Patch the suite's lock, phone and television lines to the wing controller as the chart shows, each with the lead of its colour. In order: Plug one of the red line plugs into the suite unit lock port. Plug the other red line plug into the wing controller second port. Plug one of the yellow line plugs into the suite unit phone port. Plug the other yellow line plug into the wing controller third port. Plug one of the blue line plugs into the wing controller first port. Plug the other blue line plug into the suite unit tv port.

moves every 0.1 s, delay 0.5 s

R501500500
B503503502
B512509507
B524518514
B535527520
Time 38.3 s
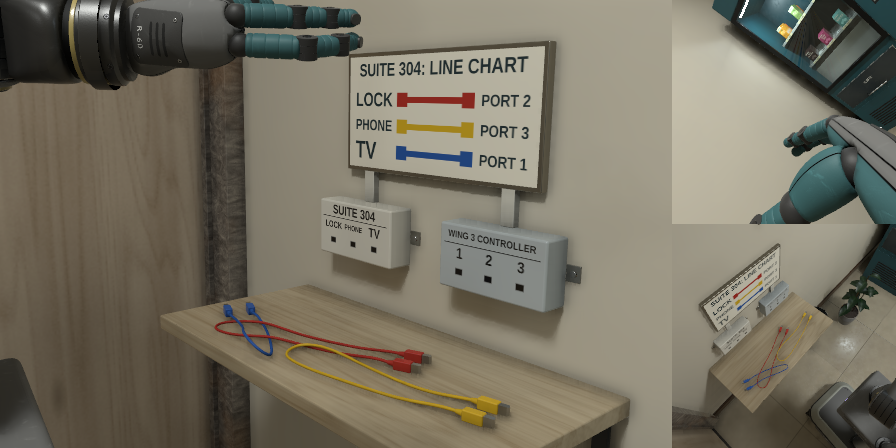C511 R492491373579486560561522424080t513490603i518589604m503590605e397494432

B542533524
B545536526
B544535525
B541532523
B534527520
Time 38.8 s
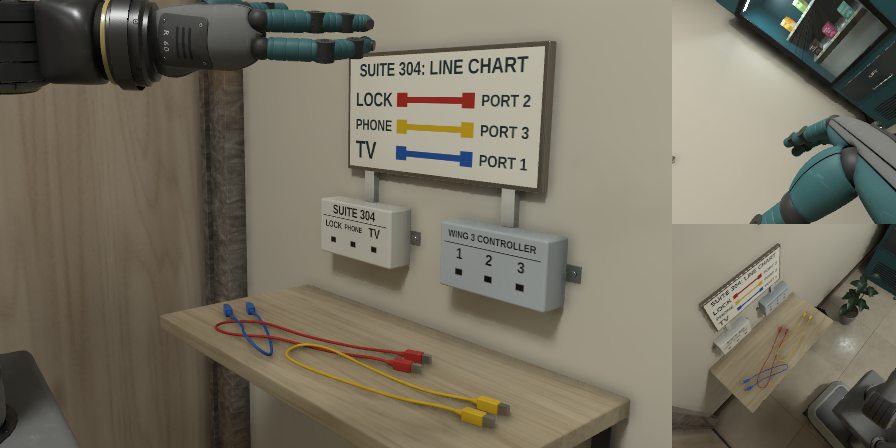C511 R495491383577486562564522426080t513490603i518589604m503590605e398494438

B524519514
B512509507
hold
hold
hold
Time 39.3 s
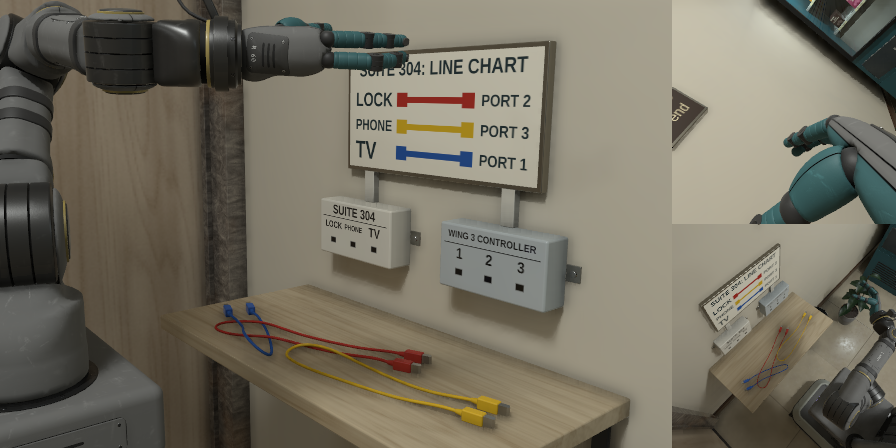C511 R504491422571486569570521432080t513490603i518589604m503590605e402494466

hold
hold
hold
hold
Ri499500500m500492500
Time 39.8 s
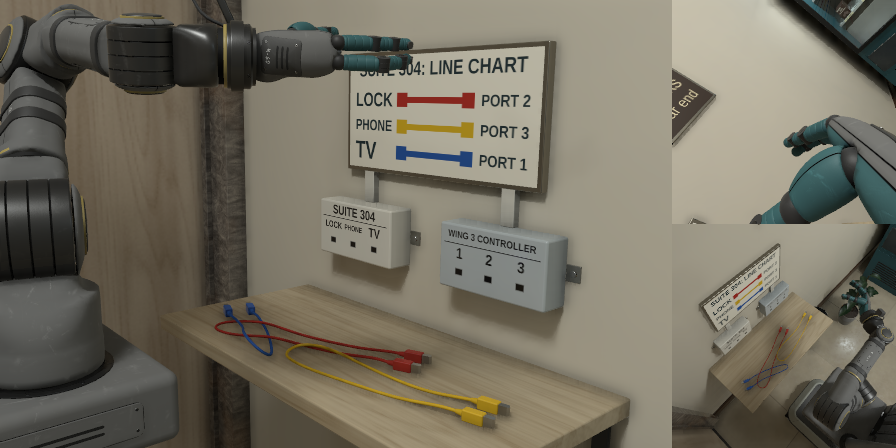C511 R505491428570486570571522433080t513490603i518589604m503590605e403494474

Ri497500500m500471494
Ri496500500m501453476
Ri496500500m502457464
Rm502475466
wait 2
Rm500499495
hold
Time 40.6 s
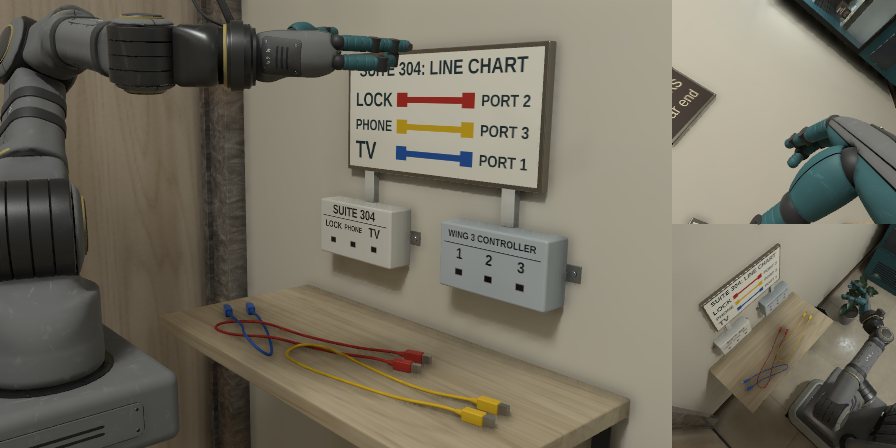C511 R505491429570486570571522433073t513490603i515589604m503562599e403494474

R501498501502500499500
R501494502505499498500m500500499
R501488503510497496500e492495492
R502482504516496494500e488491486
R502477504522494493500e485488480
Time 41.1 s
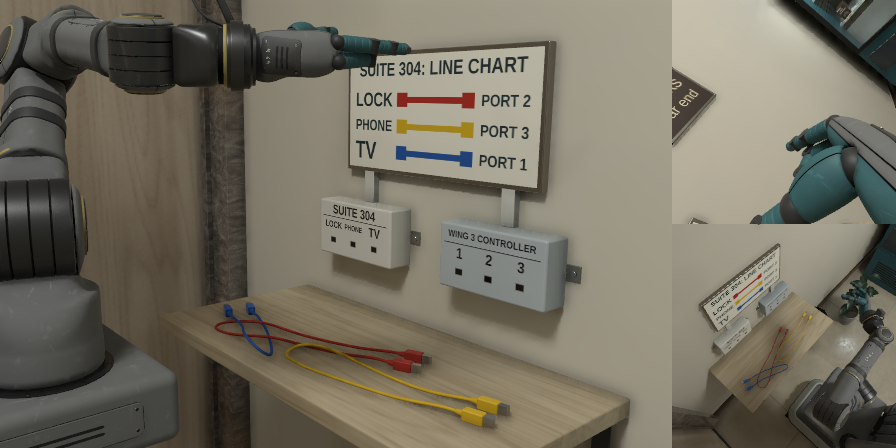C511 R505491429570486570571522433060t513490603i513588604m505537565e403494474

R502473504528493492500e483486476
R503472502535491491500e482485470
R505472499541490492500e483483465
R508475496547489494500e486482460
R513481493551487497500e490481456
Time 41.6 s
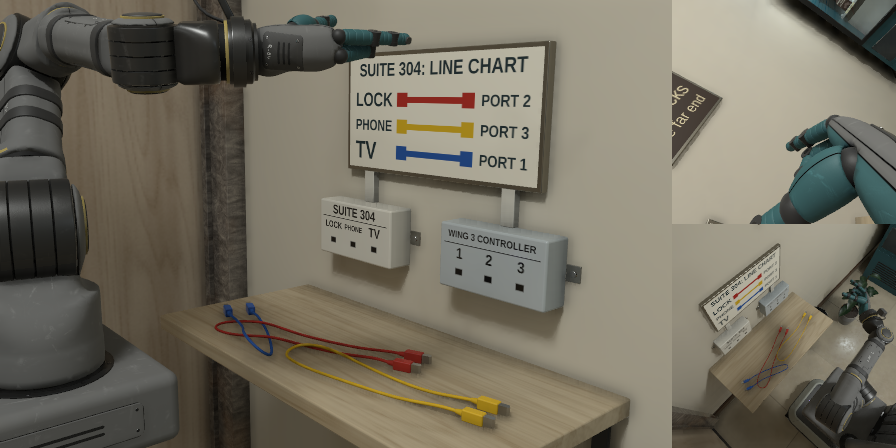C511 R505488430567477570574525437060t513489603i513588604m505536562e401493471

R518490491555486500500e495481452
R525502491559486504500e502482450
R532515493561485509500e510483451
R538530499563485513500e518484454
R542545507563486517500e526486458
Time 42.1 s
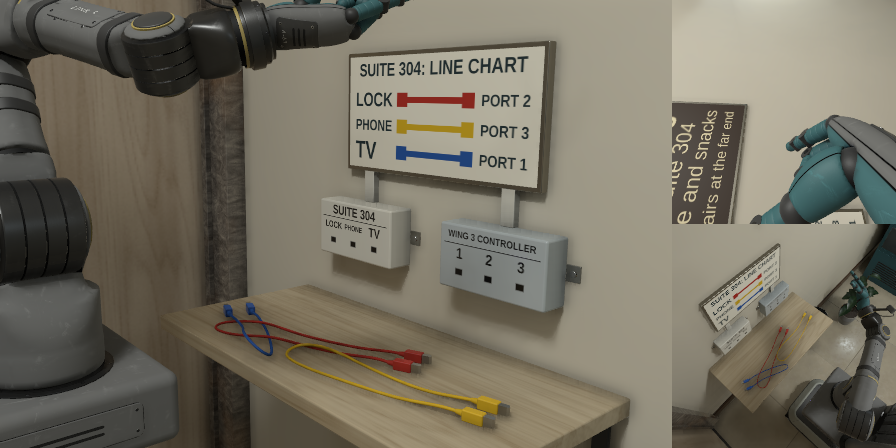C511 R506475430555437555584542465060t513489603i513588604m505536562e394486459

R543559518561487522500e533488464
R541571530559488525500e538490472
R536580542556489528500e541492481
R527586552553492531500e543495491
R517589559548494532500e542497500
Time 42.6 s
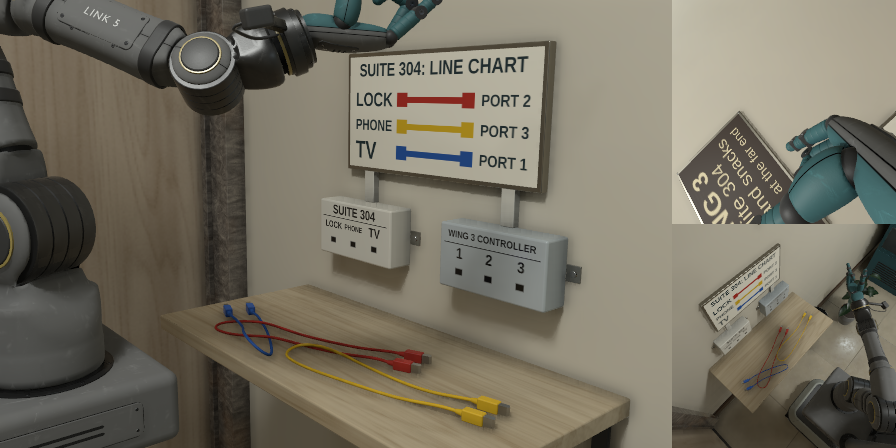C511 R516475425554416500581552525060t513489603i513588604m505536562e395478439

R506589564543496532500e540499508
R496587566538498532500
R487581565533500531500
R480574561529502529500
R475567556525503526500e519506527
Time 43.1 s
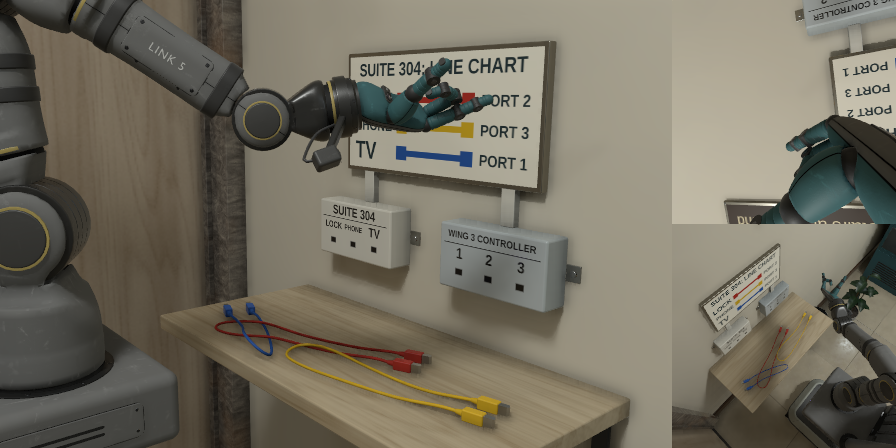C511 R532506435581463455557532576060t513489603i513588604m505536562e411474428

R472559549521504523500e514506529
R471550543517505520500e508506528
R472541536514505517500e505506525
R475534530511504514500e502506521
R480526524508503511500e501505518
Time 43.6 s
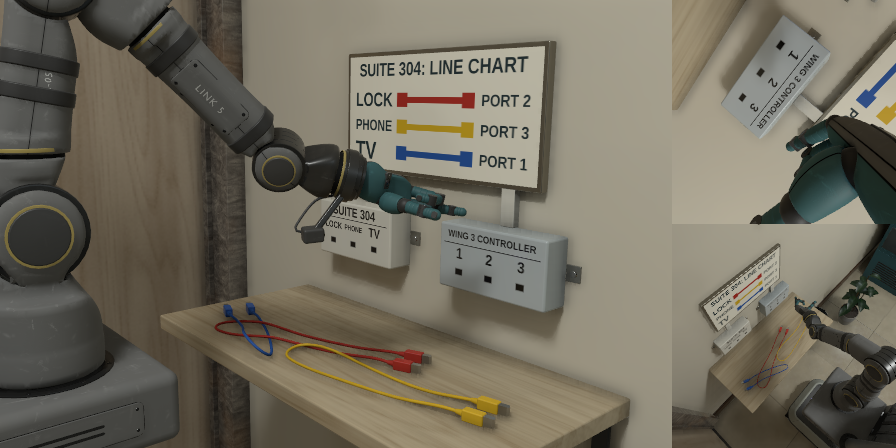C511 R531543462584527453546509588060t513489603i513588604m505536562e426475434

R485519517506503508500e500504513
R490512511504502506500e499502509
hold
hold
hold
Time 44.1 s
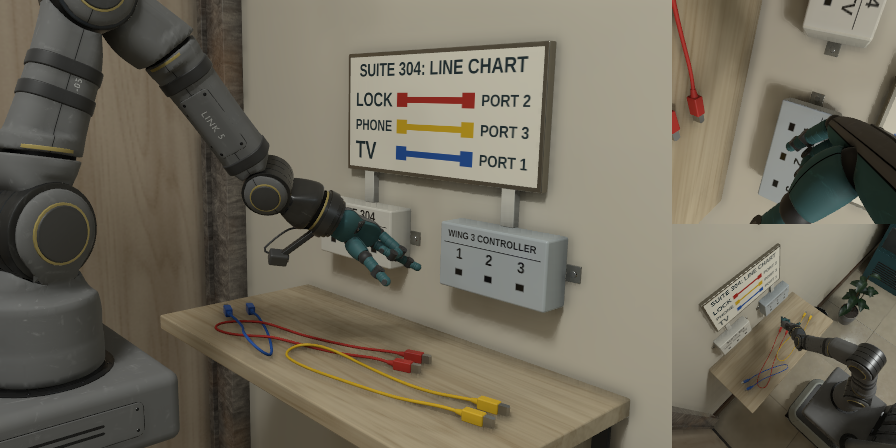C511 R518565479568560459551501586060t513489603i513588604m505536562e430477445

R500500500
hold
hold
R503502505500499500500t500504501i500496501
R507506510500498500500t500510501i500490501
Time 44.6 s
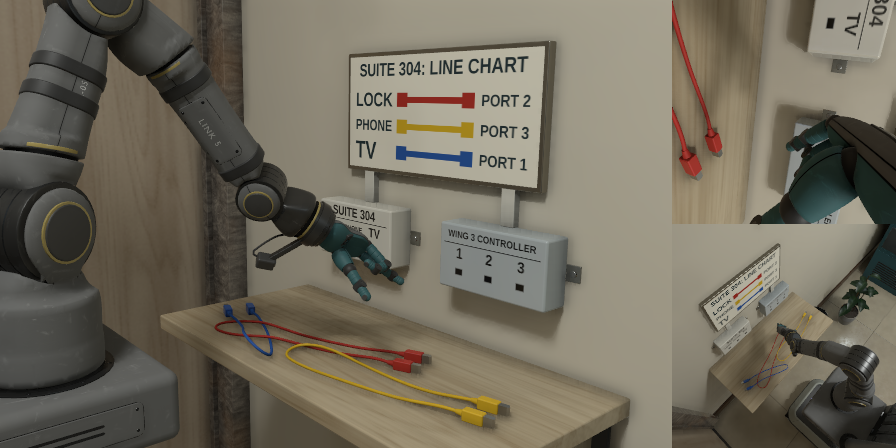C511 R514571484562568461553500585060t513489603i513588604m505536562e430478449

R512519515500496500500t500511501i500488501
R516532517500495500500t500513500i500491499
R518539515500496500500t500512500i500492499
R518538510500497500500t500512500i500490500
R515530505t500513500i500487500
R511522501t500511500i500488500
R506513500501499500500t500502500i500497500
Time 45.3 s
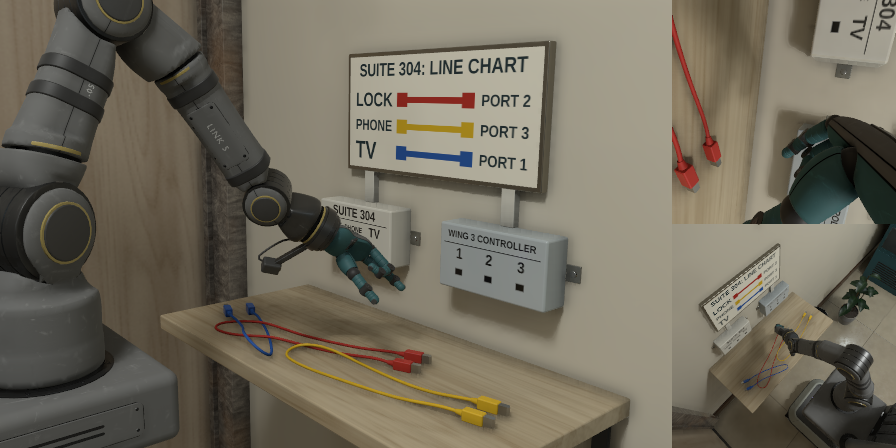C511 R516574488563568462551500586044t513499605i513576606m505536562e432480452

Rt501513497i501487497m500500498
Rt500501500i500498500m500501500
Rt500501500i499500500m500500501
Rt500509498i501491498m500500499
Rt500500501i500501500m500500501
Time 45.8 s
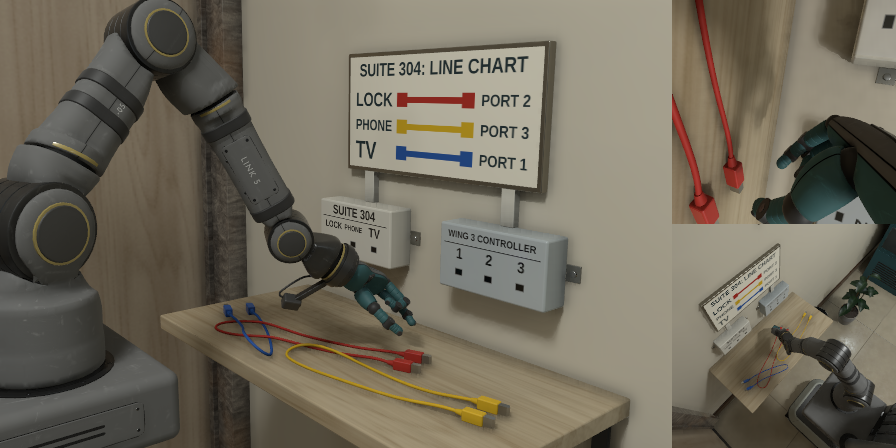C511 R523588491564568464548500588019t513517605i513561605m505536562e443489462

R501503499t500502500i500498500m501500500
R503508499t500497501i499505501m500500501
R504513498i499502501
R504517498500501500500t500499500
R503517498
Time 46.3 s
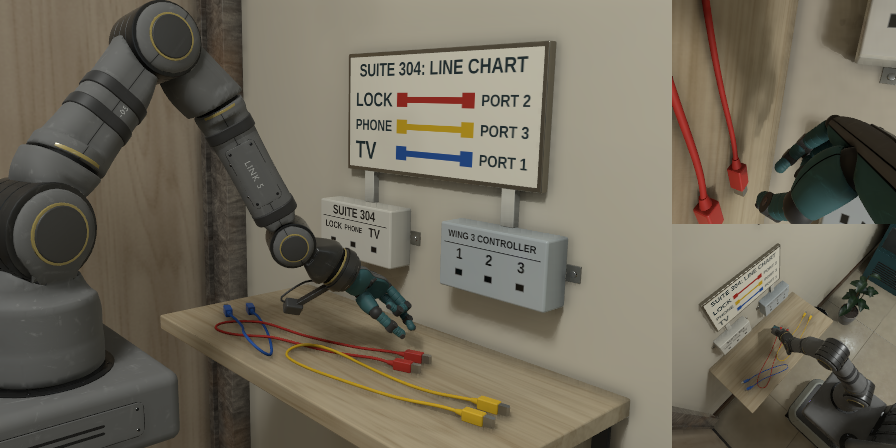C511 R523588491565568465548500588008t513524603i514553604m505536561e443490462

R502516499
R502513499t500502500i500497499
R502510499t500506499i501493498m500500499
R502507499t500501500i500498500m500500501
Rt500504499i500496499m500500499
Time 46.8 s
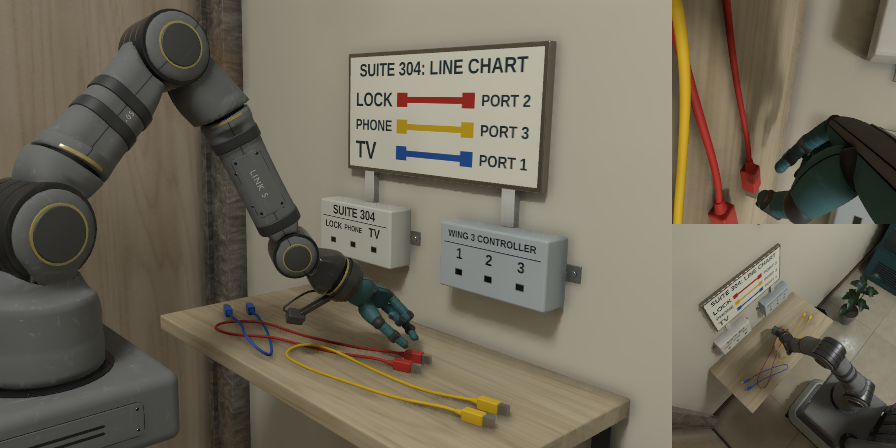C511 R524593491564568465548500588012t513522604i513557605m505536562e445492464

Rt501506498i501493498m500500497
Rt500499501i500502501m500501500
Rt500498501i500502501m500500501
Rt500500501i500501500
Rt500507498i501493498m500500499
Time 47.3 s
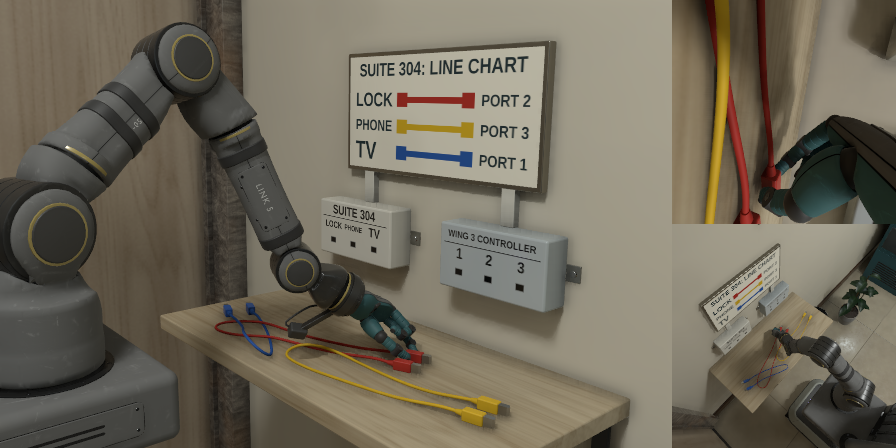C511 R524598490564568464549500587007t513525604i513553605m505536562e448495466

Rt500510497i501490497m500500497
Rt499500500i499501501m500500501
Rt500501500i500501500m500500501
Rt501505499i501497499m500501500
Rt501509498i501492497m500500497
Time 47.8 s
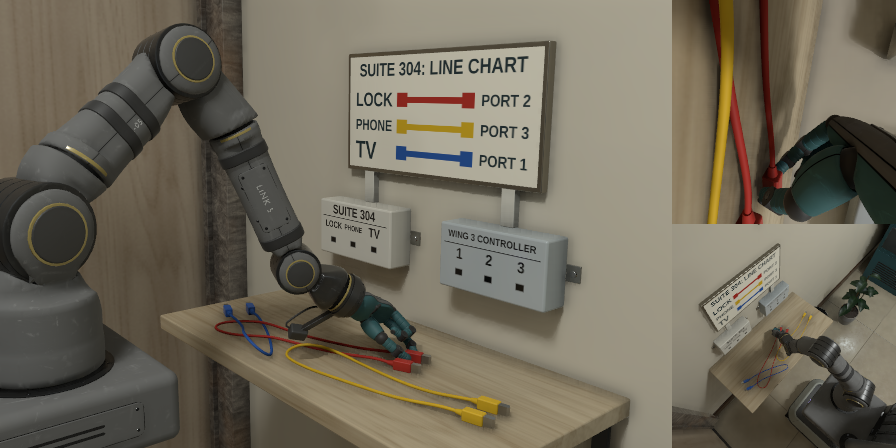C511 R524598490564568464549500587006t513526604i513552605m505536562e449496466

Rt501508498
Rm500500497
Rt501508498m500500497
hold
Ri502492498m500500497
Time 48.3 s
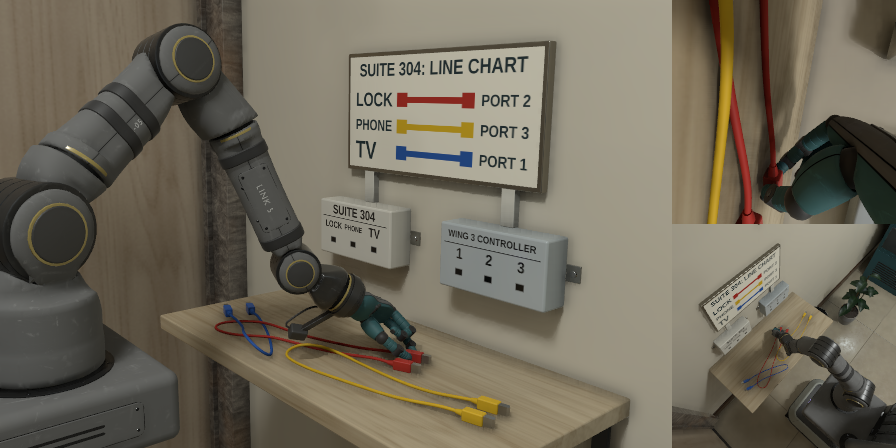C511 R524598490564568464549500587002t513529604i514551604m505537560e449496466

Ri501492498
R500498500
R498492499499500500500i501491497m500500498
R495482498498498501500
R488468499493492504500
R482457501488485506500
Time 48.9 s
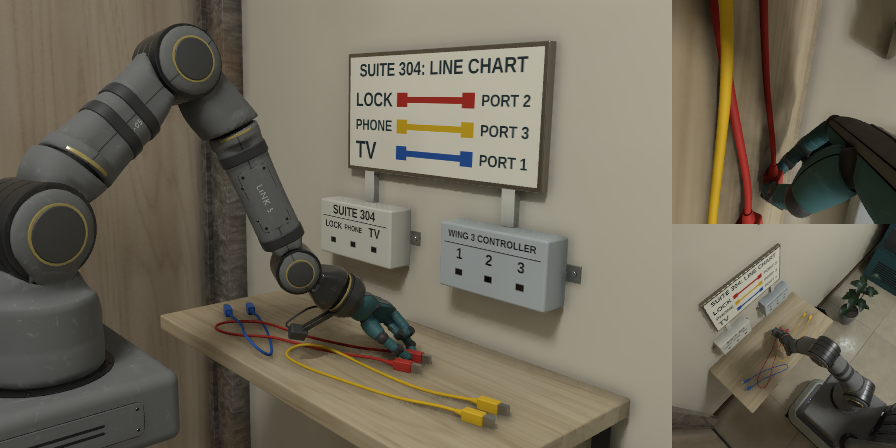C511 R524598490564568464549500587001t513530604i514551604m505537556e449496466

R479456506484478508500
R478461509482475509500
R479469511480473509500
R479474513480472508500
R480479515480471506500
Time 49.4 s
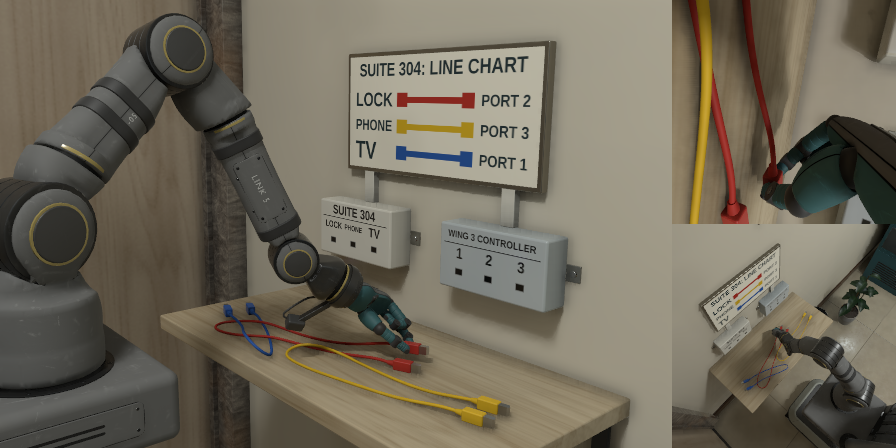C511 R523593490564568464546503589001t513529604i513550605m506537553e445492464

R481482516480470505500
R481484517480470504500
R480485519481470503500
R479486520481470502500
R479487522482470501500
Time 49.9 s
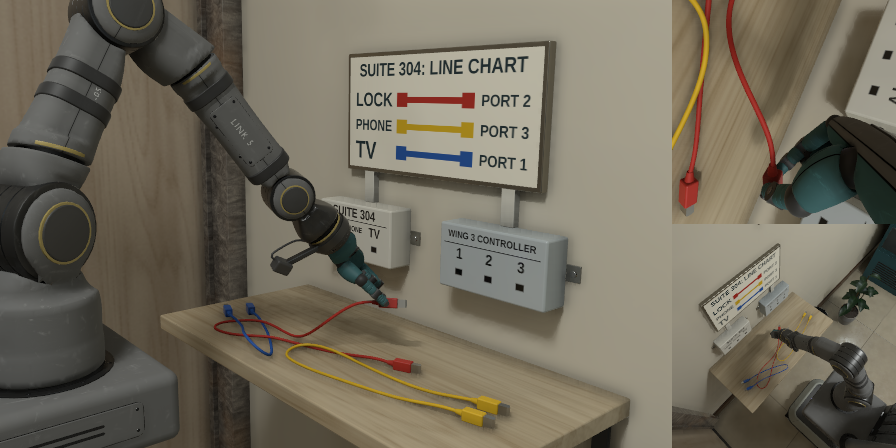C511 R513576495569566471508533594001t513529604i513550605m506537553e432481453

R478488525482470498500
R477489528483470496500
R475491531484470493500e489502510
R473493536484472490500e487503513
R471495541485476485500e482506520
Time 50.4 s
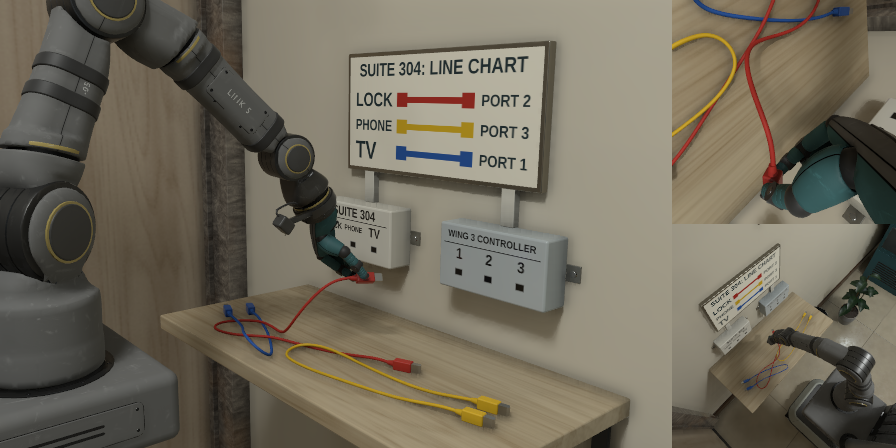C511 R505570503576563485468557576001t513529604i513550605m506537553e430479451

R471498545486481481500e476511527
R473501548486488476500
R476503550486494473500
R481504550485501471500
R486506548484506471500
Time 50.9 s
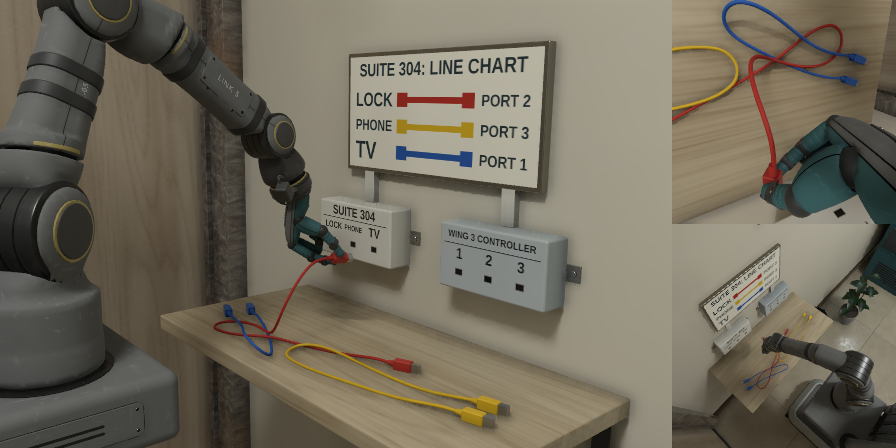C511 R496566514583556503449574544001t513529604i513550605m506537553e427480454

R493508544484508475500
R499511539485509480500
R505512530489507487500
R508511522493504492500
R508506513497502496500
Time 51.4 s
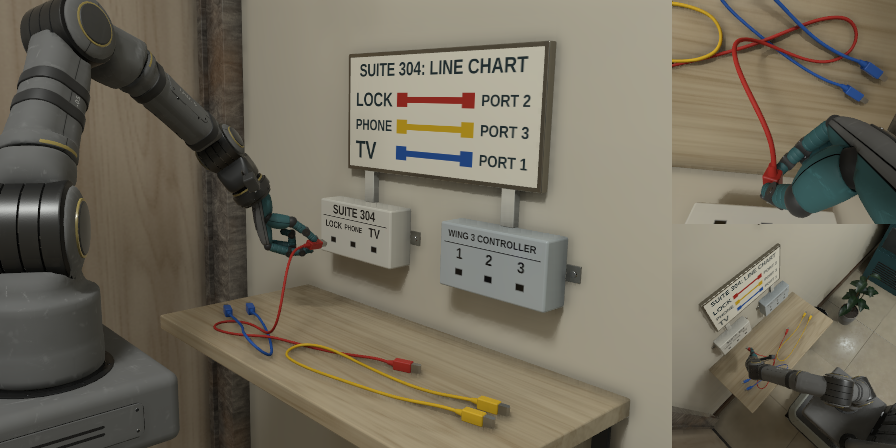C511 R485566536597524507475595516001t513529604i513550605m506537553e411493475

hold
hold
hold
hold
hold
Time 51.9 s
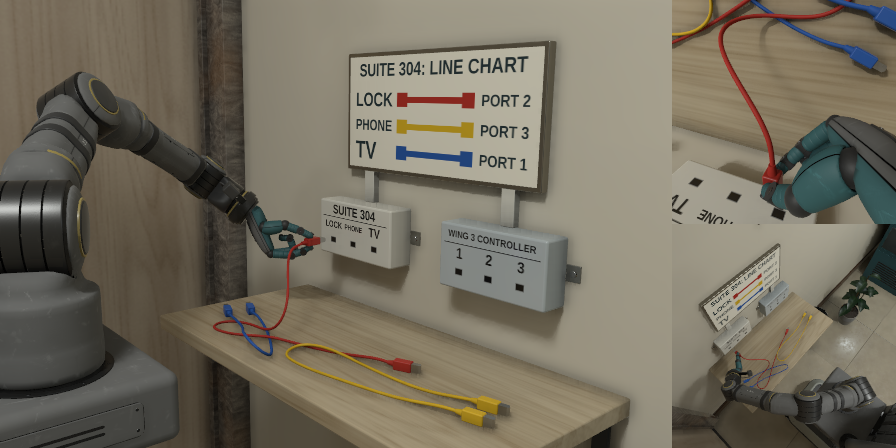C511 R485569549600502495498600501001t513529604i513550605m506537553e410512488

hold
hold
R501499499
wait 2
R503499501500501501500
R505499503
R507499505501502502500
R507499505501502502500
R505499504501502502500
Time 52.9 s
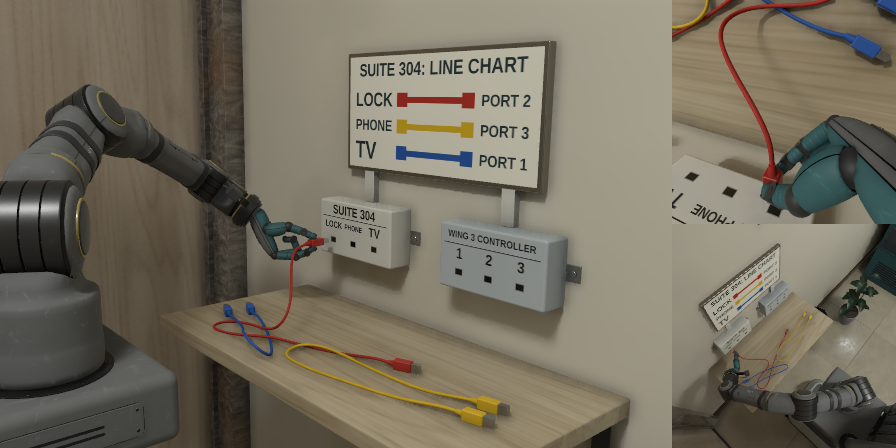C511 R486569551600500494500600500001t513529604i513550605m506537553e412515489

hold
hold
R501500499
hold
hold
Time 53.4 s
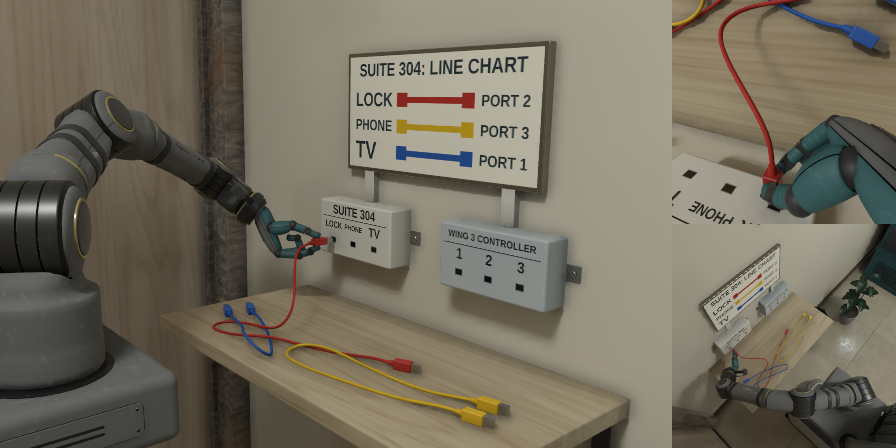C511 R488569553600502491498600501001t513529604i513550605m506537553e415517490

R501500500499501500500
R501500501498501501500
R502500501
R503499502
R504499502
R504499502
R504500502
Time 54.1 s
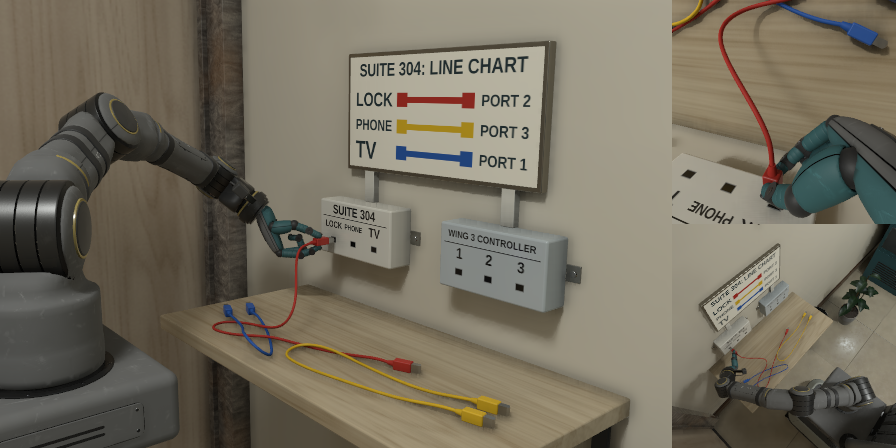C511 R488569553600503491497600501001t513529604i513550605m506537553e415518491

R504500502
R505500503
R506499503t499509497i501491497m500501499
hold
hold
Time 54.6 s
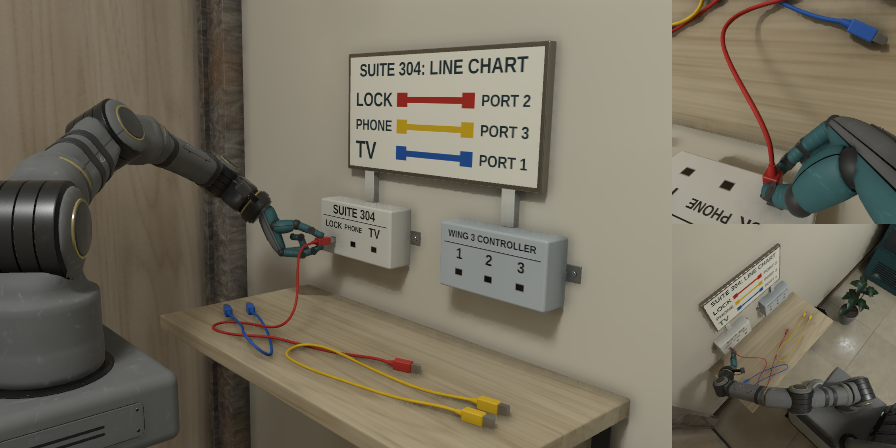C511 R489569554599503490496600499001t513529604i513550604m506537553e418520491

hold
hold
R504499501500500499500t500516494i503484493m500500501
R506499502499500499500t502526488i505475487
R508499503t502528486i506473485
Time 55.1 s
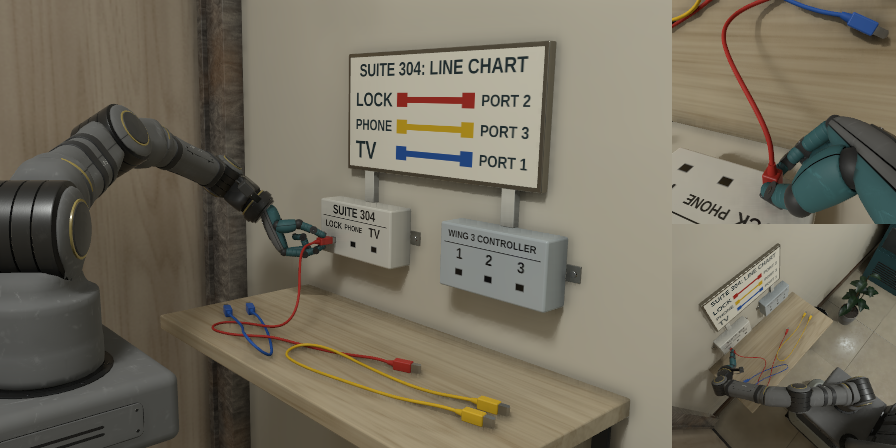C511 R490569555599503490496600499002t514529604i513550604m506538552e419521492

R509498503
R510498504
R511498505
R513498506
R512497505
Rt502527486i505474486
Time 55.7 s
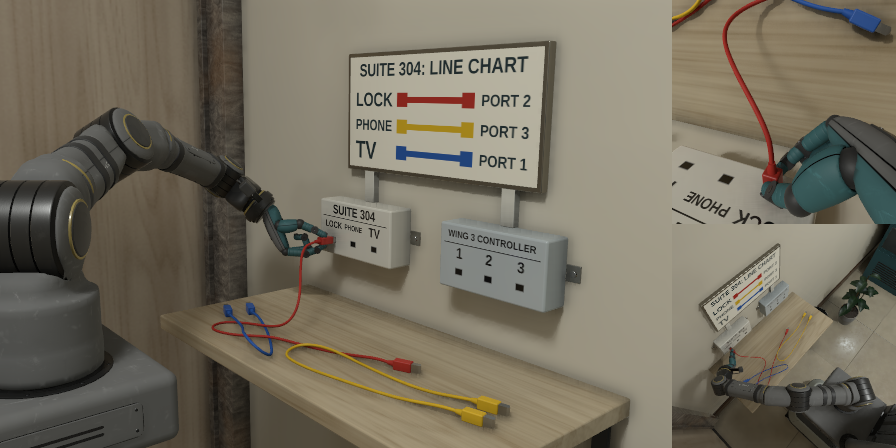C511 R491569555599503490497600498001t514530604i513549604m506538553e420523492

hold
hold
R510498502
hold
hold
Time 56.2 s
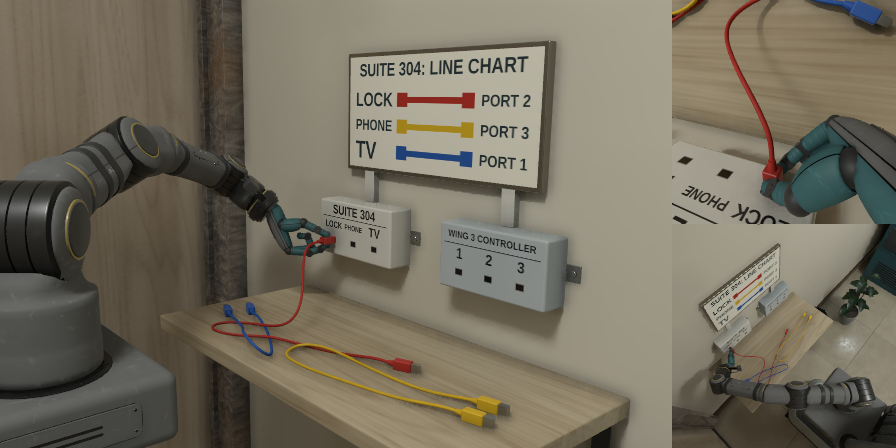C511 R492569557599503489497600498000t515531603i513550604m506538553e422526493

hold
R504499498
R500501496
R499501495
hold
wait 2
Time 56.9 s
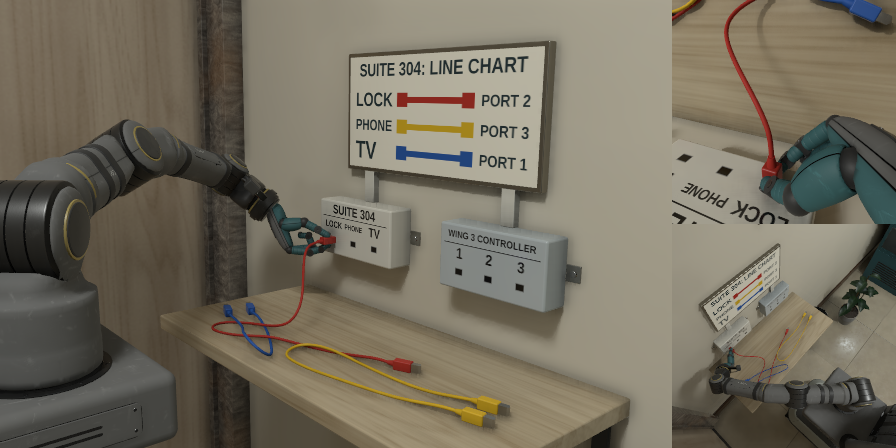C511 R492569557599503490497600498000t517532603i514551604m506538553e423526493

hold
Rt502521491i504479491
Rt500507498i501492498
Rt500499500i501500500
Rt500499500i500501500
Rt500499500i500502500
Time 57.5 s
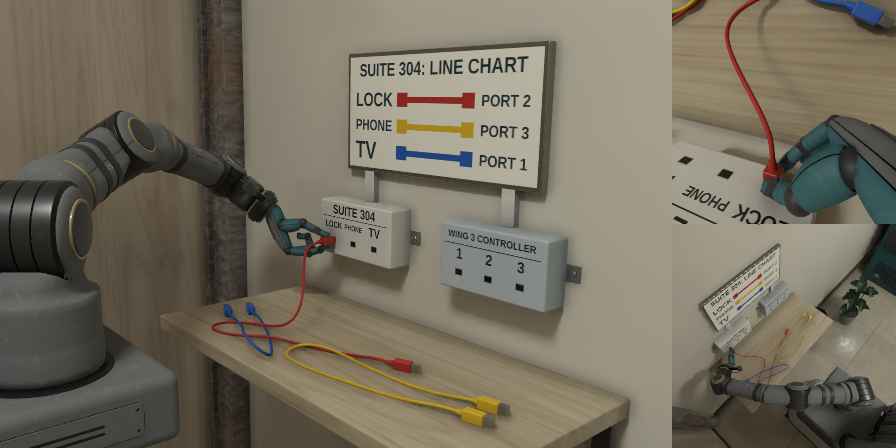C511 R492569556599502490497600498000t515532603i514551604m506538553e421524492

Rt500499500i500502500
Rt500498500i500503500
Rt501498499i501502500
Ri500499500
Rt500496500i500499500m500499502
Rt498494501i499502500m500499505
R496499499t498494501i499504500m500500505
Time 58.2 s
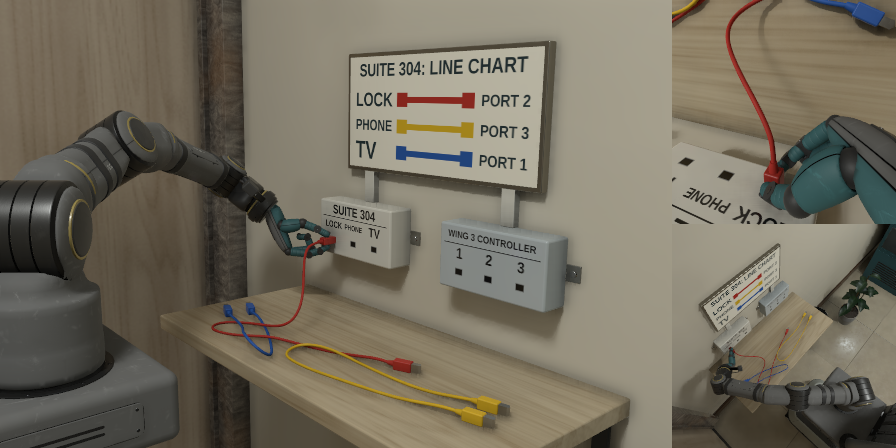C511 R492569556599502490497600498004t515529604i513553605m506538553e421523492

R490499499m500500503
R481499499m500499503
R475497498501501500500m500499503
R477491493505503503500m500499503
R482485487510507508500
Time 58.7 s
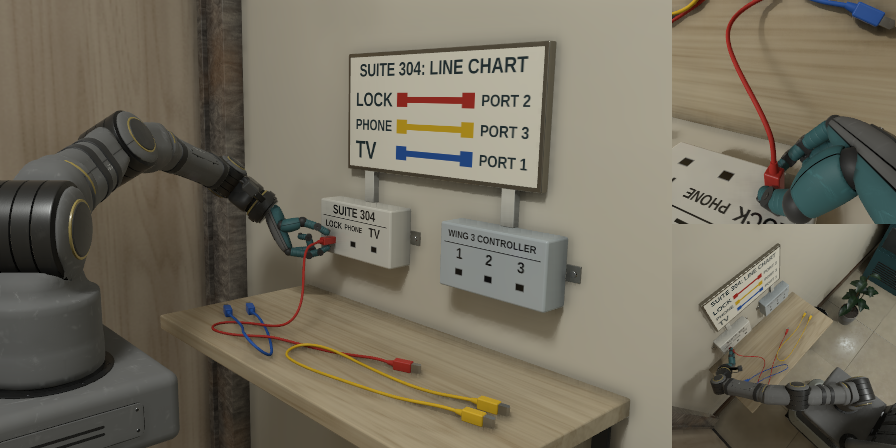C511 R491569556599502490497600498011t514523604i513556605m506537557e420523492

R492482479516511513500m500500502
R501483473519515516500
R508486468521518518500m500501501
R513489466521520518500e511462477
R517491463521522517500e512467477
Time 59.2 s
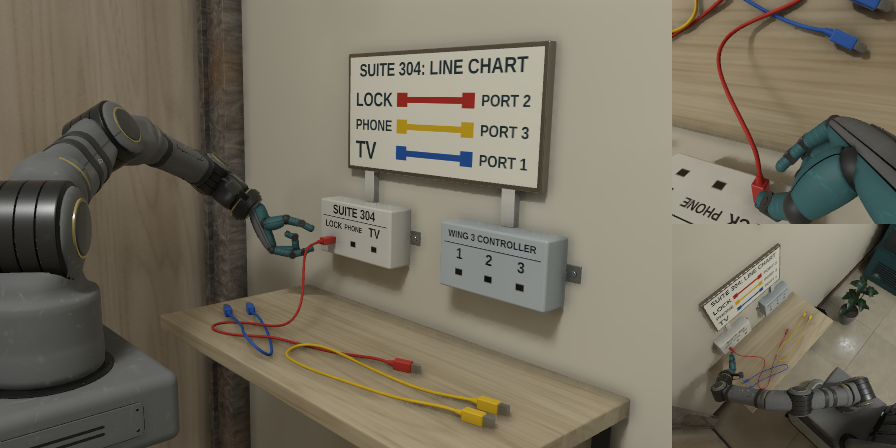C511 R483567554599506488495600503013t513521604i513558605m506536561e415517490

R519493462520524515500
R522496460519525513500
R523498459518526510500
R525500457517527507500
R525501456517528504500
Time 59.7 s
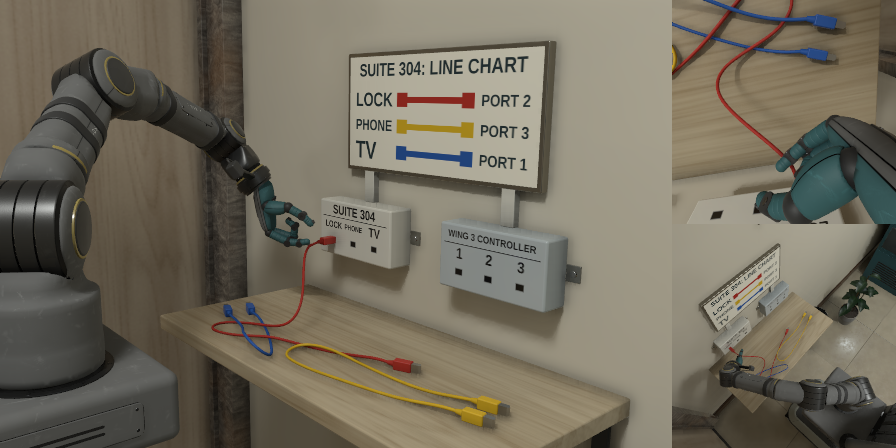C511 R485563542590532472477592531014t513521604i513558605m506536562e417503483

R526503456517529500500
R526505456517528497500
R526508457517527493500
R526510457518526490500
R525512458519524488500
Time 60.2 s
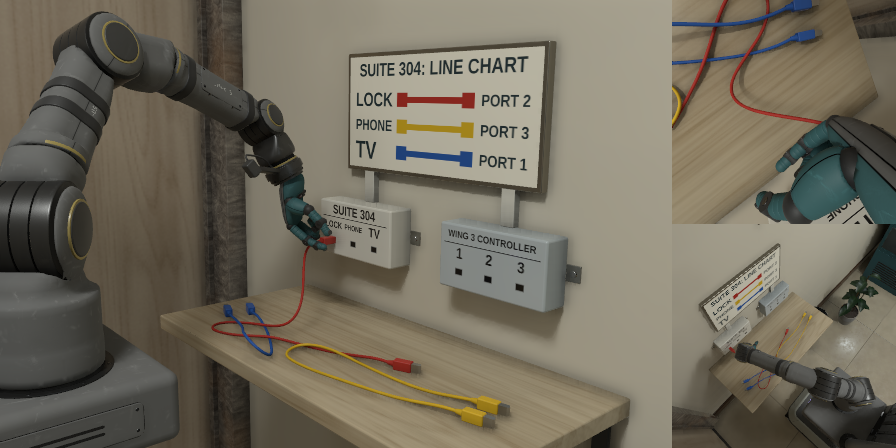C511 R493562525570555454481576562014t513521604i513558605m506537562e422492474

R524514460520522486500
R523517461520520484500
R522520462521519483500
R522524463522517482500
R522528464522514482500
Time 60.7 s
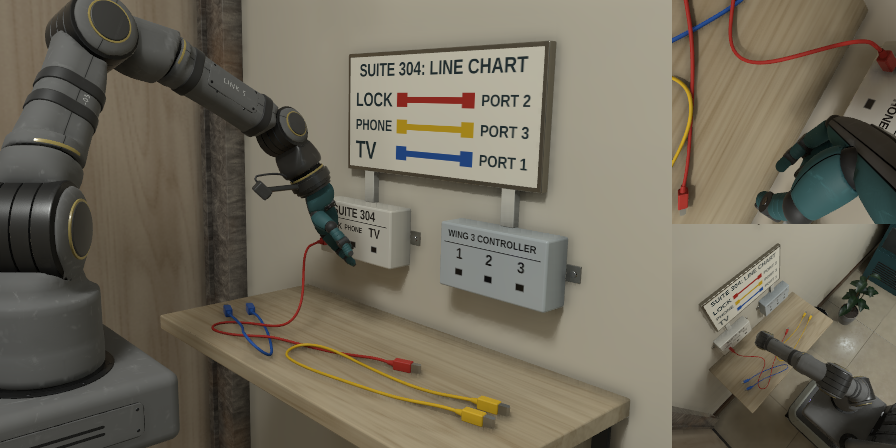C511 R503566507554564445515557581014t513521604i513558605m506537562e423487467

R520532468520511484500
R517535474516508487500e508531530
R513533482511505491500
R509527489
R504518494
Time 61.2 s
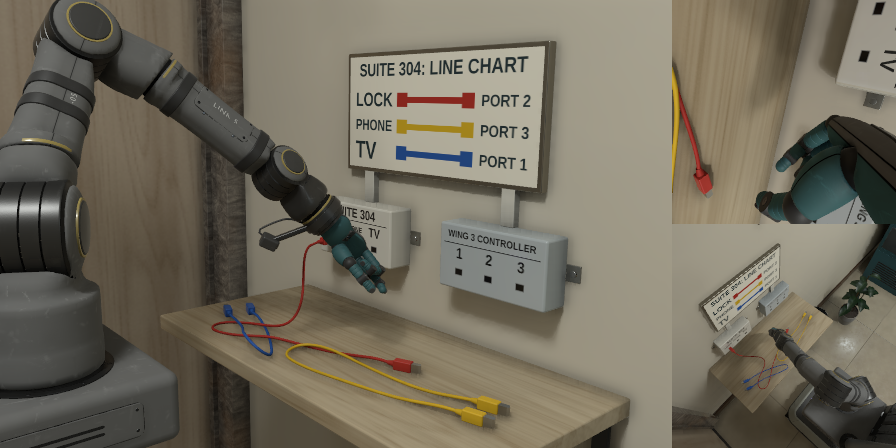C511 R513575491553568450549524584014t513521604i513558605m506537562e417488470

hold
hold
hold
hold
R501505498500498500500t499501500i500499500
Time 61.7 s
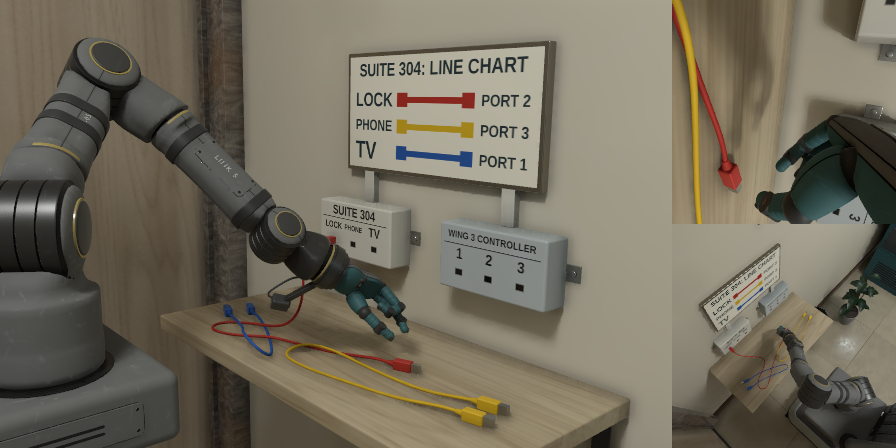C511 R519587483559568457558501581014t513521604i513558605m506537562e419500481

R502510497500496500500t500502500i501498500
R502515497500494500500t499501500i500499500
R501516497500493500500t500502500i500498500
R501516497500493500500t500506499i500494499m500500498
R501514497501495501500t500501500i500499500m499500500
R501512498501496501500t500504499i500496499m500500499
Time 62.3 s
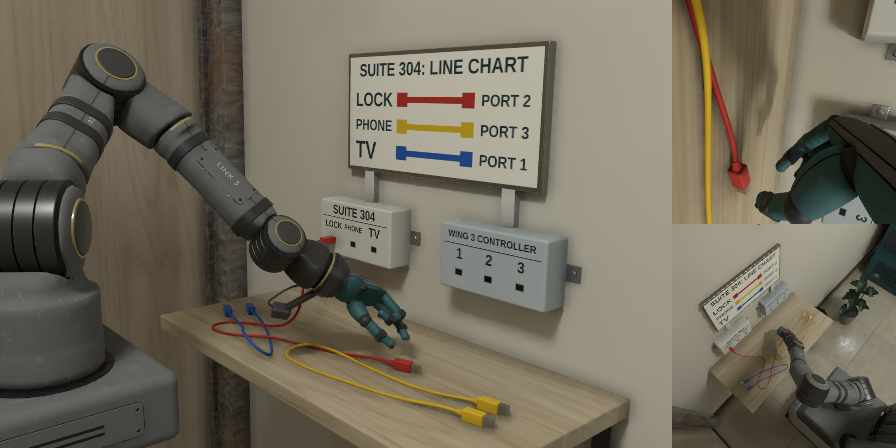C511 R519590483560568458557500582013t513521604i513558605m506537562e420502482

R501508499t500498501i500501501m500500501
R501505499500499500500t500503500i500497500m500500499
R501502500t500498501i500502501m500500501
Ri500501500
Rt500501500i500499500
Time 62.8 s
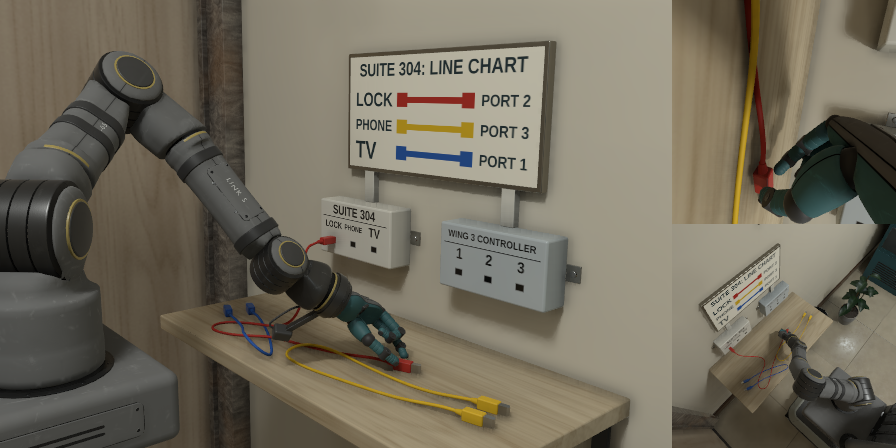C511 R520596482563569464550500587008t513525604i513554605m505537561e427504483

Rt500504500i500495500
Ri500496500
Rt499504500i500495500
Rt499500500i500499500
Rt500503499i501495499
Rt501507498i501492497m500500498
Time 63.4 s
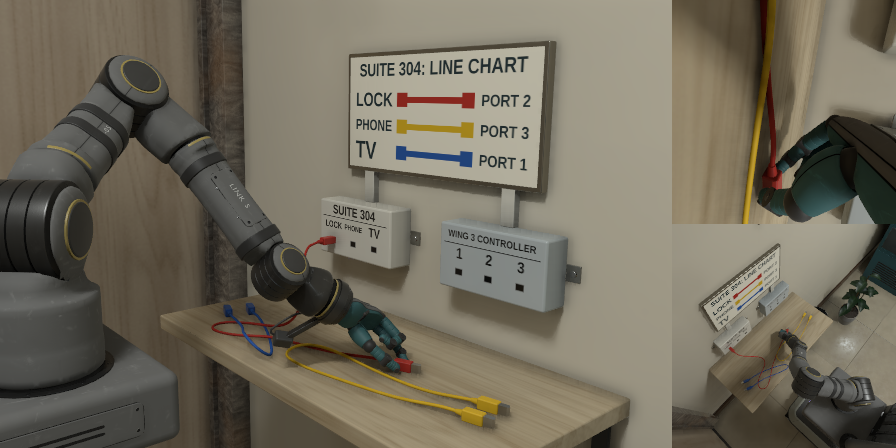C511 R520598482563569464549500587007t513525604i513554605m505536562e427505484

Rt502510497i502490496m500500497
hold
Rt501511497i501491497m500500497
Ri501491497m500500497
hold
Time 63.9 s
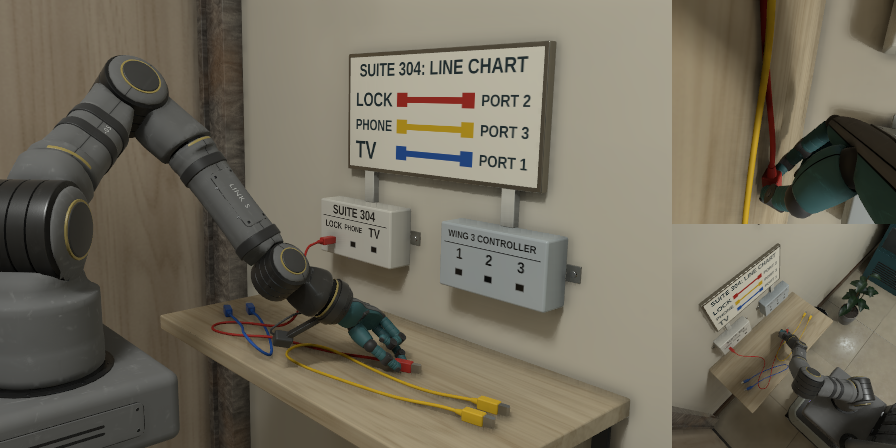C511 R520598482563569464549500587003t512527604i513551606m505537562e427505484

Rm500500497
hold
hold
R500491499499499500500m500500498
R500481498496498499500
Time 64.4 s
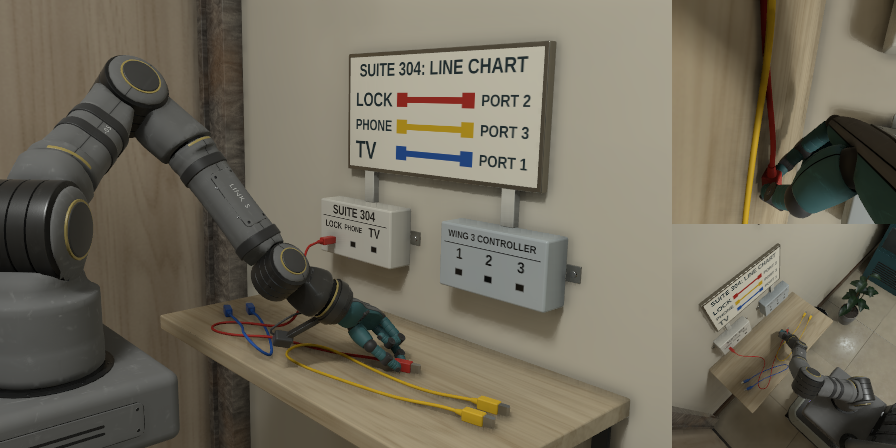C511 R520598482563569464549500587002t513529604i513549605m506537558e427505484

R502468497488495497500
R504461497480491495500m500501498
R506462497473488494500
R508468497470486493500
R509475497468485493500
R510480497468485494500
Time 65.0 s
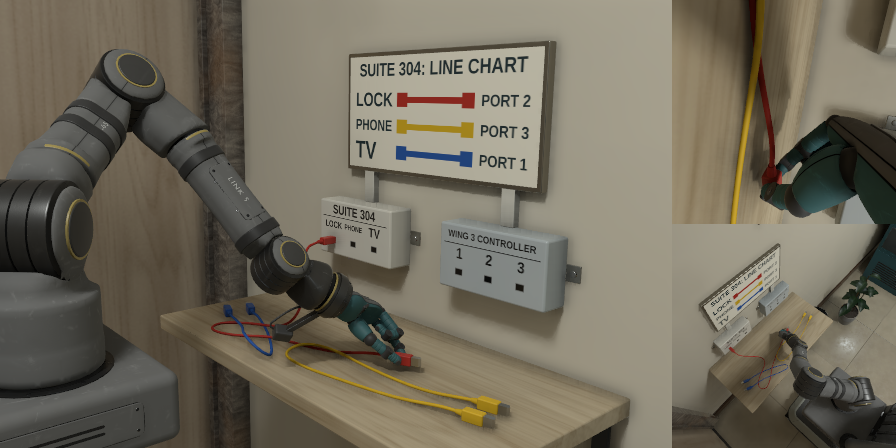C511 R520594481564567463548502588002t513529604i513549605m506537554e427503483

R511483497467485495500
R512485497467485495500
R512488498467485496500
R512489498467485496500
R513491498467485497500
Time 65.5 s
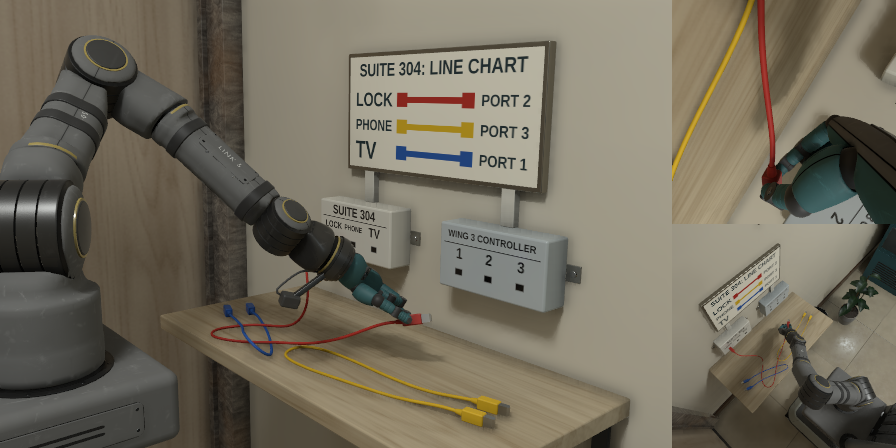C511 R523580480577544455533534588002t513529604i513550605m506538553e419499481

R514492498467484498500
R514493498468484499500
R515493498468484500500
R516494499468484500500
R517495500468485500500
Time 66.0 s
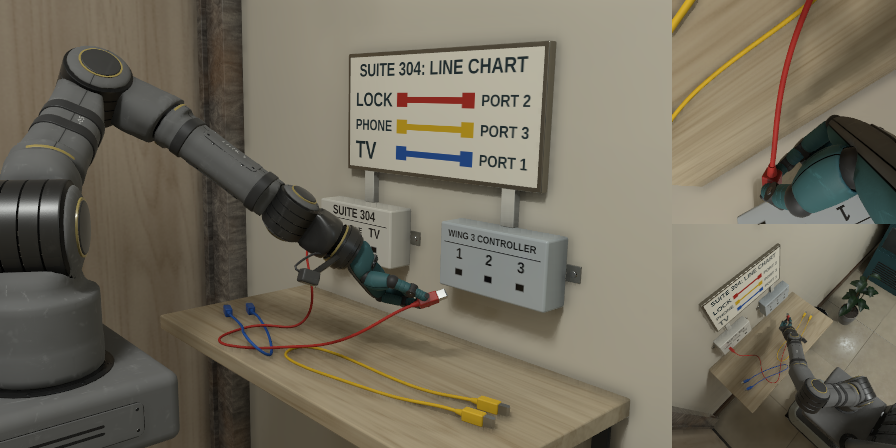C511 R528573479589517459518570569002t513529604i513550605m506538552e416502483

R518497502470486501500
R518498503474487501500
R517499505481490501500
R515501506487493501500
R510501505
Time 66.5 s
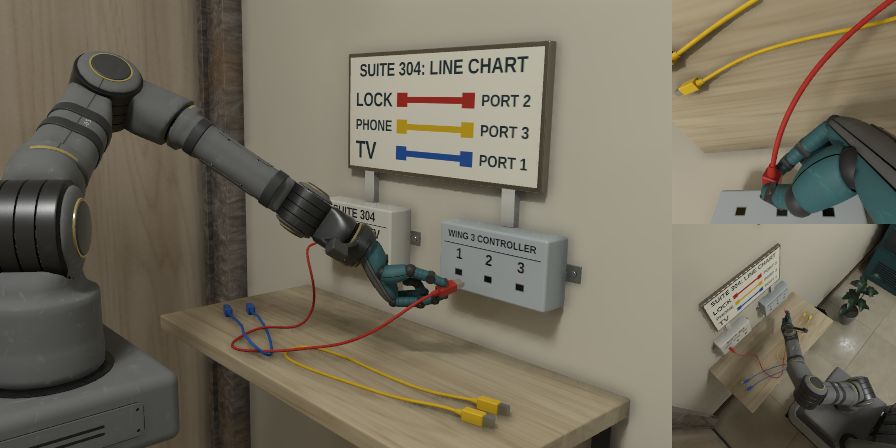C511 R535570479598499479507596528002t513529604i513550605m506538552e421504484

hold
hold
hold
hold
R503500501500499501500
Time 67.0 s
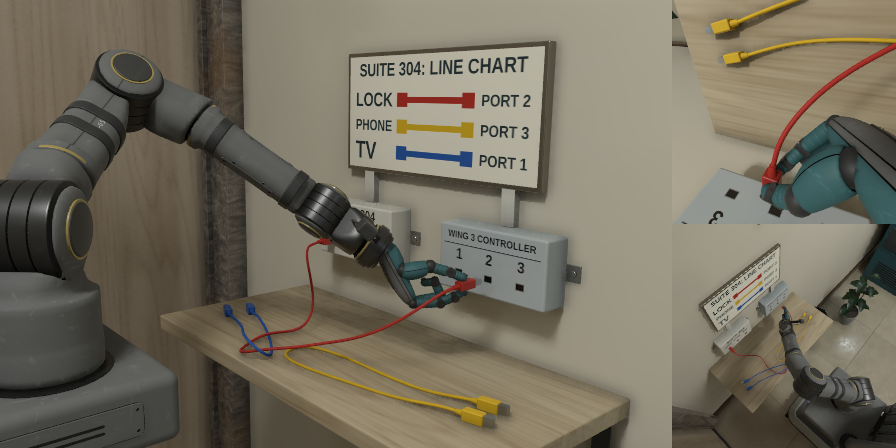C511 R541569482600496493504600502002t513529604i513550605m506538552e427503483

R505500503499498503500
R507500504499497504500
R507499505499496504500
R505498504
hold
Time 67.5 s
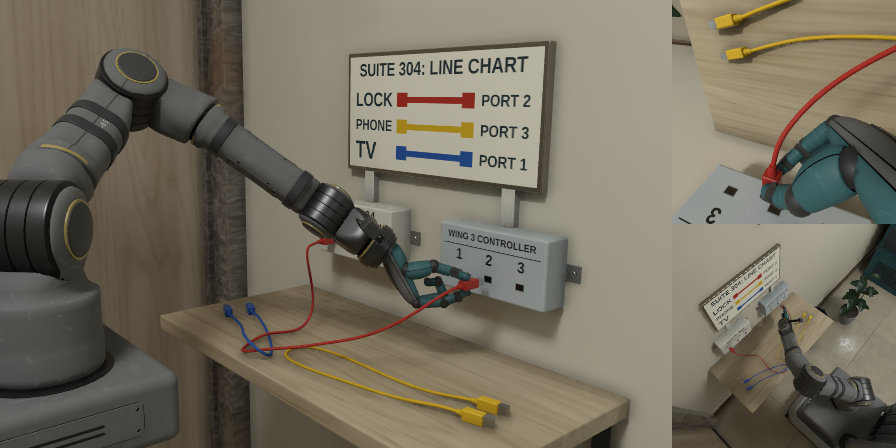C511 R542570482600497493503600501002t513529604i513550605m506538552e429503482

hold
hold
R502500500
hold
R503500501
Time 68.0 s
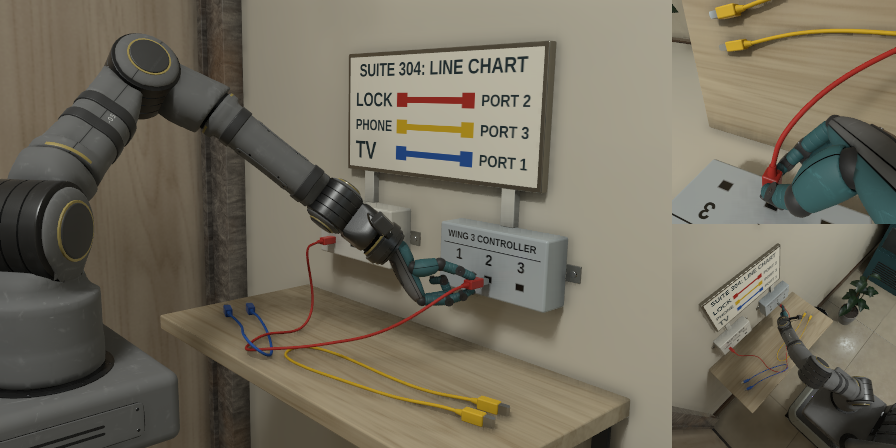C511 R544569484600501497499600500002t513529604i513550605m506538552e434498477

R503500502
R504500502
R504500503
R504499502
R504499503
R504500503
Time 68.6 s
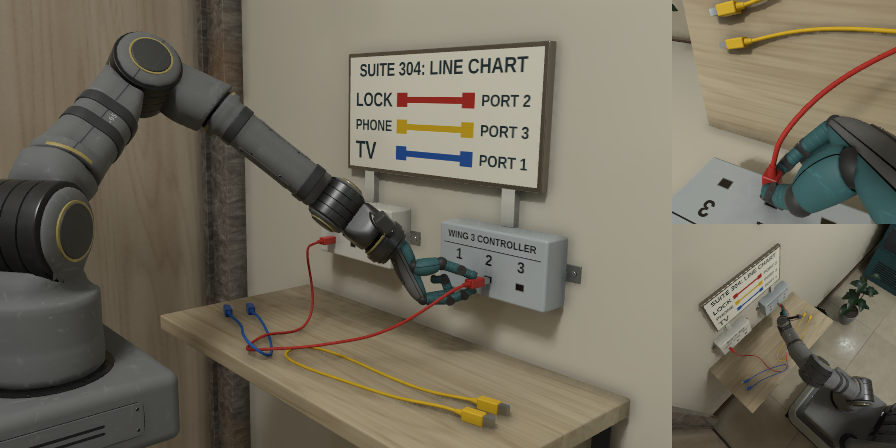C511 R545569485600501498499600500002t513529604i513550605m506538552e435498477

R505500503
hold
R504500502
hold
hold
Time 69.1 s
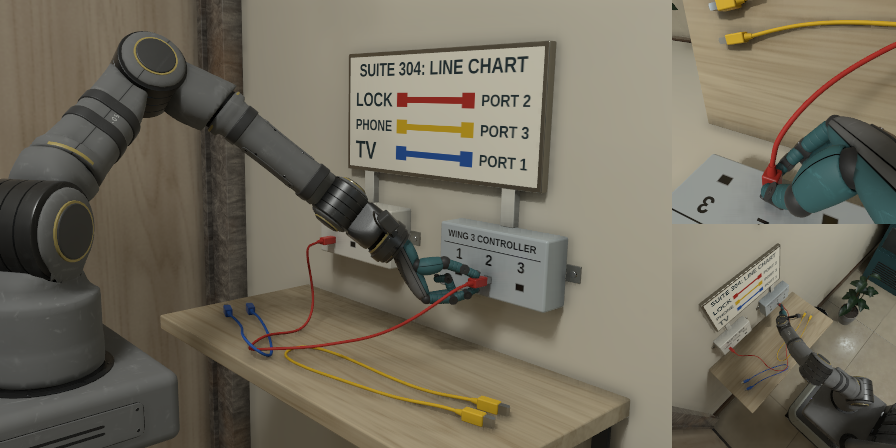C511 R546569486600501497499600500002t513529604i513550605m506538552e437498476

R503499503500500500500t501513495i502488496m500500501
R504499504t502523490i504479491
R505499505t504529485i506472485
R507498506t503528485i506471484
R508498507
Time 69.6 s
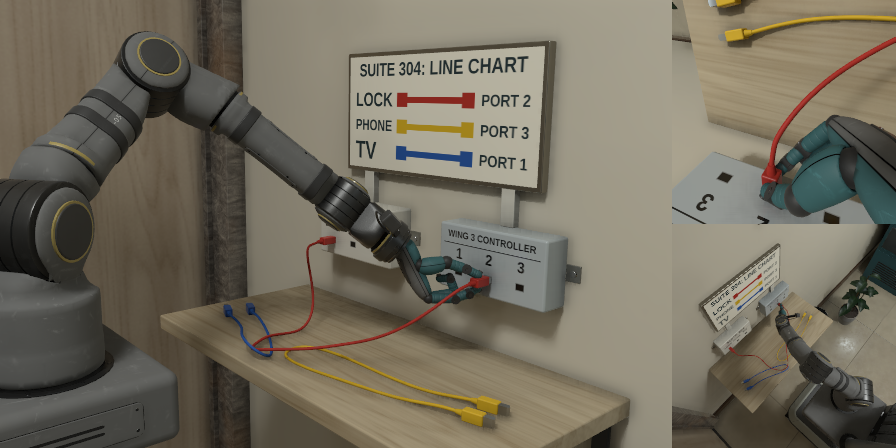C511 R546569486600501497499600500002t514529604i513550605m506538552e437498476

R509498508t502527486m500500499
R510497508
R511498507
R509497507
hold
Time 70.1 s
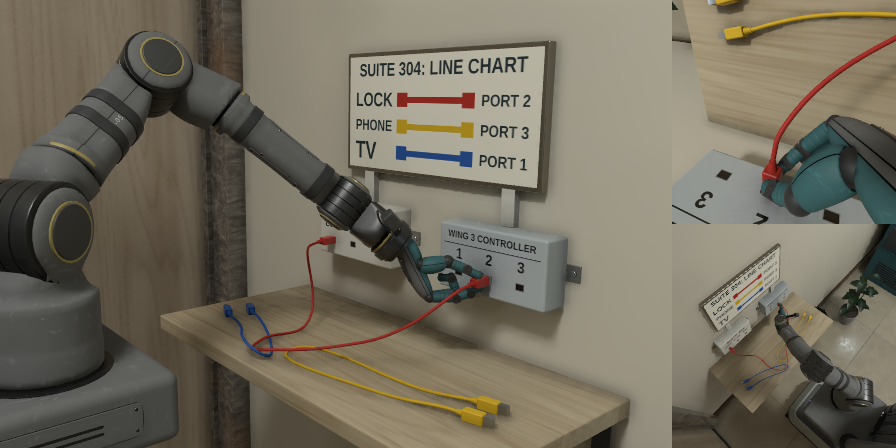C511 R547569487600501497499600499000t515531603i513550605m506538553e438498475

hold
hold
hold
R503499501
R499501497
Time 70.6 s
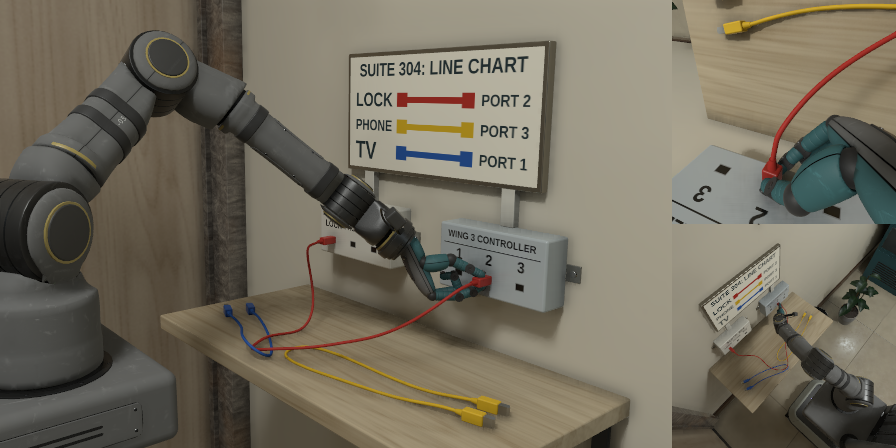C511 R548569488600501496499600499000t516532603i514550605m506538552e441498474

R498501497
hold
hold
hold
R500500499
hold
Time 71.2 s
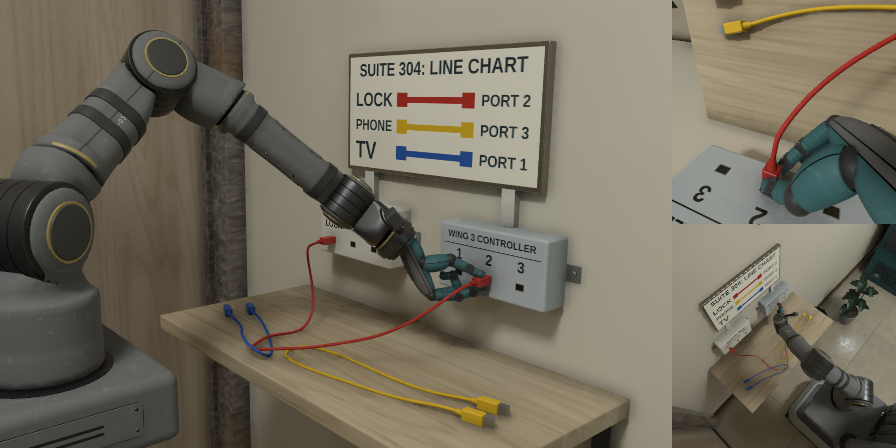C511 R548569488600501497499600499000t516532603i513550605m506538552e440498474

Rt501514495i503484494
Rt501500500i500499500
Rt500499500i500501500
Rt500499500i499501500
Rt500499499i500502499
Rt500498499i500502499
Rt499494500i500505500m500499504
Ri500504500
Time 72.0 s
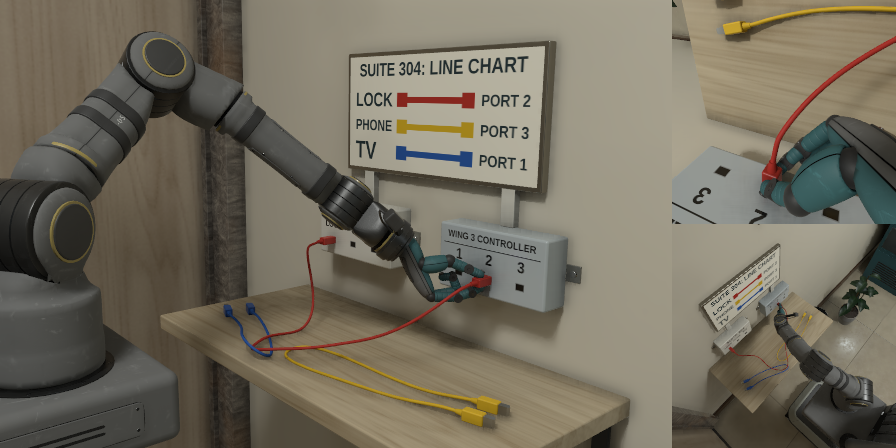C511 R548569488600501497499600500002t515530604i513551606m506538552e439498475

R498500499t498493501i500504500m500500506
R493499499i500502500m500500505
R486499498m499500505
R478499497m499500504
R473496496503502500500m500500502
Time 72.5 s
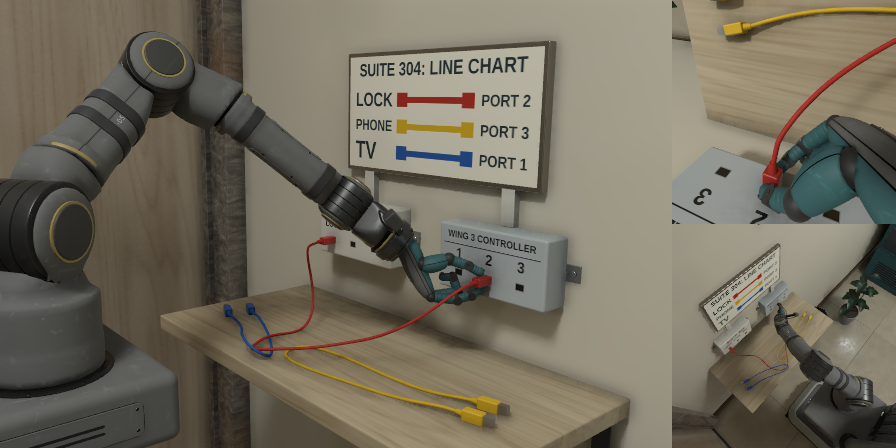C511 R548569488600501497499600500009t515524604i513556605m506537555e439498475

R472491494508506499500m500500501
R477488490516511499500m500500501
R484490486523515498500
R491494483528518498500
R495498482530519498500
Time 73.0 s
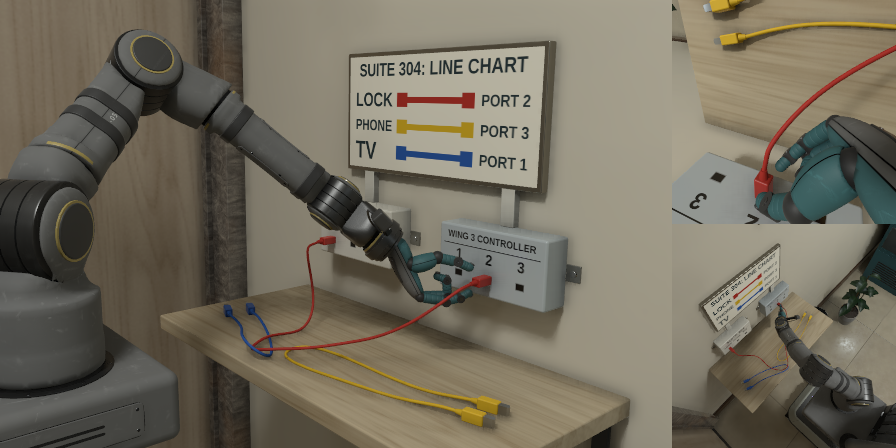C511 R542569487600501497499600500015t513520604i513558605m505537561e435498476

R499500482530519499500
R501502481531519499500
R503503481531519499500
R504505480531519499500
R505506480531519500500
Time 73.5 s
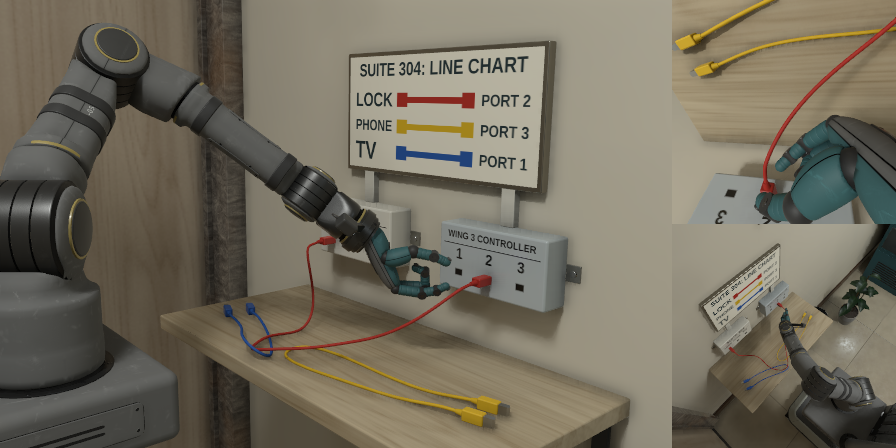C511 R534566481597503477504595531015t513520604i513558605m505537562e423496478

R506508479531518500500
R507509479532518501500
R508510479532518501500
R508511478532518501500
R509514477532518502500
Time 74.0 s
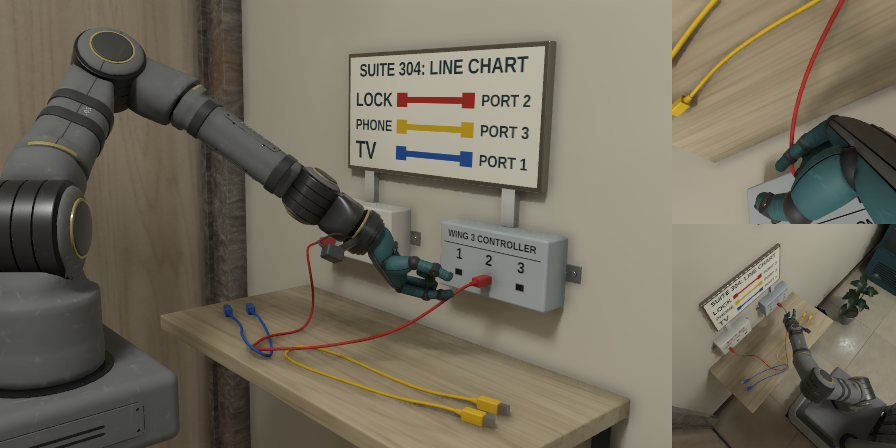C511 R535568472588518456519572566015t513520604i513558605m505537562e424497478

R510516477532517502500
R511519476532517502500
R511523477529516502500
R512527478526514502500
R511528482520510502500
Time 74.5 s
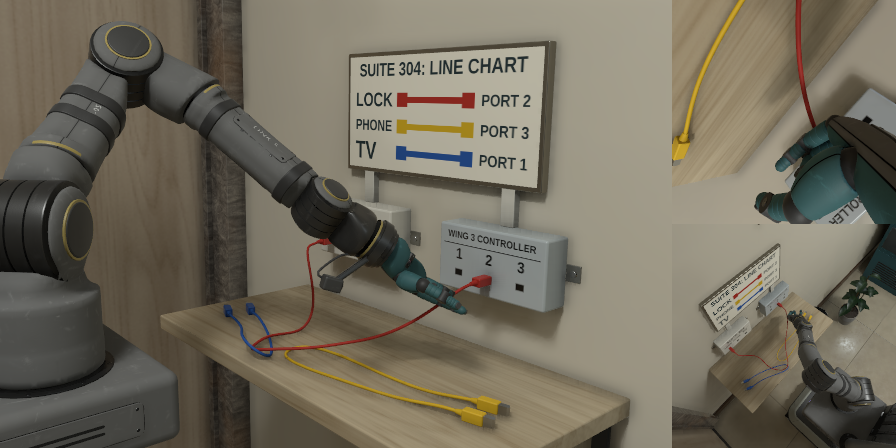C511 R537572464576539448536541584015t513520604i513558605m505537562e430495476

R509526487513507502500
R505520492507503501500
hold
R501505498
R501501499501500500500
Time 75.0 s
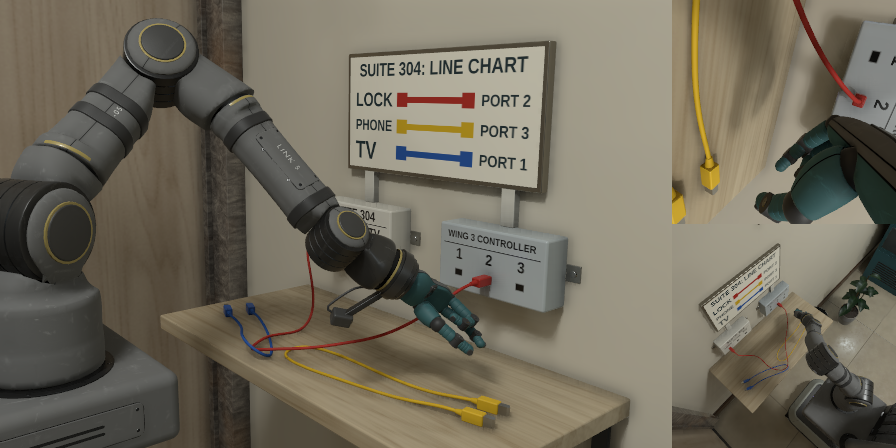C511 R541582455563562453555507583015t513520604i513558605m505537562e442495470

hold
R500500500
R500501500t500502500i500499500
R501505499500501500500t500503500i500496500
R503510497500502500500t500501500i500499500
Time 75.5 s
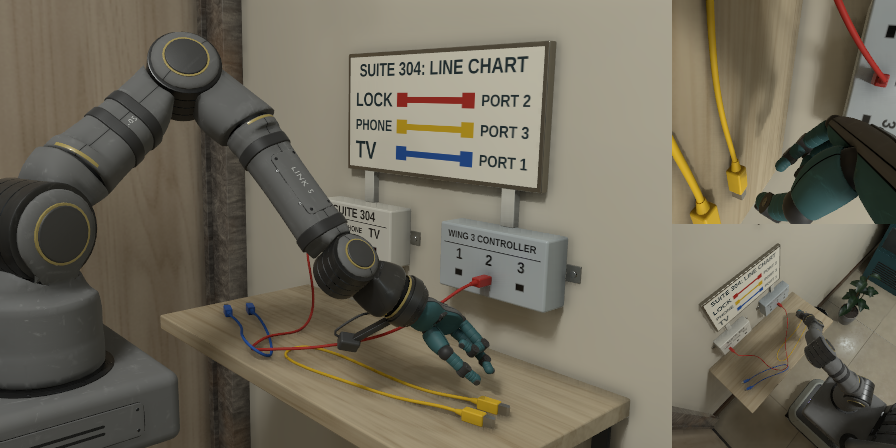C511 R543589452560567457559500581015t513520604i513558605m505537562e450499469

R503515497500503500500t500503500i500497500
R503517497500504500500t499500500i500501500
R503516497
R503514497500503500500t500501500i500499500
R502511498t500503499i500495499
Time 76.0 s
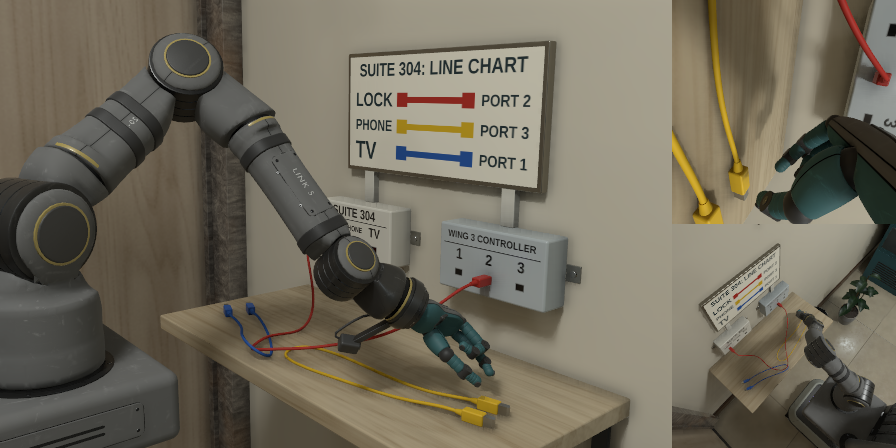C511 R543590452560567457559499581012t513522604i513557605m505537562e450499469

R502508499t500501500i500498500
Rt500503500i500497500
Rt500499501i500501501
hold
Rt500501500i500498500
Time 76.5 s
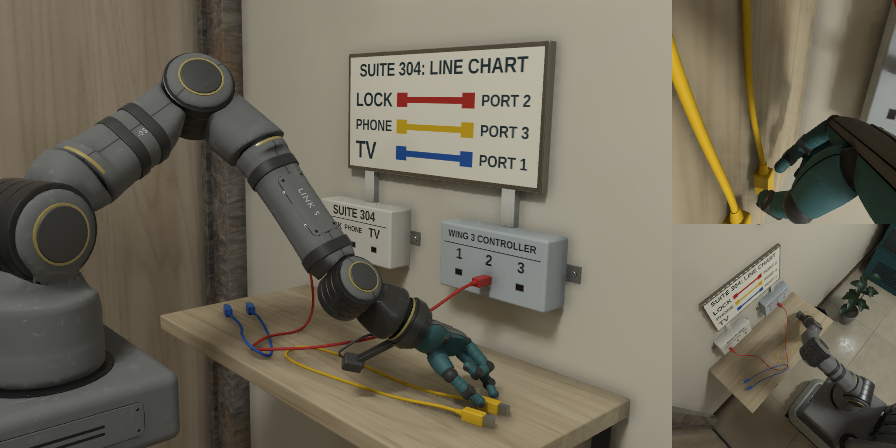C511 R544596451558568454563499578011t513523604i513556605m505537562e453505472

Rt500505500i500494500
R500500500i500493500
Rt500505500i501494500
Rt500501500i500497499
Rt500505498i501493497m500500499
Rt501509497i502490496m500500497
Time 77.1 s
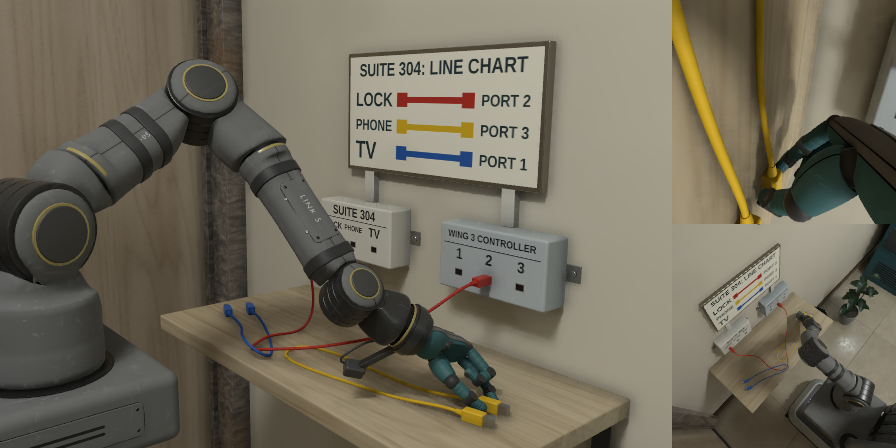C511 R544598451557567454563499577008t513524605i513554606m505537562e454507473

Rt501512496i502489496
Rm500500497
Rm500500497
hold
Rm500500497
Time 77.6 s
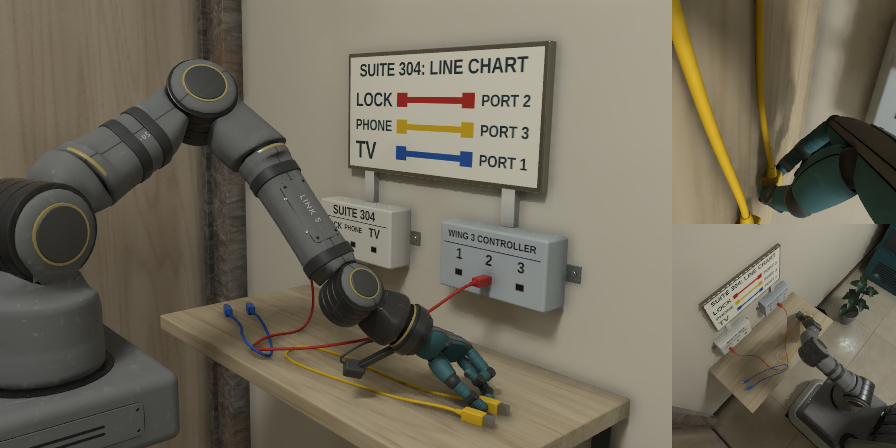C511 R544598451557567454563499577003t513527605i513549605m505537562e454507473

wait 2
R499491500m500500498
R498481501499499501500
R493462506495497502500e478470491
R487448513490495504500t502511497m500500498
R479444521485492506500
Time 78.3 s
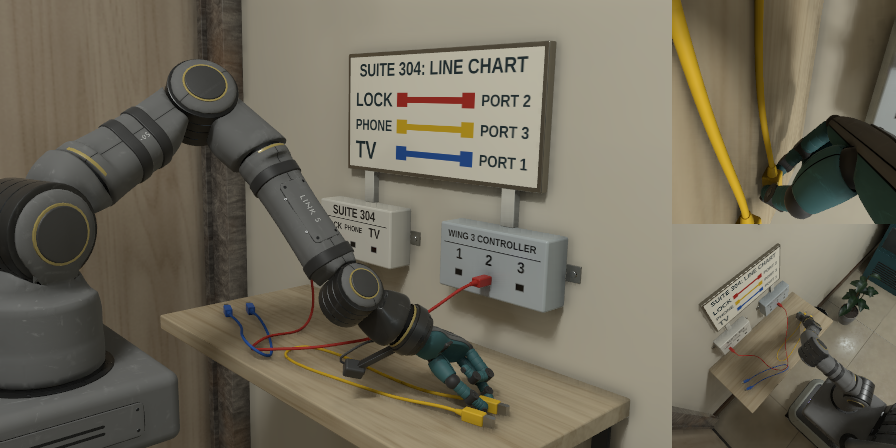C511 R544598451557567454563499577002t513528604i514548605m505537556e454507473

R474448528481489508500
R470456533478486509500
R467464537476484510500
R466471539476483509500
R465476541476481509500
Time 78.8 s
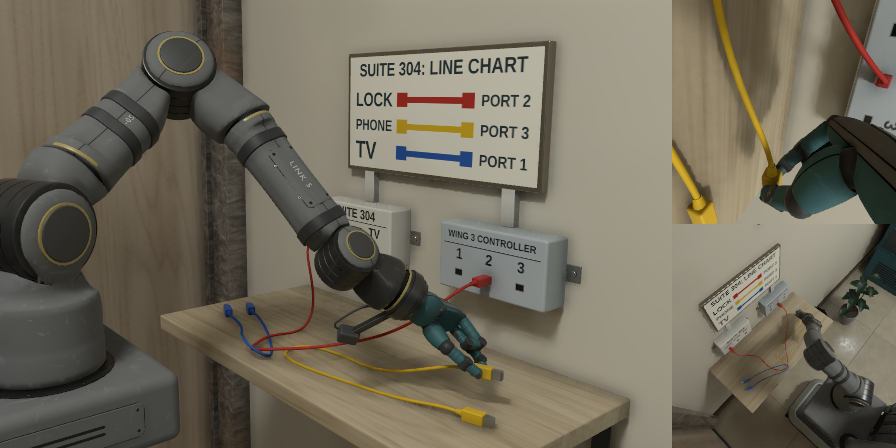C511 R542585453558566451560506580002t513528604i514548605m505537554e448499470

R465481543476480507500
R464484544476479506500
R464488545476479505500
R465490545477478504500
R465493545477478503500
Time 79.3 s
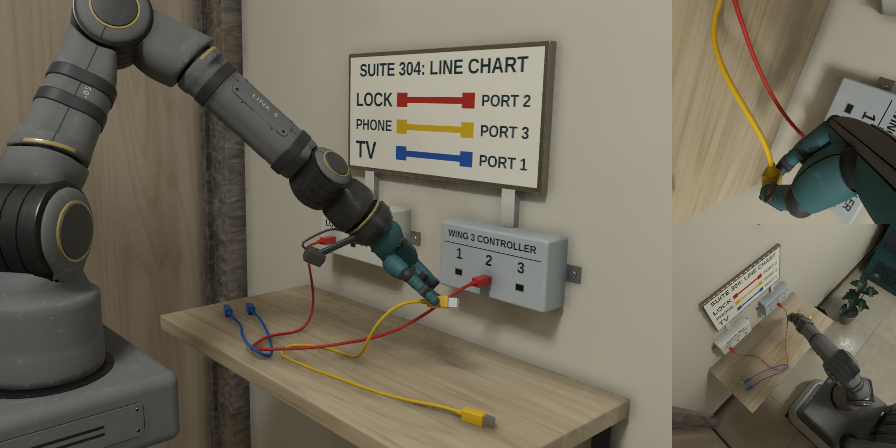C511 R529569467561556445540538583002t513528604i514548605m505537553e431484460

R466496545477478501500
R467498546477478499500
R468500547478478498500
R469502548478478497500
R470504548478478496500
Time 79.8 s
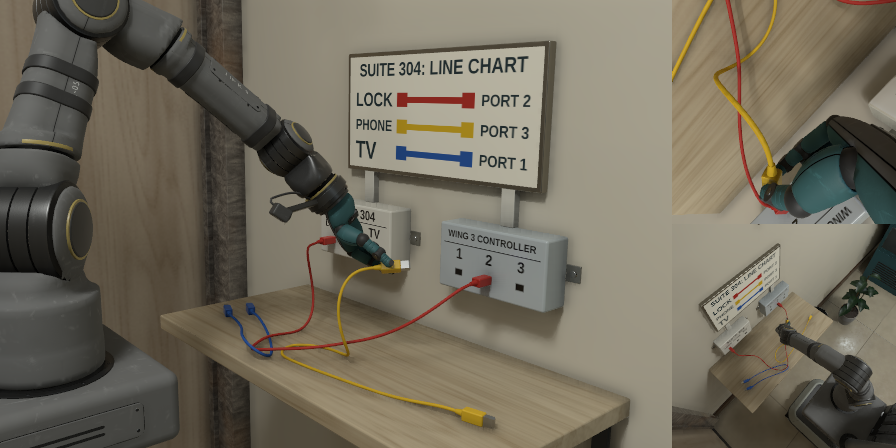C511 R513562488576541450509570571002t513528604i514548605m505537553e424480455

R473507548477479494500
R475508549477479493500
R479511551477480492500
R484513552477481491500
R492516550480485492500
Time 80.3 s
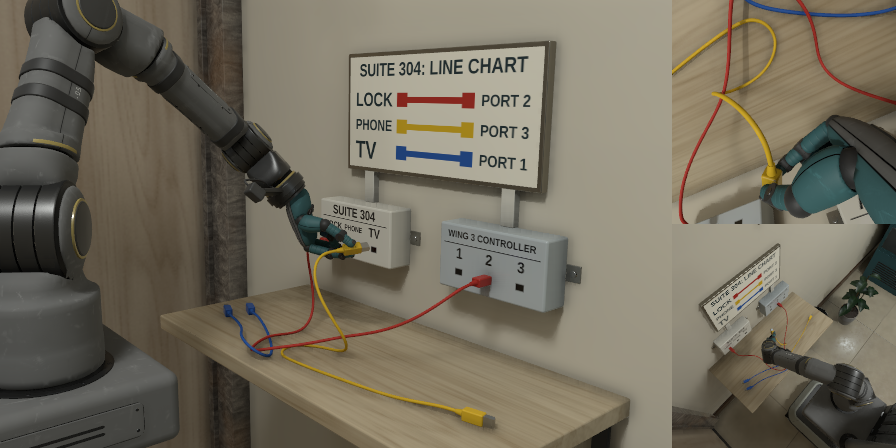C511 R499561508591524466493589544002t513528604i514548605m505537553e419484463

R501516545483488493500
R508514535489492496500
R511511524494495497500
R509507513
hold
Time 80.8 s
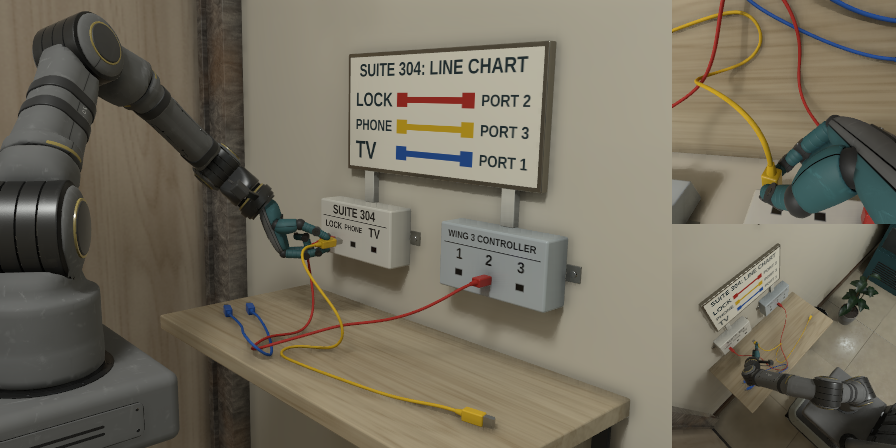C511 R491565528599507485495599514002t513528604i514548605m505537553e416492474

R503501502500499500500
hold
R501500499
hold
hold
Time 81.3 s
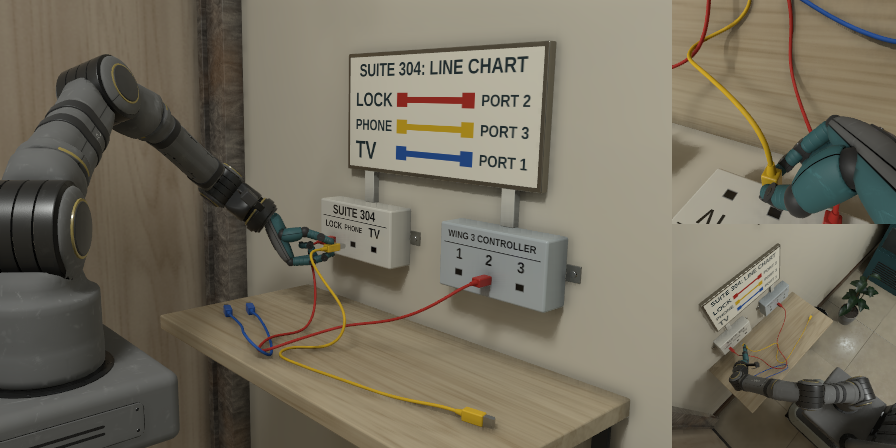C511 R494570540600500494500600500002t513528604i514549605m505537553e418505484

hold
R504499502500501501500
R506499504500502502500
R508499506500502503500
R508498507500502504500
R507498505
hold
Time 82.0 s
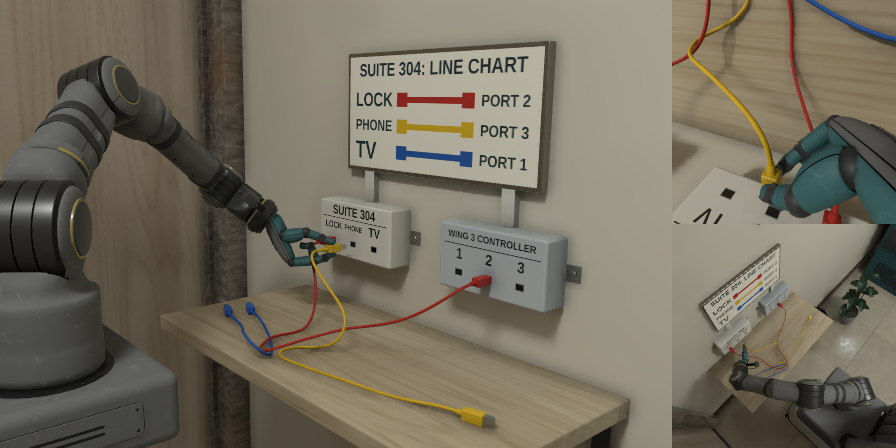C511 R494570540600500495500600500002t513528604i514549605m505537553e418505485

hold
hold
hold
R501500500499502500500
R502500501
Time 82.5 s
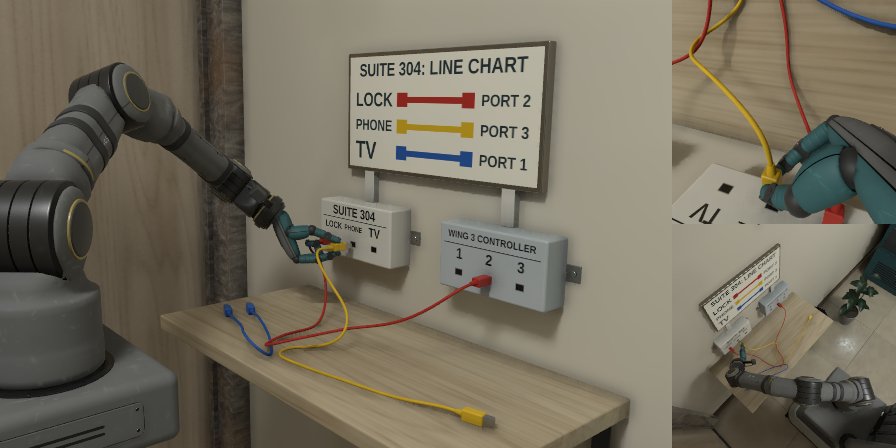C511 R497570543600503492497600500002t513528604i514549605m505537553e422507486

R502500502499502499500
R503500502
R503500502
R504499502
R505499502
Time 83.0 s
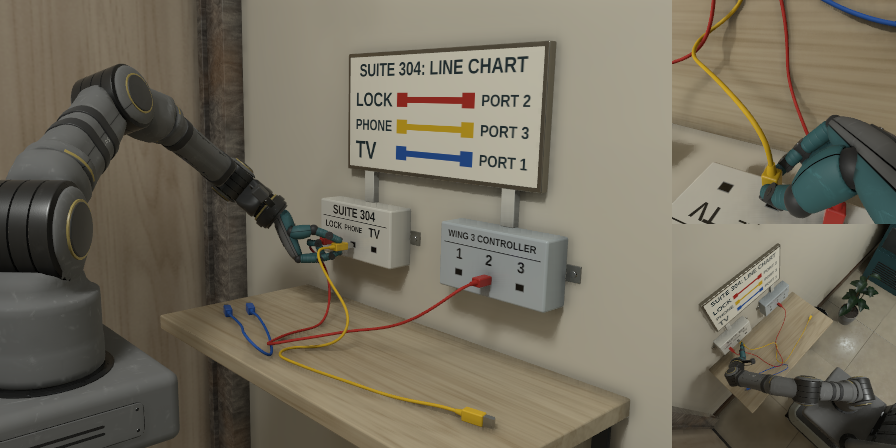C511 R497570543600504491496600499002t513528604i514549605m505537553e422508486

R505499502
R505500503
R505500503
R505500502
hold
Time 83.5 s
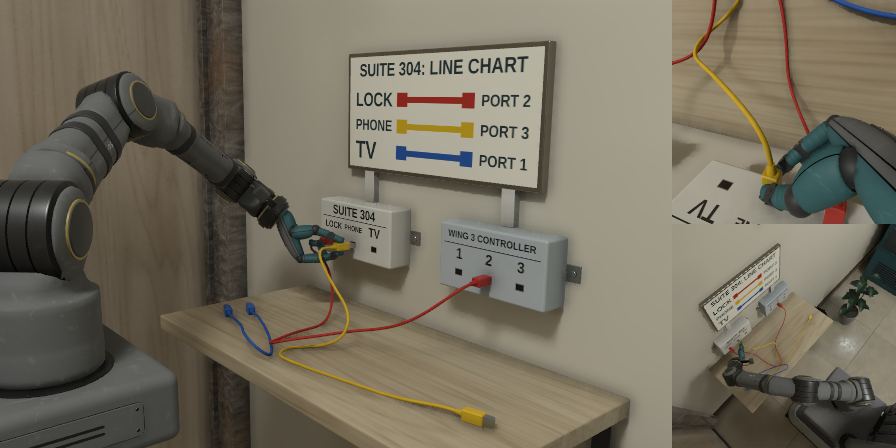C511 R498570544599503490497600499002t514528604i514548605m505537553e423510487

hold
R505499501t499514495i502486494m500501500
R506498501499500500500t500523490i504477489m500500501
R507498501t502530485i506470483
R508498502m501500500
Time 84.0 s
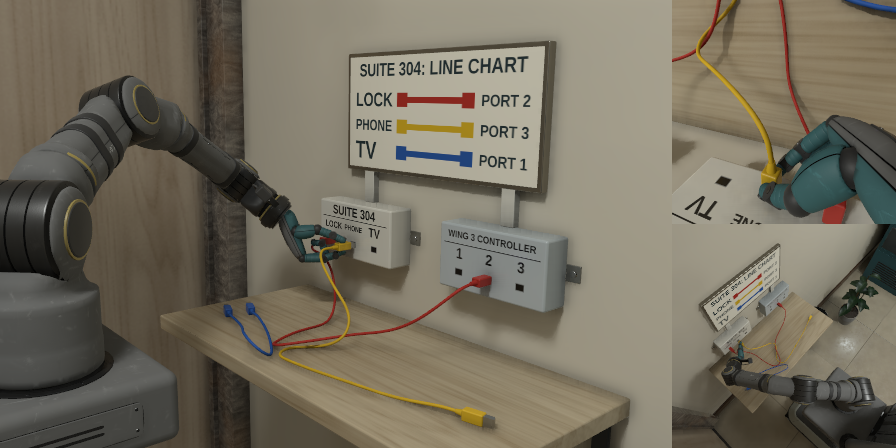C511 R499570545599503490497600499002t515528604i514548605m505537553e424511488

R509498503m500501499
R510498504
R511497505t502529485
R512497505
R512497505
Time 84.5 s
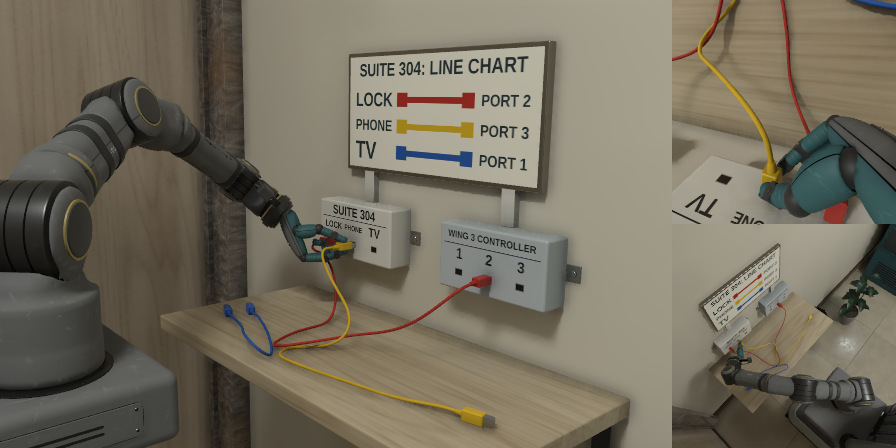C511 R499570545599503490497600498001t515529604i514548605m505537554e425512488

R512497505
hold
Ri506468482
hold
hold
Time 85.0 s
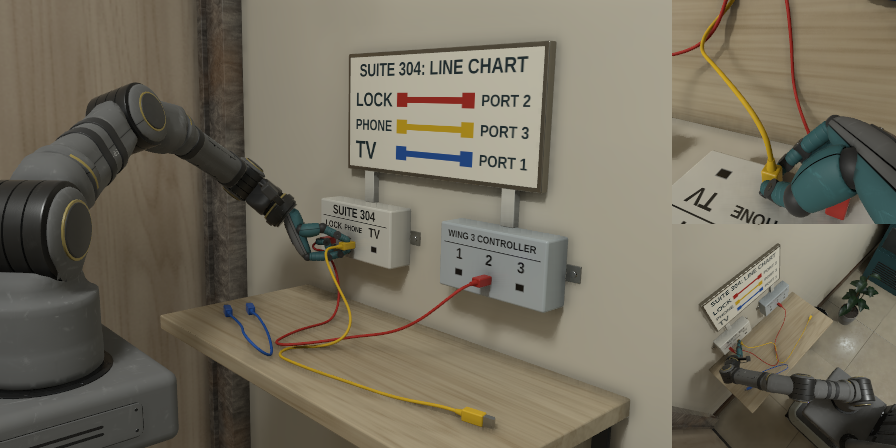C511 R501569546599503489497600497001t516530604i514549605m505538553e426514488

R505499499
R500500495
R499501495
hold
hold
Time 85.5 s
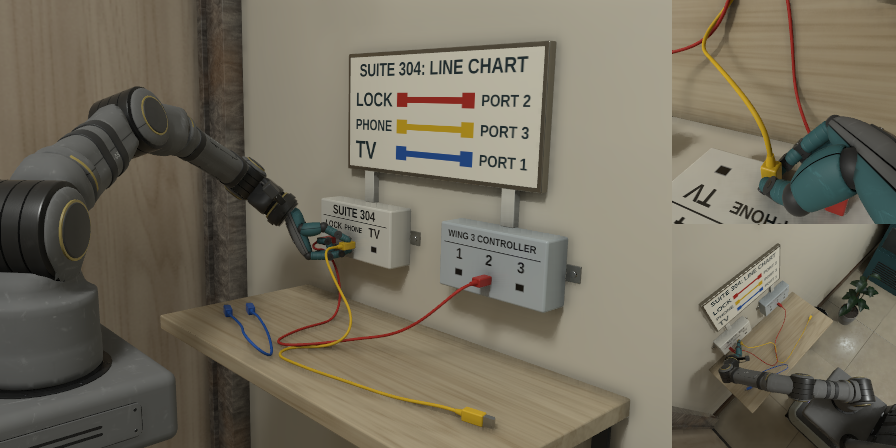C511 R501569547599503489496600497000t518531603i514550606m505538553e427515489

hold
hold
Rt501526488i506471484m500499501
Rt499513495i503484493m500499504
Rt497497500i500501499m500499507
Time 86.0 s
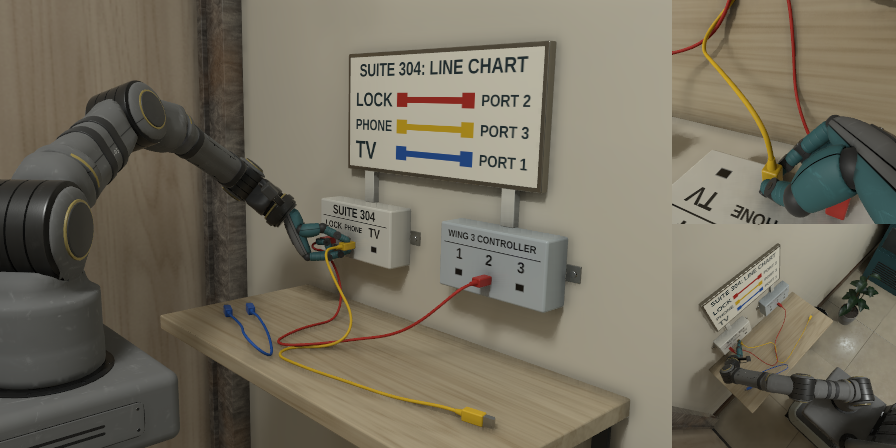C511 R501569546599503490497600498001t516531603i513549606m505538553e426513488

Rt497492501i499507500m500499508
Rt497491501i499508500
Rt498492501i500508500
Rt499497500i500503500
Rm500500501
R498499499t501499500i500501500
R493499499i500501500
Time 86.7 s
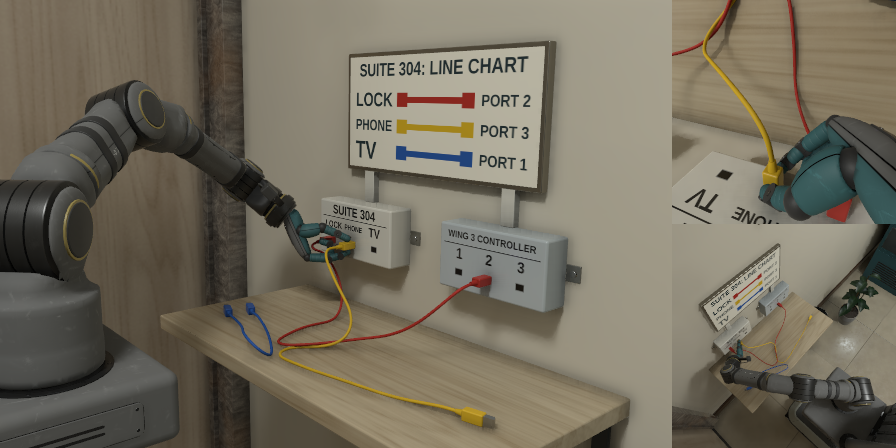C511 R501570546599503490497600498006t513526604i513553605m505536560e425513488

R486499499
R478499498
R476494494503500502500
R480487485508501506500
R489482474513502512500e493455472
R501481461518504517500
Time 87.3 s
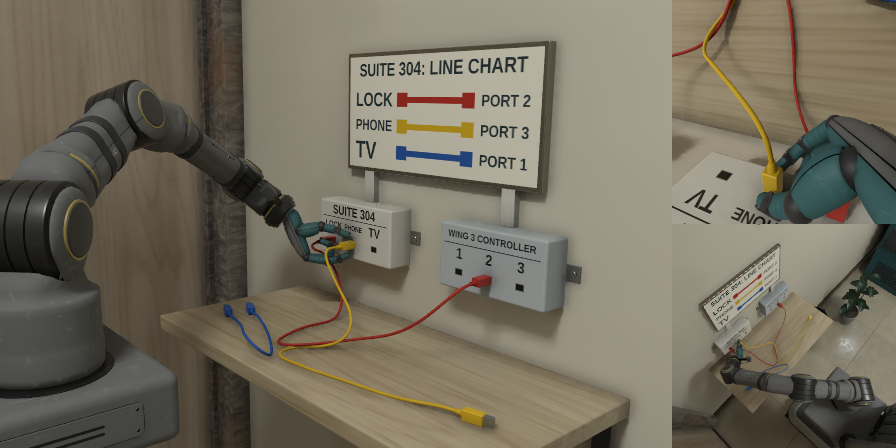C511 R500569546599503490497600498014t513520605i513558605m505536562e425512488

R510484452520507520500
R517488446520510521500
R521490444519512521500
R524493443518515519500
R526495442517518517500
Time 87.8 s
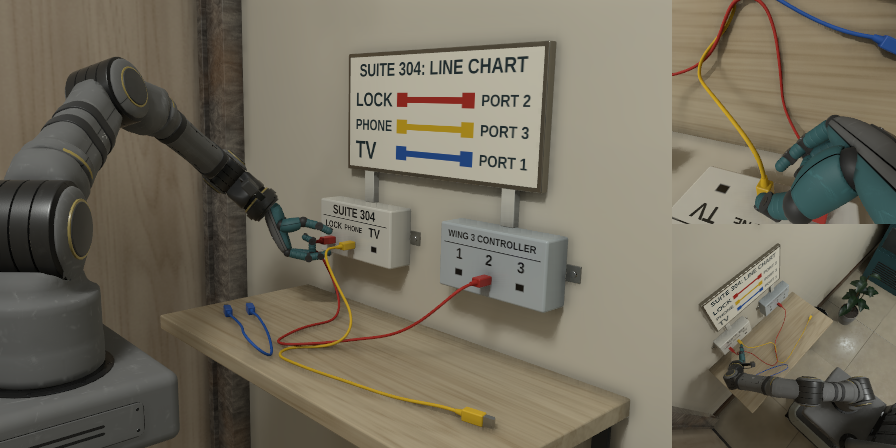C511 R492566540599511490489599507015t513520605i513559605m505536563e421498480

R527497442516521514500
R528499443515523511500
R528501444515525508500
R528503445515526504500
R528504446515527501500
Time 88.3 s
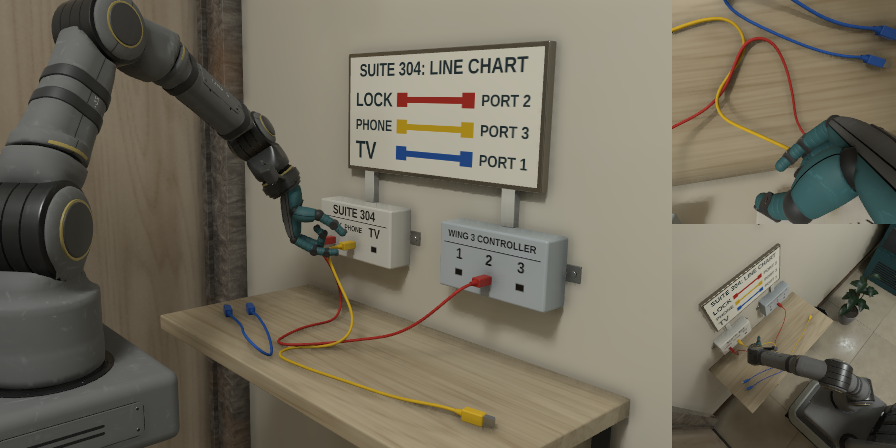C511 R498563520590540484467588534015t513520605i513559605m505536563e427485464

R527506448515527499500
R527507450516528497500
R526509453516527495500
R525509454517527492500
R524511455518527491500
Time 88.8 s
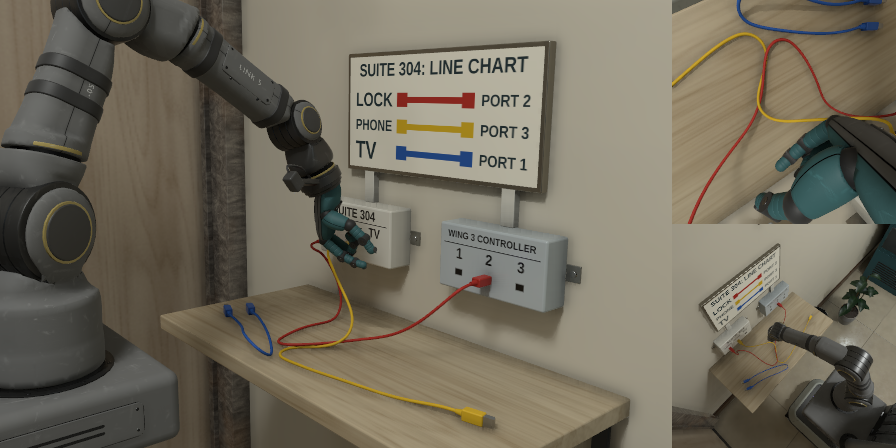C511 R509563496575558468471572564015t513520605i513559605m505536563e431480451

R523512457518526489500
R523515458518525488500
R522517459518524487500
R522521459519524486500
R522525460519523485500e526510500
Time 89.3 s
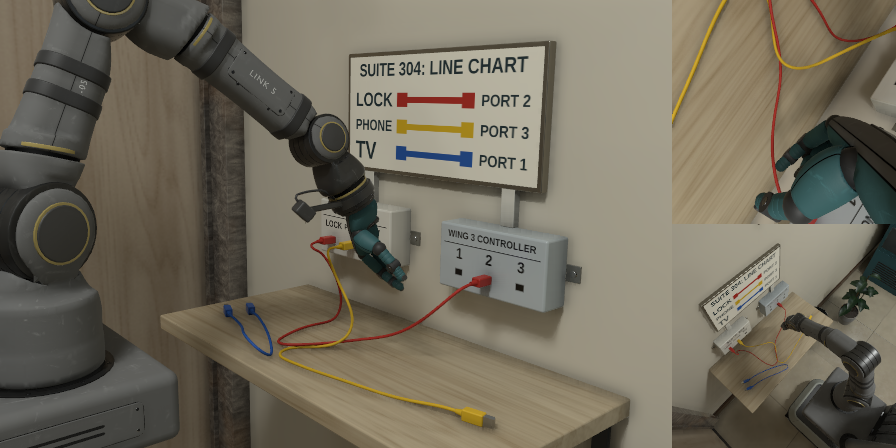C511 R520566475562564455504555584015t513520605i513559605m505536563e433478446

R521529463518521486500
R518533468515517487500
R514533476511512491500
R509530484507507494500
R506522491
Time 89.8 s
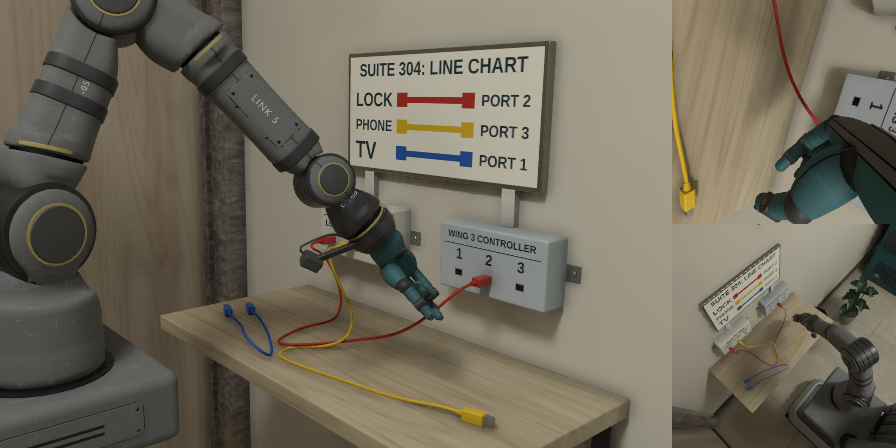C511 R530574456555568451546524586015t513520605i513559605m505536563e440480446

hold
hold
hold
hold
R501505498t500502500i500499500
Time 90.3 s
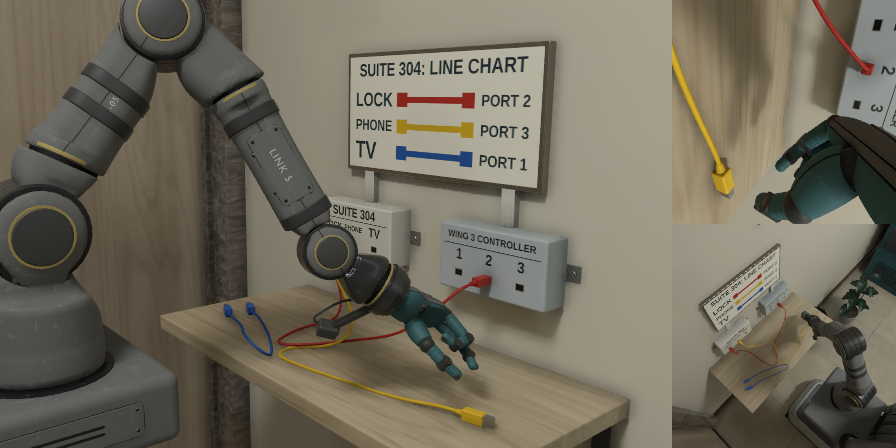C511 R536586446555568452564502577015t513520605i513559605m505536563e451487448

R501511497500499500500i500498500
R502515496500498500500
R502517496
R502516497500498500500
R501515497i500499500
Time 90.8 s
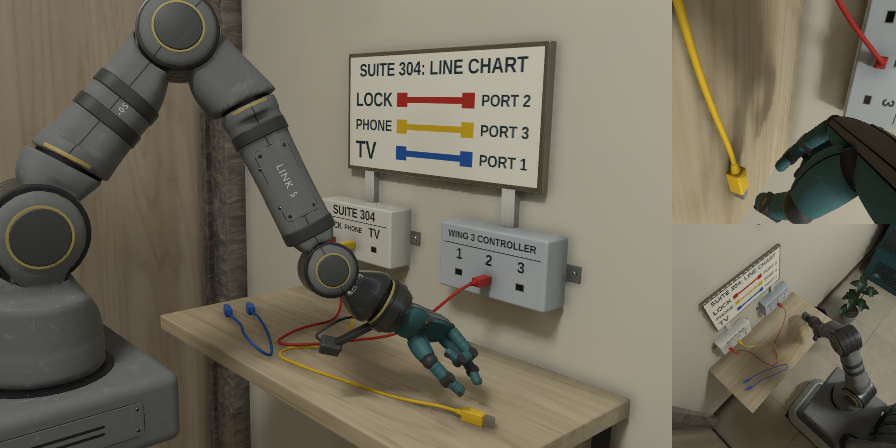C511 R537589445556568453565500576015t513520605i513559605m505536563e453489448

R501511498t500505499i501495499m500500499
R501508498t500502500i500498500m499500500
Rt500504499i500496499m500500499
Rt499499500i499501500m500500501
hold
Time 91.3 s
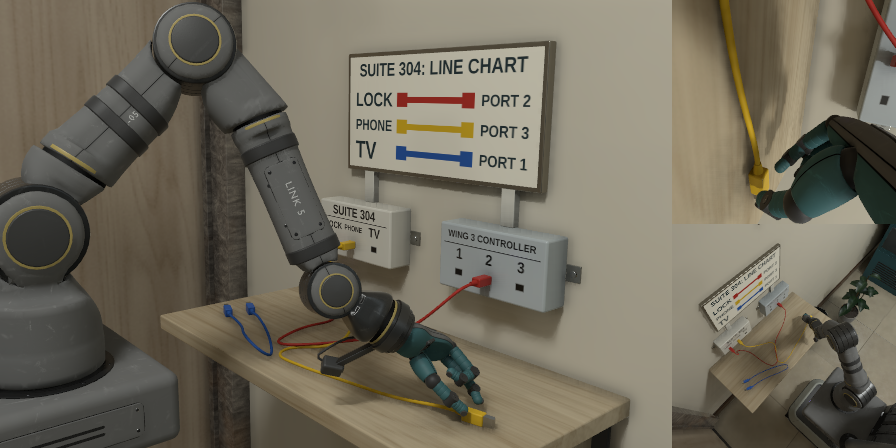C511 R538595443557568454563500578012t513522605i513557606m505536563e458492449

Rt500501500i500499500
Rt500504500i500496500
hold
Rt500504500i500496500
Rt500504500i501496500m500500499
Rt500501500i500499500
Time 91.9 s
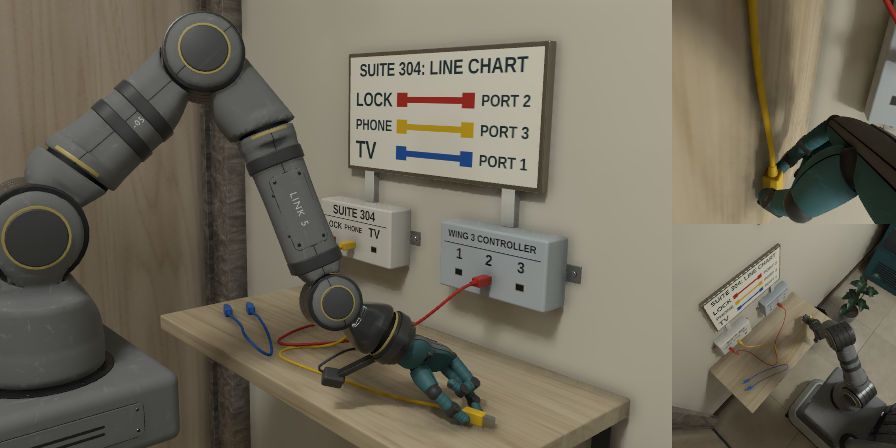C511 R538598443557568454563500578009t513524604i513555605m505536563e460495449

Rt500504498i501496498
Rt500508497i501492497m500500497
Rt501510497i502491497
Ri501491497
Rm500500497
hold
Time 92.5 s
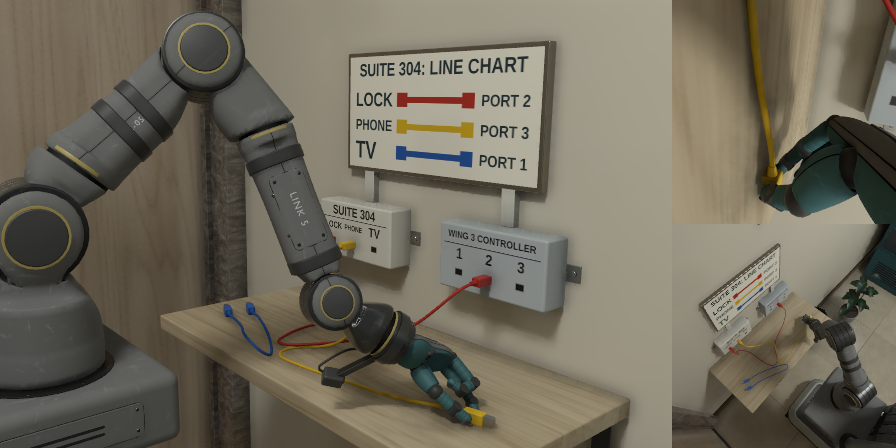C511 R538598443557568454563500578003t513528605i513551606m505536562e460495449

Rm500500497
hold
Rm500500497
hold
hold
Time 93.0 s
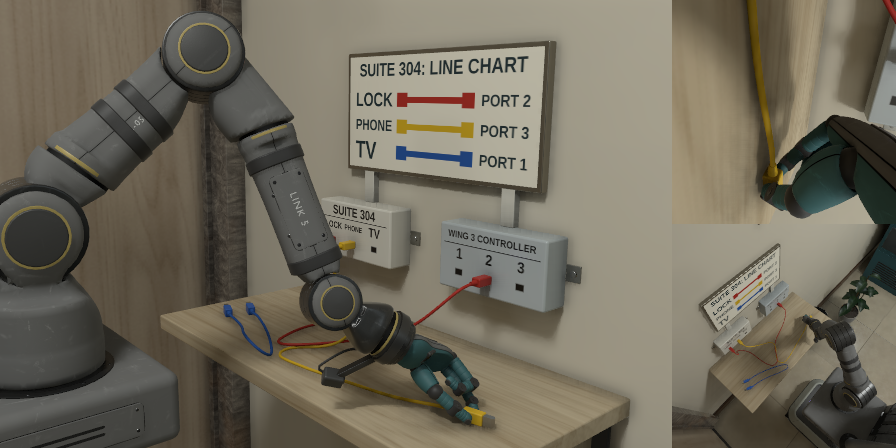C511 R538598443557568454563500578001t513529604i513550605m505537559e460495449

R500500501m500501498
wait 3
R500492500500499499500
R500482501497498499500
R501468505490494499500
R501460509482490499500
R502460512476487499500
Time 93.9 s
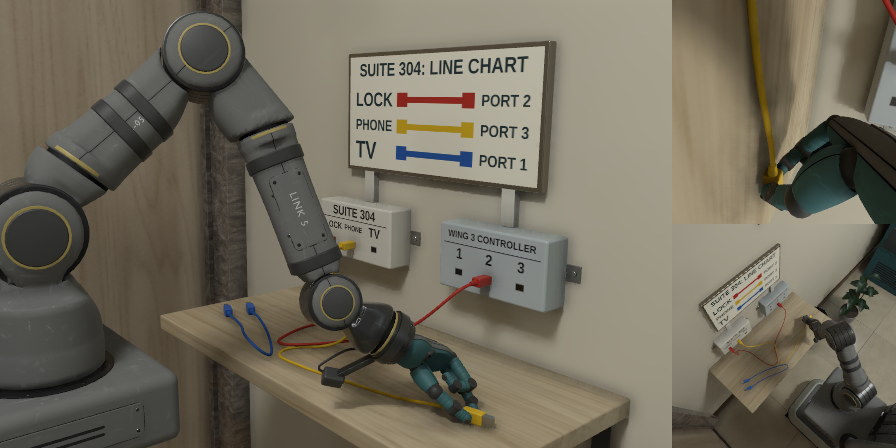C511 R538598443557568454563500578002t513529604i513550605m506538553e460495449

R502466514472485499500
R503473515471484499500
R503478515470484499500
R503482514470484499500
R503485514470483499500
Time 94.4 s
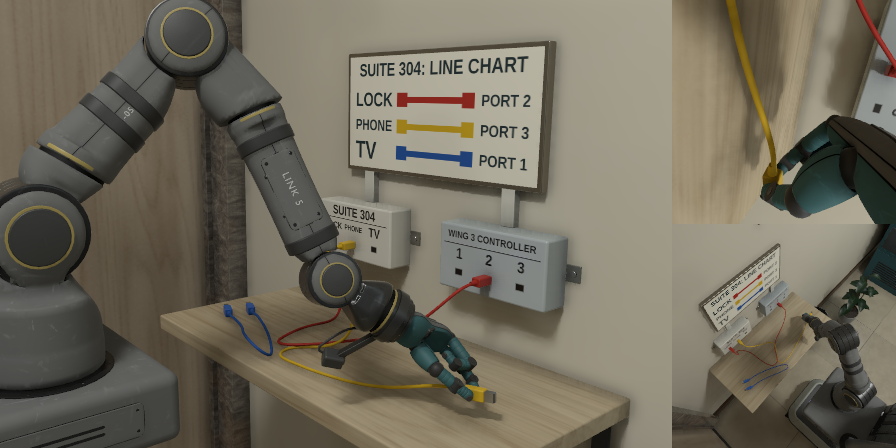C511 R538587445562561450557509582002t513529604i513550605m506538553e452488450

R503488514470483500500
R504489514470483500500
R504491515470483500500
R505491515470483500500
R505493515470483501500
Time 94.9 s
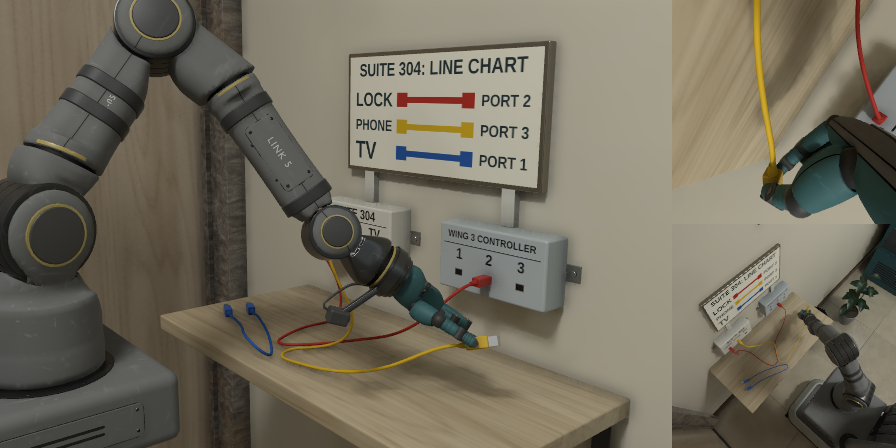C511 R539577450573540445540540583002t513529604i513550605m506538553e444487456

R506494514470482501500
R507494514470482501500
R507495515470482502500
R508496517471482502500
R510498517471483502500
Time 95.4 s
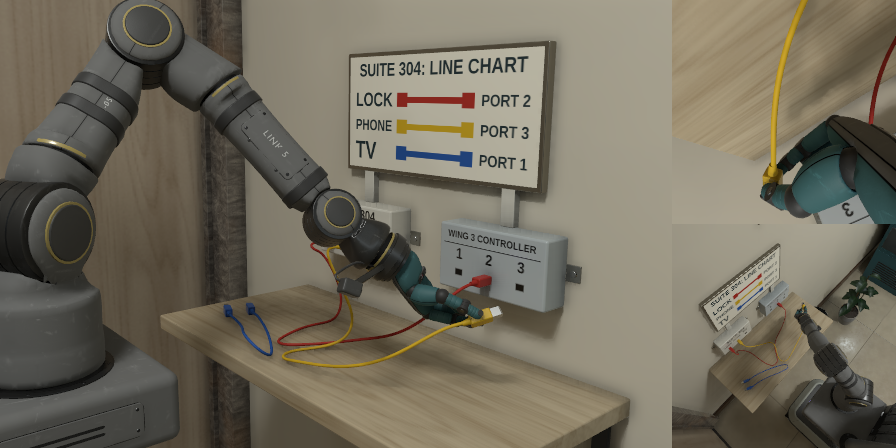C511 R541572456587517453521573565002t513529604i513550605m506538553e439490466

R512499517474484502500
R513500517477486502500
R513501515484490502500
R512503512489493501500
R509502508
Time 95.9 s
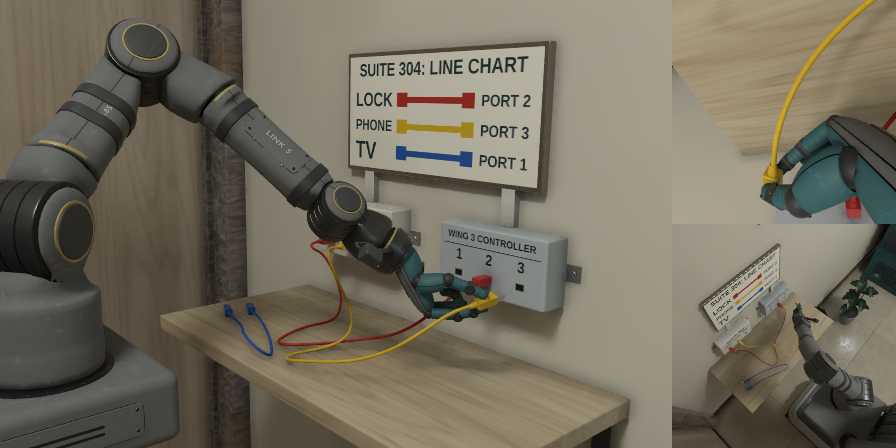C511 R544569463596503473506595532002t513529604i513550605m506538553e435495473

hold
hold
hold
hold
hold
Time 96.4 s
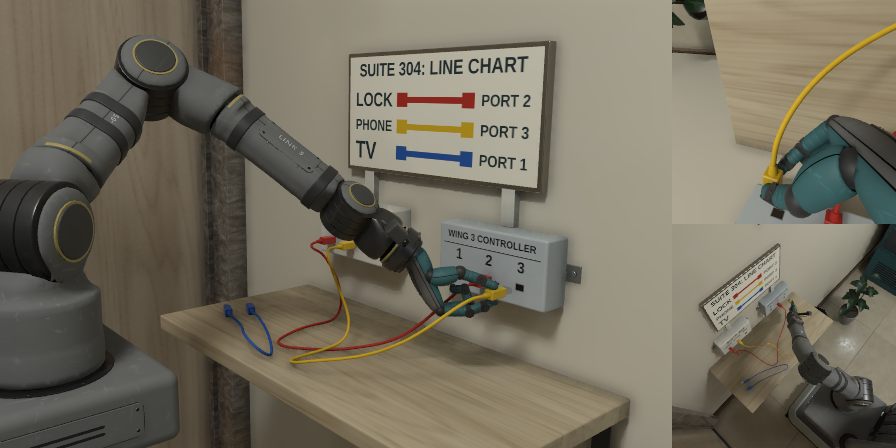C511 R549569471600500492501600501002t513529604i513550605m506538553e438500477

R503500502500499501500
R506500504500498502500
R508500506501498503500
R508499506501498503500
R506499504501498502500
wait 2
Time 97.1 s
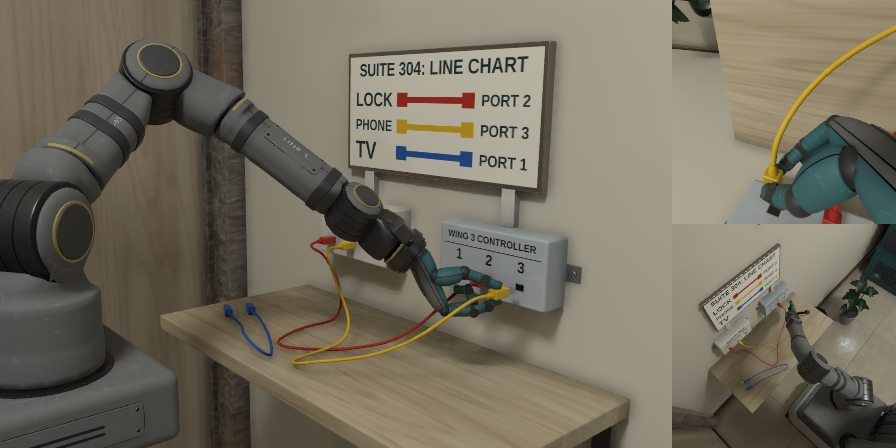C511 R551570472600500493500600500002t513529604i513550605m506538553e439500477

hold
hold
R501500500
hold
R502500501
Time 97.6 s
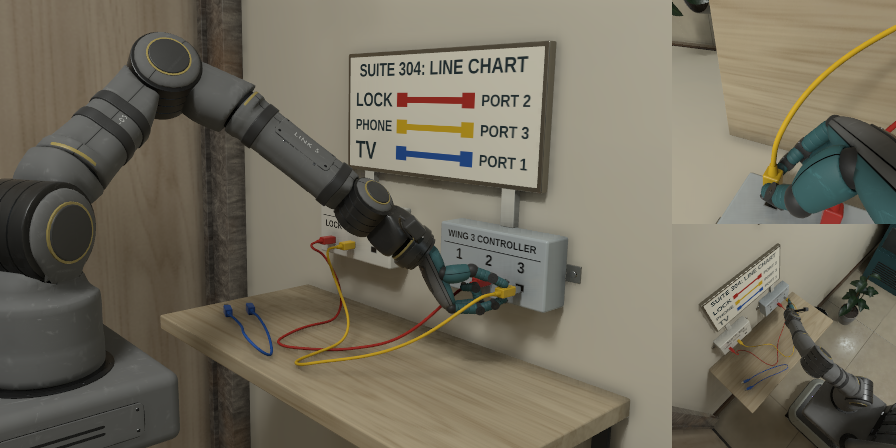C511 R553569474600503496497600501002t513529604i513550605m506538553e442499473

R503500502
R503500502
R504500502
R504500502
R504500503
R504499503
R505499504
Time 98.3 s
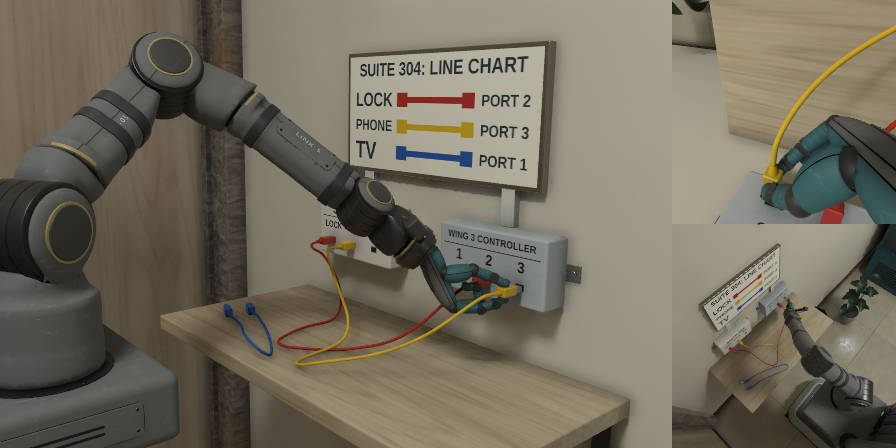C511 R554569475600503496497600501002t513529604i513550605m506538553e443499473

R505499503501500500500
hold
hold
hold
hold
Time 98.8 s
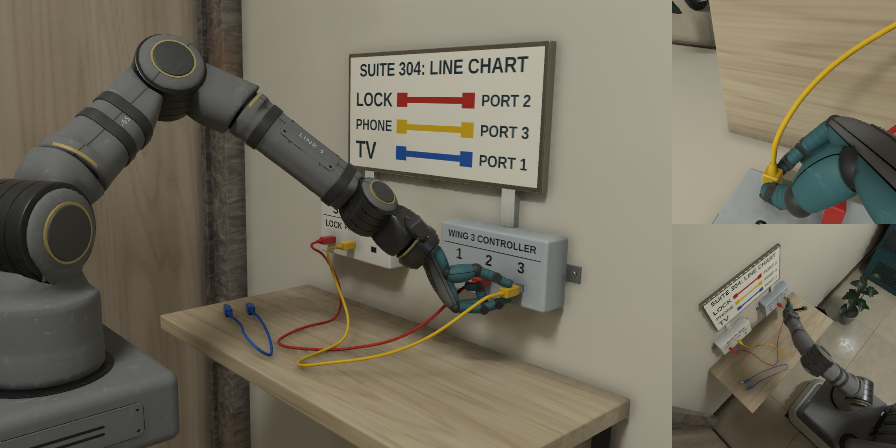C511 R555570475600503496497600501002t514529604i513550605m506538553e443499473

R503499503499500499500t501517494i503484494
R504499503498500498500t502526487i505475487
R505499505498500498500t502528486i505473486
R506498505t502528486i505472485
R507498505
R508498506
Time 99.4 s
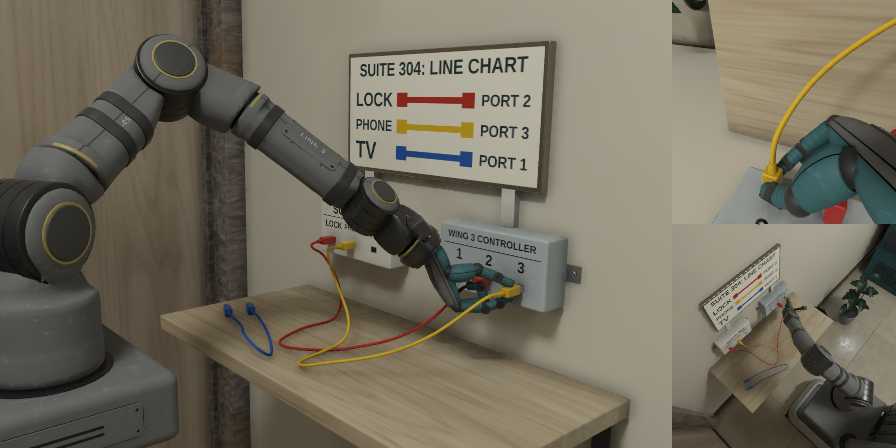C511 R555570476600503496497600502001t514529604i513550605m506538553e444500474

R509498507
R510497508
R511497509
R511497509
R509497508
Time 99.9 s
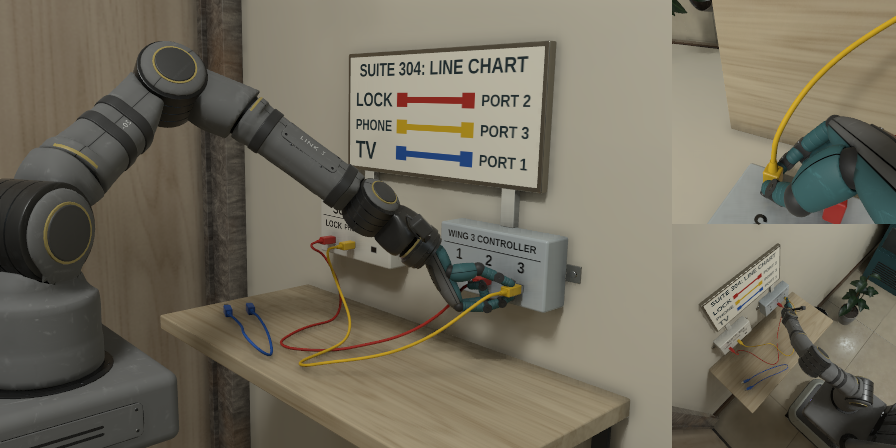C511 R556569476600501495499600499000t515531604i514550605m506538553e444502475

hold
hold
hold
R503499502
R498500498
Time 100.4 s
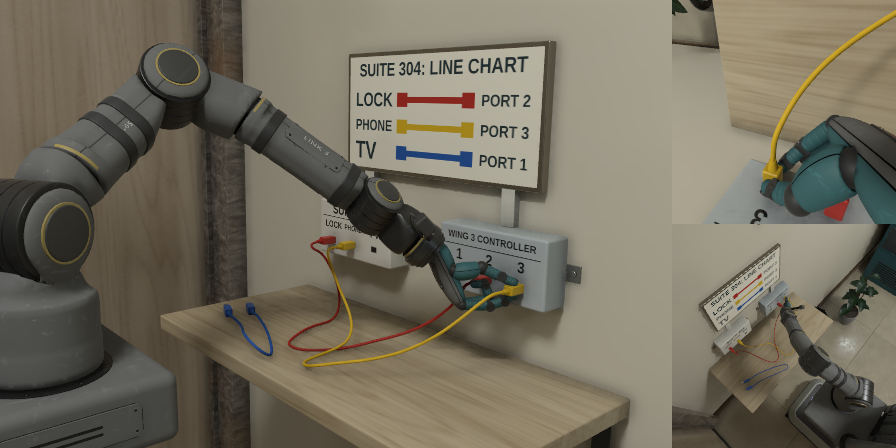C511 R557569477600501495498600499000t515531603i514550605m506538553e445502475

R497500497
hold
hold
hold
hold
Rt501515494i502484494
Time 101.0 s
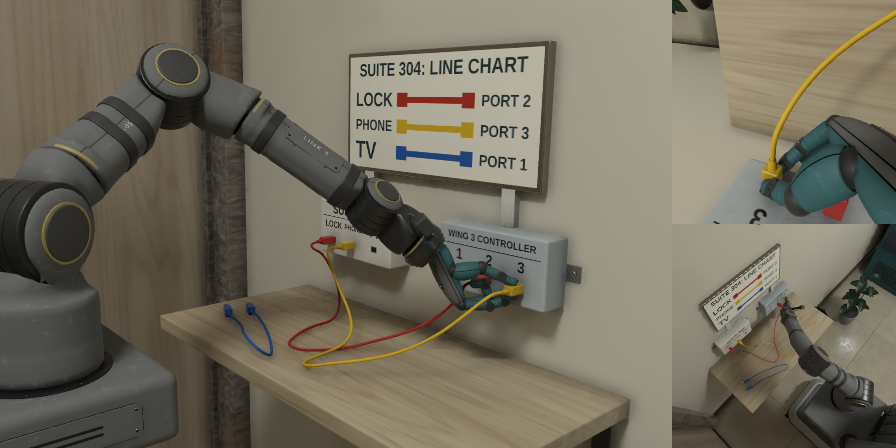C511 R557569477600501495499600499000t515531603i514550605m506538553e444502475

Rt501500500i500499500
Rt500499500i500501500
Rt500499500i500501500
Rt500499499i500502499
Rt500498500i500502500
Rt499494500i500505500m500500502
Ri500504500m500499506
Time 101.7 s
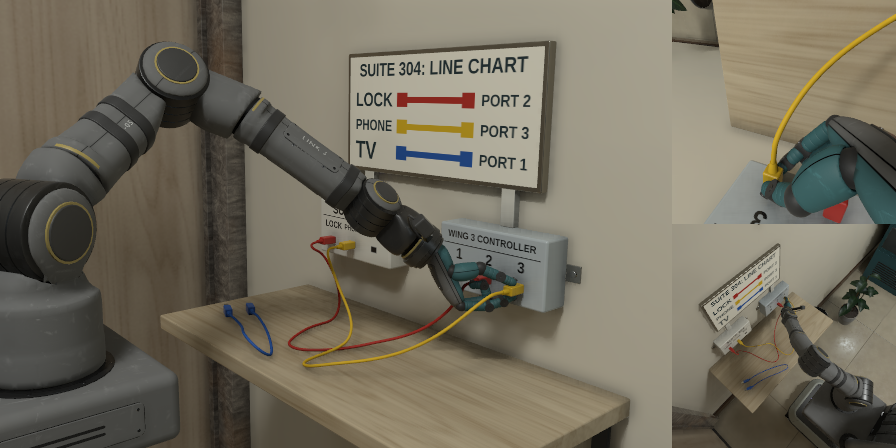C511 R556569477600501496499600500002t514530604i513551606m506538553e444502475

Ri500502500m500500504
Rm500500505
R498500499t500497500i500502500
R494500499
R486499498m500500502
R478499498
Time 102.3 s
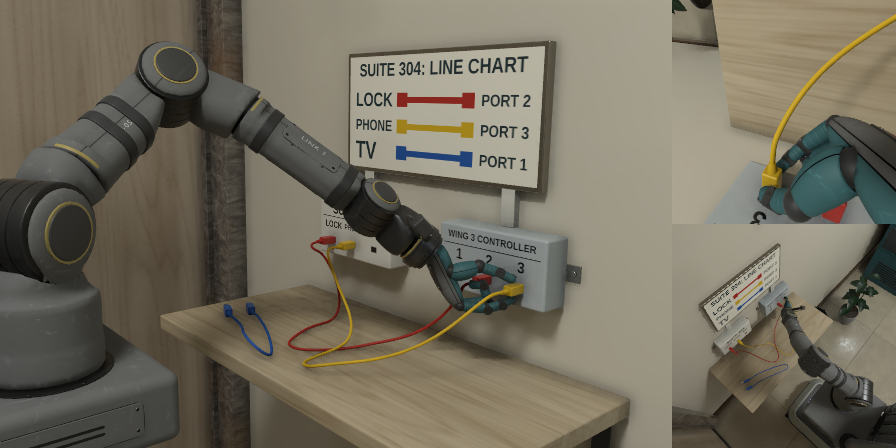C511 R556569477600501496499600500010t513524604i513557605m506537557e443502475

R470495498502501500500
R464489500507503501500m500500501
R461485504515507503500
R459485509522511505500m500500501
R460487514527514507500
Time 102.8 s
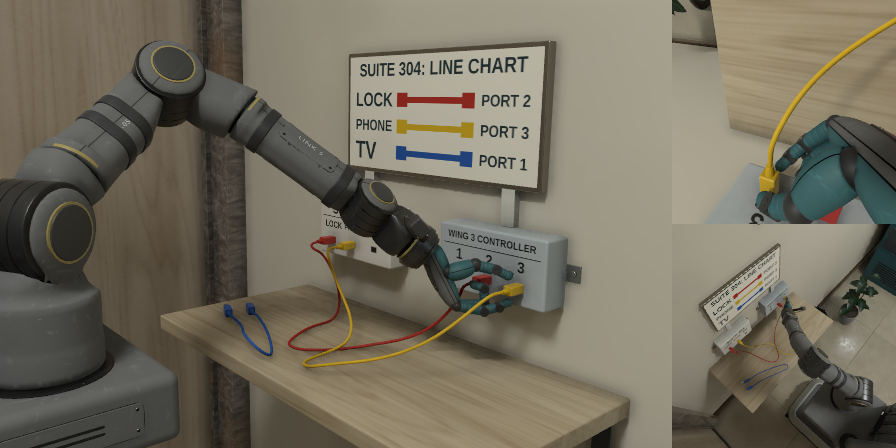C511 R554569477600501496499600500014t513521604i513559605m506537560e442501476

R462490518529516508500
R464491519530517509500
R466493520530518510500
R468494520530519510500
R469495521529519510500
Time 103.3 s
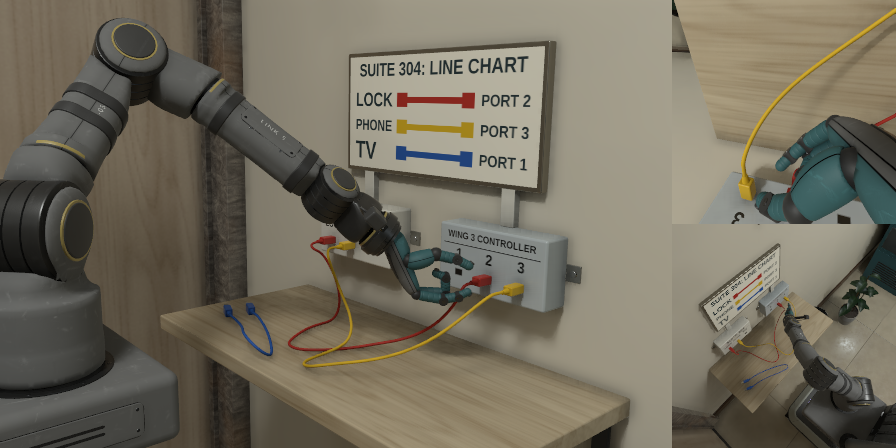C511 R540565477599504490497599514015t513520604i513559605m506537562e430493473

R470495522528519511500e485492488
R470496522528520511500
R472497522527520512500
R472498522527521512500
R473498521527521512500
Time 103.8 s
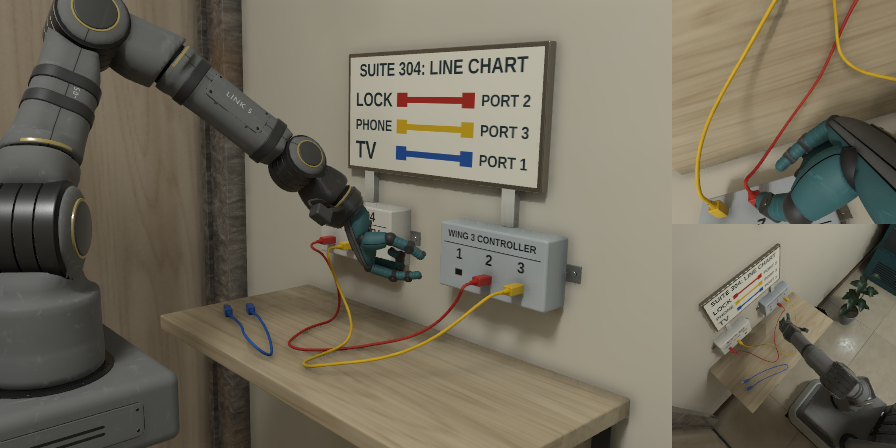C511 R524562484593525472494584554015t513520604i513559605m506537562e422484464

R473499521526522512500
R474500521526522512500
R474501522526522513500
R474501521526521513500
R475502521526521513500
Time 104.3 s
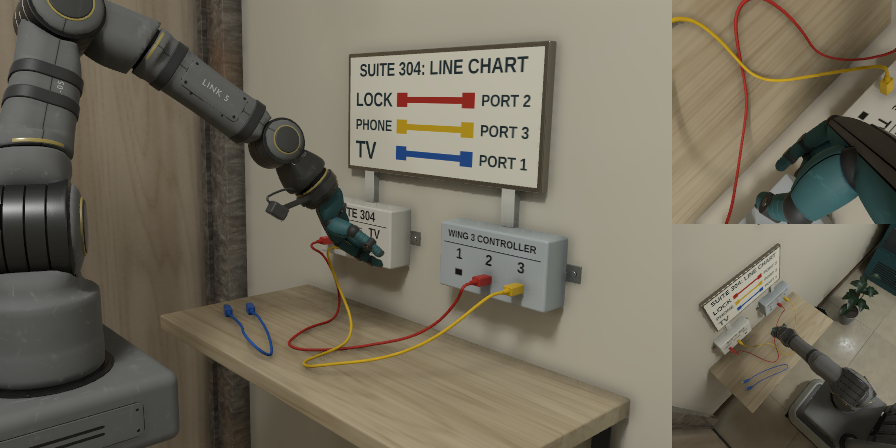C511 R511562493577552463503555583015t513520604i513559605m506537562e416482459

R475503521525521513500
R476503521525521513500
R475505520525521514500
R476505519526521515500
R476507519526520515500
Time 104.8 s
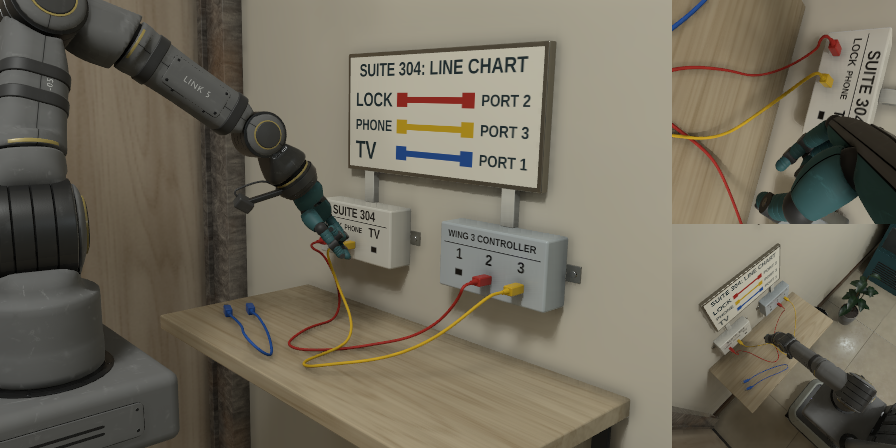C511 R498563502553578467525523594015t513520604i513559605m506537562e411481457

R476508520526520516500
R477510519524519515500
R480510517522517515500
R482510514521515514500
R482509515522515514500
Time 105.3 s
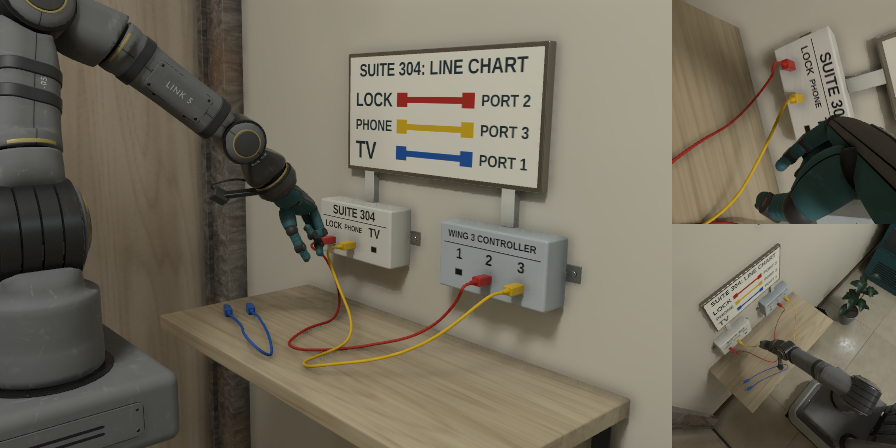C511 R486565513526596489554495584015t513520604i513559605m506537562e410479453

R480509518524515515500
R477512521526515518500
R475517522526514520500
R475522522527514521500
R476527522526513522500
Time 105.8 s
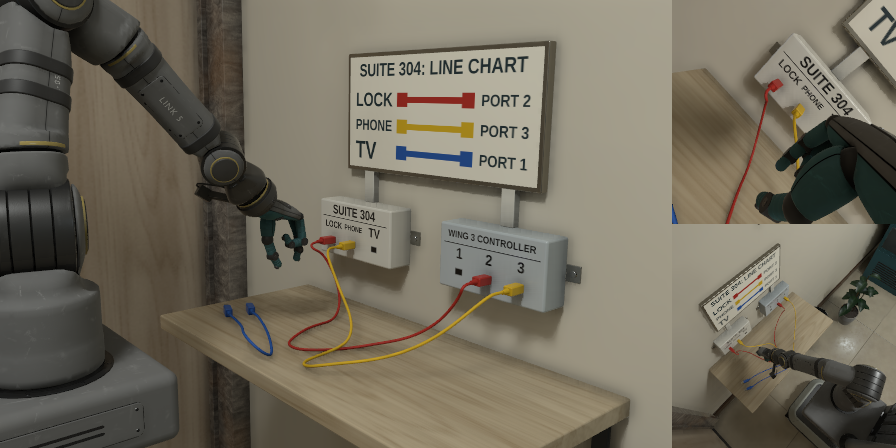C511 R477570520507599514574485566015t513520604i513559605m506537562e418477448

R478532520523511521500
R482535518519509519500
R487533513514506513500
R492529509509504508500e512521529
R497519504
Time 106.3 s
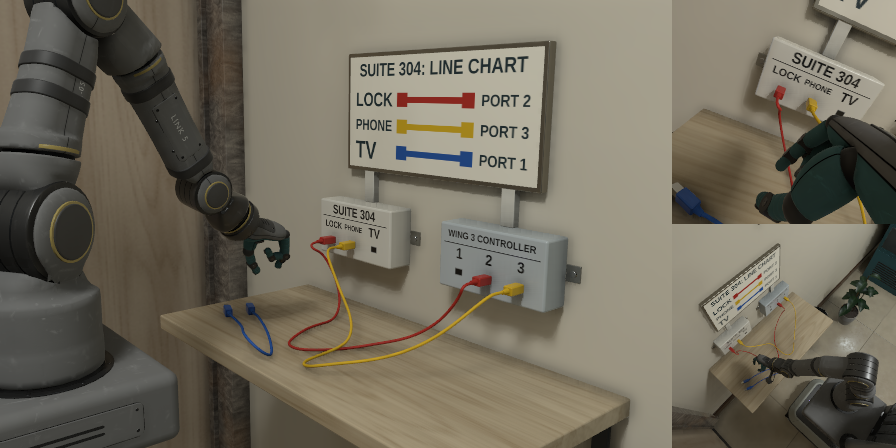C511 R466577530489585551591487540015t513520604i513559605m506537562e427480453

R499510502
hold
hold
hold
R501503505i500499500
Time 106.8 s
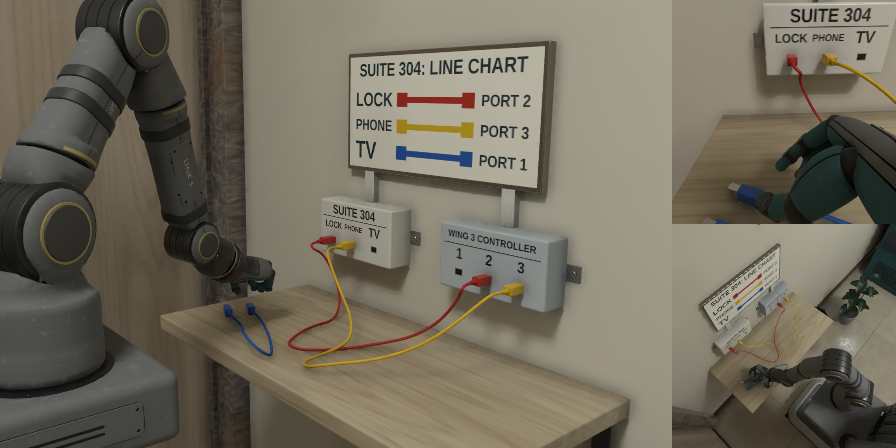C511 R460589537479569570596500529015t513520604i513559605m506537562e434488466

R501507510t500501500i500498500
R501511513500499500500t500506500i501494499m500500499
R501513514500498500500t500500501i500499500m499500500
R501513512t500503499i500496499
R501513509t499500500i499500500m500500501
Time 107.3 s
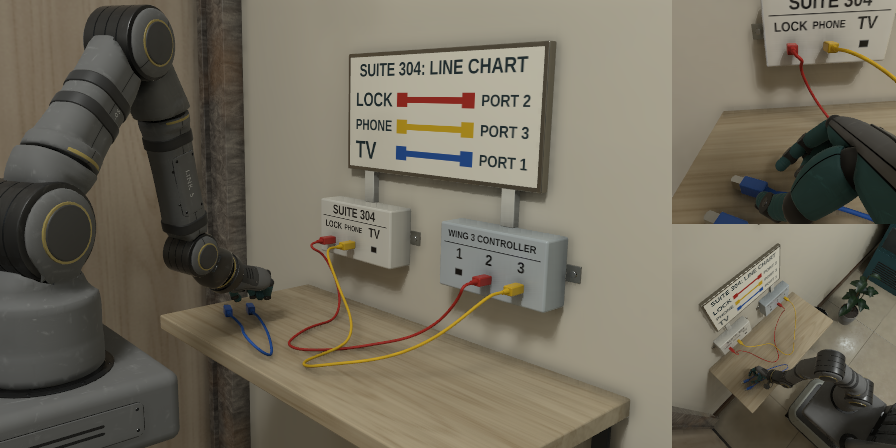C511 R459591538479568570596500528015t513520604i513559605m506537562e434489467

R501510506t500502500i500499500
R501508503t500505499i500496499m500500498
Rt500509498i501491498
R500502500t500499500i500501500m500500501
Rt500501500i500499500m500500501
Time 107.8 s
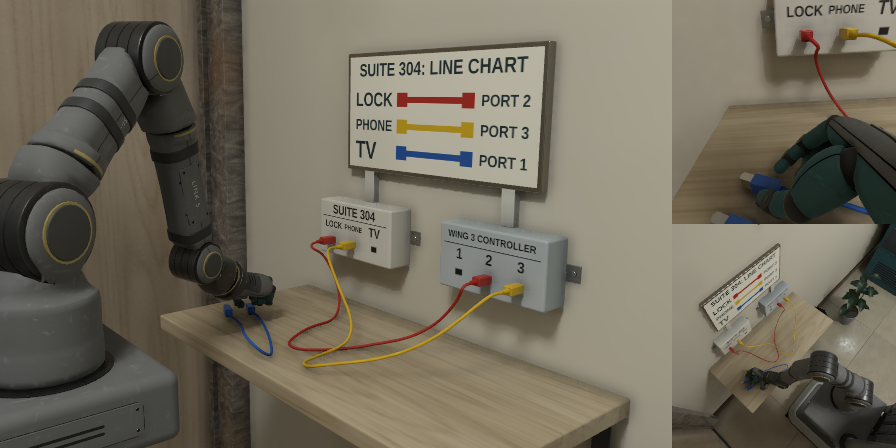C511 R459596543478568570595500530010t513523604i513555605m505537562e436493471

Rt499497501i499503501m500500502
Rt499502500i500497500m500500499
Rt500504499i501495499m500500497
hold
Rt499503499i500497499m500500497
Rt500502500i500499500m500500497
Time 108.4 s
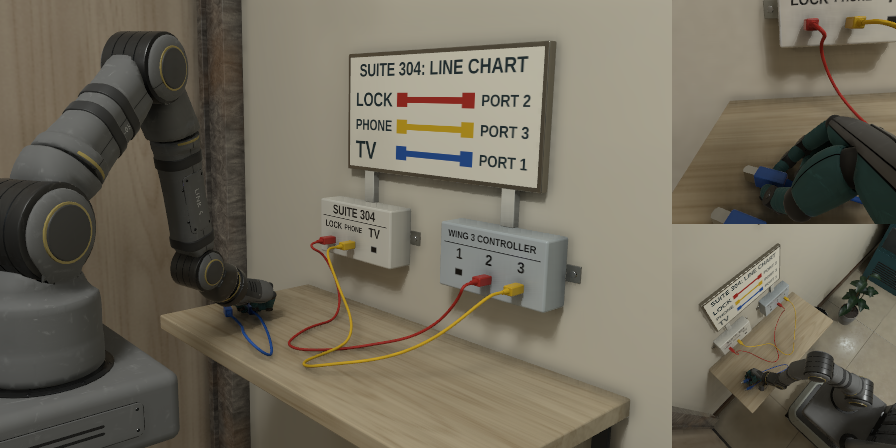C511 R459598544478568570595500530005t514527603i513552604m505537562e437496474

hold
Rt499502500m500500498
Ri500497500
Rt499503499i500497499
hold
R501495500t500505499i501496499
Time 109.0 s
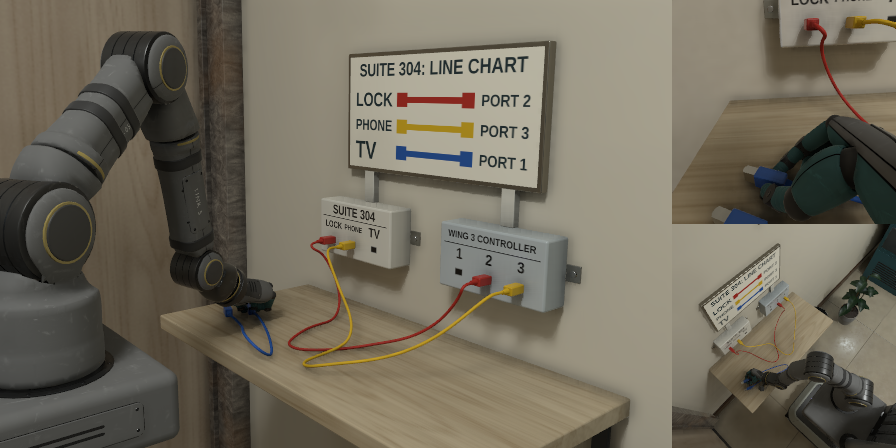C511 R459598544478568570595500530003t514528603i513551604m505537558e437496474

R502486499500500501500m500500499
R505471496499501505500t500503500i500497500
R511453489496504511500i500497499
R517444482494507518500i500496499
R523445475492510524500t500505499i500495499m500500501
R526455472491512526500t501506498i501494498
R529465470490514525500t501507498i501493498m500500499
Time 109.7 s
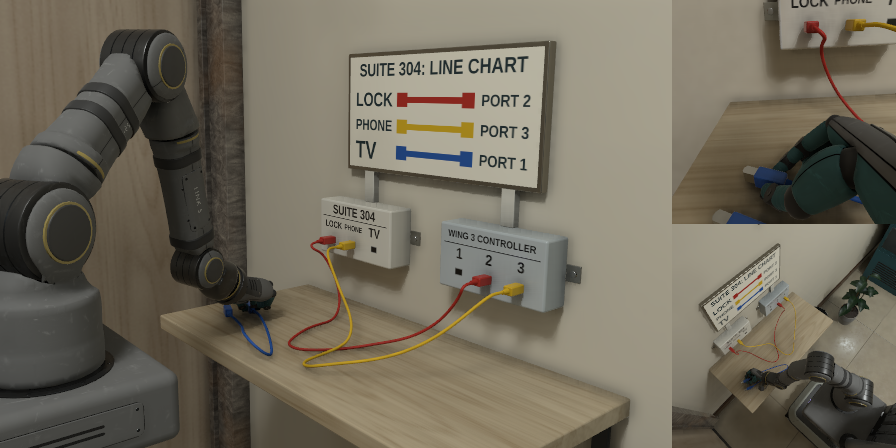C511 R459597544478568570595500530002t513529604i514551605m505537556e437495473

R531472469490516523500t500508498i501492498
R533476468490518523500t500509497i501492497m500500498
R535478465492520524500t501510497i502490497m500501498
R536481463494522525500
R538483461496524524500
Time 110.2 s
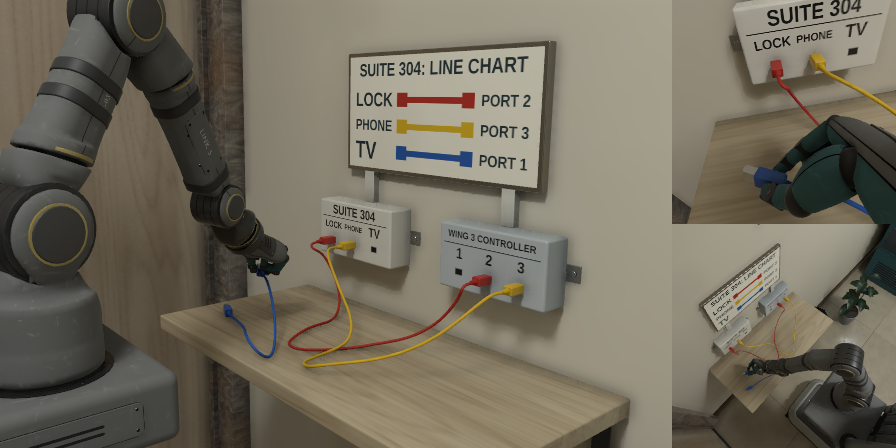C511 R466577537468566568594526519002t513529604i513550605m505537556e435481453

R540487460498526522500t501509497
R542490460501528520500t501508497i501492497
R543494459505528518500t501507498
R544497460508528517500t501504499i500496499
R544499461512527516500t501503499i500497499m500499501
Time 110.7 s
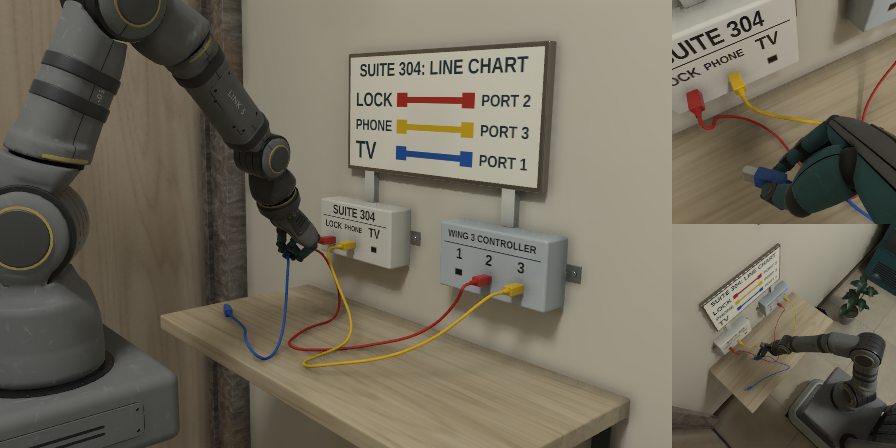C511 R479567523464563568581557490002t513529604i514550605m505538553e439479438

R544502463516526516500t501504499m500499502
R544504466519525516500i501495498
R544507469521523516500i500495499
R545509473523521517500t500506498i500494498
R546511477524518517500t501507498i501494498
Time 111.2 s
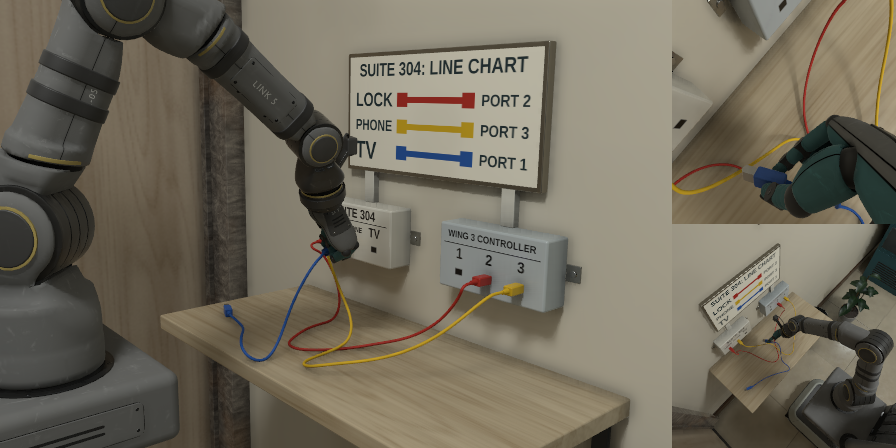C511 R499563506478550584548580465003t513529604i514550605m505538553e443479431

R546513485522515515500t501508498i501492498m500501499
R543515492519512513500t501508497i501491497
R536514500513508509500t501509497i501490497m500501498
R527512505508505506500
R516507506
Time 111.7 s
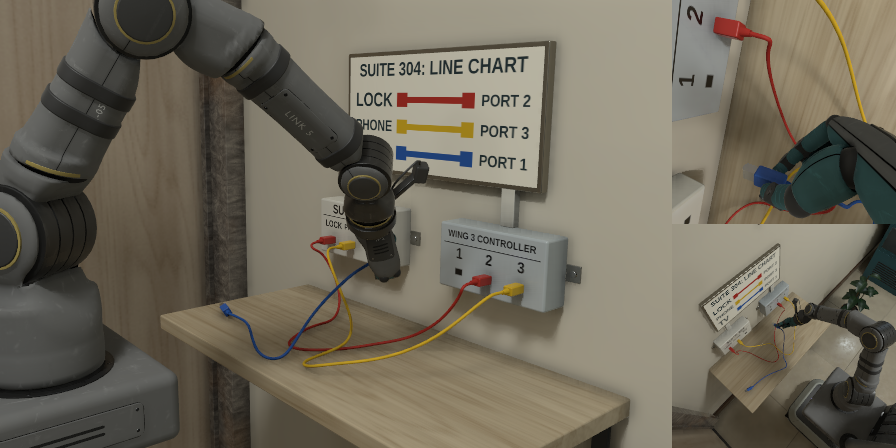C511 R516564494498525597519595476002t514529604i513550605m506537555e452484423

hold
R502501501t501507498i502492497
Rt501504499i501495498
Rt500503500i500496499m500499501
Rt500503499m500499502
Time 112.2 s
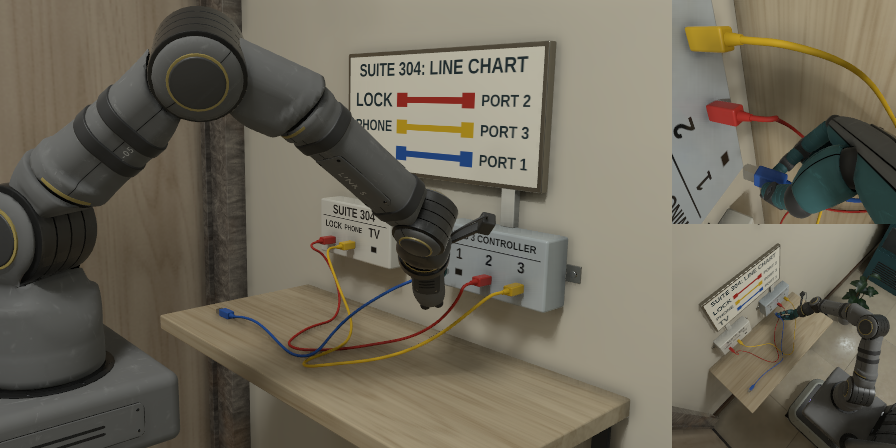C511 R534569492512501599499600499002t514529604i513550605m506538553e467499416

R501500501499499499500t500504499i500496499
R503500502498497498500m500500502
R505500503497494497500
R507499504496493496500
R506499504496494496500
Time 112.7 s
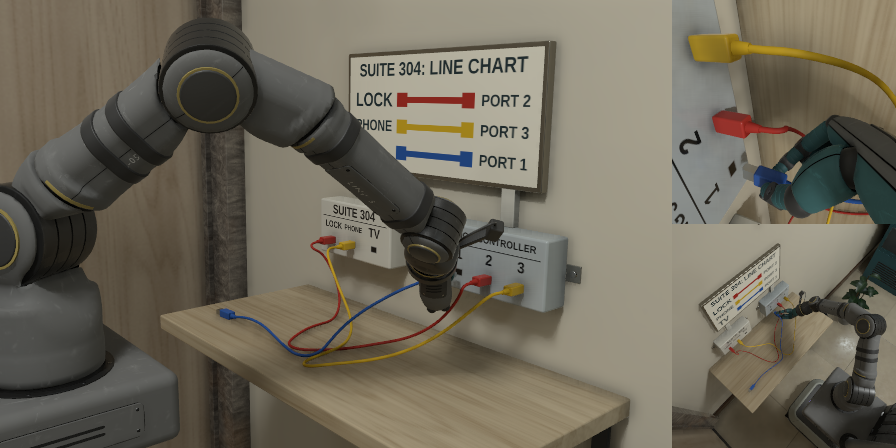C511 R535569492513500599499600500003t514528604i513550605m506538553e468500416

hold
hold
hold
hold
R501499501500498501500
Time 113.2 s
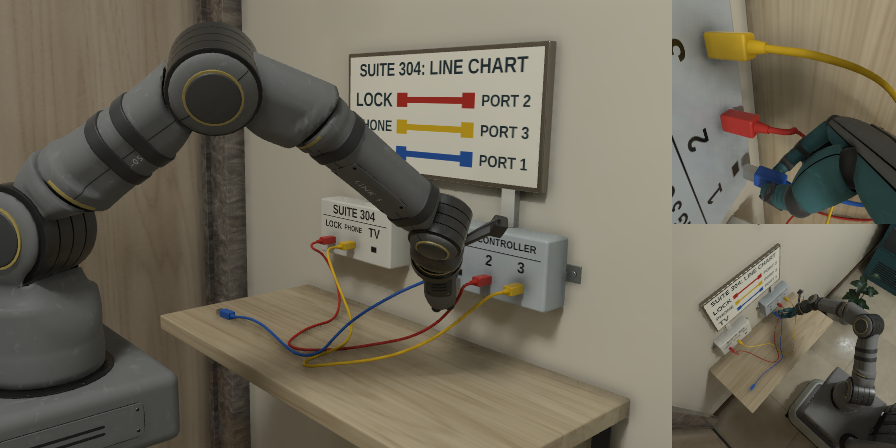C511 R536569493508503600502600497002t513528604i513550605m506537555e469501418

R502499501500496502500
R503500502
R503500502500497501500
R503500502
R503500502
R504500503
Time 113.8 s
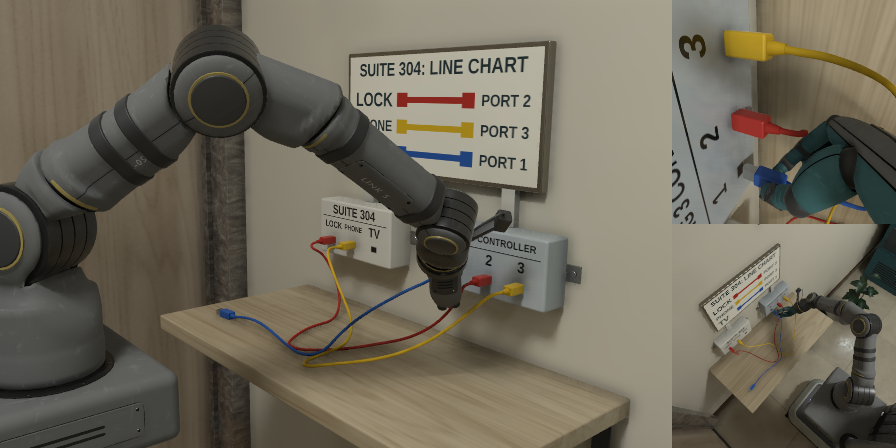C511 R537569494504505600504600495002t513528604i513550605m506537555e470502420

R504500504
R504499504
R504499504t500505499i501495499m500500501
Rt500506498i501494498
Rt501505499i501495499
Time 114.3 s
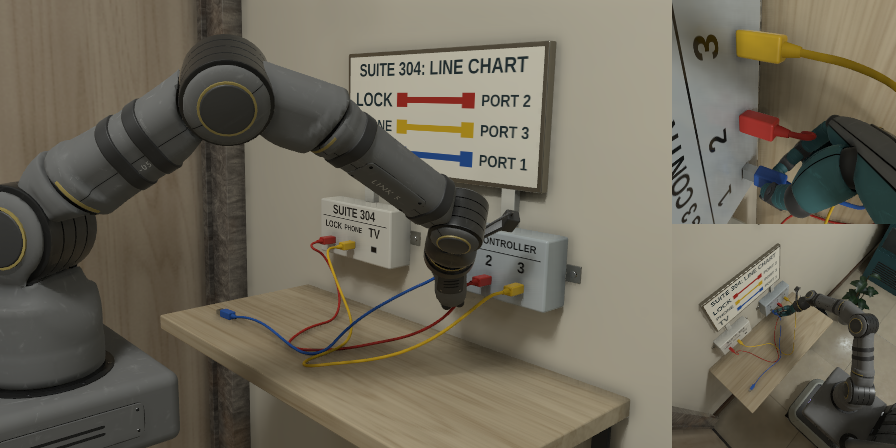C511 R538569494500505600503600495002t513528604i513550605m506537555e471503421

R502500501t501506499i501493498m500500499
Rt501507498i501492497
Rt502508498i502491497m500500498
Rt502509497i502490497m500500498
R501500501500499500500t502510497i502489497
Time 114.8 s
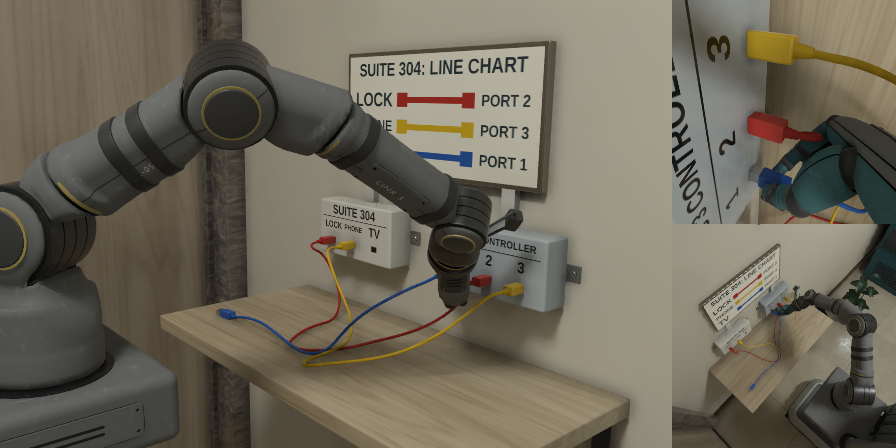C511 R539569496500505600502600495002t512529604i513551605m506537556e472504422

R499499499500498502500m500501498
R498499498500496503500
R497499496500495504500i502488496
R497500496500496503500t501509498i501490497
R498500497500497502500t501505499i500493498
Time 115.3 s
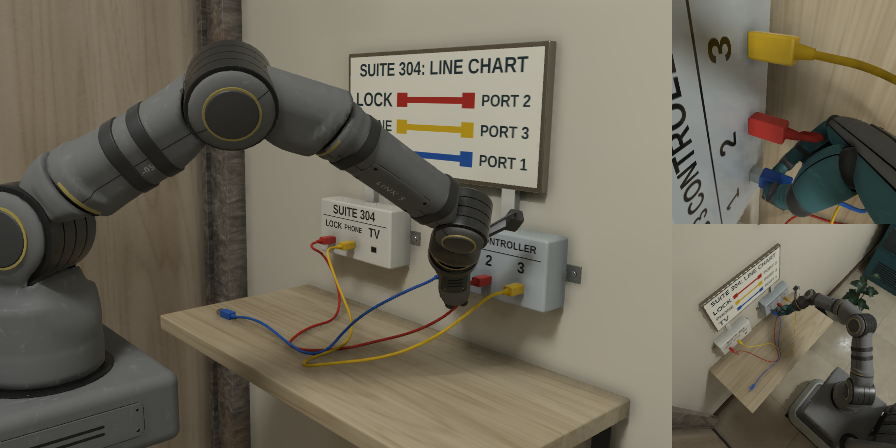C511 R539569496500505600502600495001t512530604i513551605m506537554e472505422

R499500499t501505499i500494498m500499502
hold
Rm500499503
hold
hold
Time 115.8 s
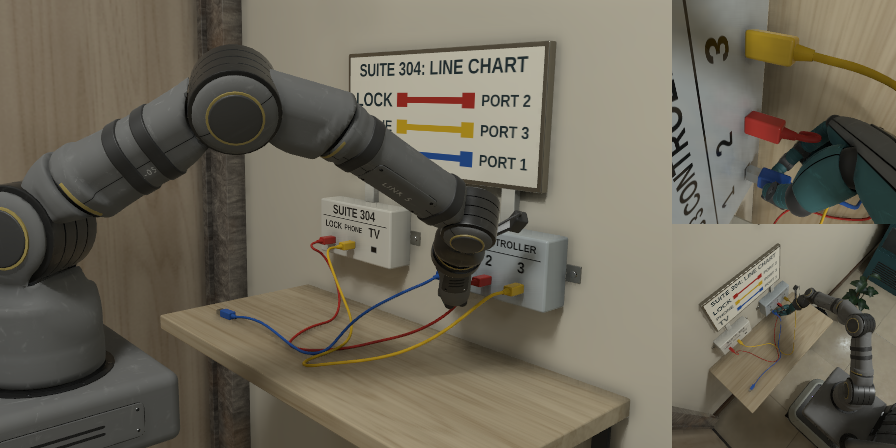C511 R538569495496505600499600495002t512530604i514550606m506538553e473506422

R500500500501500499500
R501500500
R502500501502500499500
R503500502
R503500502
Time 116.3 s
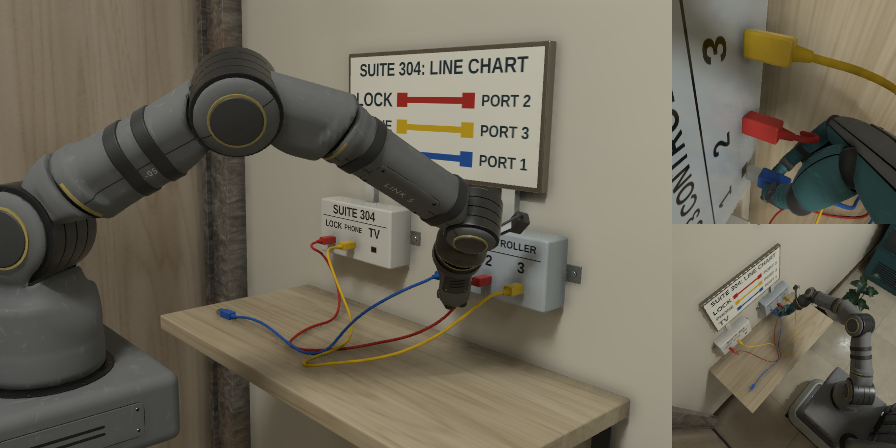C511 R538569494494505600498600495002t512529605i513550606m506537555e473506422

R503499503
R504499503
R504499503
R505500503t501506498i501493498
R505500503t501508498i501492498
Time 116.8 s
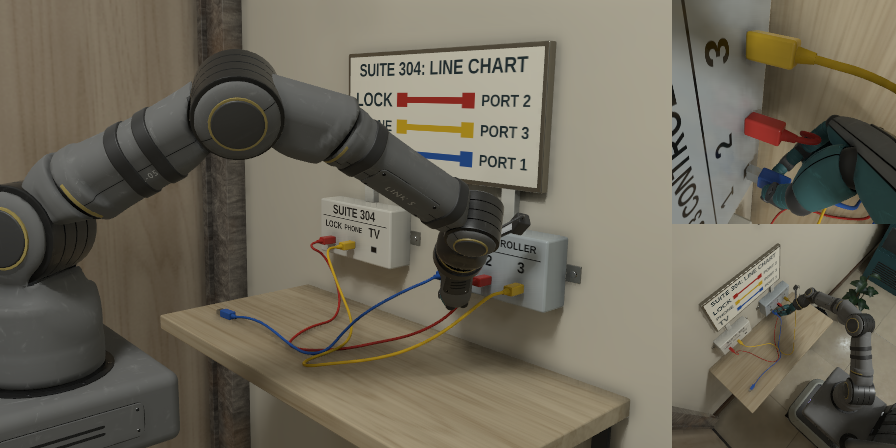C511 R538569495494503600499600497002t512529605i513550606m506537556e473507422

R504500503i501491497m500500499
Rt503509497i502490497m500501498
Rt503510497i502489496
Rt503511496i502488496m500501498
hold
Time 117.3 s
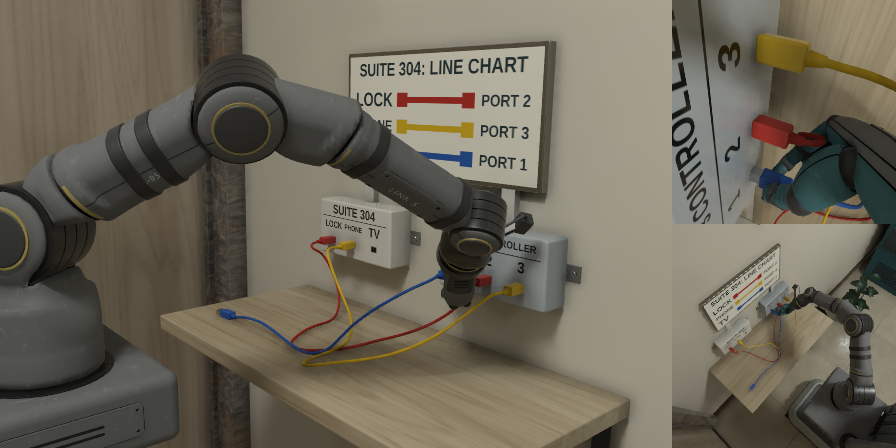C511 R540569495494503600499600497002t511529604i513551606m506537556e474508423

hold
R502499503501500501500t504518493i504480492m500499500
R503498503502500501500t506528487i506471485
R505498504t506530485i507469483
R506497506
R506497506m500501500
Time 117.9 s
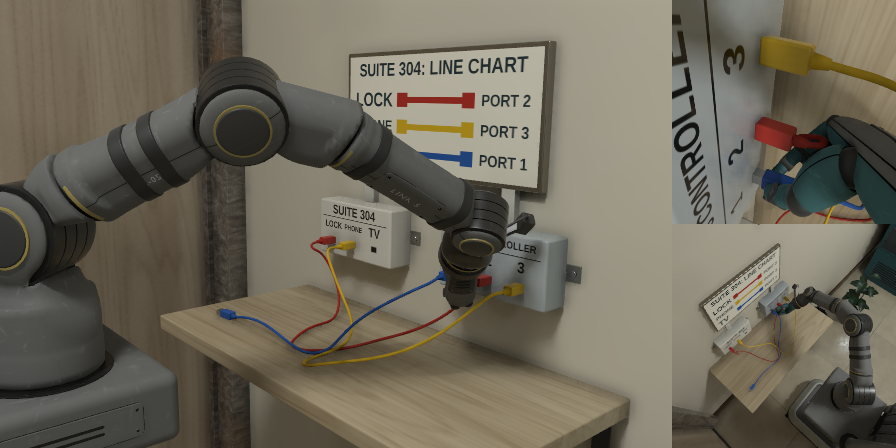C511 R540569496494503600499600497001t511530604i513550606m506538553e475509423

R507497507
R508497508
R508497509
R509496510
R509496510
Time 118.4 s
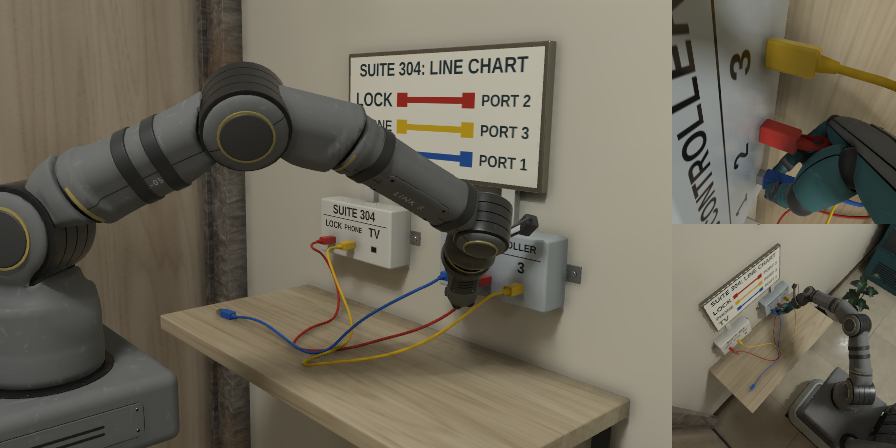C511 R541569496494502600498600498000t510532604i513550606m506537553e475510424

R508496510
hold
R506497509
hold
hold
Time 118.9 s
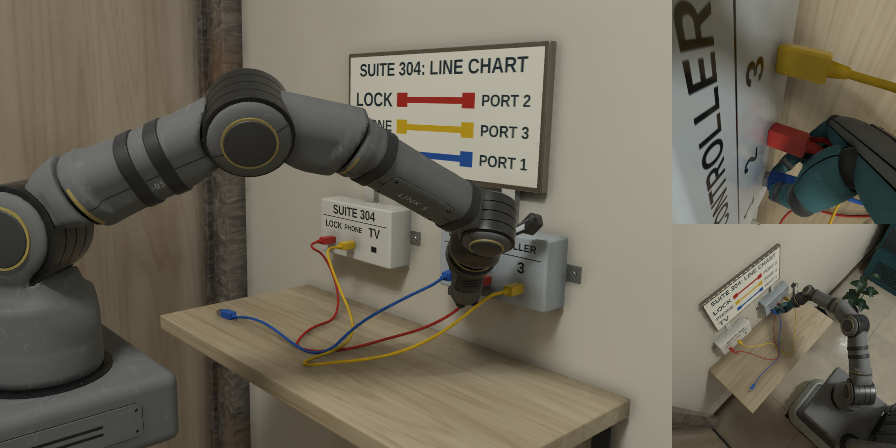C511 R542569497494502600497600498000t507533603i513551606m506538553e476511425

R502498504501501498500t511526487i507467482m500500499
R500499500502501497500t510519492i505475488m500499501
R497500500t509503499i502490496m499499503
R496501500t507492502i500502499m499497507
R492501498501500499500t507490502i500504500m499499507
R488501494t505495502i499500500
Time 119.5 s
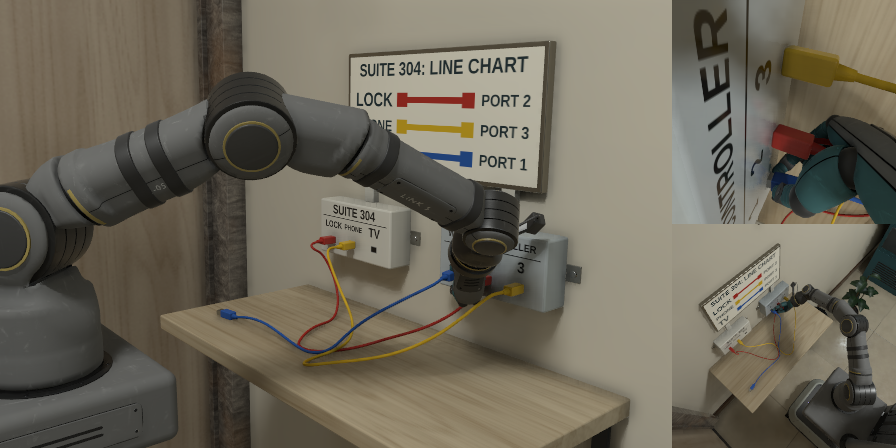C511 R543569497494502600497600498000t505534602i513552606m506538553e477512426

R484501490i500499500m500501503
R483501488t500504500i500497500m500501502
R487500491
R492500495t500508498i501494499m501500500
R497500498t499503500i500497500m500500501
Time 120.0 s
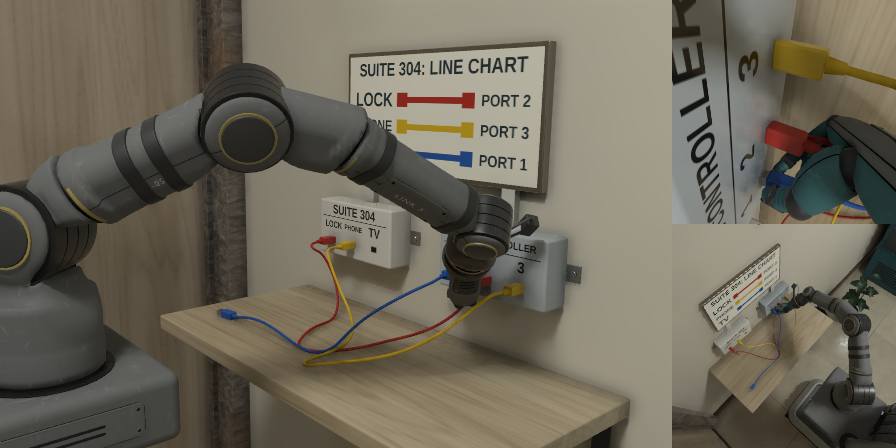C511 R541569496495500600500600500007t513525605i513554606m505536560e475509423

R500500500t500503499i501496499
R502499502t500508497i501492497m500500498
R504499503t501511496i502489496
R505499504t501508498i501493498
R506499505t501508498i501492498m500500497
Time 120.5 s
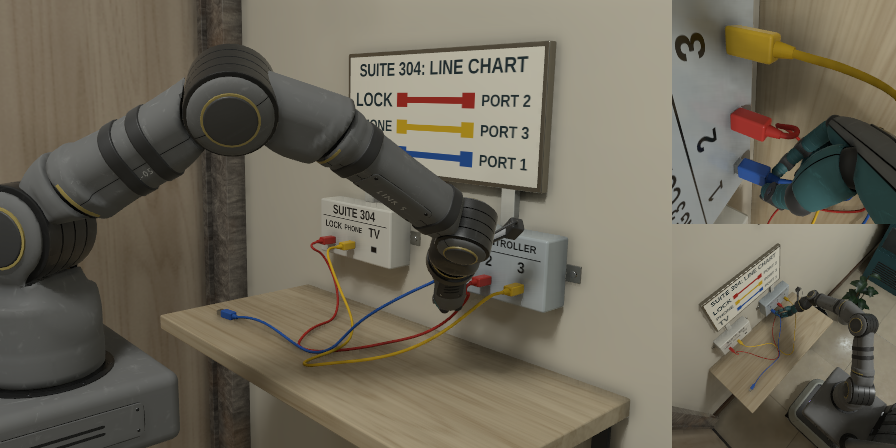C511 R536570493495500600500600500000t513531604i513549605m505537562e472506419

R507498506t502509497i502490496
R508498508t502510496i502488495m500500497
R510498509m500500497
R510498509t503510497i502487496
Rt503512496i503485495m500500497
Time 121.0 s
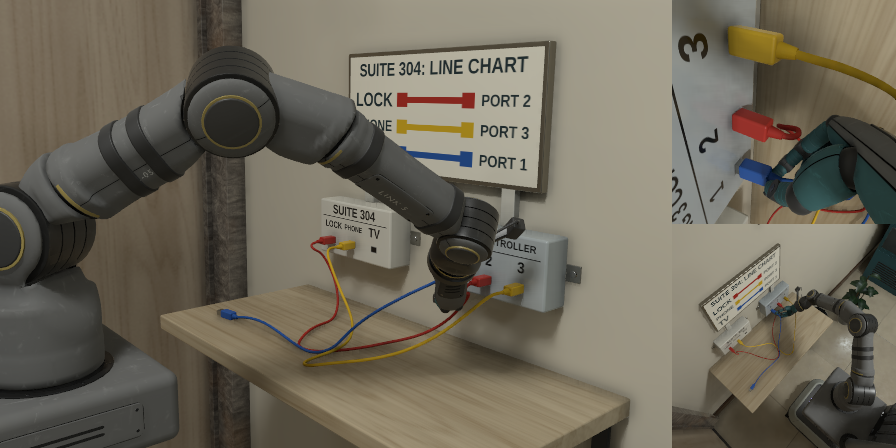C511 R536570493494500600500600500000t512533604i513548605m505537560e473506420

R506499504t504513495i503484494
R501500501t504512495i503485494m500500498
R497500497t503509497i502488496m500501498
R497500497t503507498i502490497
R498500497t502507498i501491497
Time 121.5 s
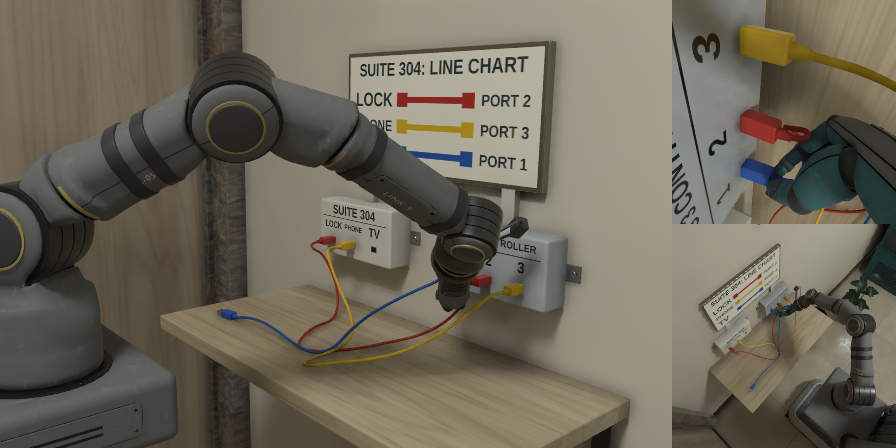C511 R537569494493500600499600500000t511534603i513549605m505537556e474508421

Rt501506498i501493497
Rt500505498i500495498
Rt500504499i500496499m500499502
hold
Rt500503499i501497499m500499502
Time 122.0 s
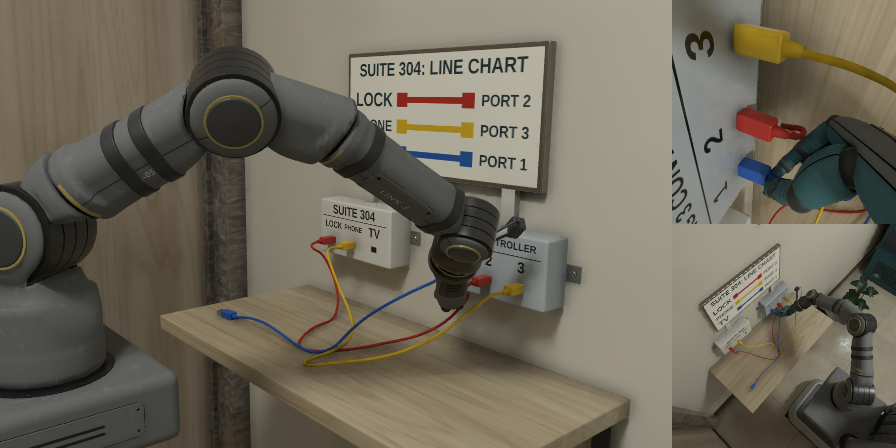C511 R537569494494500600499600500000t513533604i514547605m506538553e473506420

Rt500498500i500502500m500500504
Rt500493500i500507500
Rt500491500i499509500m500498504
Rt500492500m500498504
Rm500499503
Rt500498500
Rm500501501
R500500498t500498500i500502500
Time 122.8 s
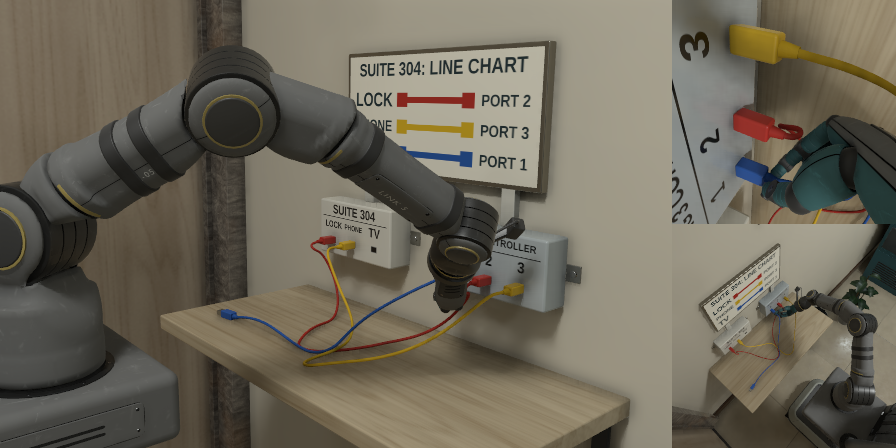C511 R536570494494500600500600500001t513529604i514549605m506537557e473506420

R499500493m500501501
R498500485
R497499477
R493494475500498498500
R486485477501495493500
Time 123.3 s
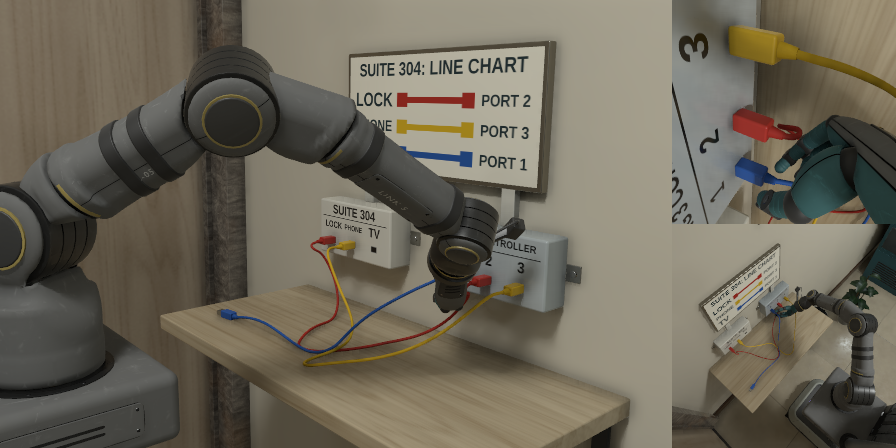C511 R536570493494500600500600500012t513522604i513557605m506536561e473506420

R477479486501490487500
R468478498502485481500e479479486
R462482508502481477500e480481488
R460487516502480475500
R459492520502479473500
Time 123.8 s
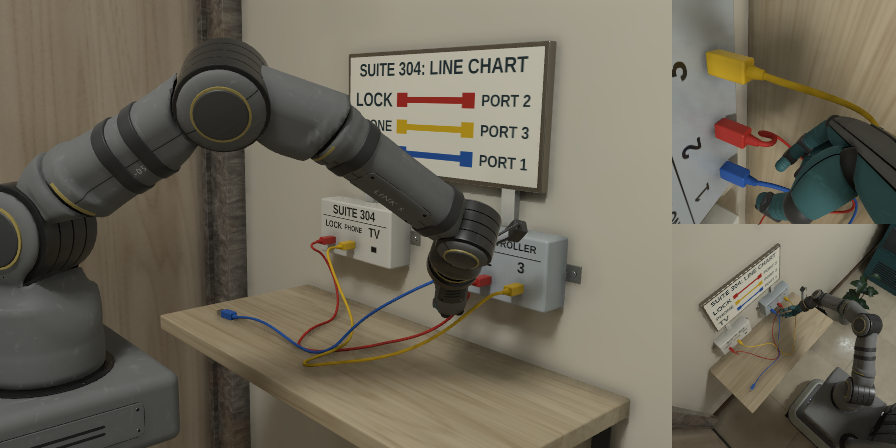C511 R534568485493500600502600500014t513520604i513559605m506536562e470503416

R459495524503479473500
R460498525503479473500
R460499527503479473500
R460501528503480473500
R460502529503480473500
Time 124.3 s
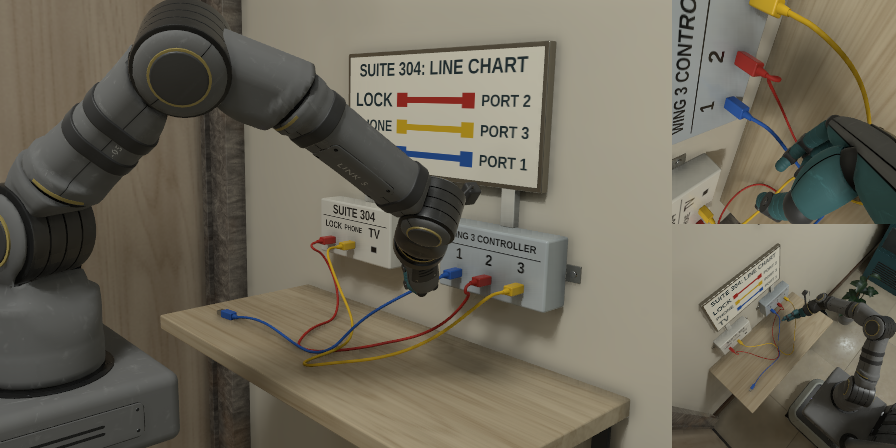C511 R520561487472502596529595506014t513520604i513559605m506536562e463496412

R459504529503480473500
R459506530503480473500
R459507531503480473500e507509495
R459509531503480473500e510512496
R459511531503481473500e513514498
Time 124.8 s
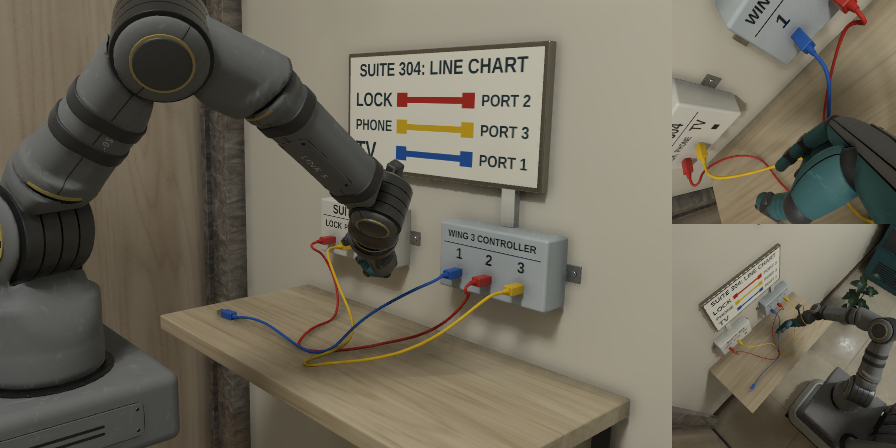C511 R501561498446516583562574526014t513520604i513559605m506536562e458492410

R459513532503481473500e516516502
R459516533503481474500
R459519533503481474500
R458524533503482474500
R459529532503483475500
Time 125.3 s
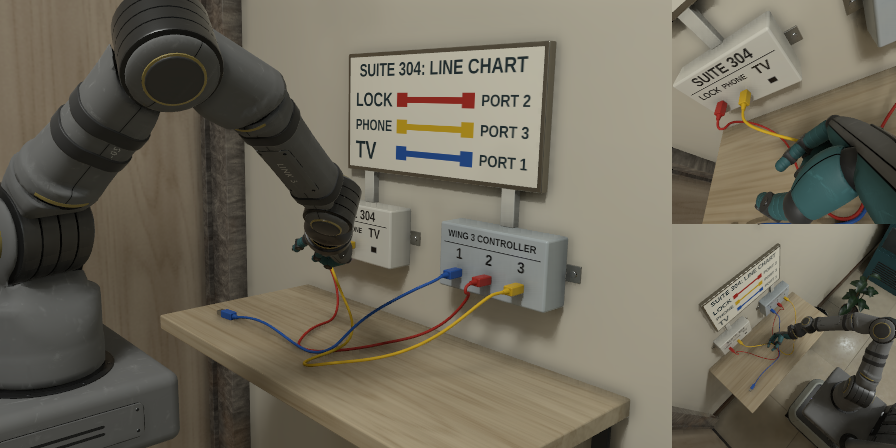C511 R485565509435535568574548546014t513520604i513559605m506536562e460495408

R462535529503485478500
R468539525502488482500
R476538518502492487500
R485532512501495492500
R492522506
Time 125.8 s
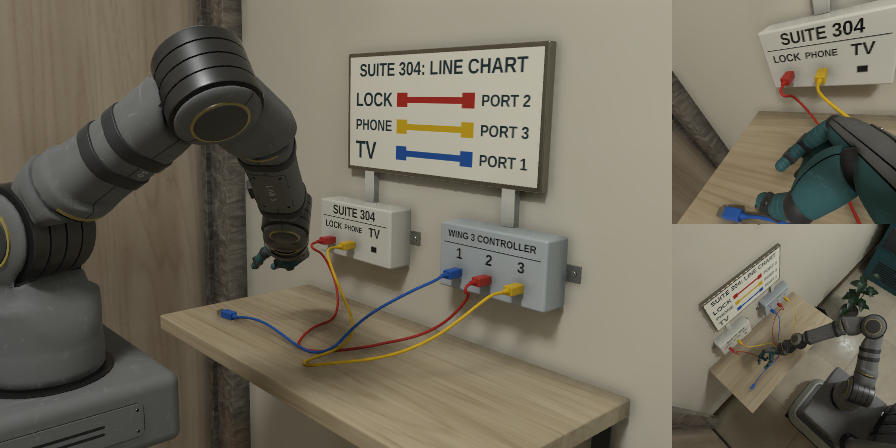C511 R467574522436557552571517568014t513520604i513559605m506536562e468503412

R497512502
hold
hold
R500500500
hold
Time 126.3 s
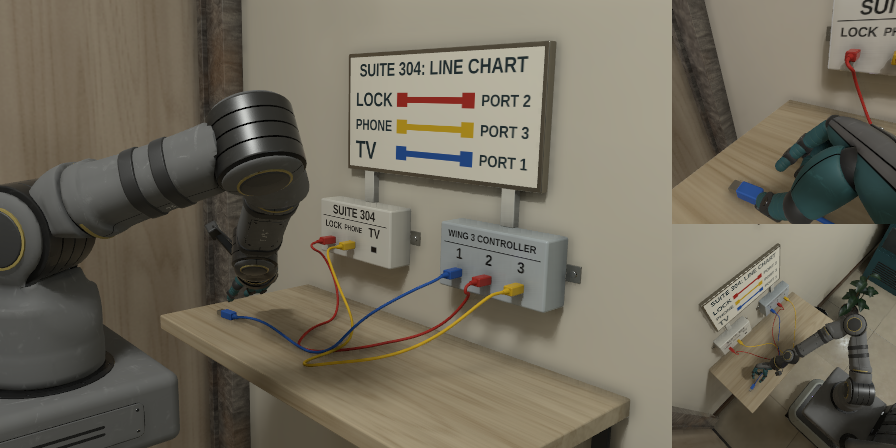C511 R456589531443569545562500578014t513520604i513559605m506536562e479518422

R500500501t500501500
R497503504500501500500t500505499i500495499
R494506508500502500500t500501500i500498500
R492510511500503500500t500503499i500496499
R491513511500505500500t500499500i500501500
R492514510500505500500
R493513508500504500500t500500501i500500501
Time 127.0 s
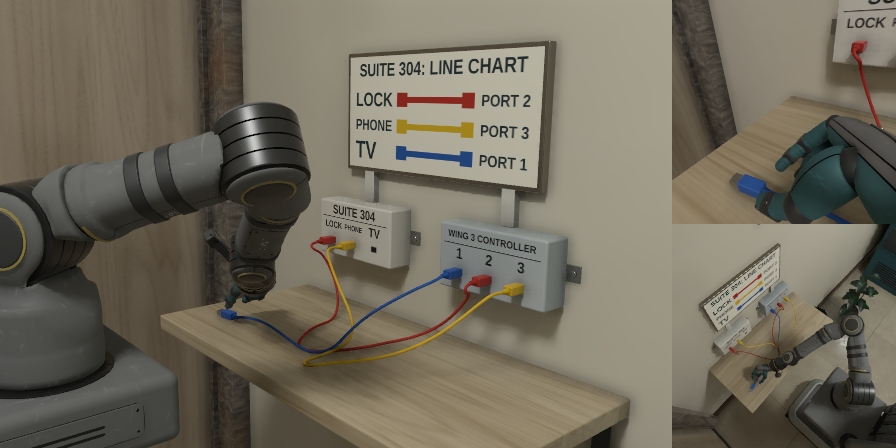C511 R456591531443569545562500578014t513521604i513559605m506536562e479520423

R496511505t500502500i500498500
R498508503t500501500i500499500
R499505501500501500500t500503500i500497500
Rt500500501i499500500
hold
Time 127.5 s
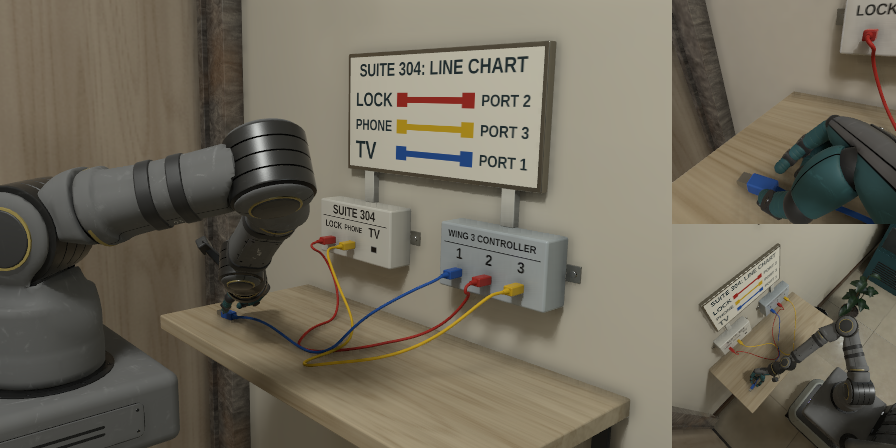C511 R453595535445569548566500575011t513523604i513556605m506536562e481524427

Rt500505499i501495499m500500499
Rt500509497i501490497m500500497
Rt500511497i502489497
Rt500507498i501493498m500500497
Rt500505499i501495499m500500497
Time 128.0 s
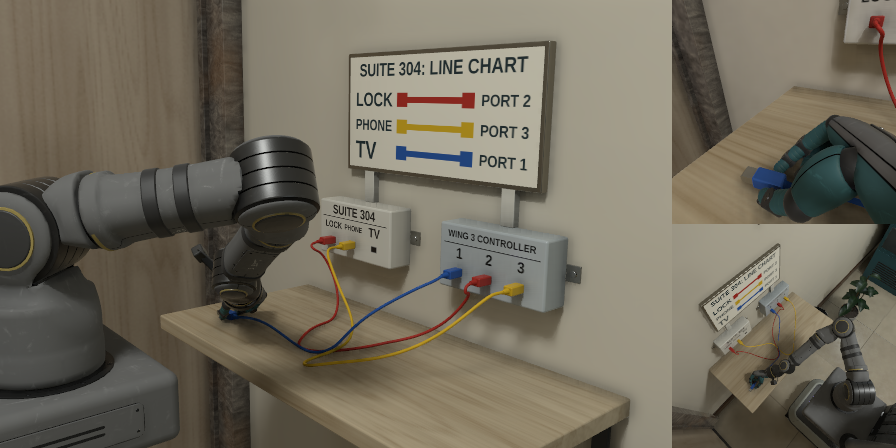C511 R452598536446569549567500574008t513524604i513555605m506536562e482528429

Rt499502500i500498500
Rm500500497
Rt499503499i500497499
Rt499504499i500495499
R500495500t500506498i501494498m500501498
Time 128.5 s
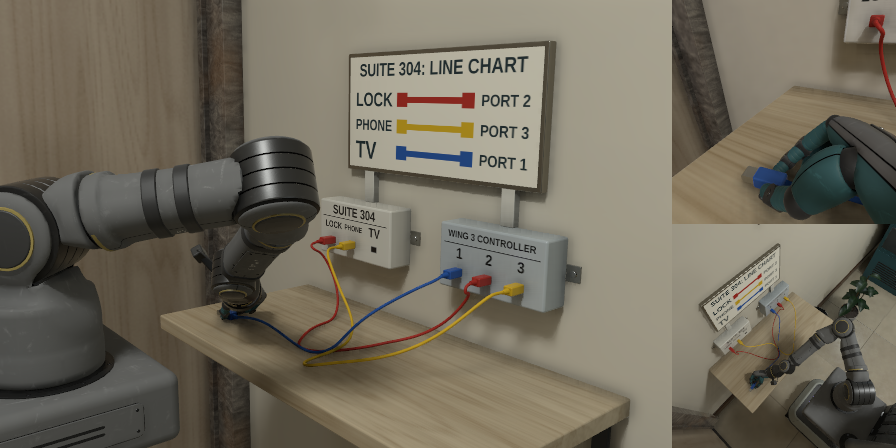C511 R452598536446569549568500574003t514528604i514551604m506537559e482528429

R501487500t500507498i501493498
R502470500500502500500t500506498i501494498m500501498
R504450498500504500500t500503499i500498499
R507435496500509500500t500502499m500500501
R511430494500514500500t500503499e466433485
R515433492500520501500t500504499i501496499
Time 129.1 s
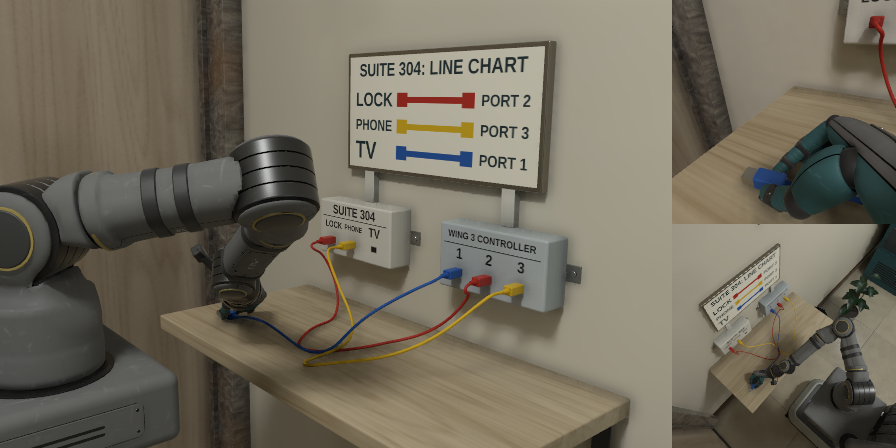C511 R451597536446569549568500574004t514527604i513551605m506537555e482528429

R519441490500526501500t500505499i501495499
R522451489500530500500t500506498i501494498m500500499
R525461489500533500500t501507498i501493498
R527471489501534500500t501508498i501492498m500500498e463469504
R528479489501535500500e471478510
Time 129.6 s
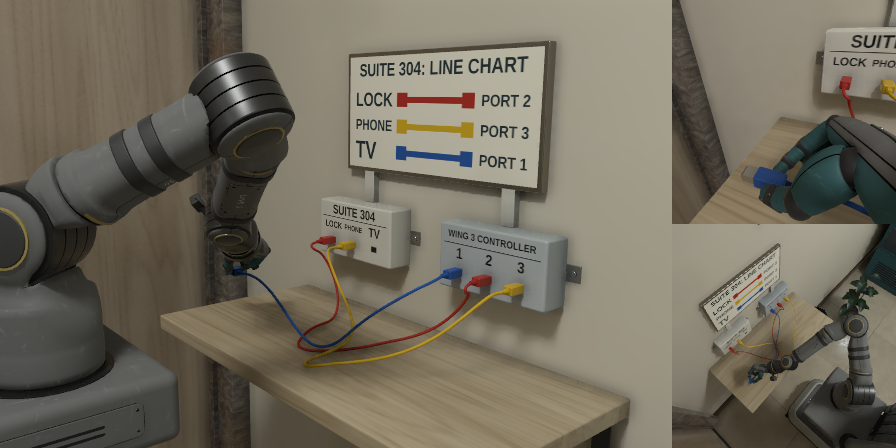C511 R455575535453569555576500565005t513527604i513552605m506538555e474507426

R529486490501536500500i501492498e479484516
R530491491500536500500t501509497i501491497e484489523
R531495492500536500500e490494528
R532499492500536500500e499500532
R533504493500536500500e509508535
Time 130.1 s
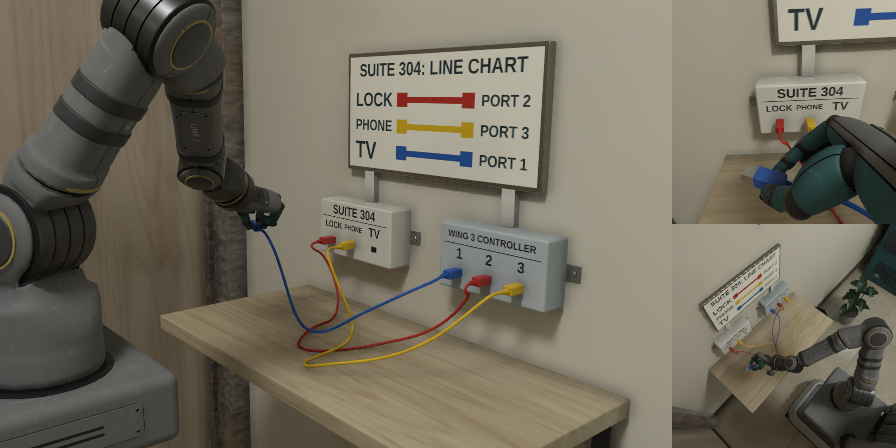C511 R467556531484568571598501522004t513528604i513551605m506538553e453485424

R535509494500536499500e518516538
R537515497500536499500
R538520499499535499500
R538525502499532500500
R536528505499528500500
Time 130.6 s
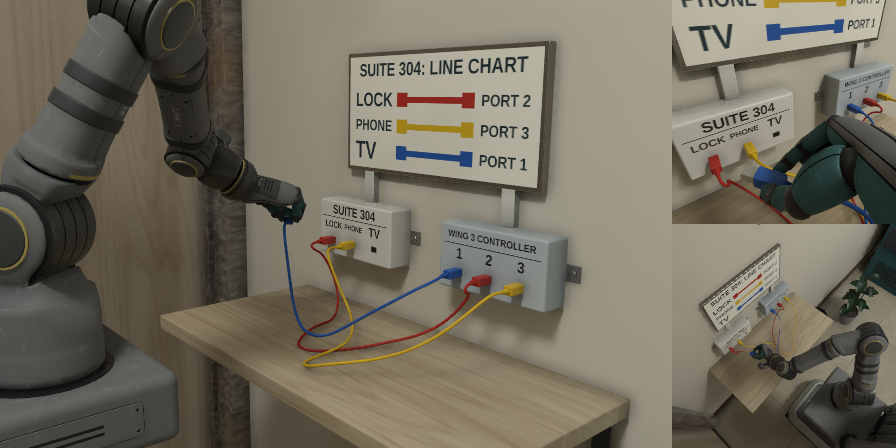C511 R481554528521568571596501471003t513528604i513551605m506538553e450483434

R532528507499521500500
R524524508500513499500
R516517506500506499500
R508509504t501507499i501492498
R504504501t501504500i501495499
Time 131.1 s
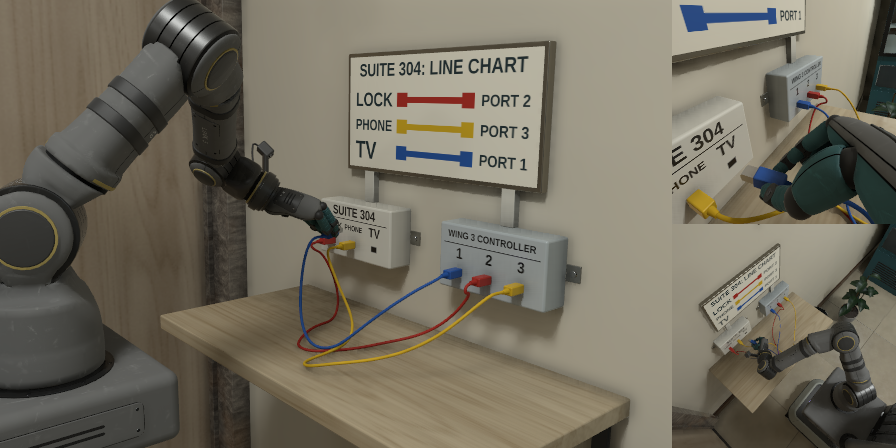C511 R495561527549568555574501433003t514528604i513551605m506538553e457491448

Rt500503499i500496499m500500501
Rm500500502
Rm500500503
hold
hold
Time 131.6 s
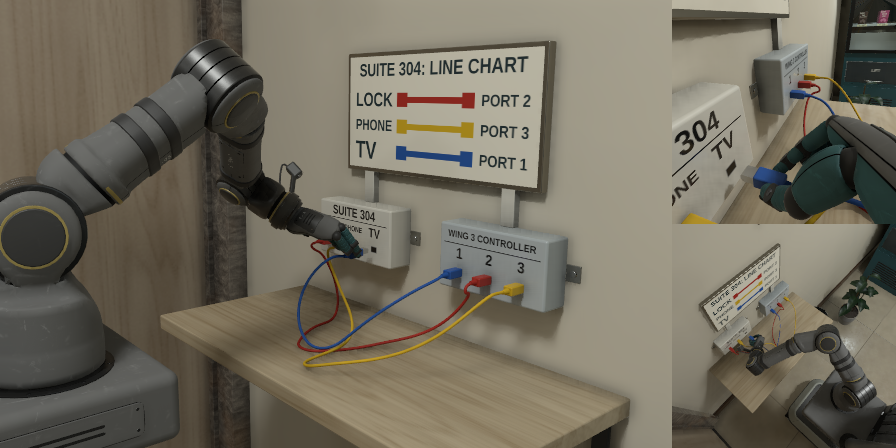C511 R504569530557568546563501422004t514528604i513551605m506538553e462502458

R502499501499500501500
R504498503498500502500
R506498504498500502500
R506498504498500502500
R505498502
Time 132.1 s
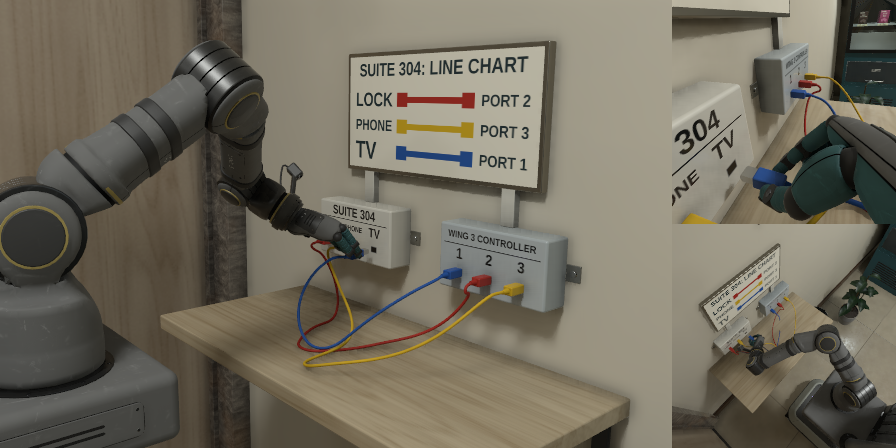C511 R504569530557568547563501422004t514527604i513551605m506538555e462502458

hold
hold
hold
R501499500500500501500
R502500501
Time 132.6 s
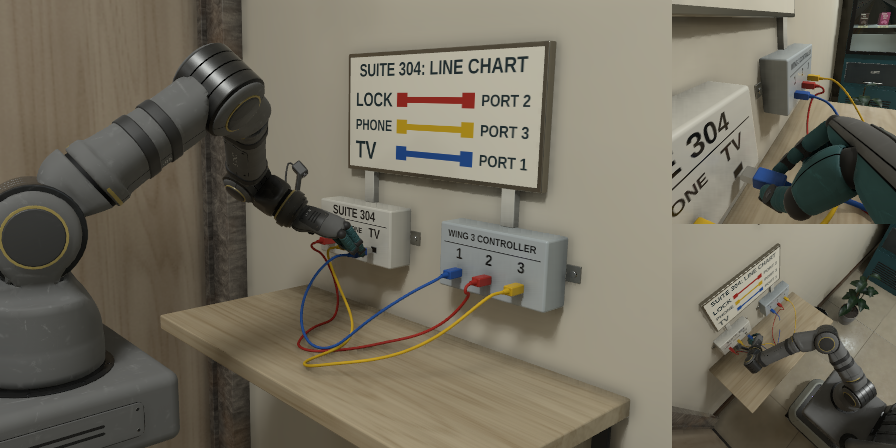C511 R506568531556570545563500422004t514527604i513551605m506538556e463503459

R503500501500501501500
R503500502
R503499502
R504499502
R504500502
R504500503
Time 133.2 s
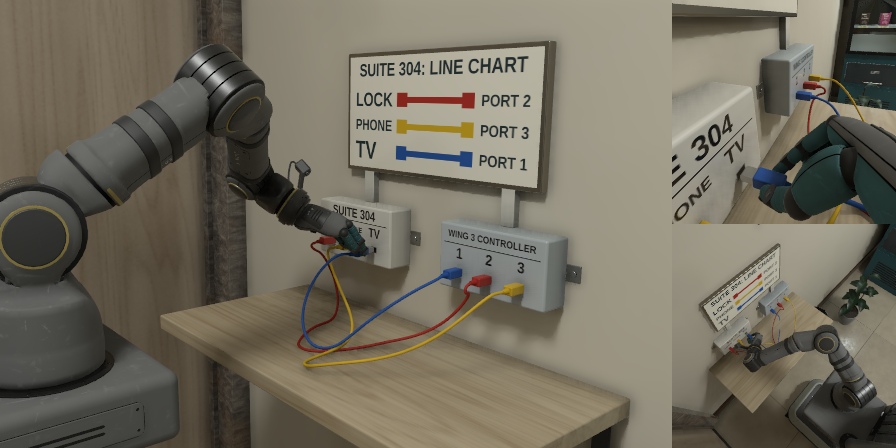C511 R506568531555571545563500422004t514527604i513551605m506538556e463503459

R504500503
R505500503t502504500
Rt502505499i501494498
Rt502504500i501495499
Rt501504499i500496499
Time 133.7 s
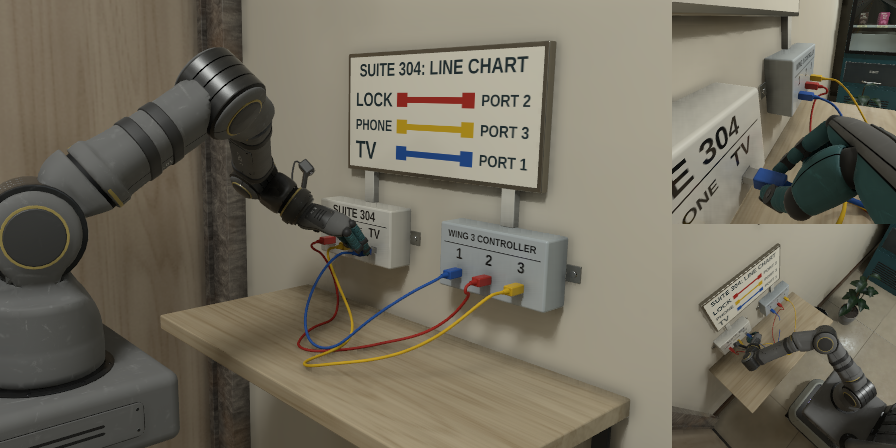C511 R508568532555571544562500422004t513527604i513551605m506538556e463504460

Rt501505499
Rt502506498i501494498m500500499
Rt501507498i501493498
R500499499499499501500t502509497i502492497m500500498
R497498497497499503500t502510497i502491497
R496497496496499504500
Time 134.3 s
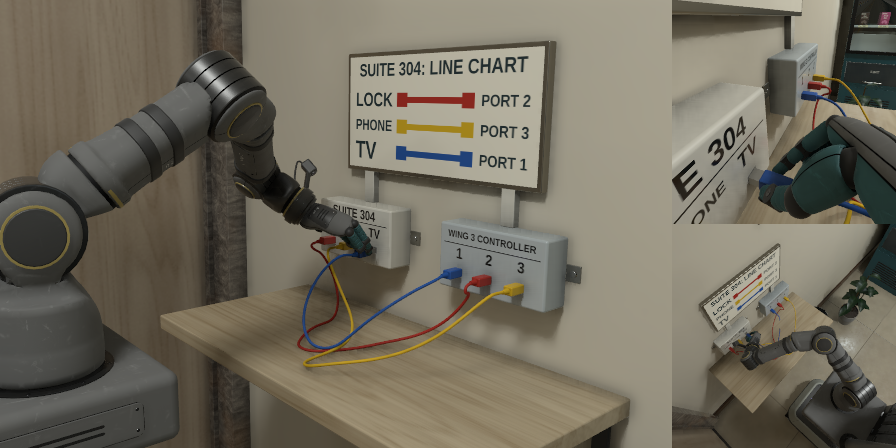C511 R508568533555571544562501422004t513527604i513551605m506538555e463505461

Rt500506498i500494498m500500499
R498499498498499502500t500503499i500497499m499500500
Rm499500501
Rm500500502
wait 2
R501499500499500500500
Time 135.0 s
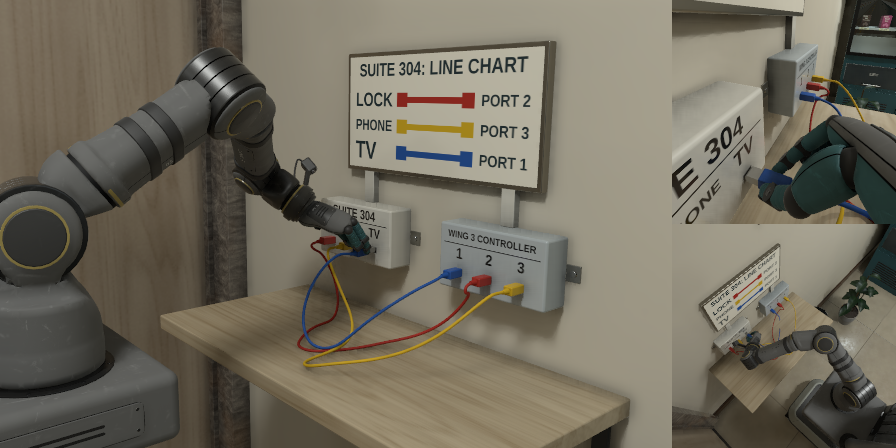C511 R507568532552574542563500422004t514528604i514551605m506538554e463504460

R502499500498499501500
R503500501
R503500501
R503500502
R504499502
R504500502
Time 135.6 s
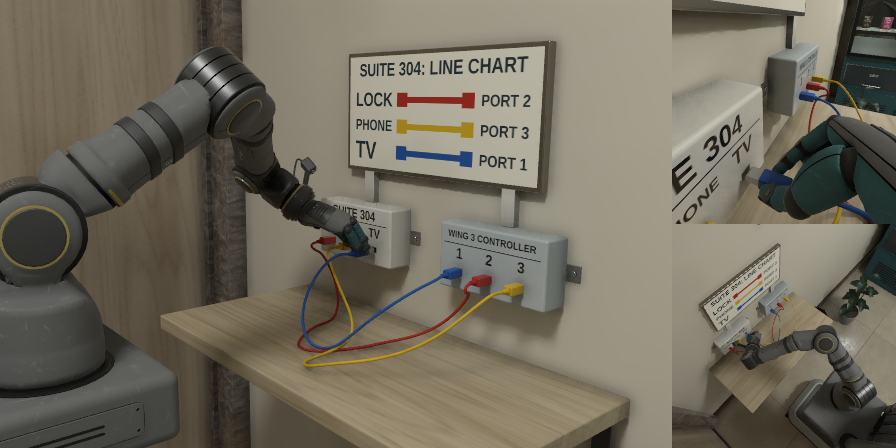C511 R507568532551575542563500423004t514527604i513551605m506538555e463504460

R504500502
R504500503
R505499503i500495499m500499501
Rt501505499i500494498
Rt501503500i500496499
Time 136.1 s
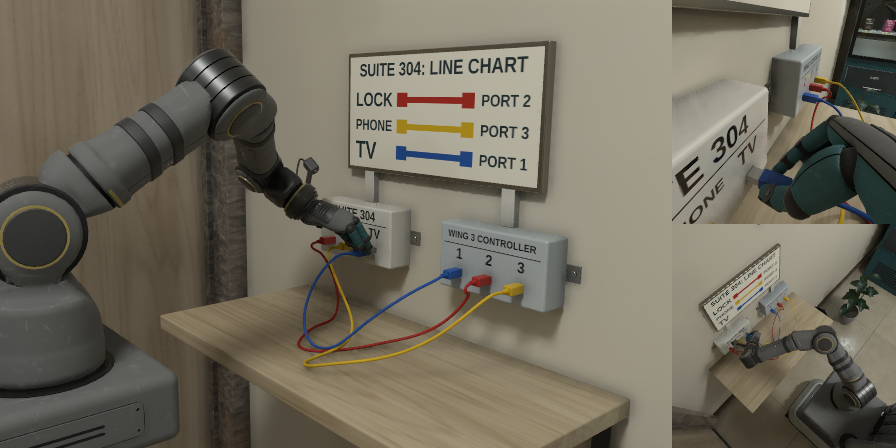C511 R508568533550576541564499423004t514527604i513551605m506538555e463505460

Rt501504500i501495499
Rt501505499m500501499
Rt502507498i501494498
Rt502508497i501492497m500501498
Rt502514495i502486494
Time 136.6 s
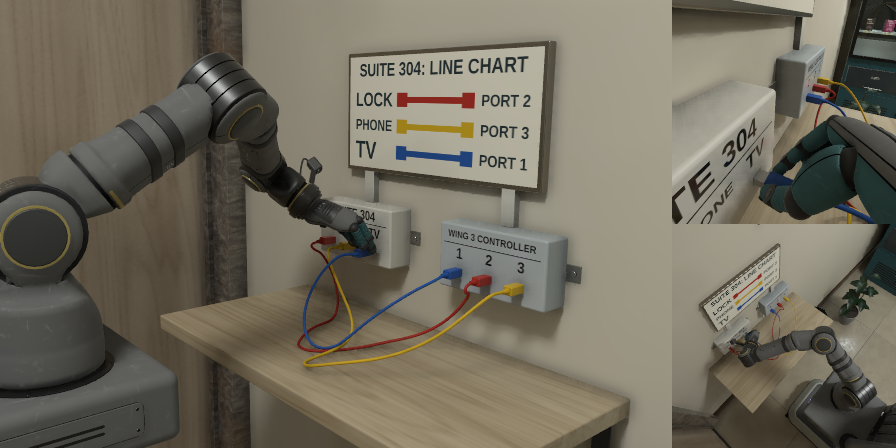C511 R509568534550576541564499423004t513527604i513551605m506537556e463506461

Rt503523491i504478490
Rt503526489i505476488
R502500501i505476488m500500499
R502500502i505475488
R503500503t504525488
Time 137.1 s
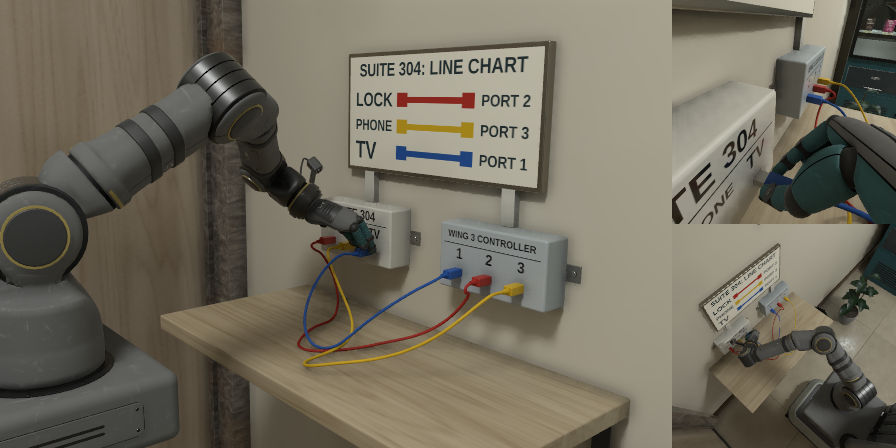C511 R510568534550576541564499423004t514528604i513551605m506538555e463506461

R504500504
R505500504
R505501504
hold
hold
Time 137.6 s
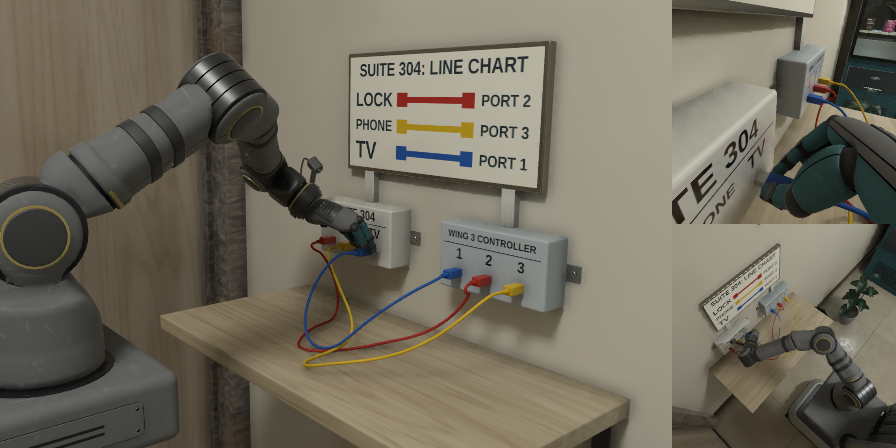C511 R510568534550576541564499423002t513529604i513550604m506538553e463506461

hold
R502500500501501500500t503518493i504480491
R501499499t501506498i501493498
R501499499501501501500t500499500i500501500
Rt500499500
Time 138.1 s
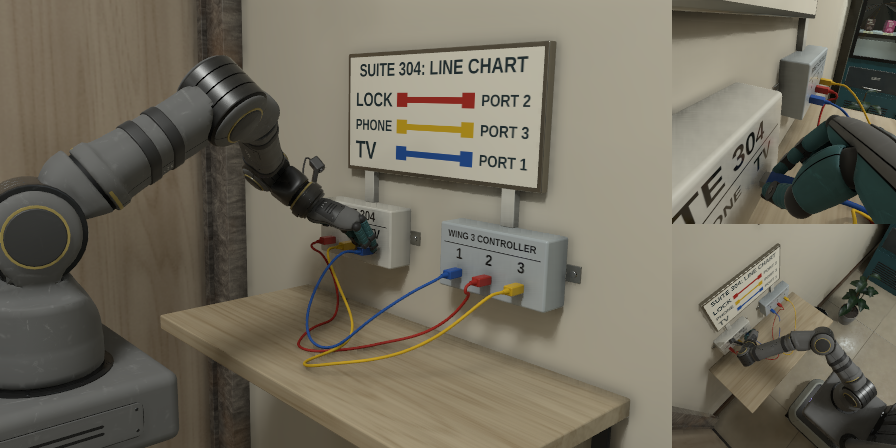C511 R511568535550576541564499423002t513530604i513551605m506538553e463507462

Rt500499500i500502500
Rt501499500i500502500
Rt501497500i500504500
Rt501496500
Ri500501500
R499500499t500497500i500501500m500499504
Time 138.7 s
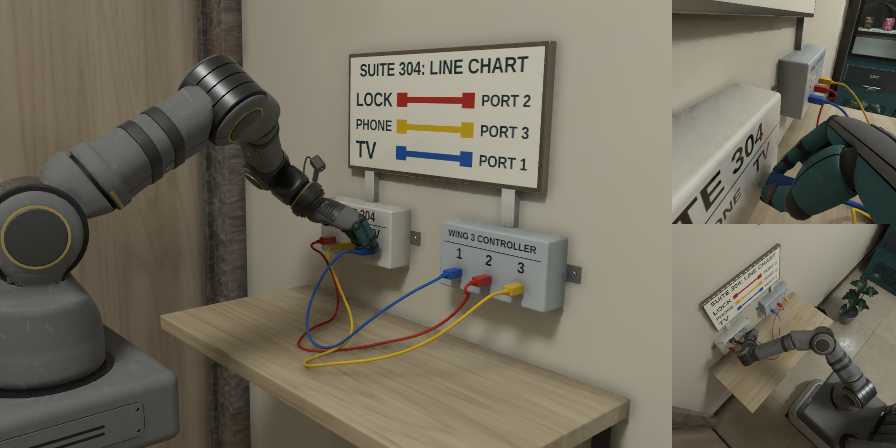C511 R511567535550576541563500423005t512527604i513552605m506538553e463506462

R495501496m500500505
R491502492t500502500i500498500m499499509e502497494
R487503488t500503500m499500506
R486502486t500508499i501493499m500500502
R488501489t500503500i500497500m500500501
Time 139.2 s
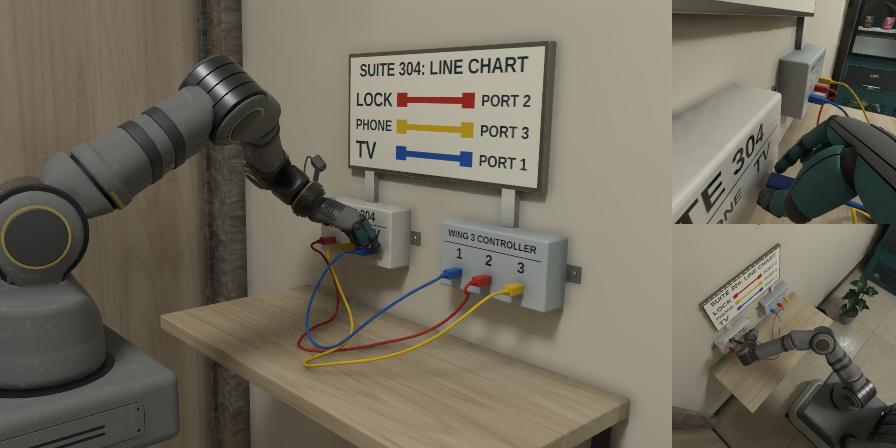C511 R511567535550576541563500423011t513523604i513556605m506537554e463506462

R492501493m500500501
Rt500502499i500496499m500500501
Rt501510497i502489496m500500498
R500499499t501514495i502485494
Rt499500501i499500501m500500501
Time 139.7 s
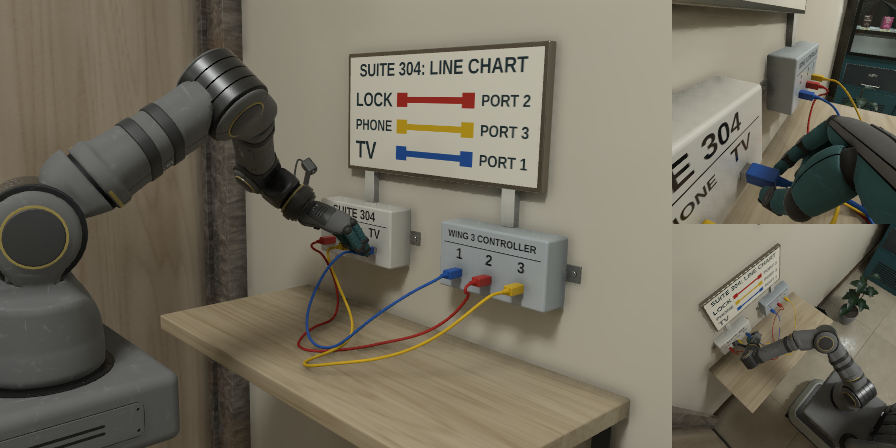C511 R506568531550576541563500423005t513527604i513552605m505537561e463504459

Rt500499501i500501501m500500501
Rt500505499i501495499m500500499
Rt501513495i502488495m500500497
Ri502488495
R501500500i502488495m500500497
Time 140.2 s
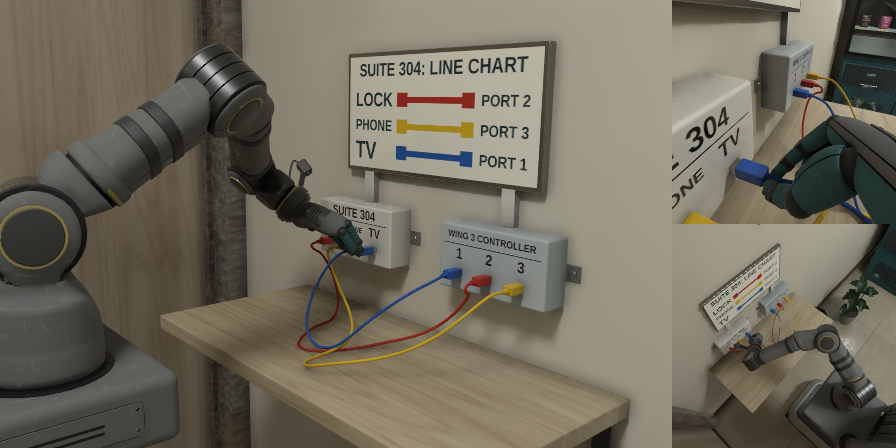C511 R505569530550576541563500423000t514532603i514547603m505537560e463503458

R502500501t501512496
R503500502m500500497
R505499504
R506500505m500500497
R508500506
R508500507
R509500508m500501498
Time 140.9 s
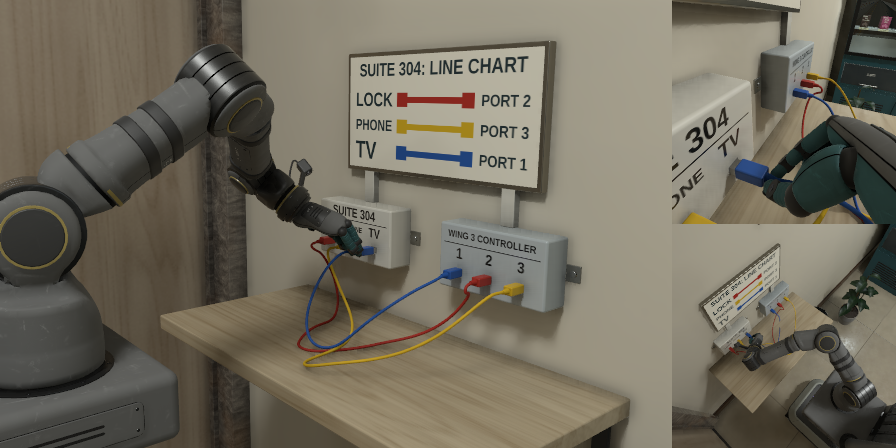C511 R505569530550576541563500423000t513532603i514547604m506537557e463504458

R510501509
R509502508
hold
R506501504
R502501500
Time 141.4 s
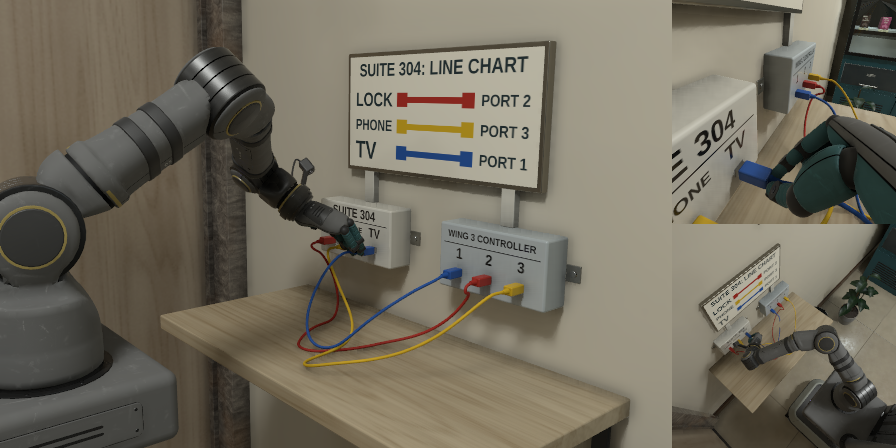C511 R506568531550576541563500422000t510533603i514547604m506537554e463504459

R498501496
R497501495
hold
Rt502510496i502490496
Rt502508497i502491497
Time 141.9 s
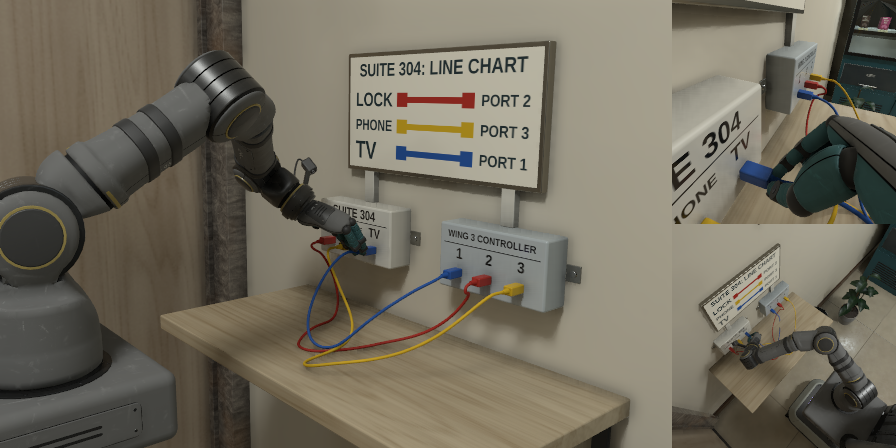C511 R507568532550577540563500422000t510533603i513548604m506538553e463505460

Rt502510496i502490496
Rt502512496i502488496
Rt501510496i501490496m500500501
Rt501502499i500498499m500499504
Rt500493501i499507501m500499507
Rt500491501i498510501m500500506
Rt500490501i498510501m500500505
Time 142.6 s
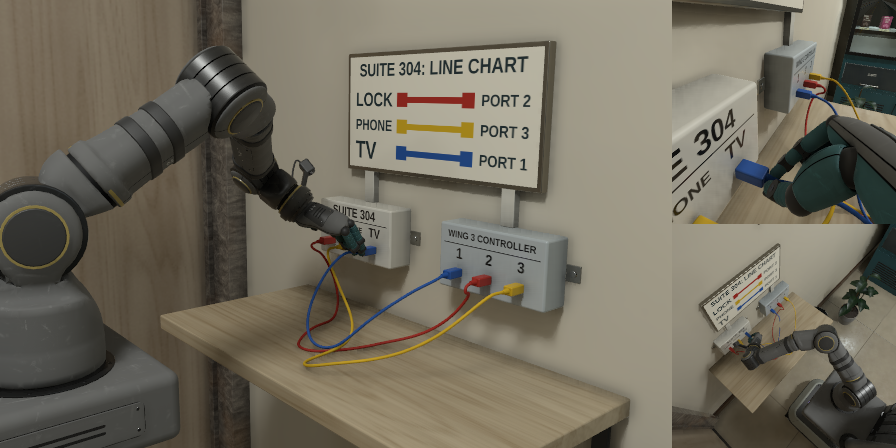C511 R506569531550576541563500423000t513532603i515547604m506538553e463504459

Rt500494500i499506500m500500504
Ri500502500m500500502
Rm500500501
R499498498t500498500i500501500
R496495496
R492490493
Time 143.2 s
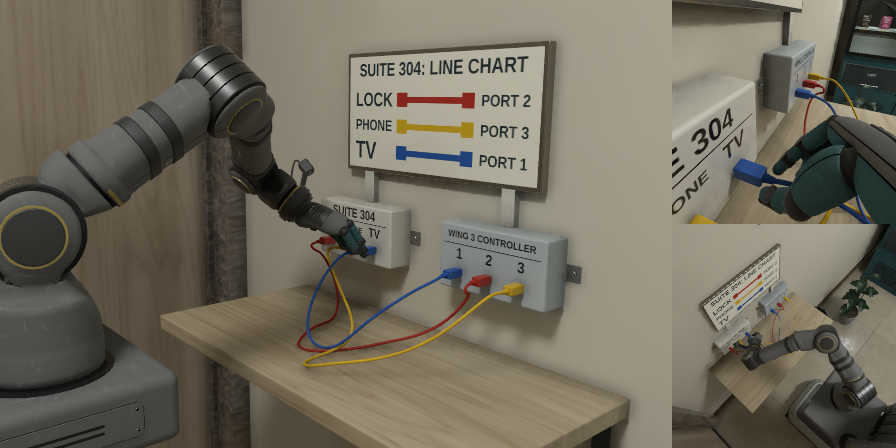C511 R506569531550576541563500423009t513524604i513555605m506537560e463504459

R487484489
R484478486t500494500i500506500
R483471485t500489500i500512500
R480465483t500486500i500514500e487476479
R475459480
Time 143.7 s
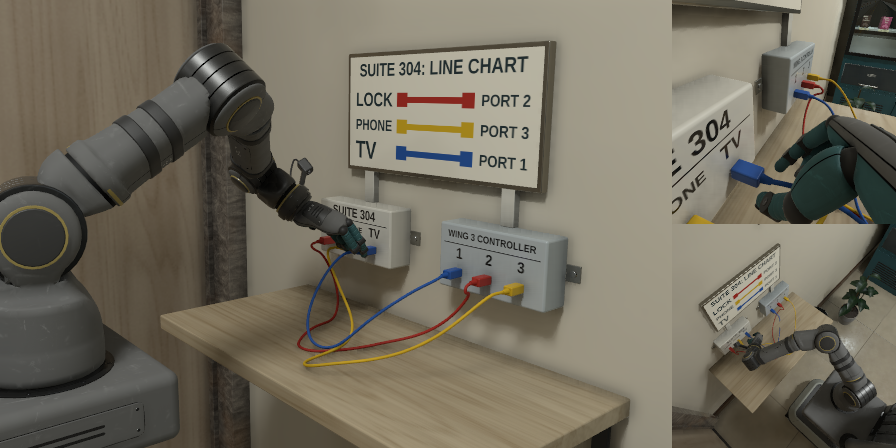C511 R505568530550576541563500423014t513520604i513558605m506537562e463503458

R471456476
R468455473
R468458473
R471462475e466474472
R476469480
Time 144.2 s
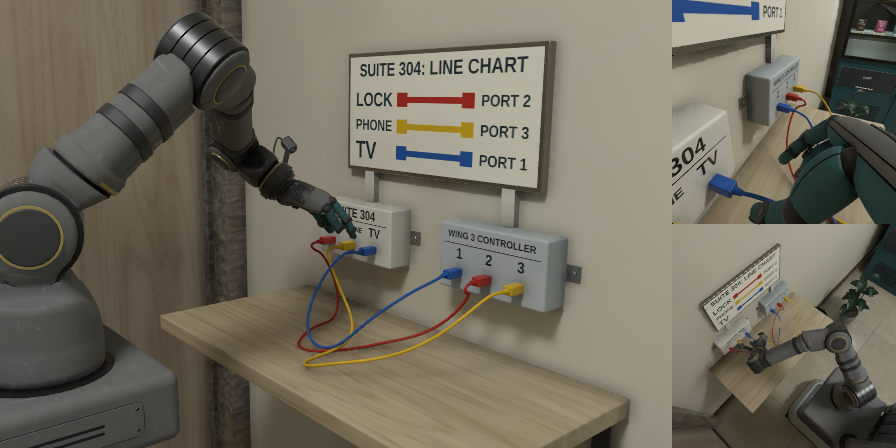C511 R497555523550576541563500423033t513508604i513571605m506537562e458493450

R482477485
R488485491
R494492495
hold
hold
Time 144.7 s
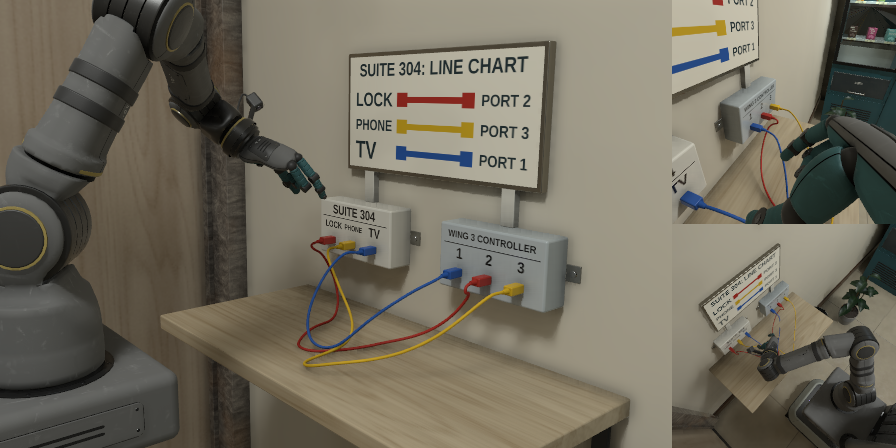C511 R485540514550576542563500423037t513505604i513573605m506537562e447482440

hold
hold
hold
hold
hold
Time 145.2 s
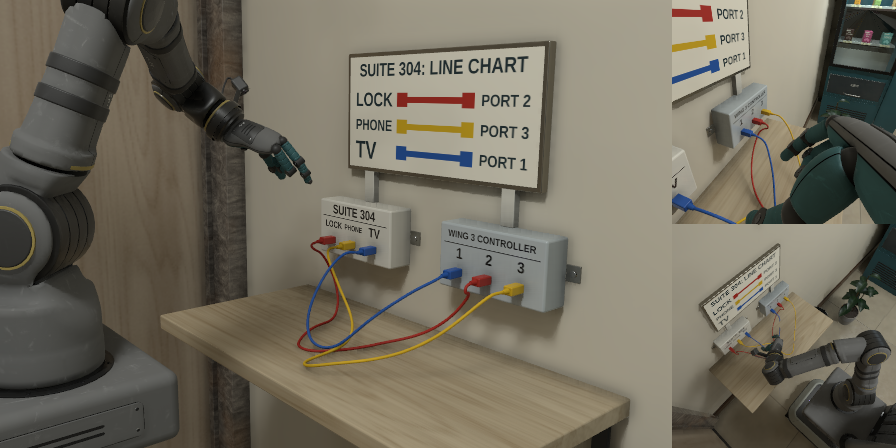C511 R481535511550576541563500423037t513505604i513573605m506537562e440479435

hold
hold
hold
hold
hold
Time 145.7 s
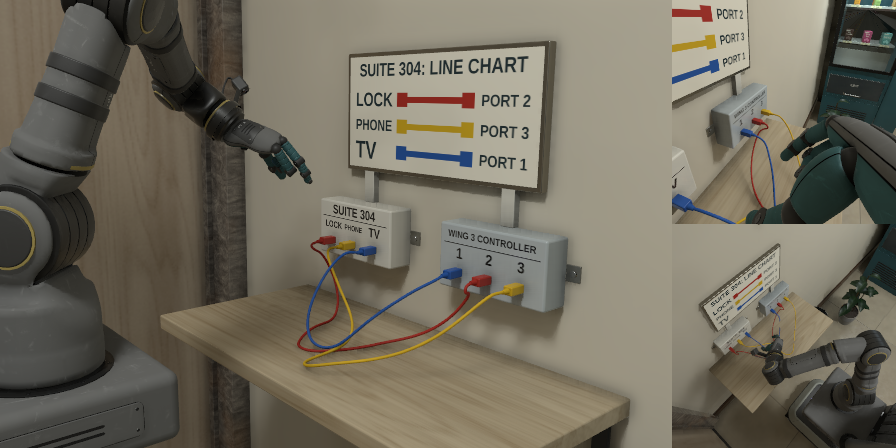C511 R481535511550576541563500423037t513505604i513573605m506537562e440479435

hold
hold
hold
hold
hold
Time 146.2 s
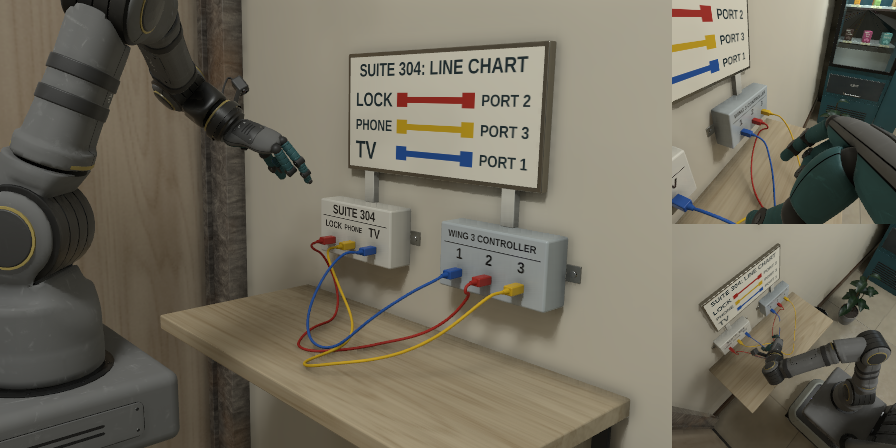C511 R481535511550576541563500423037t513505604i513573605m506537562e440479435

done
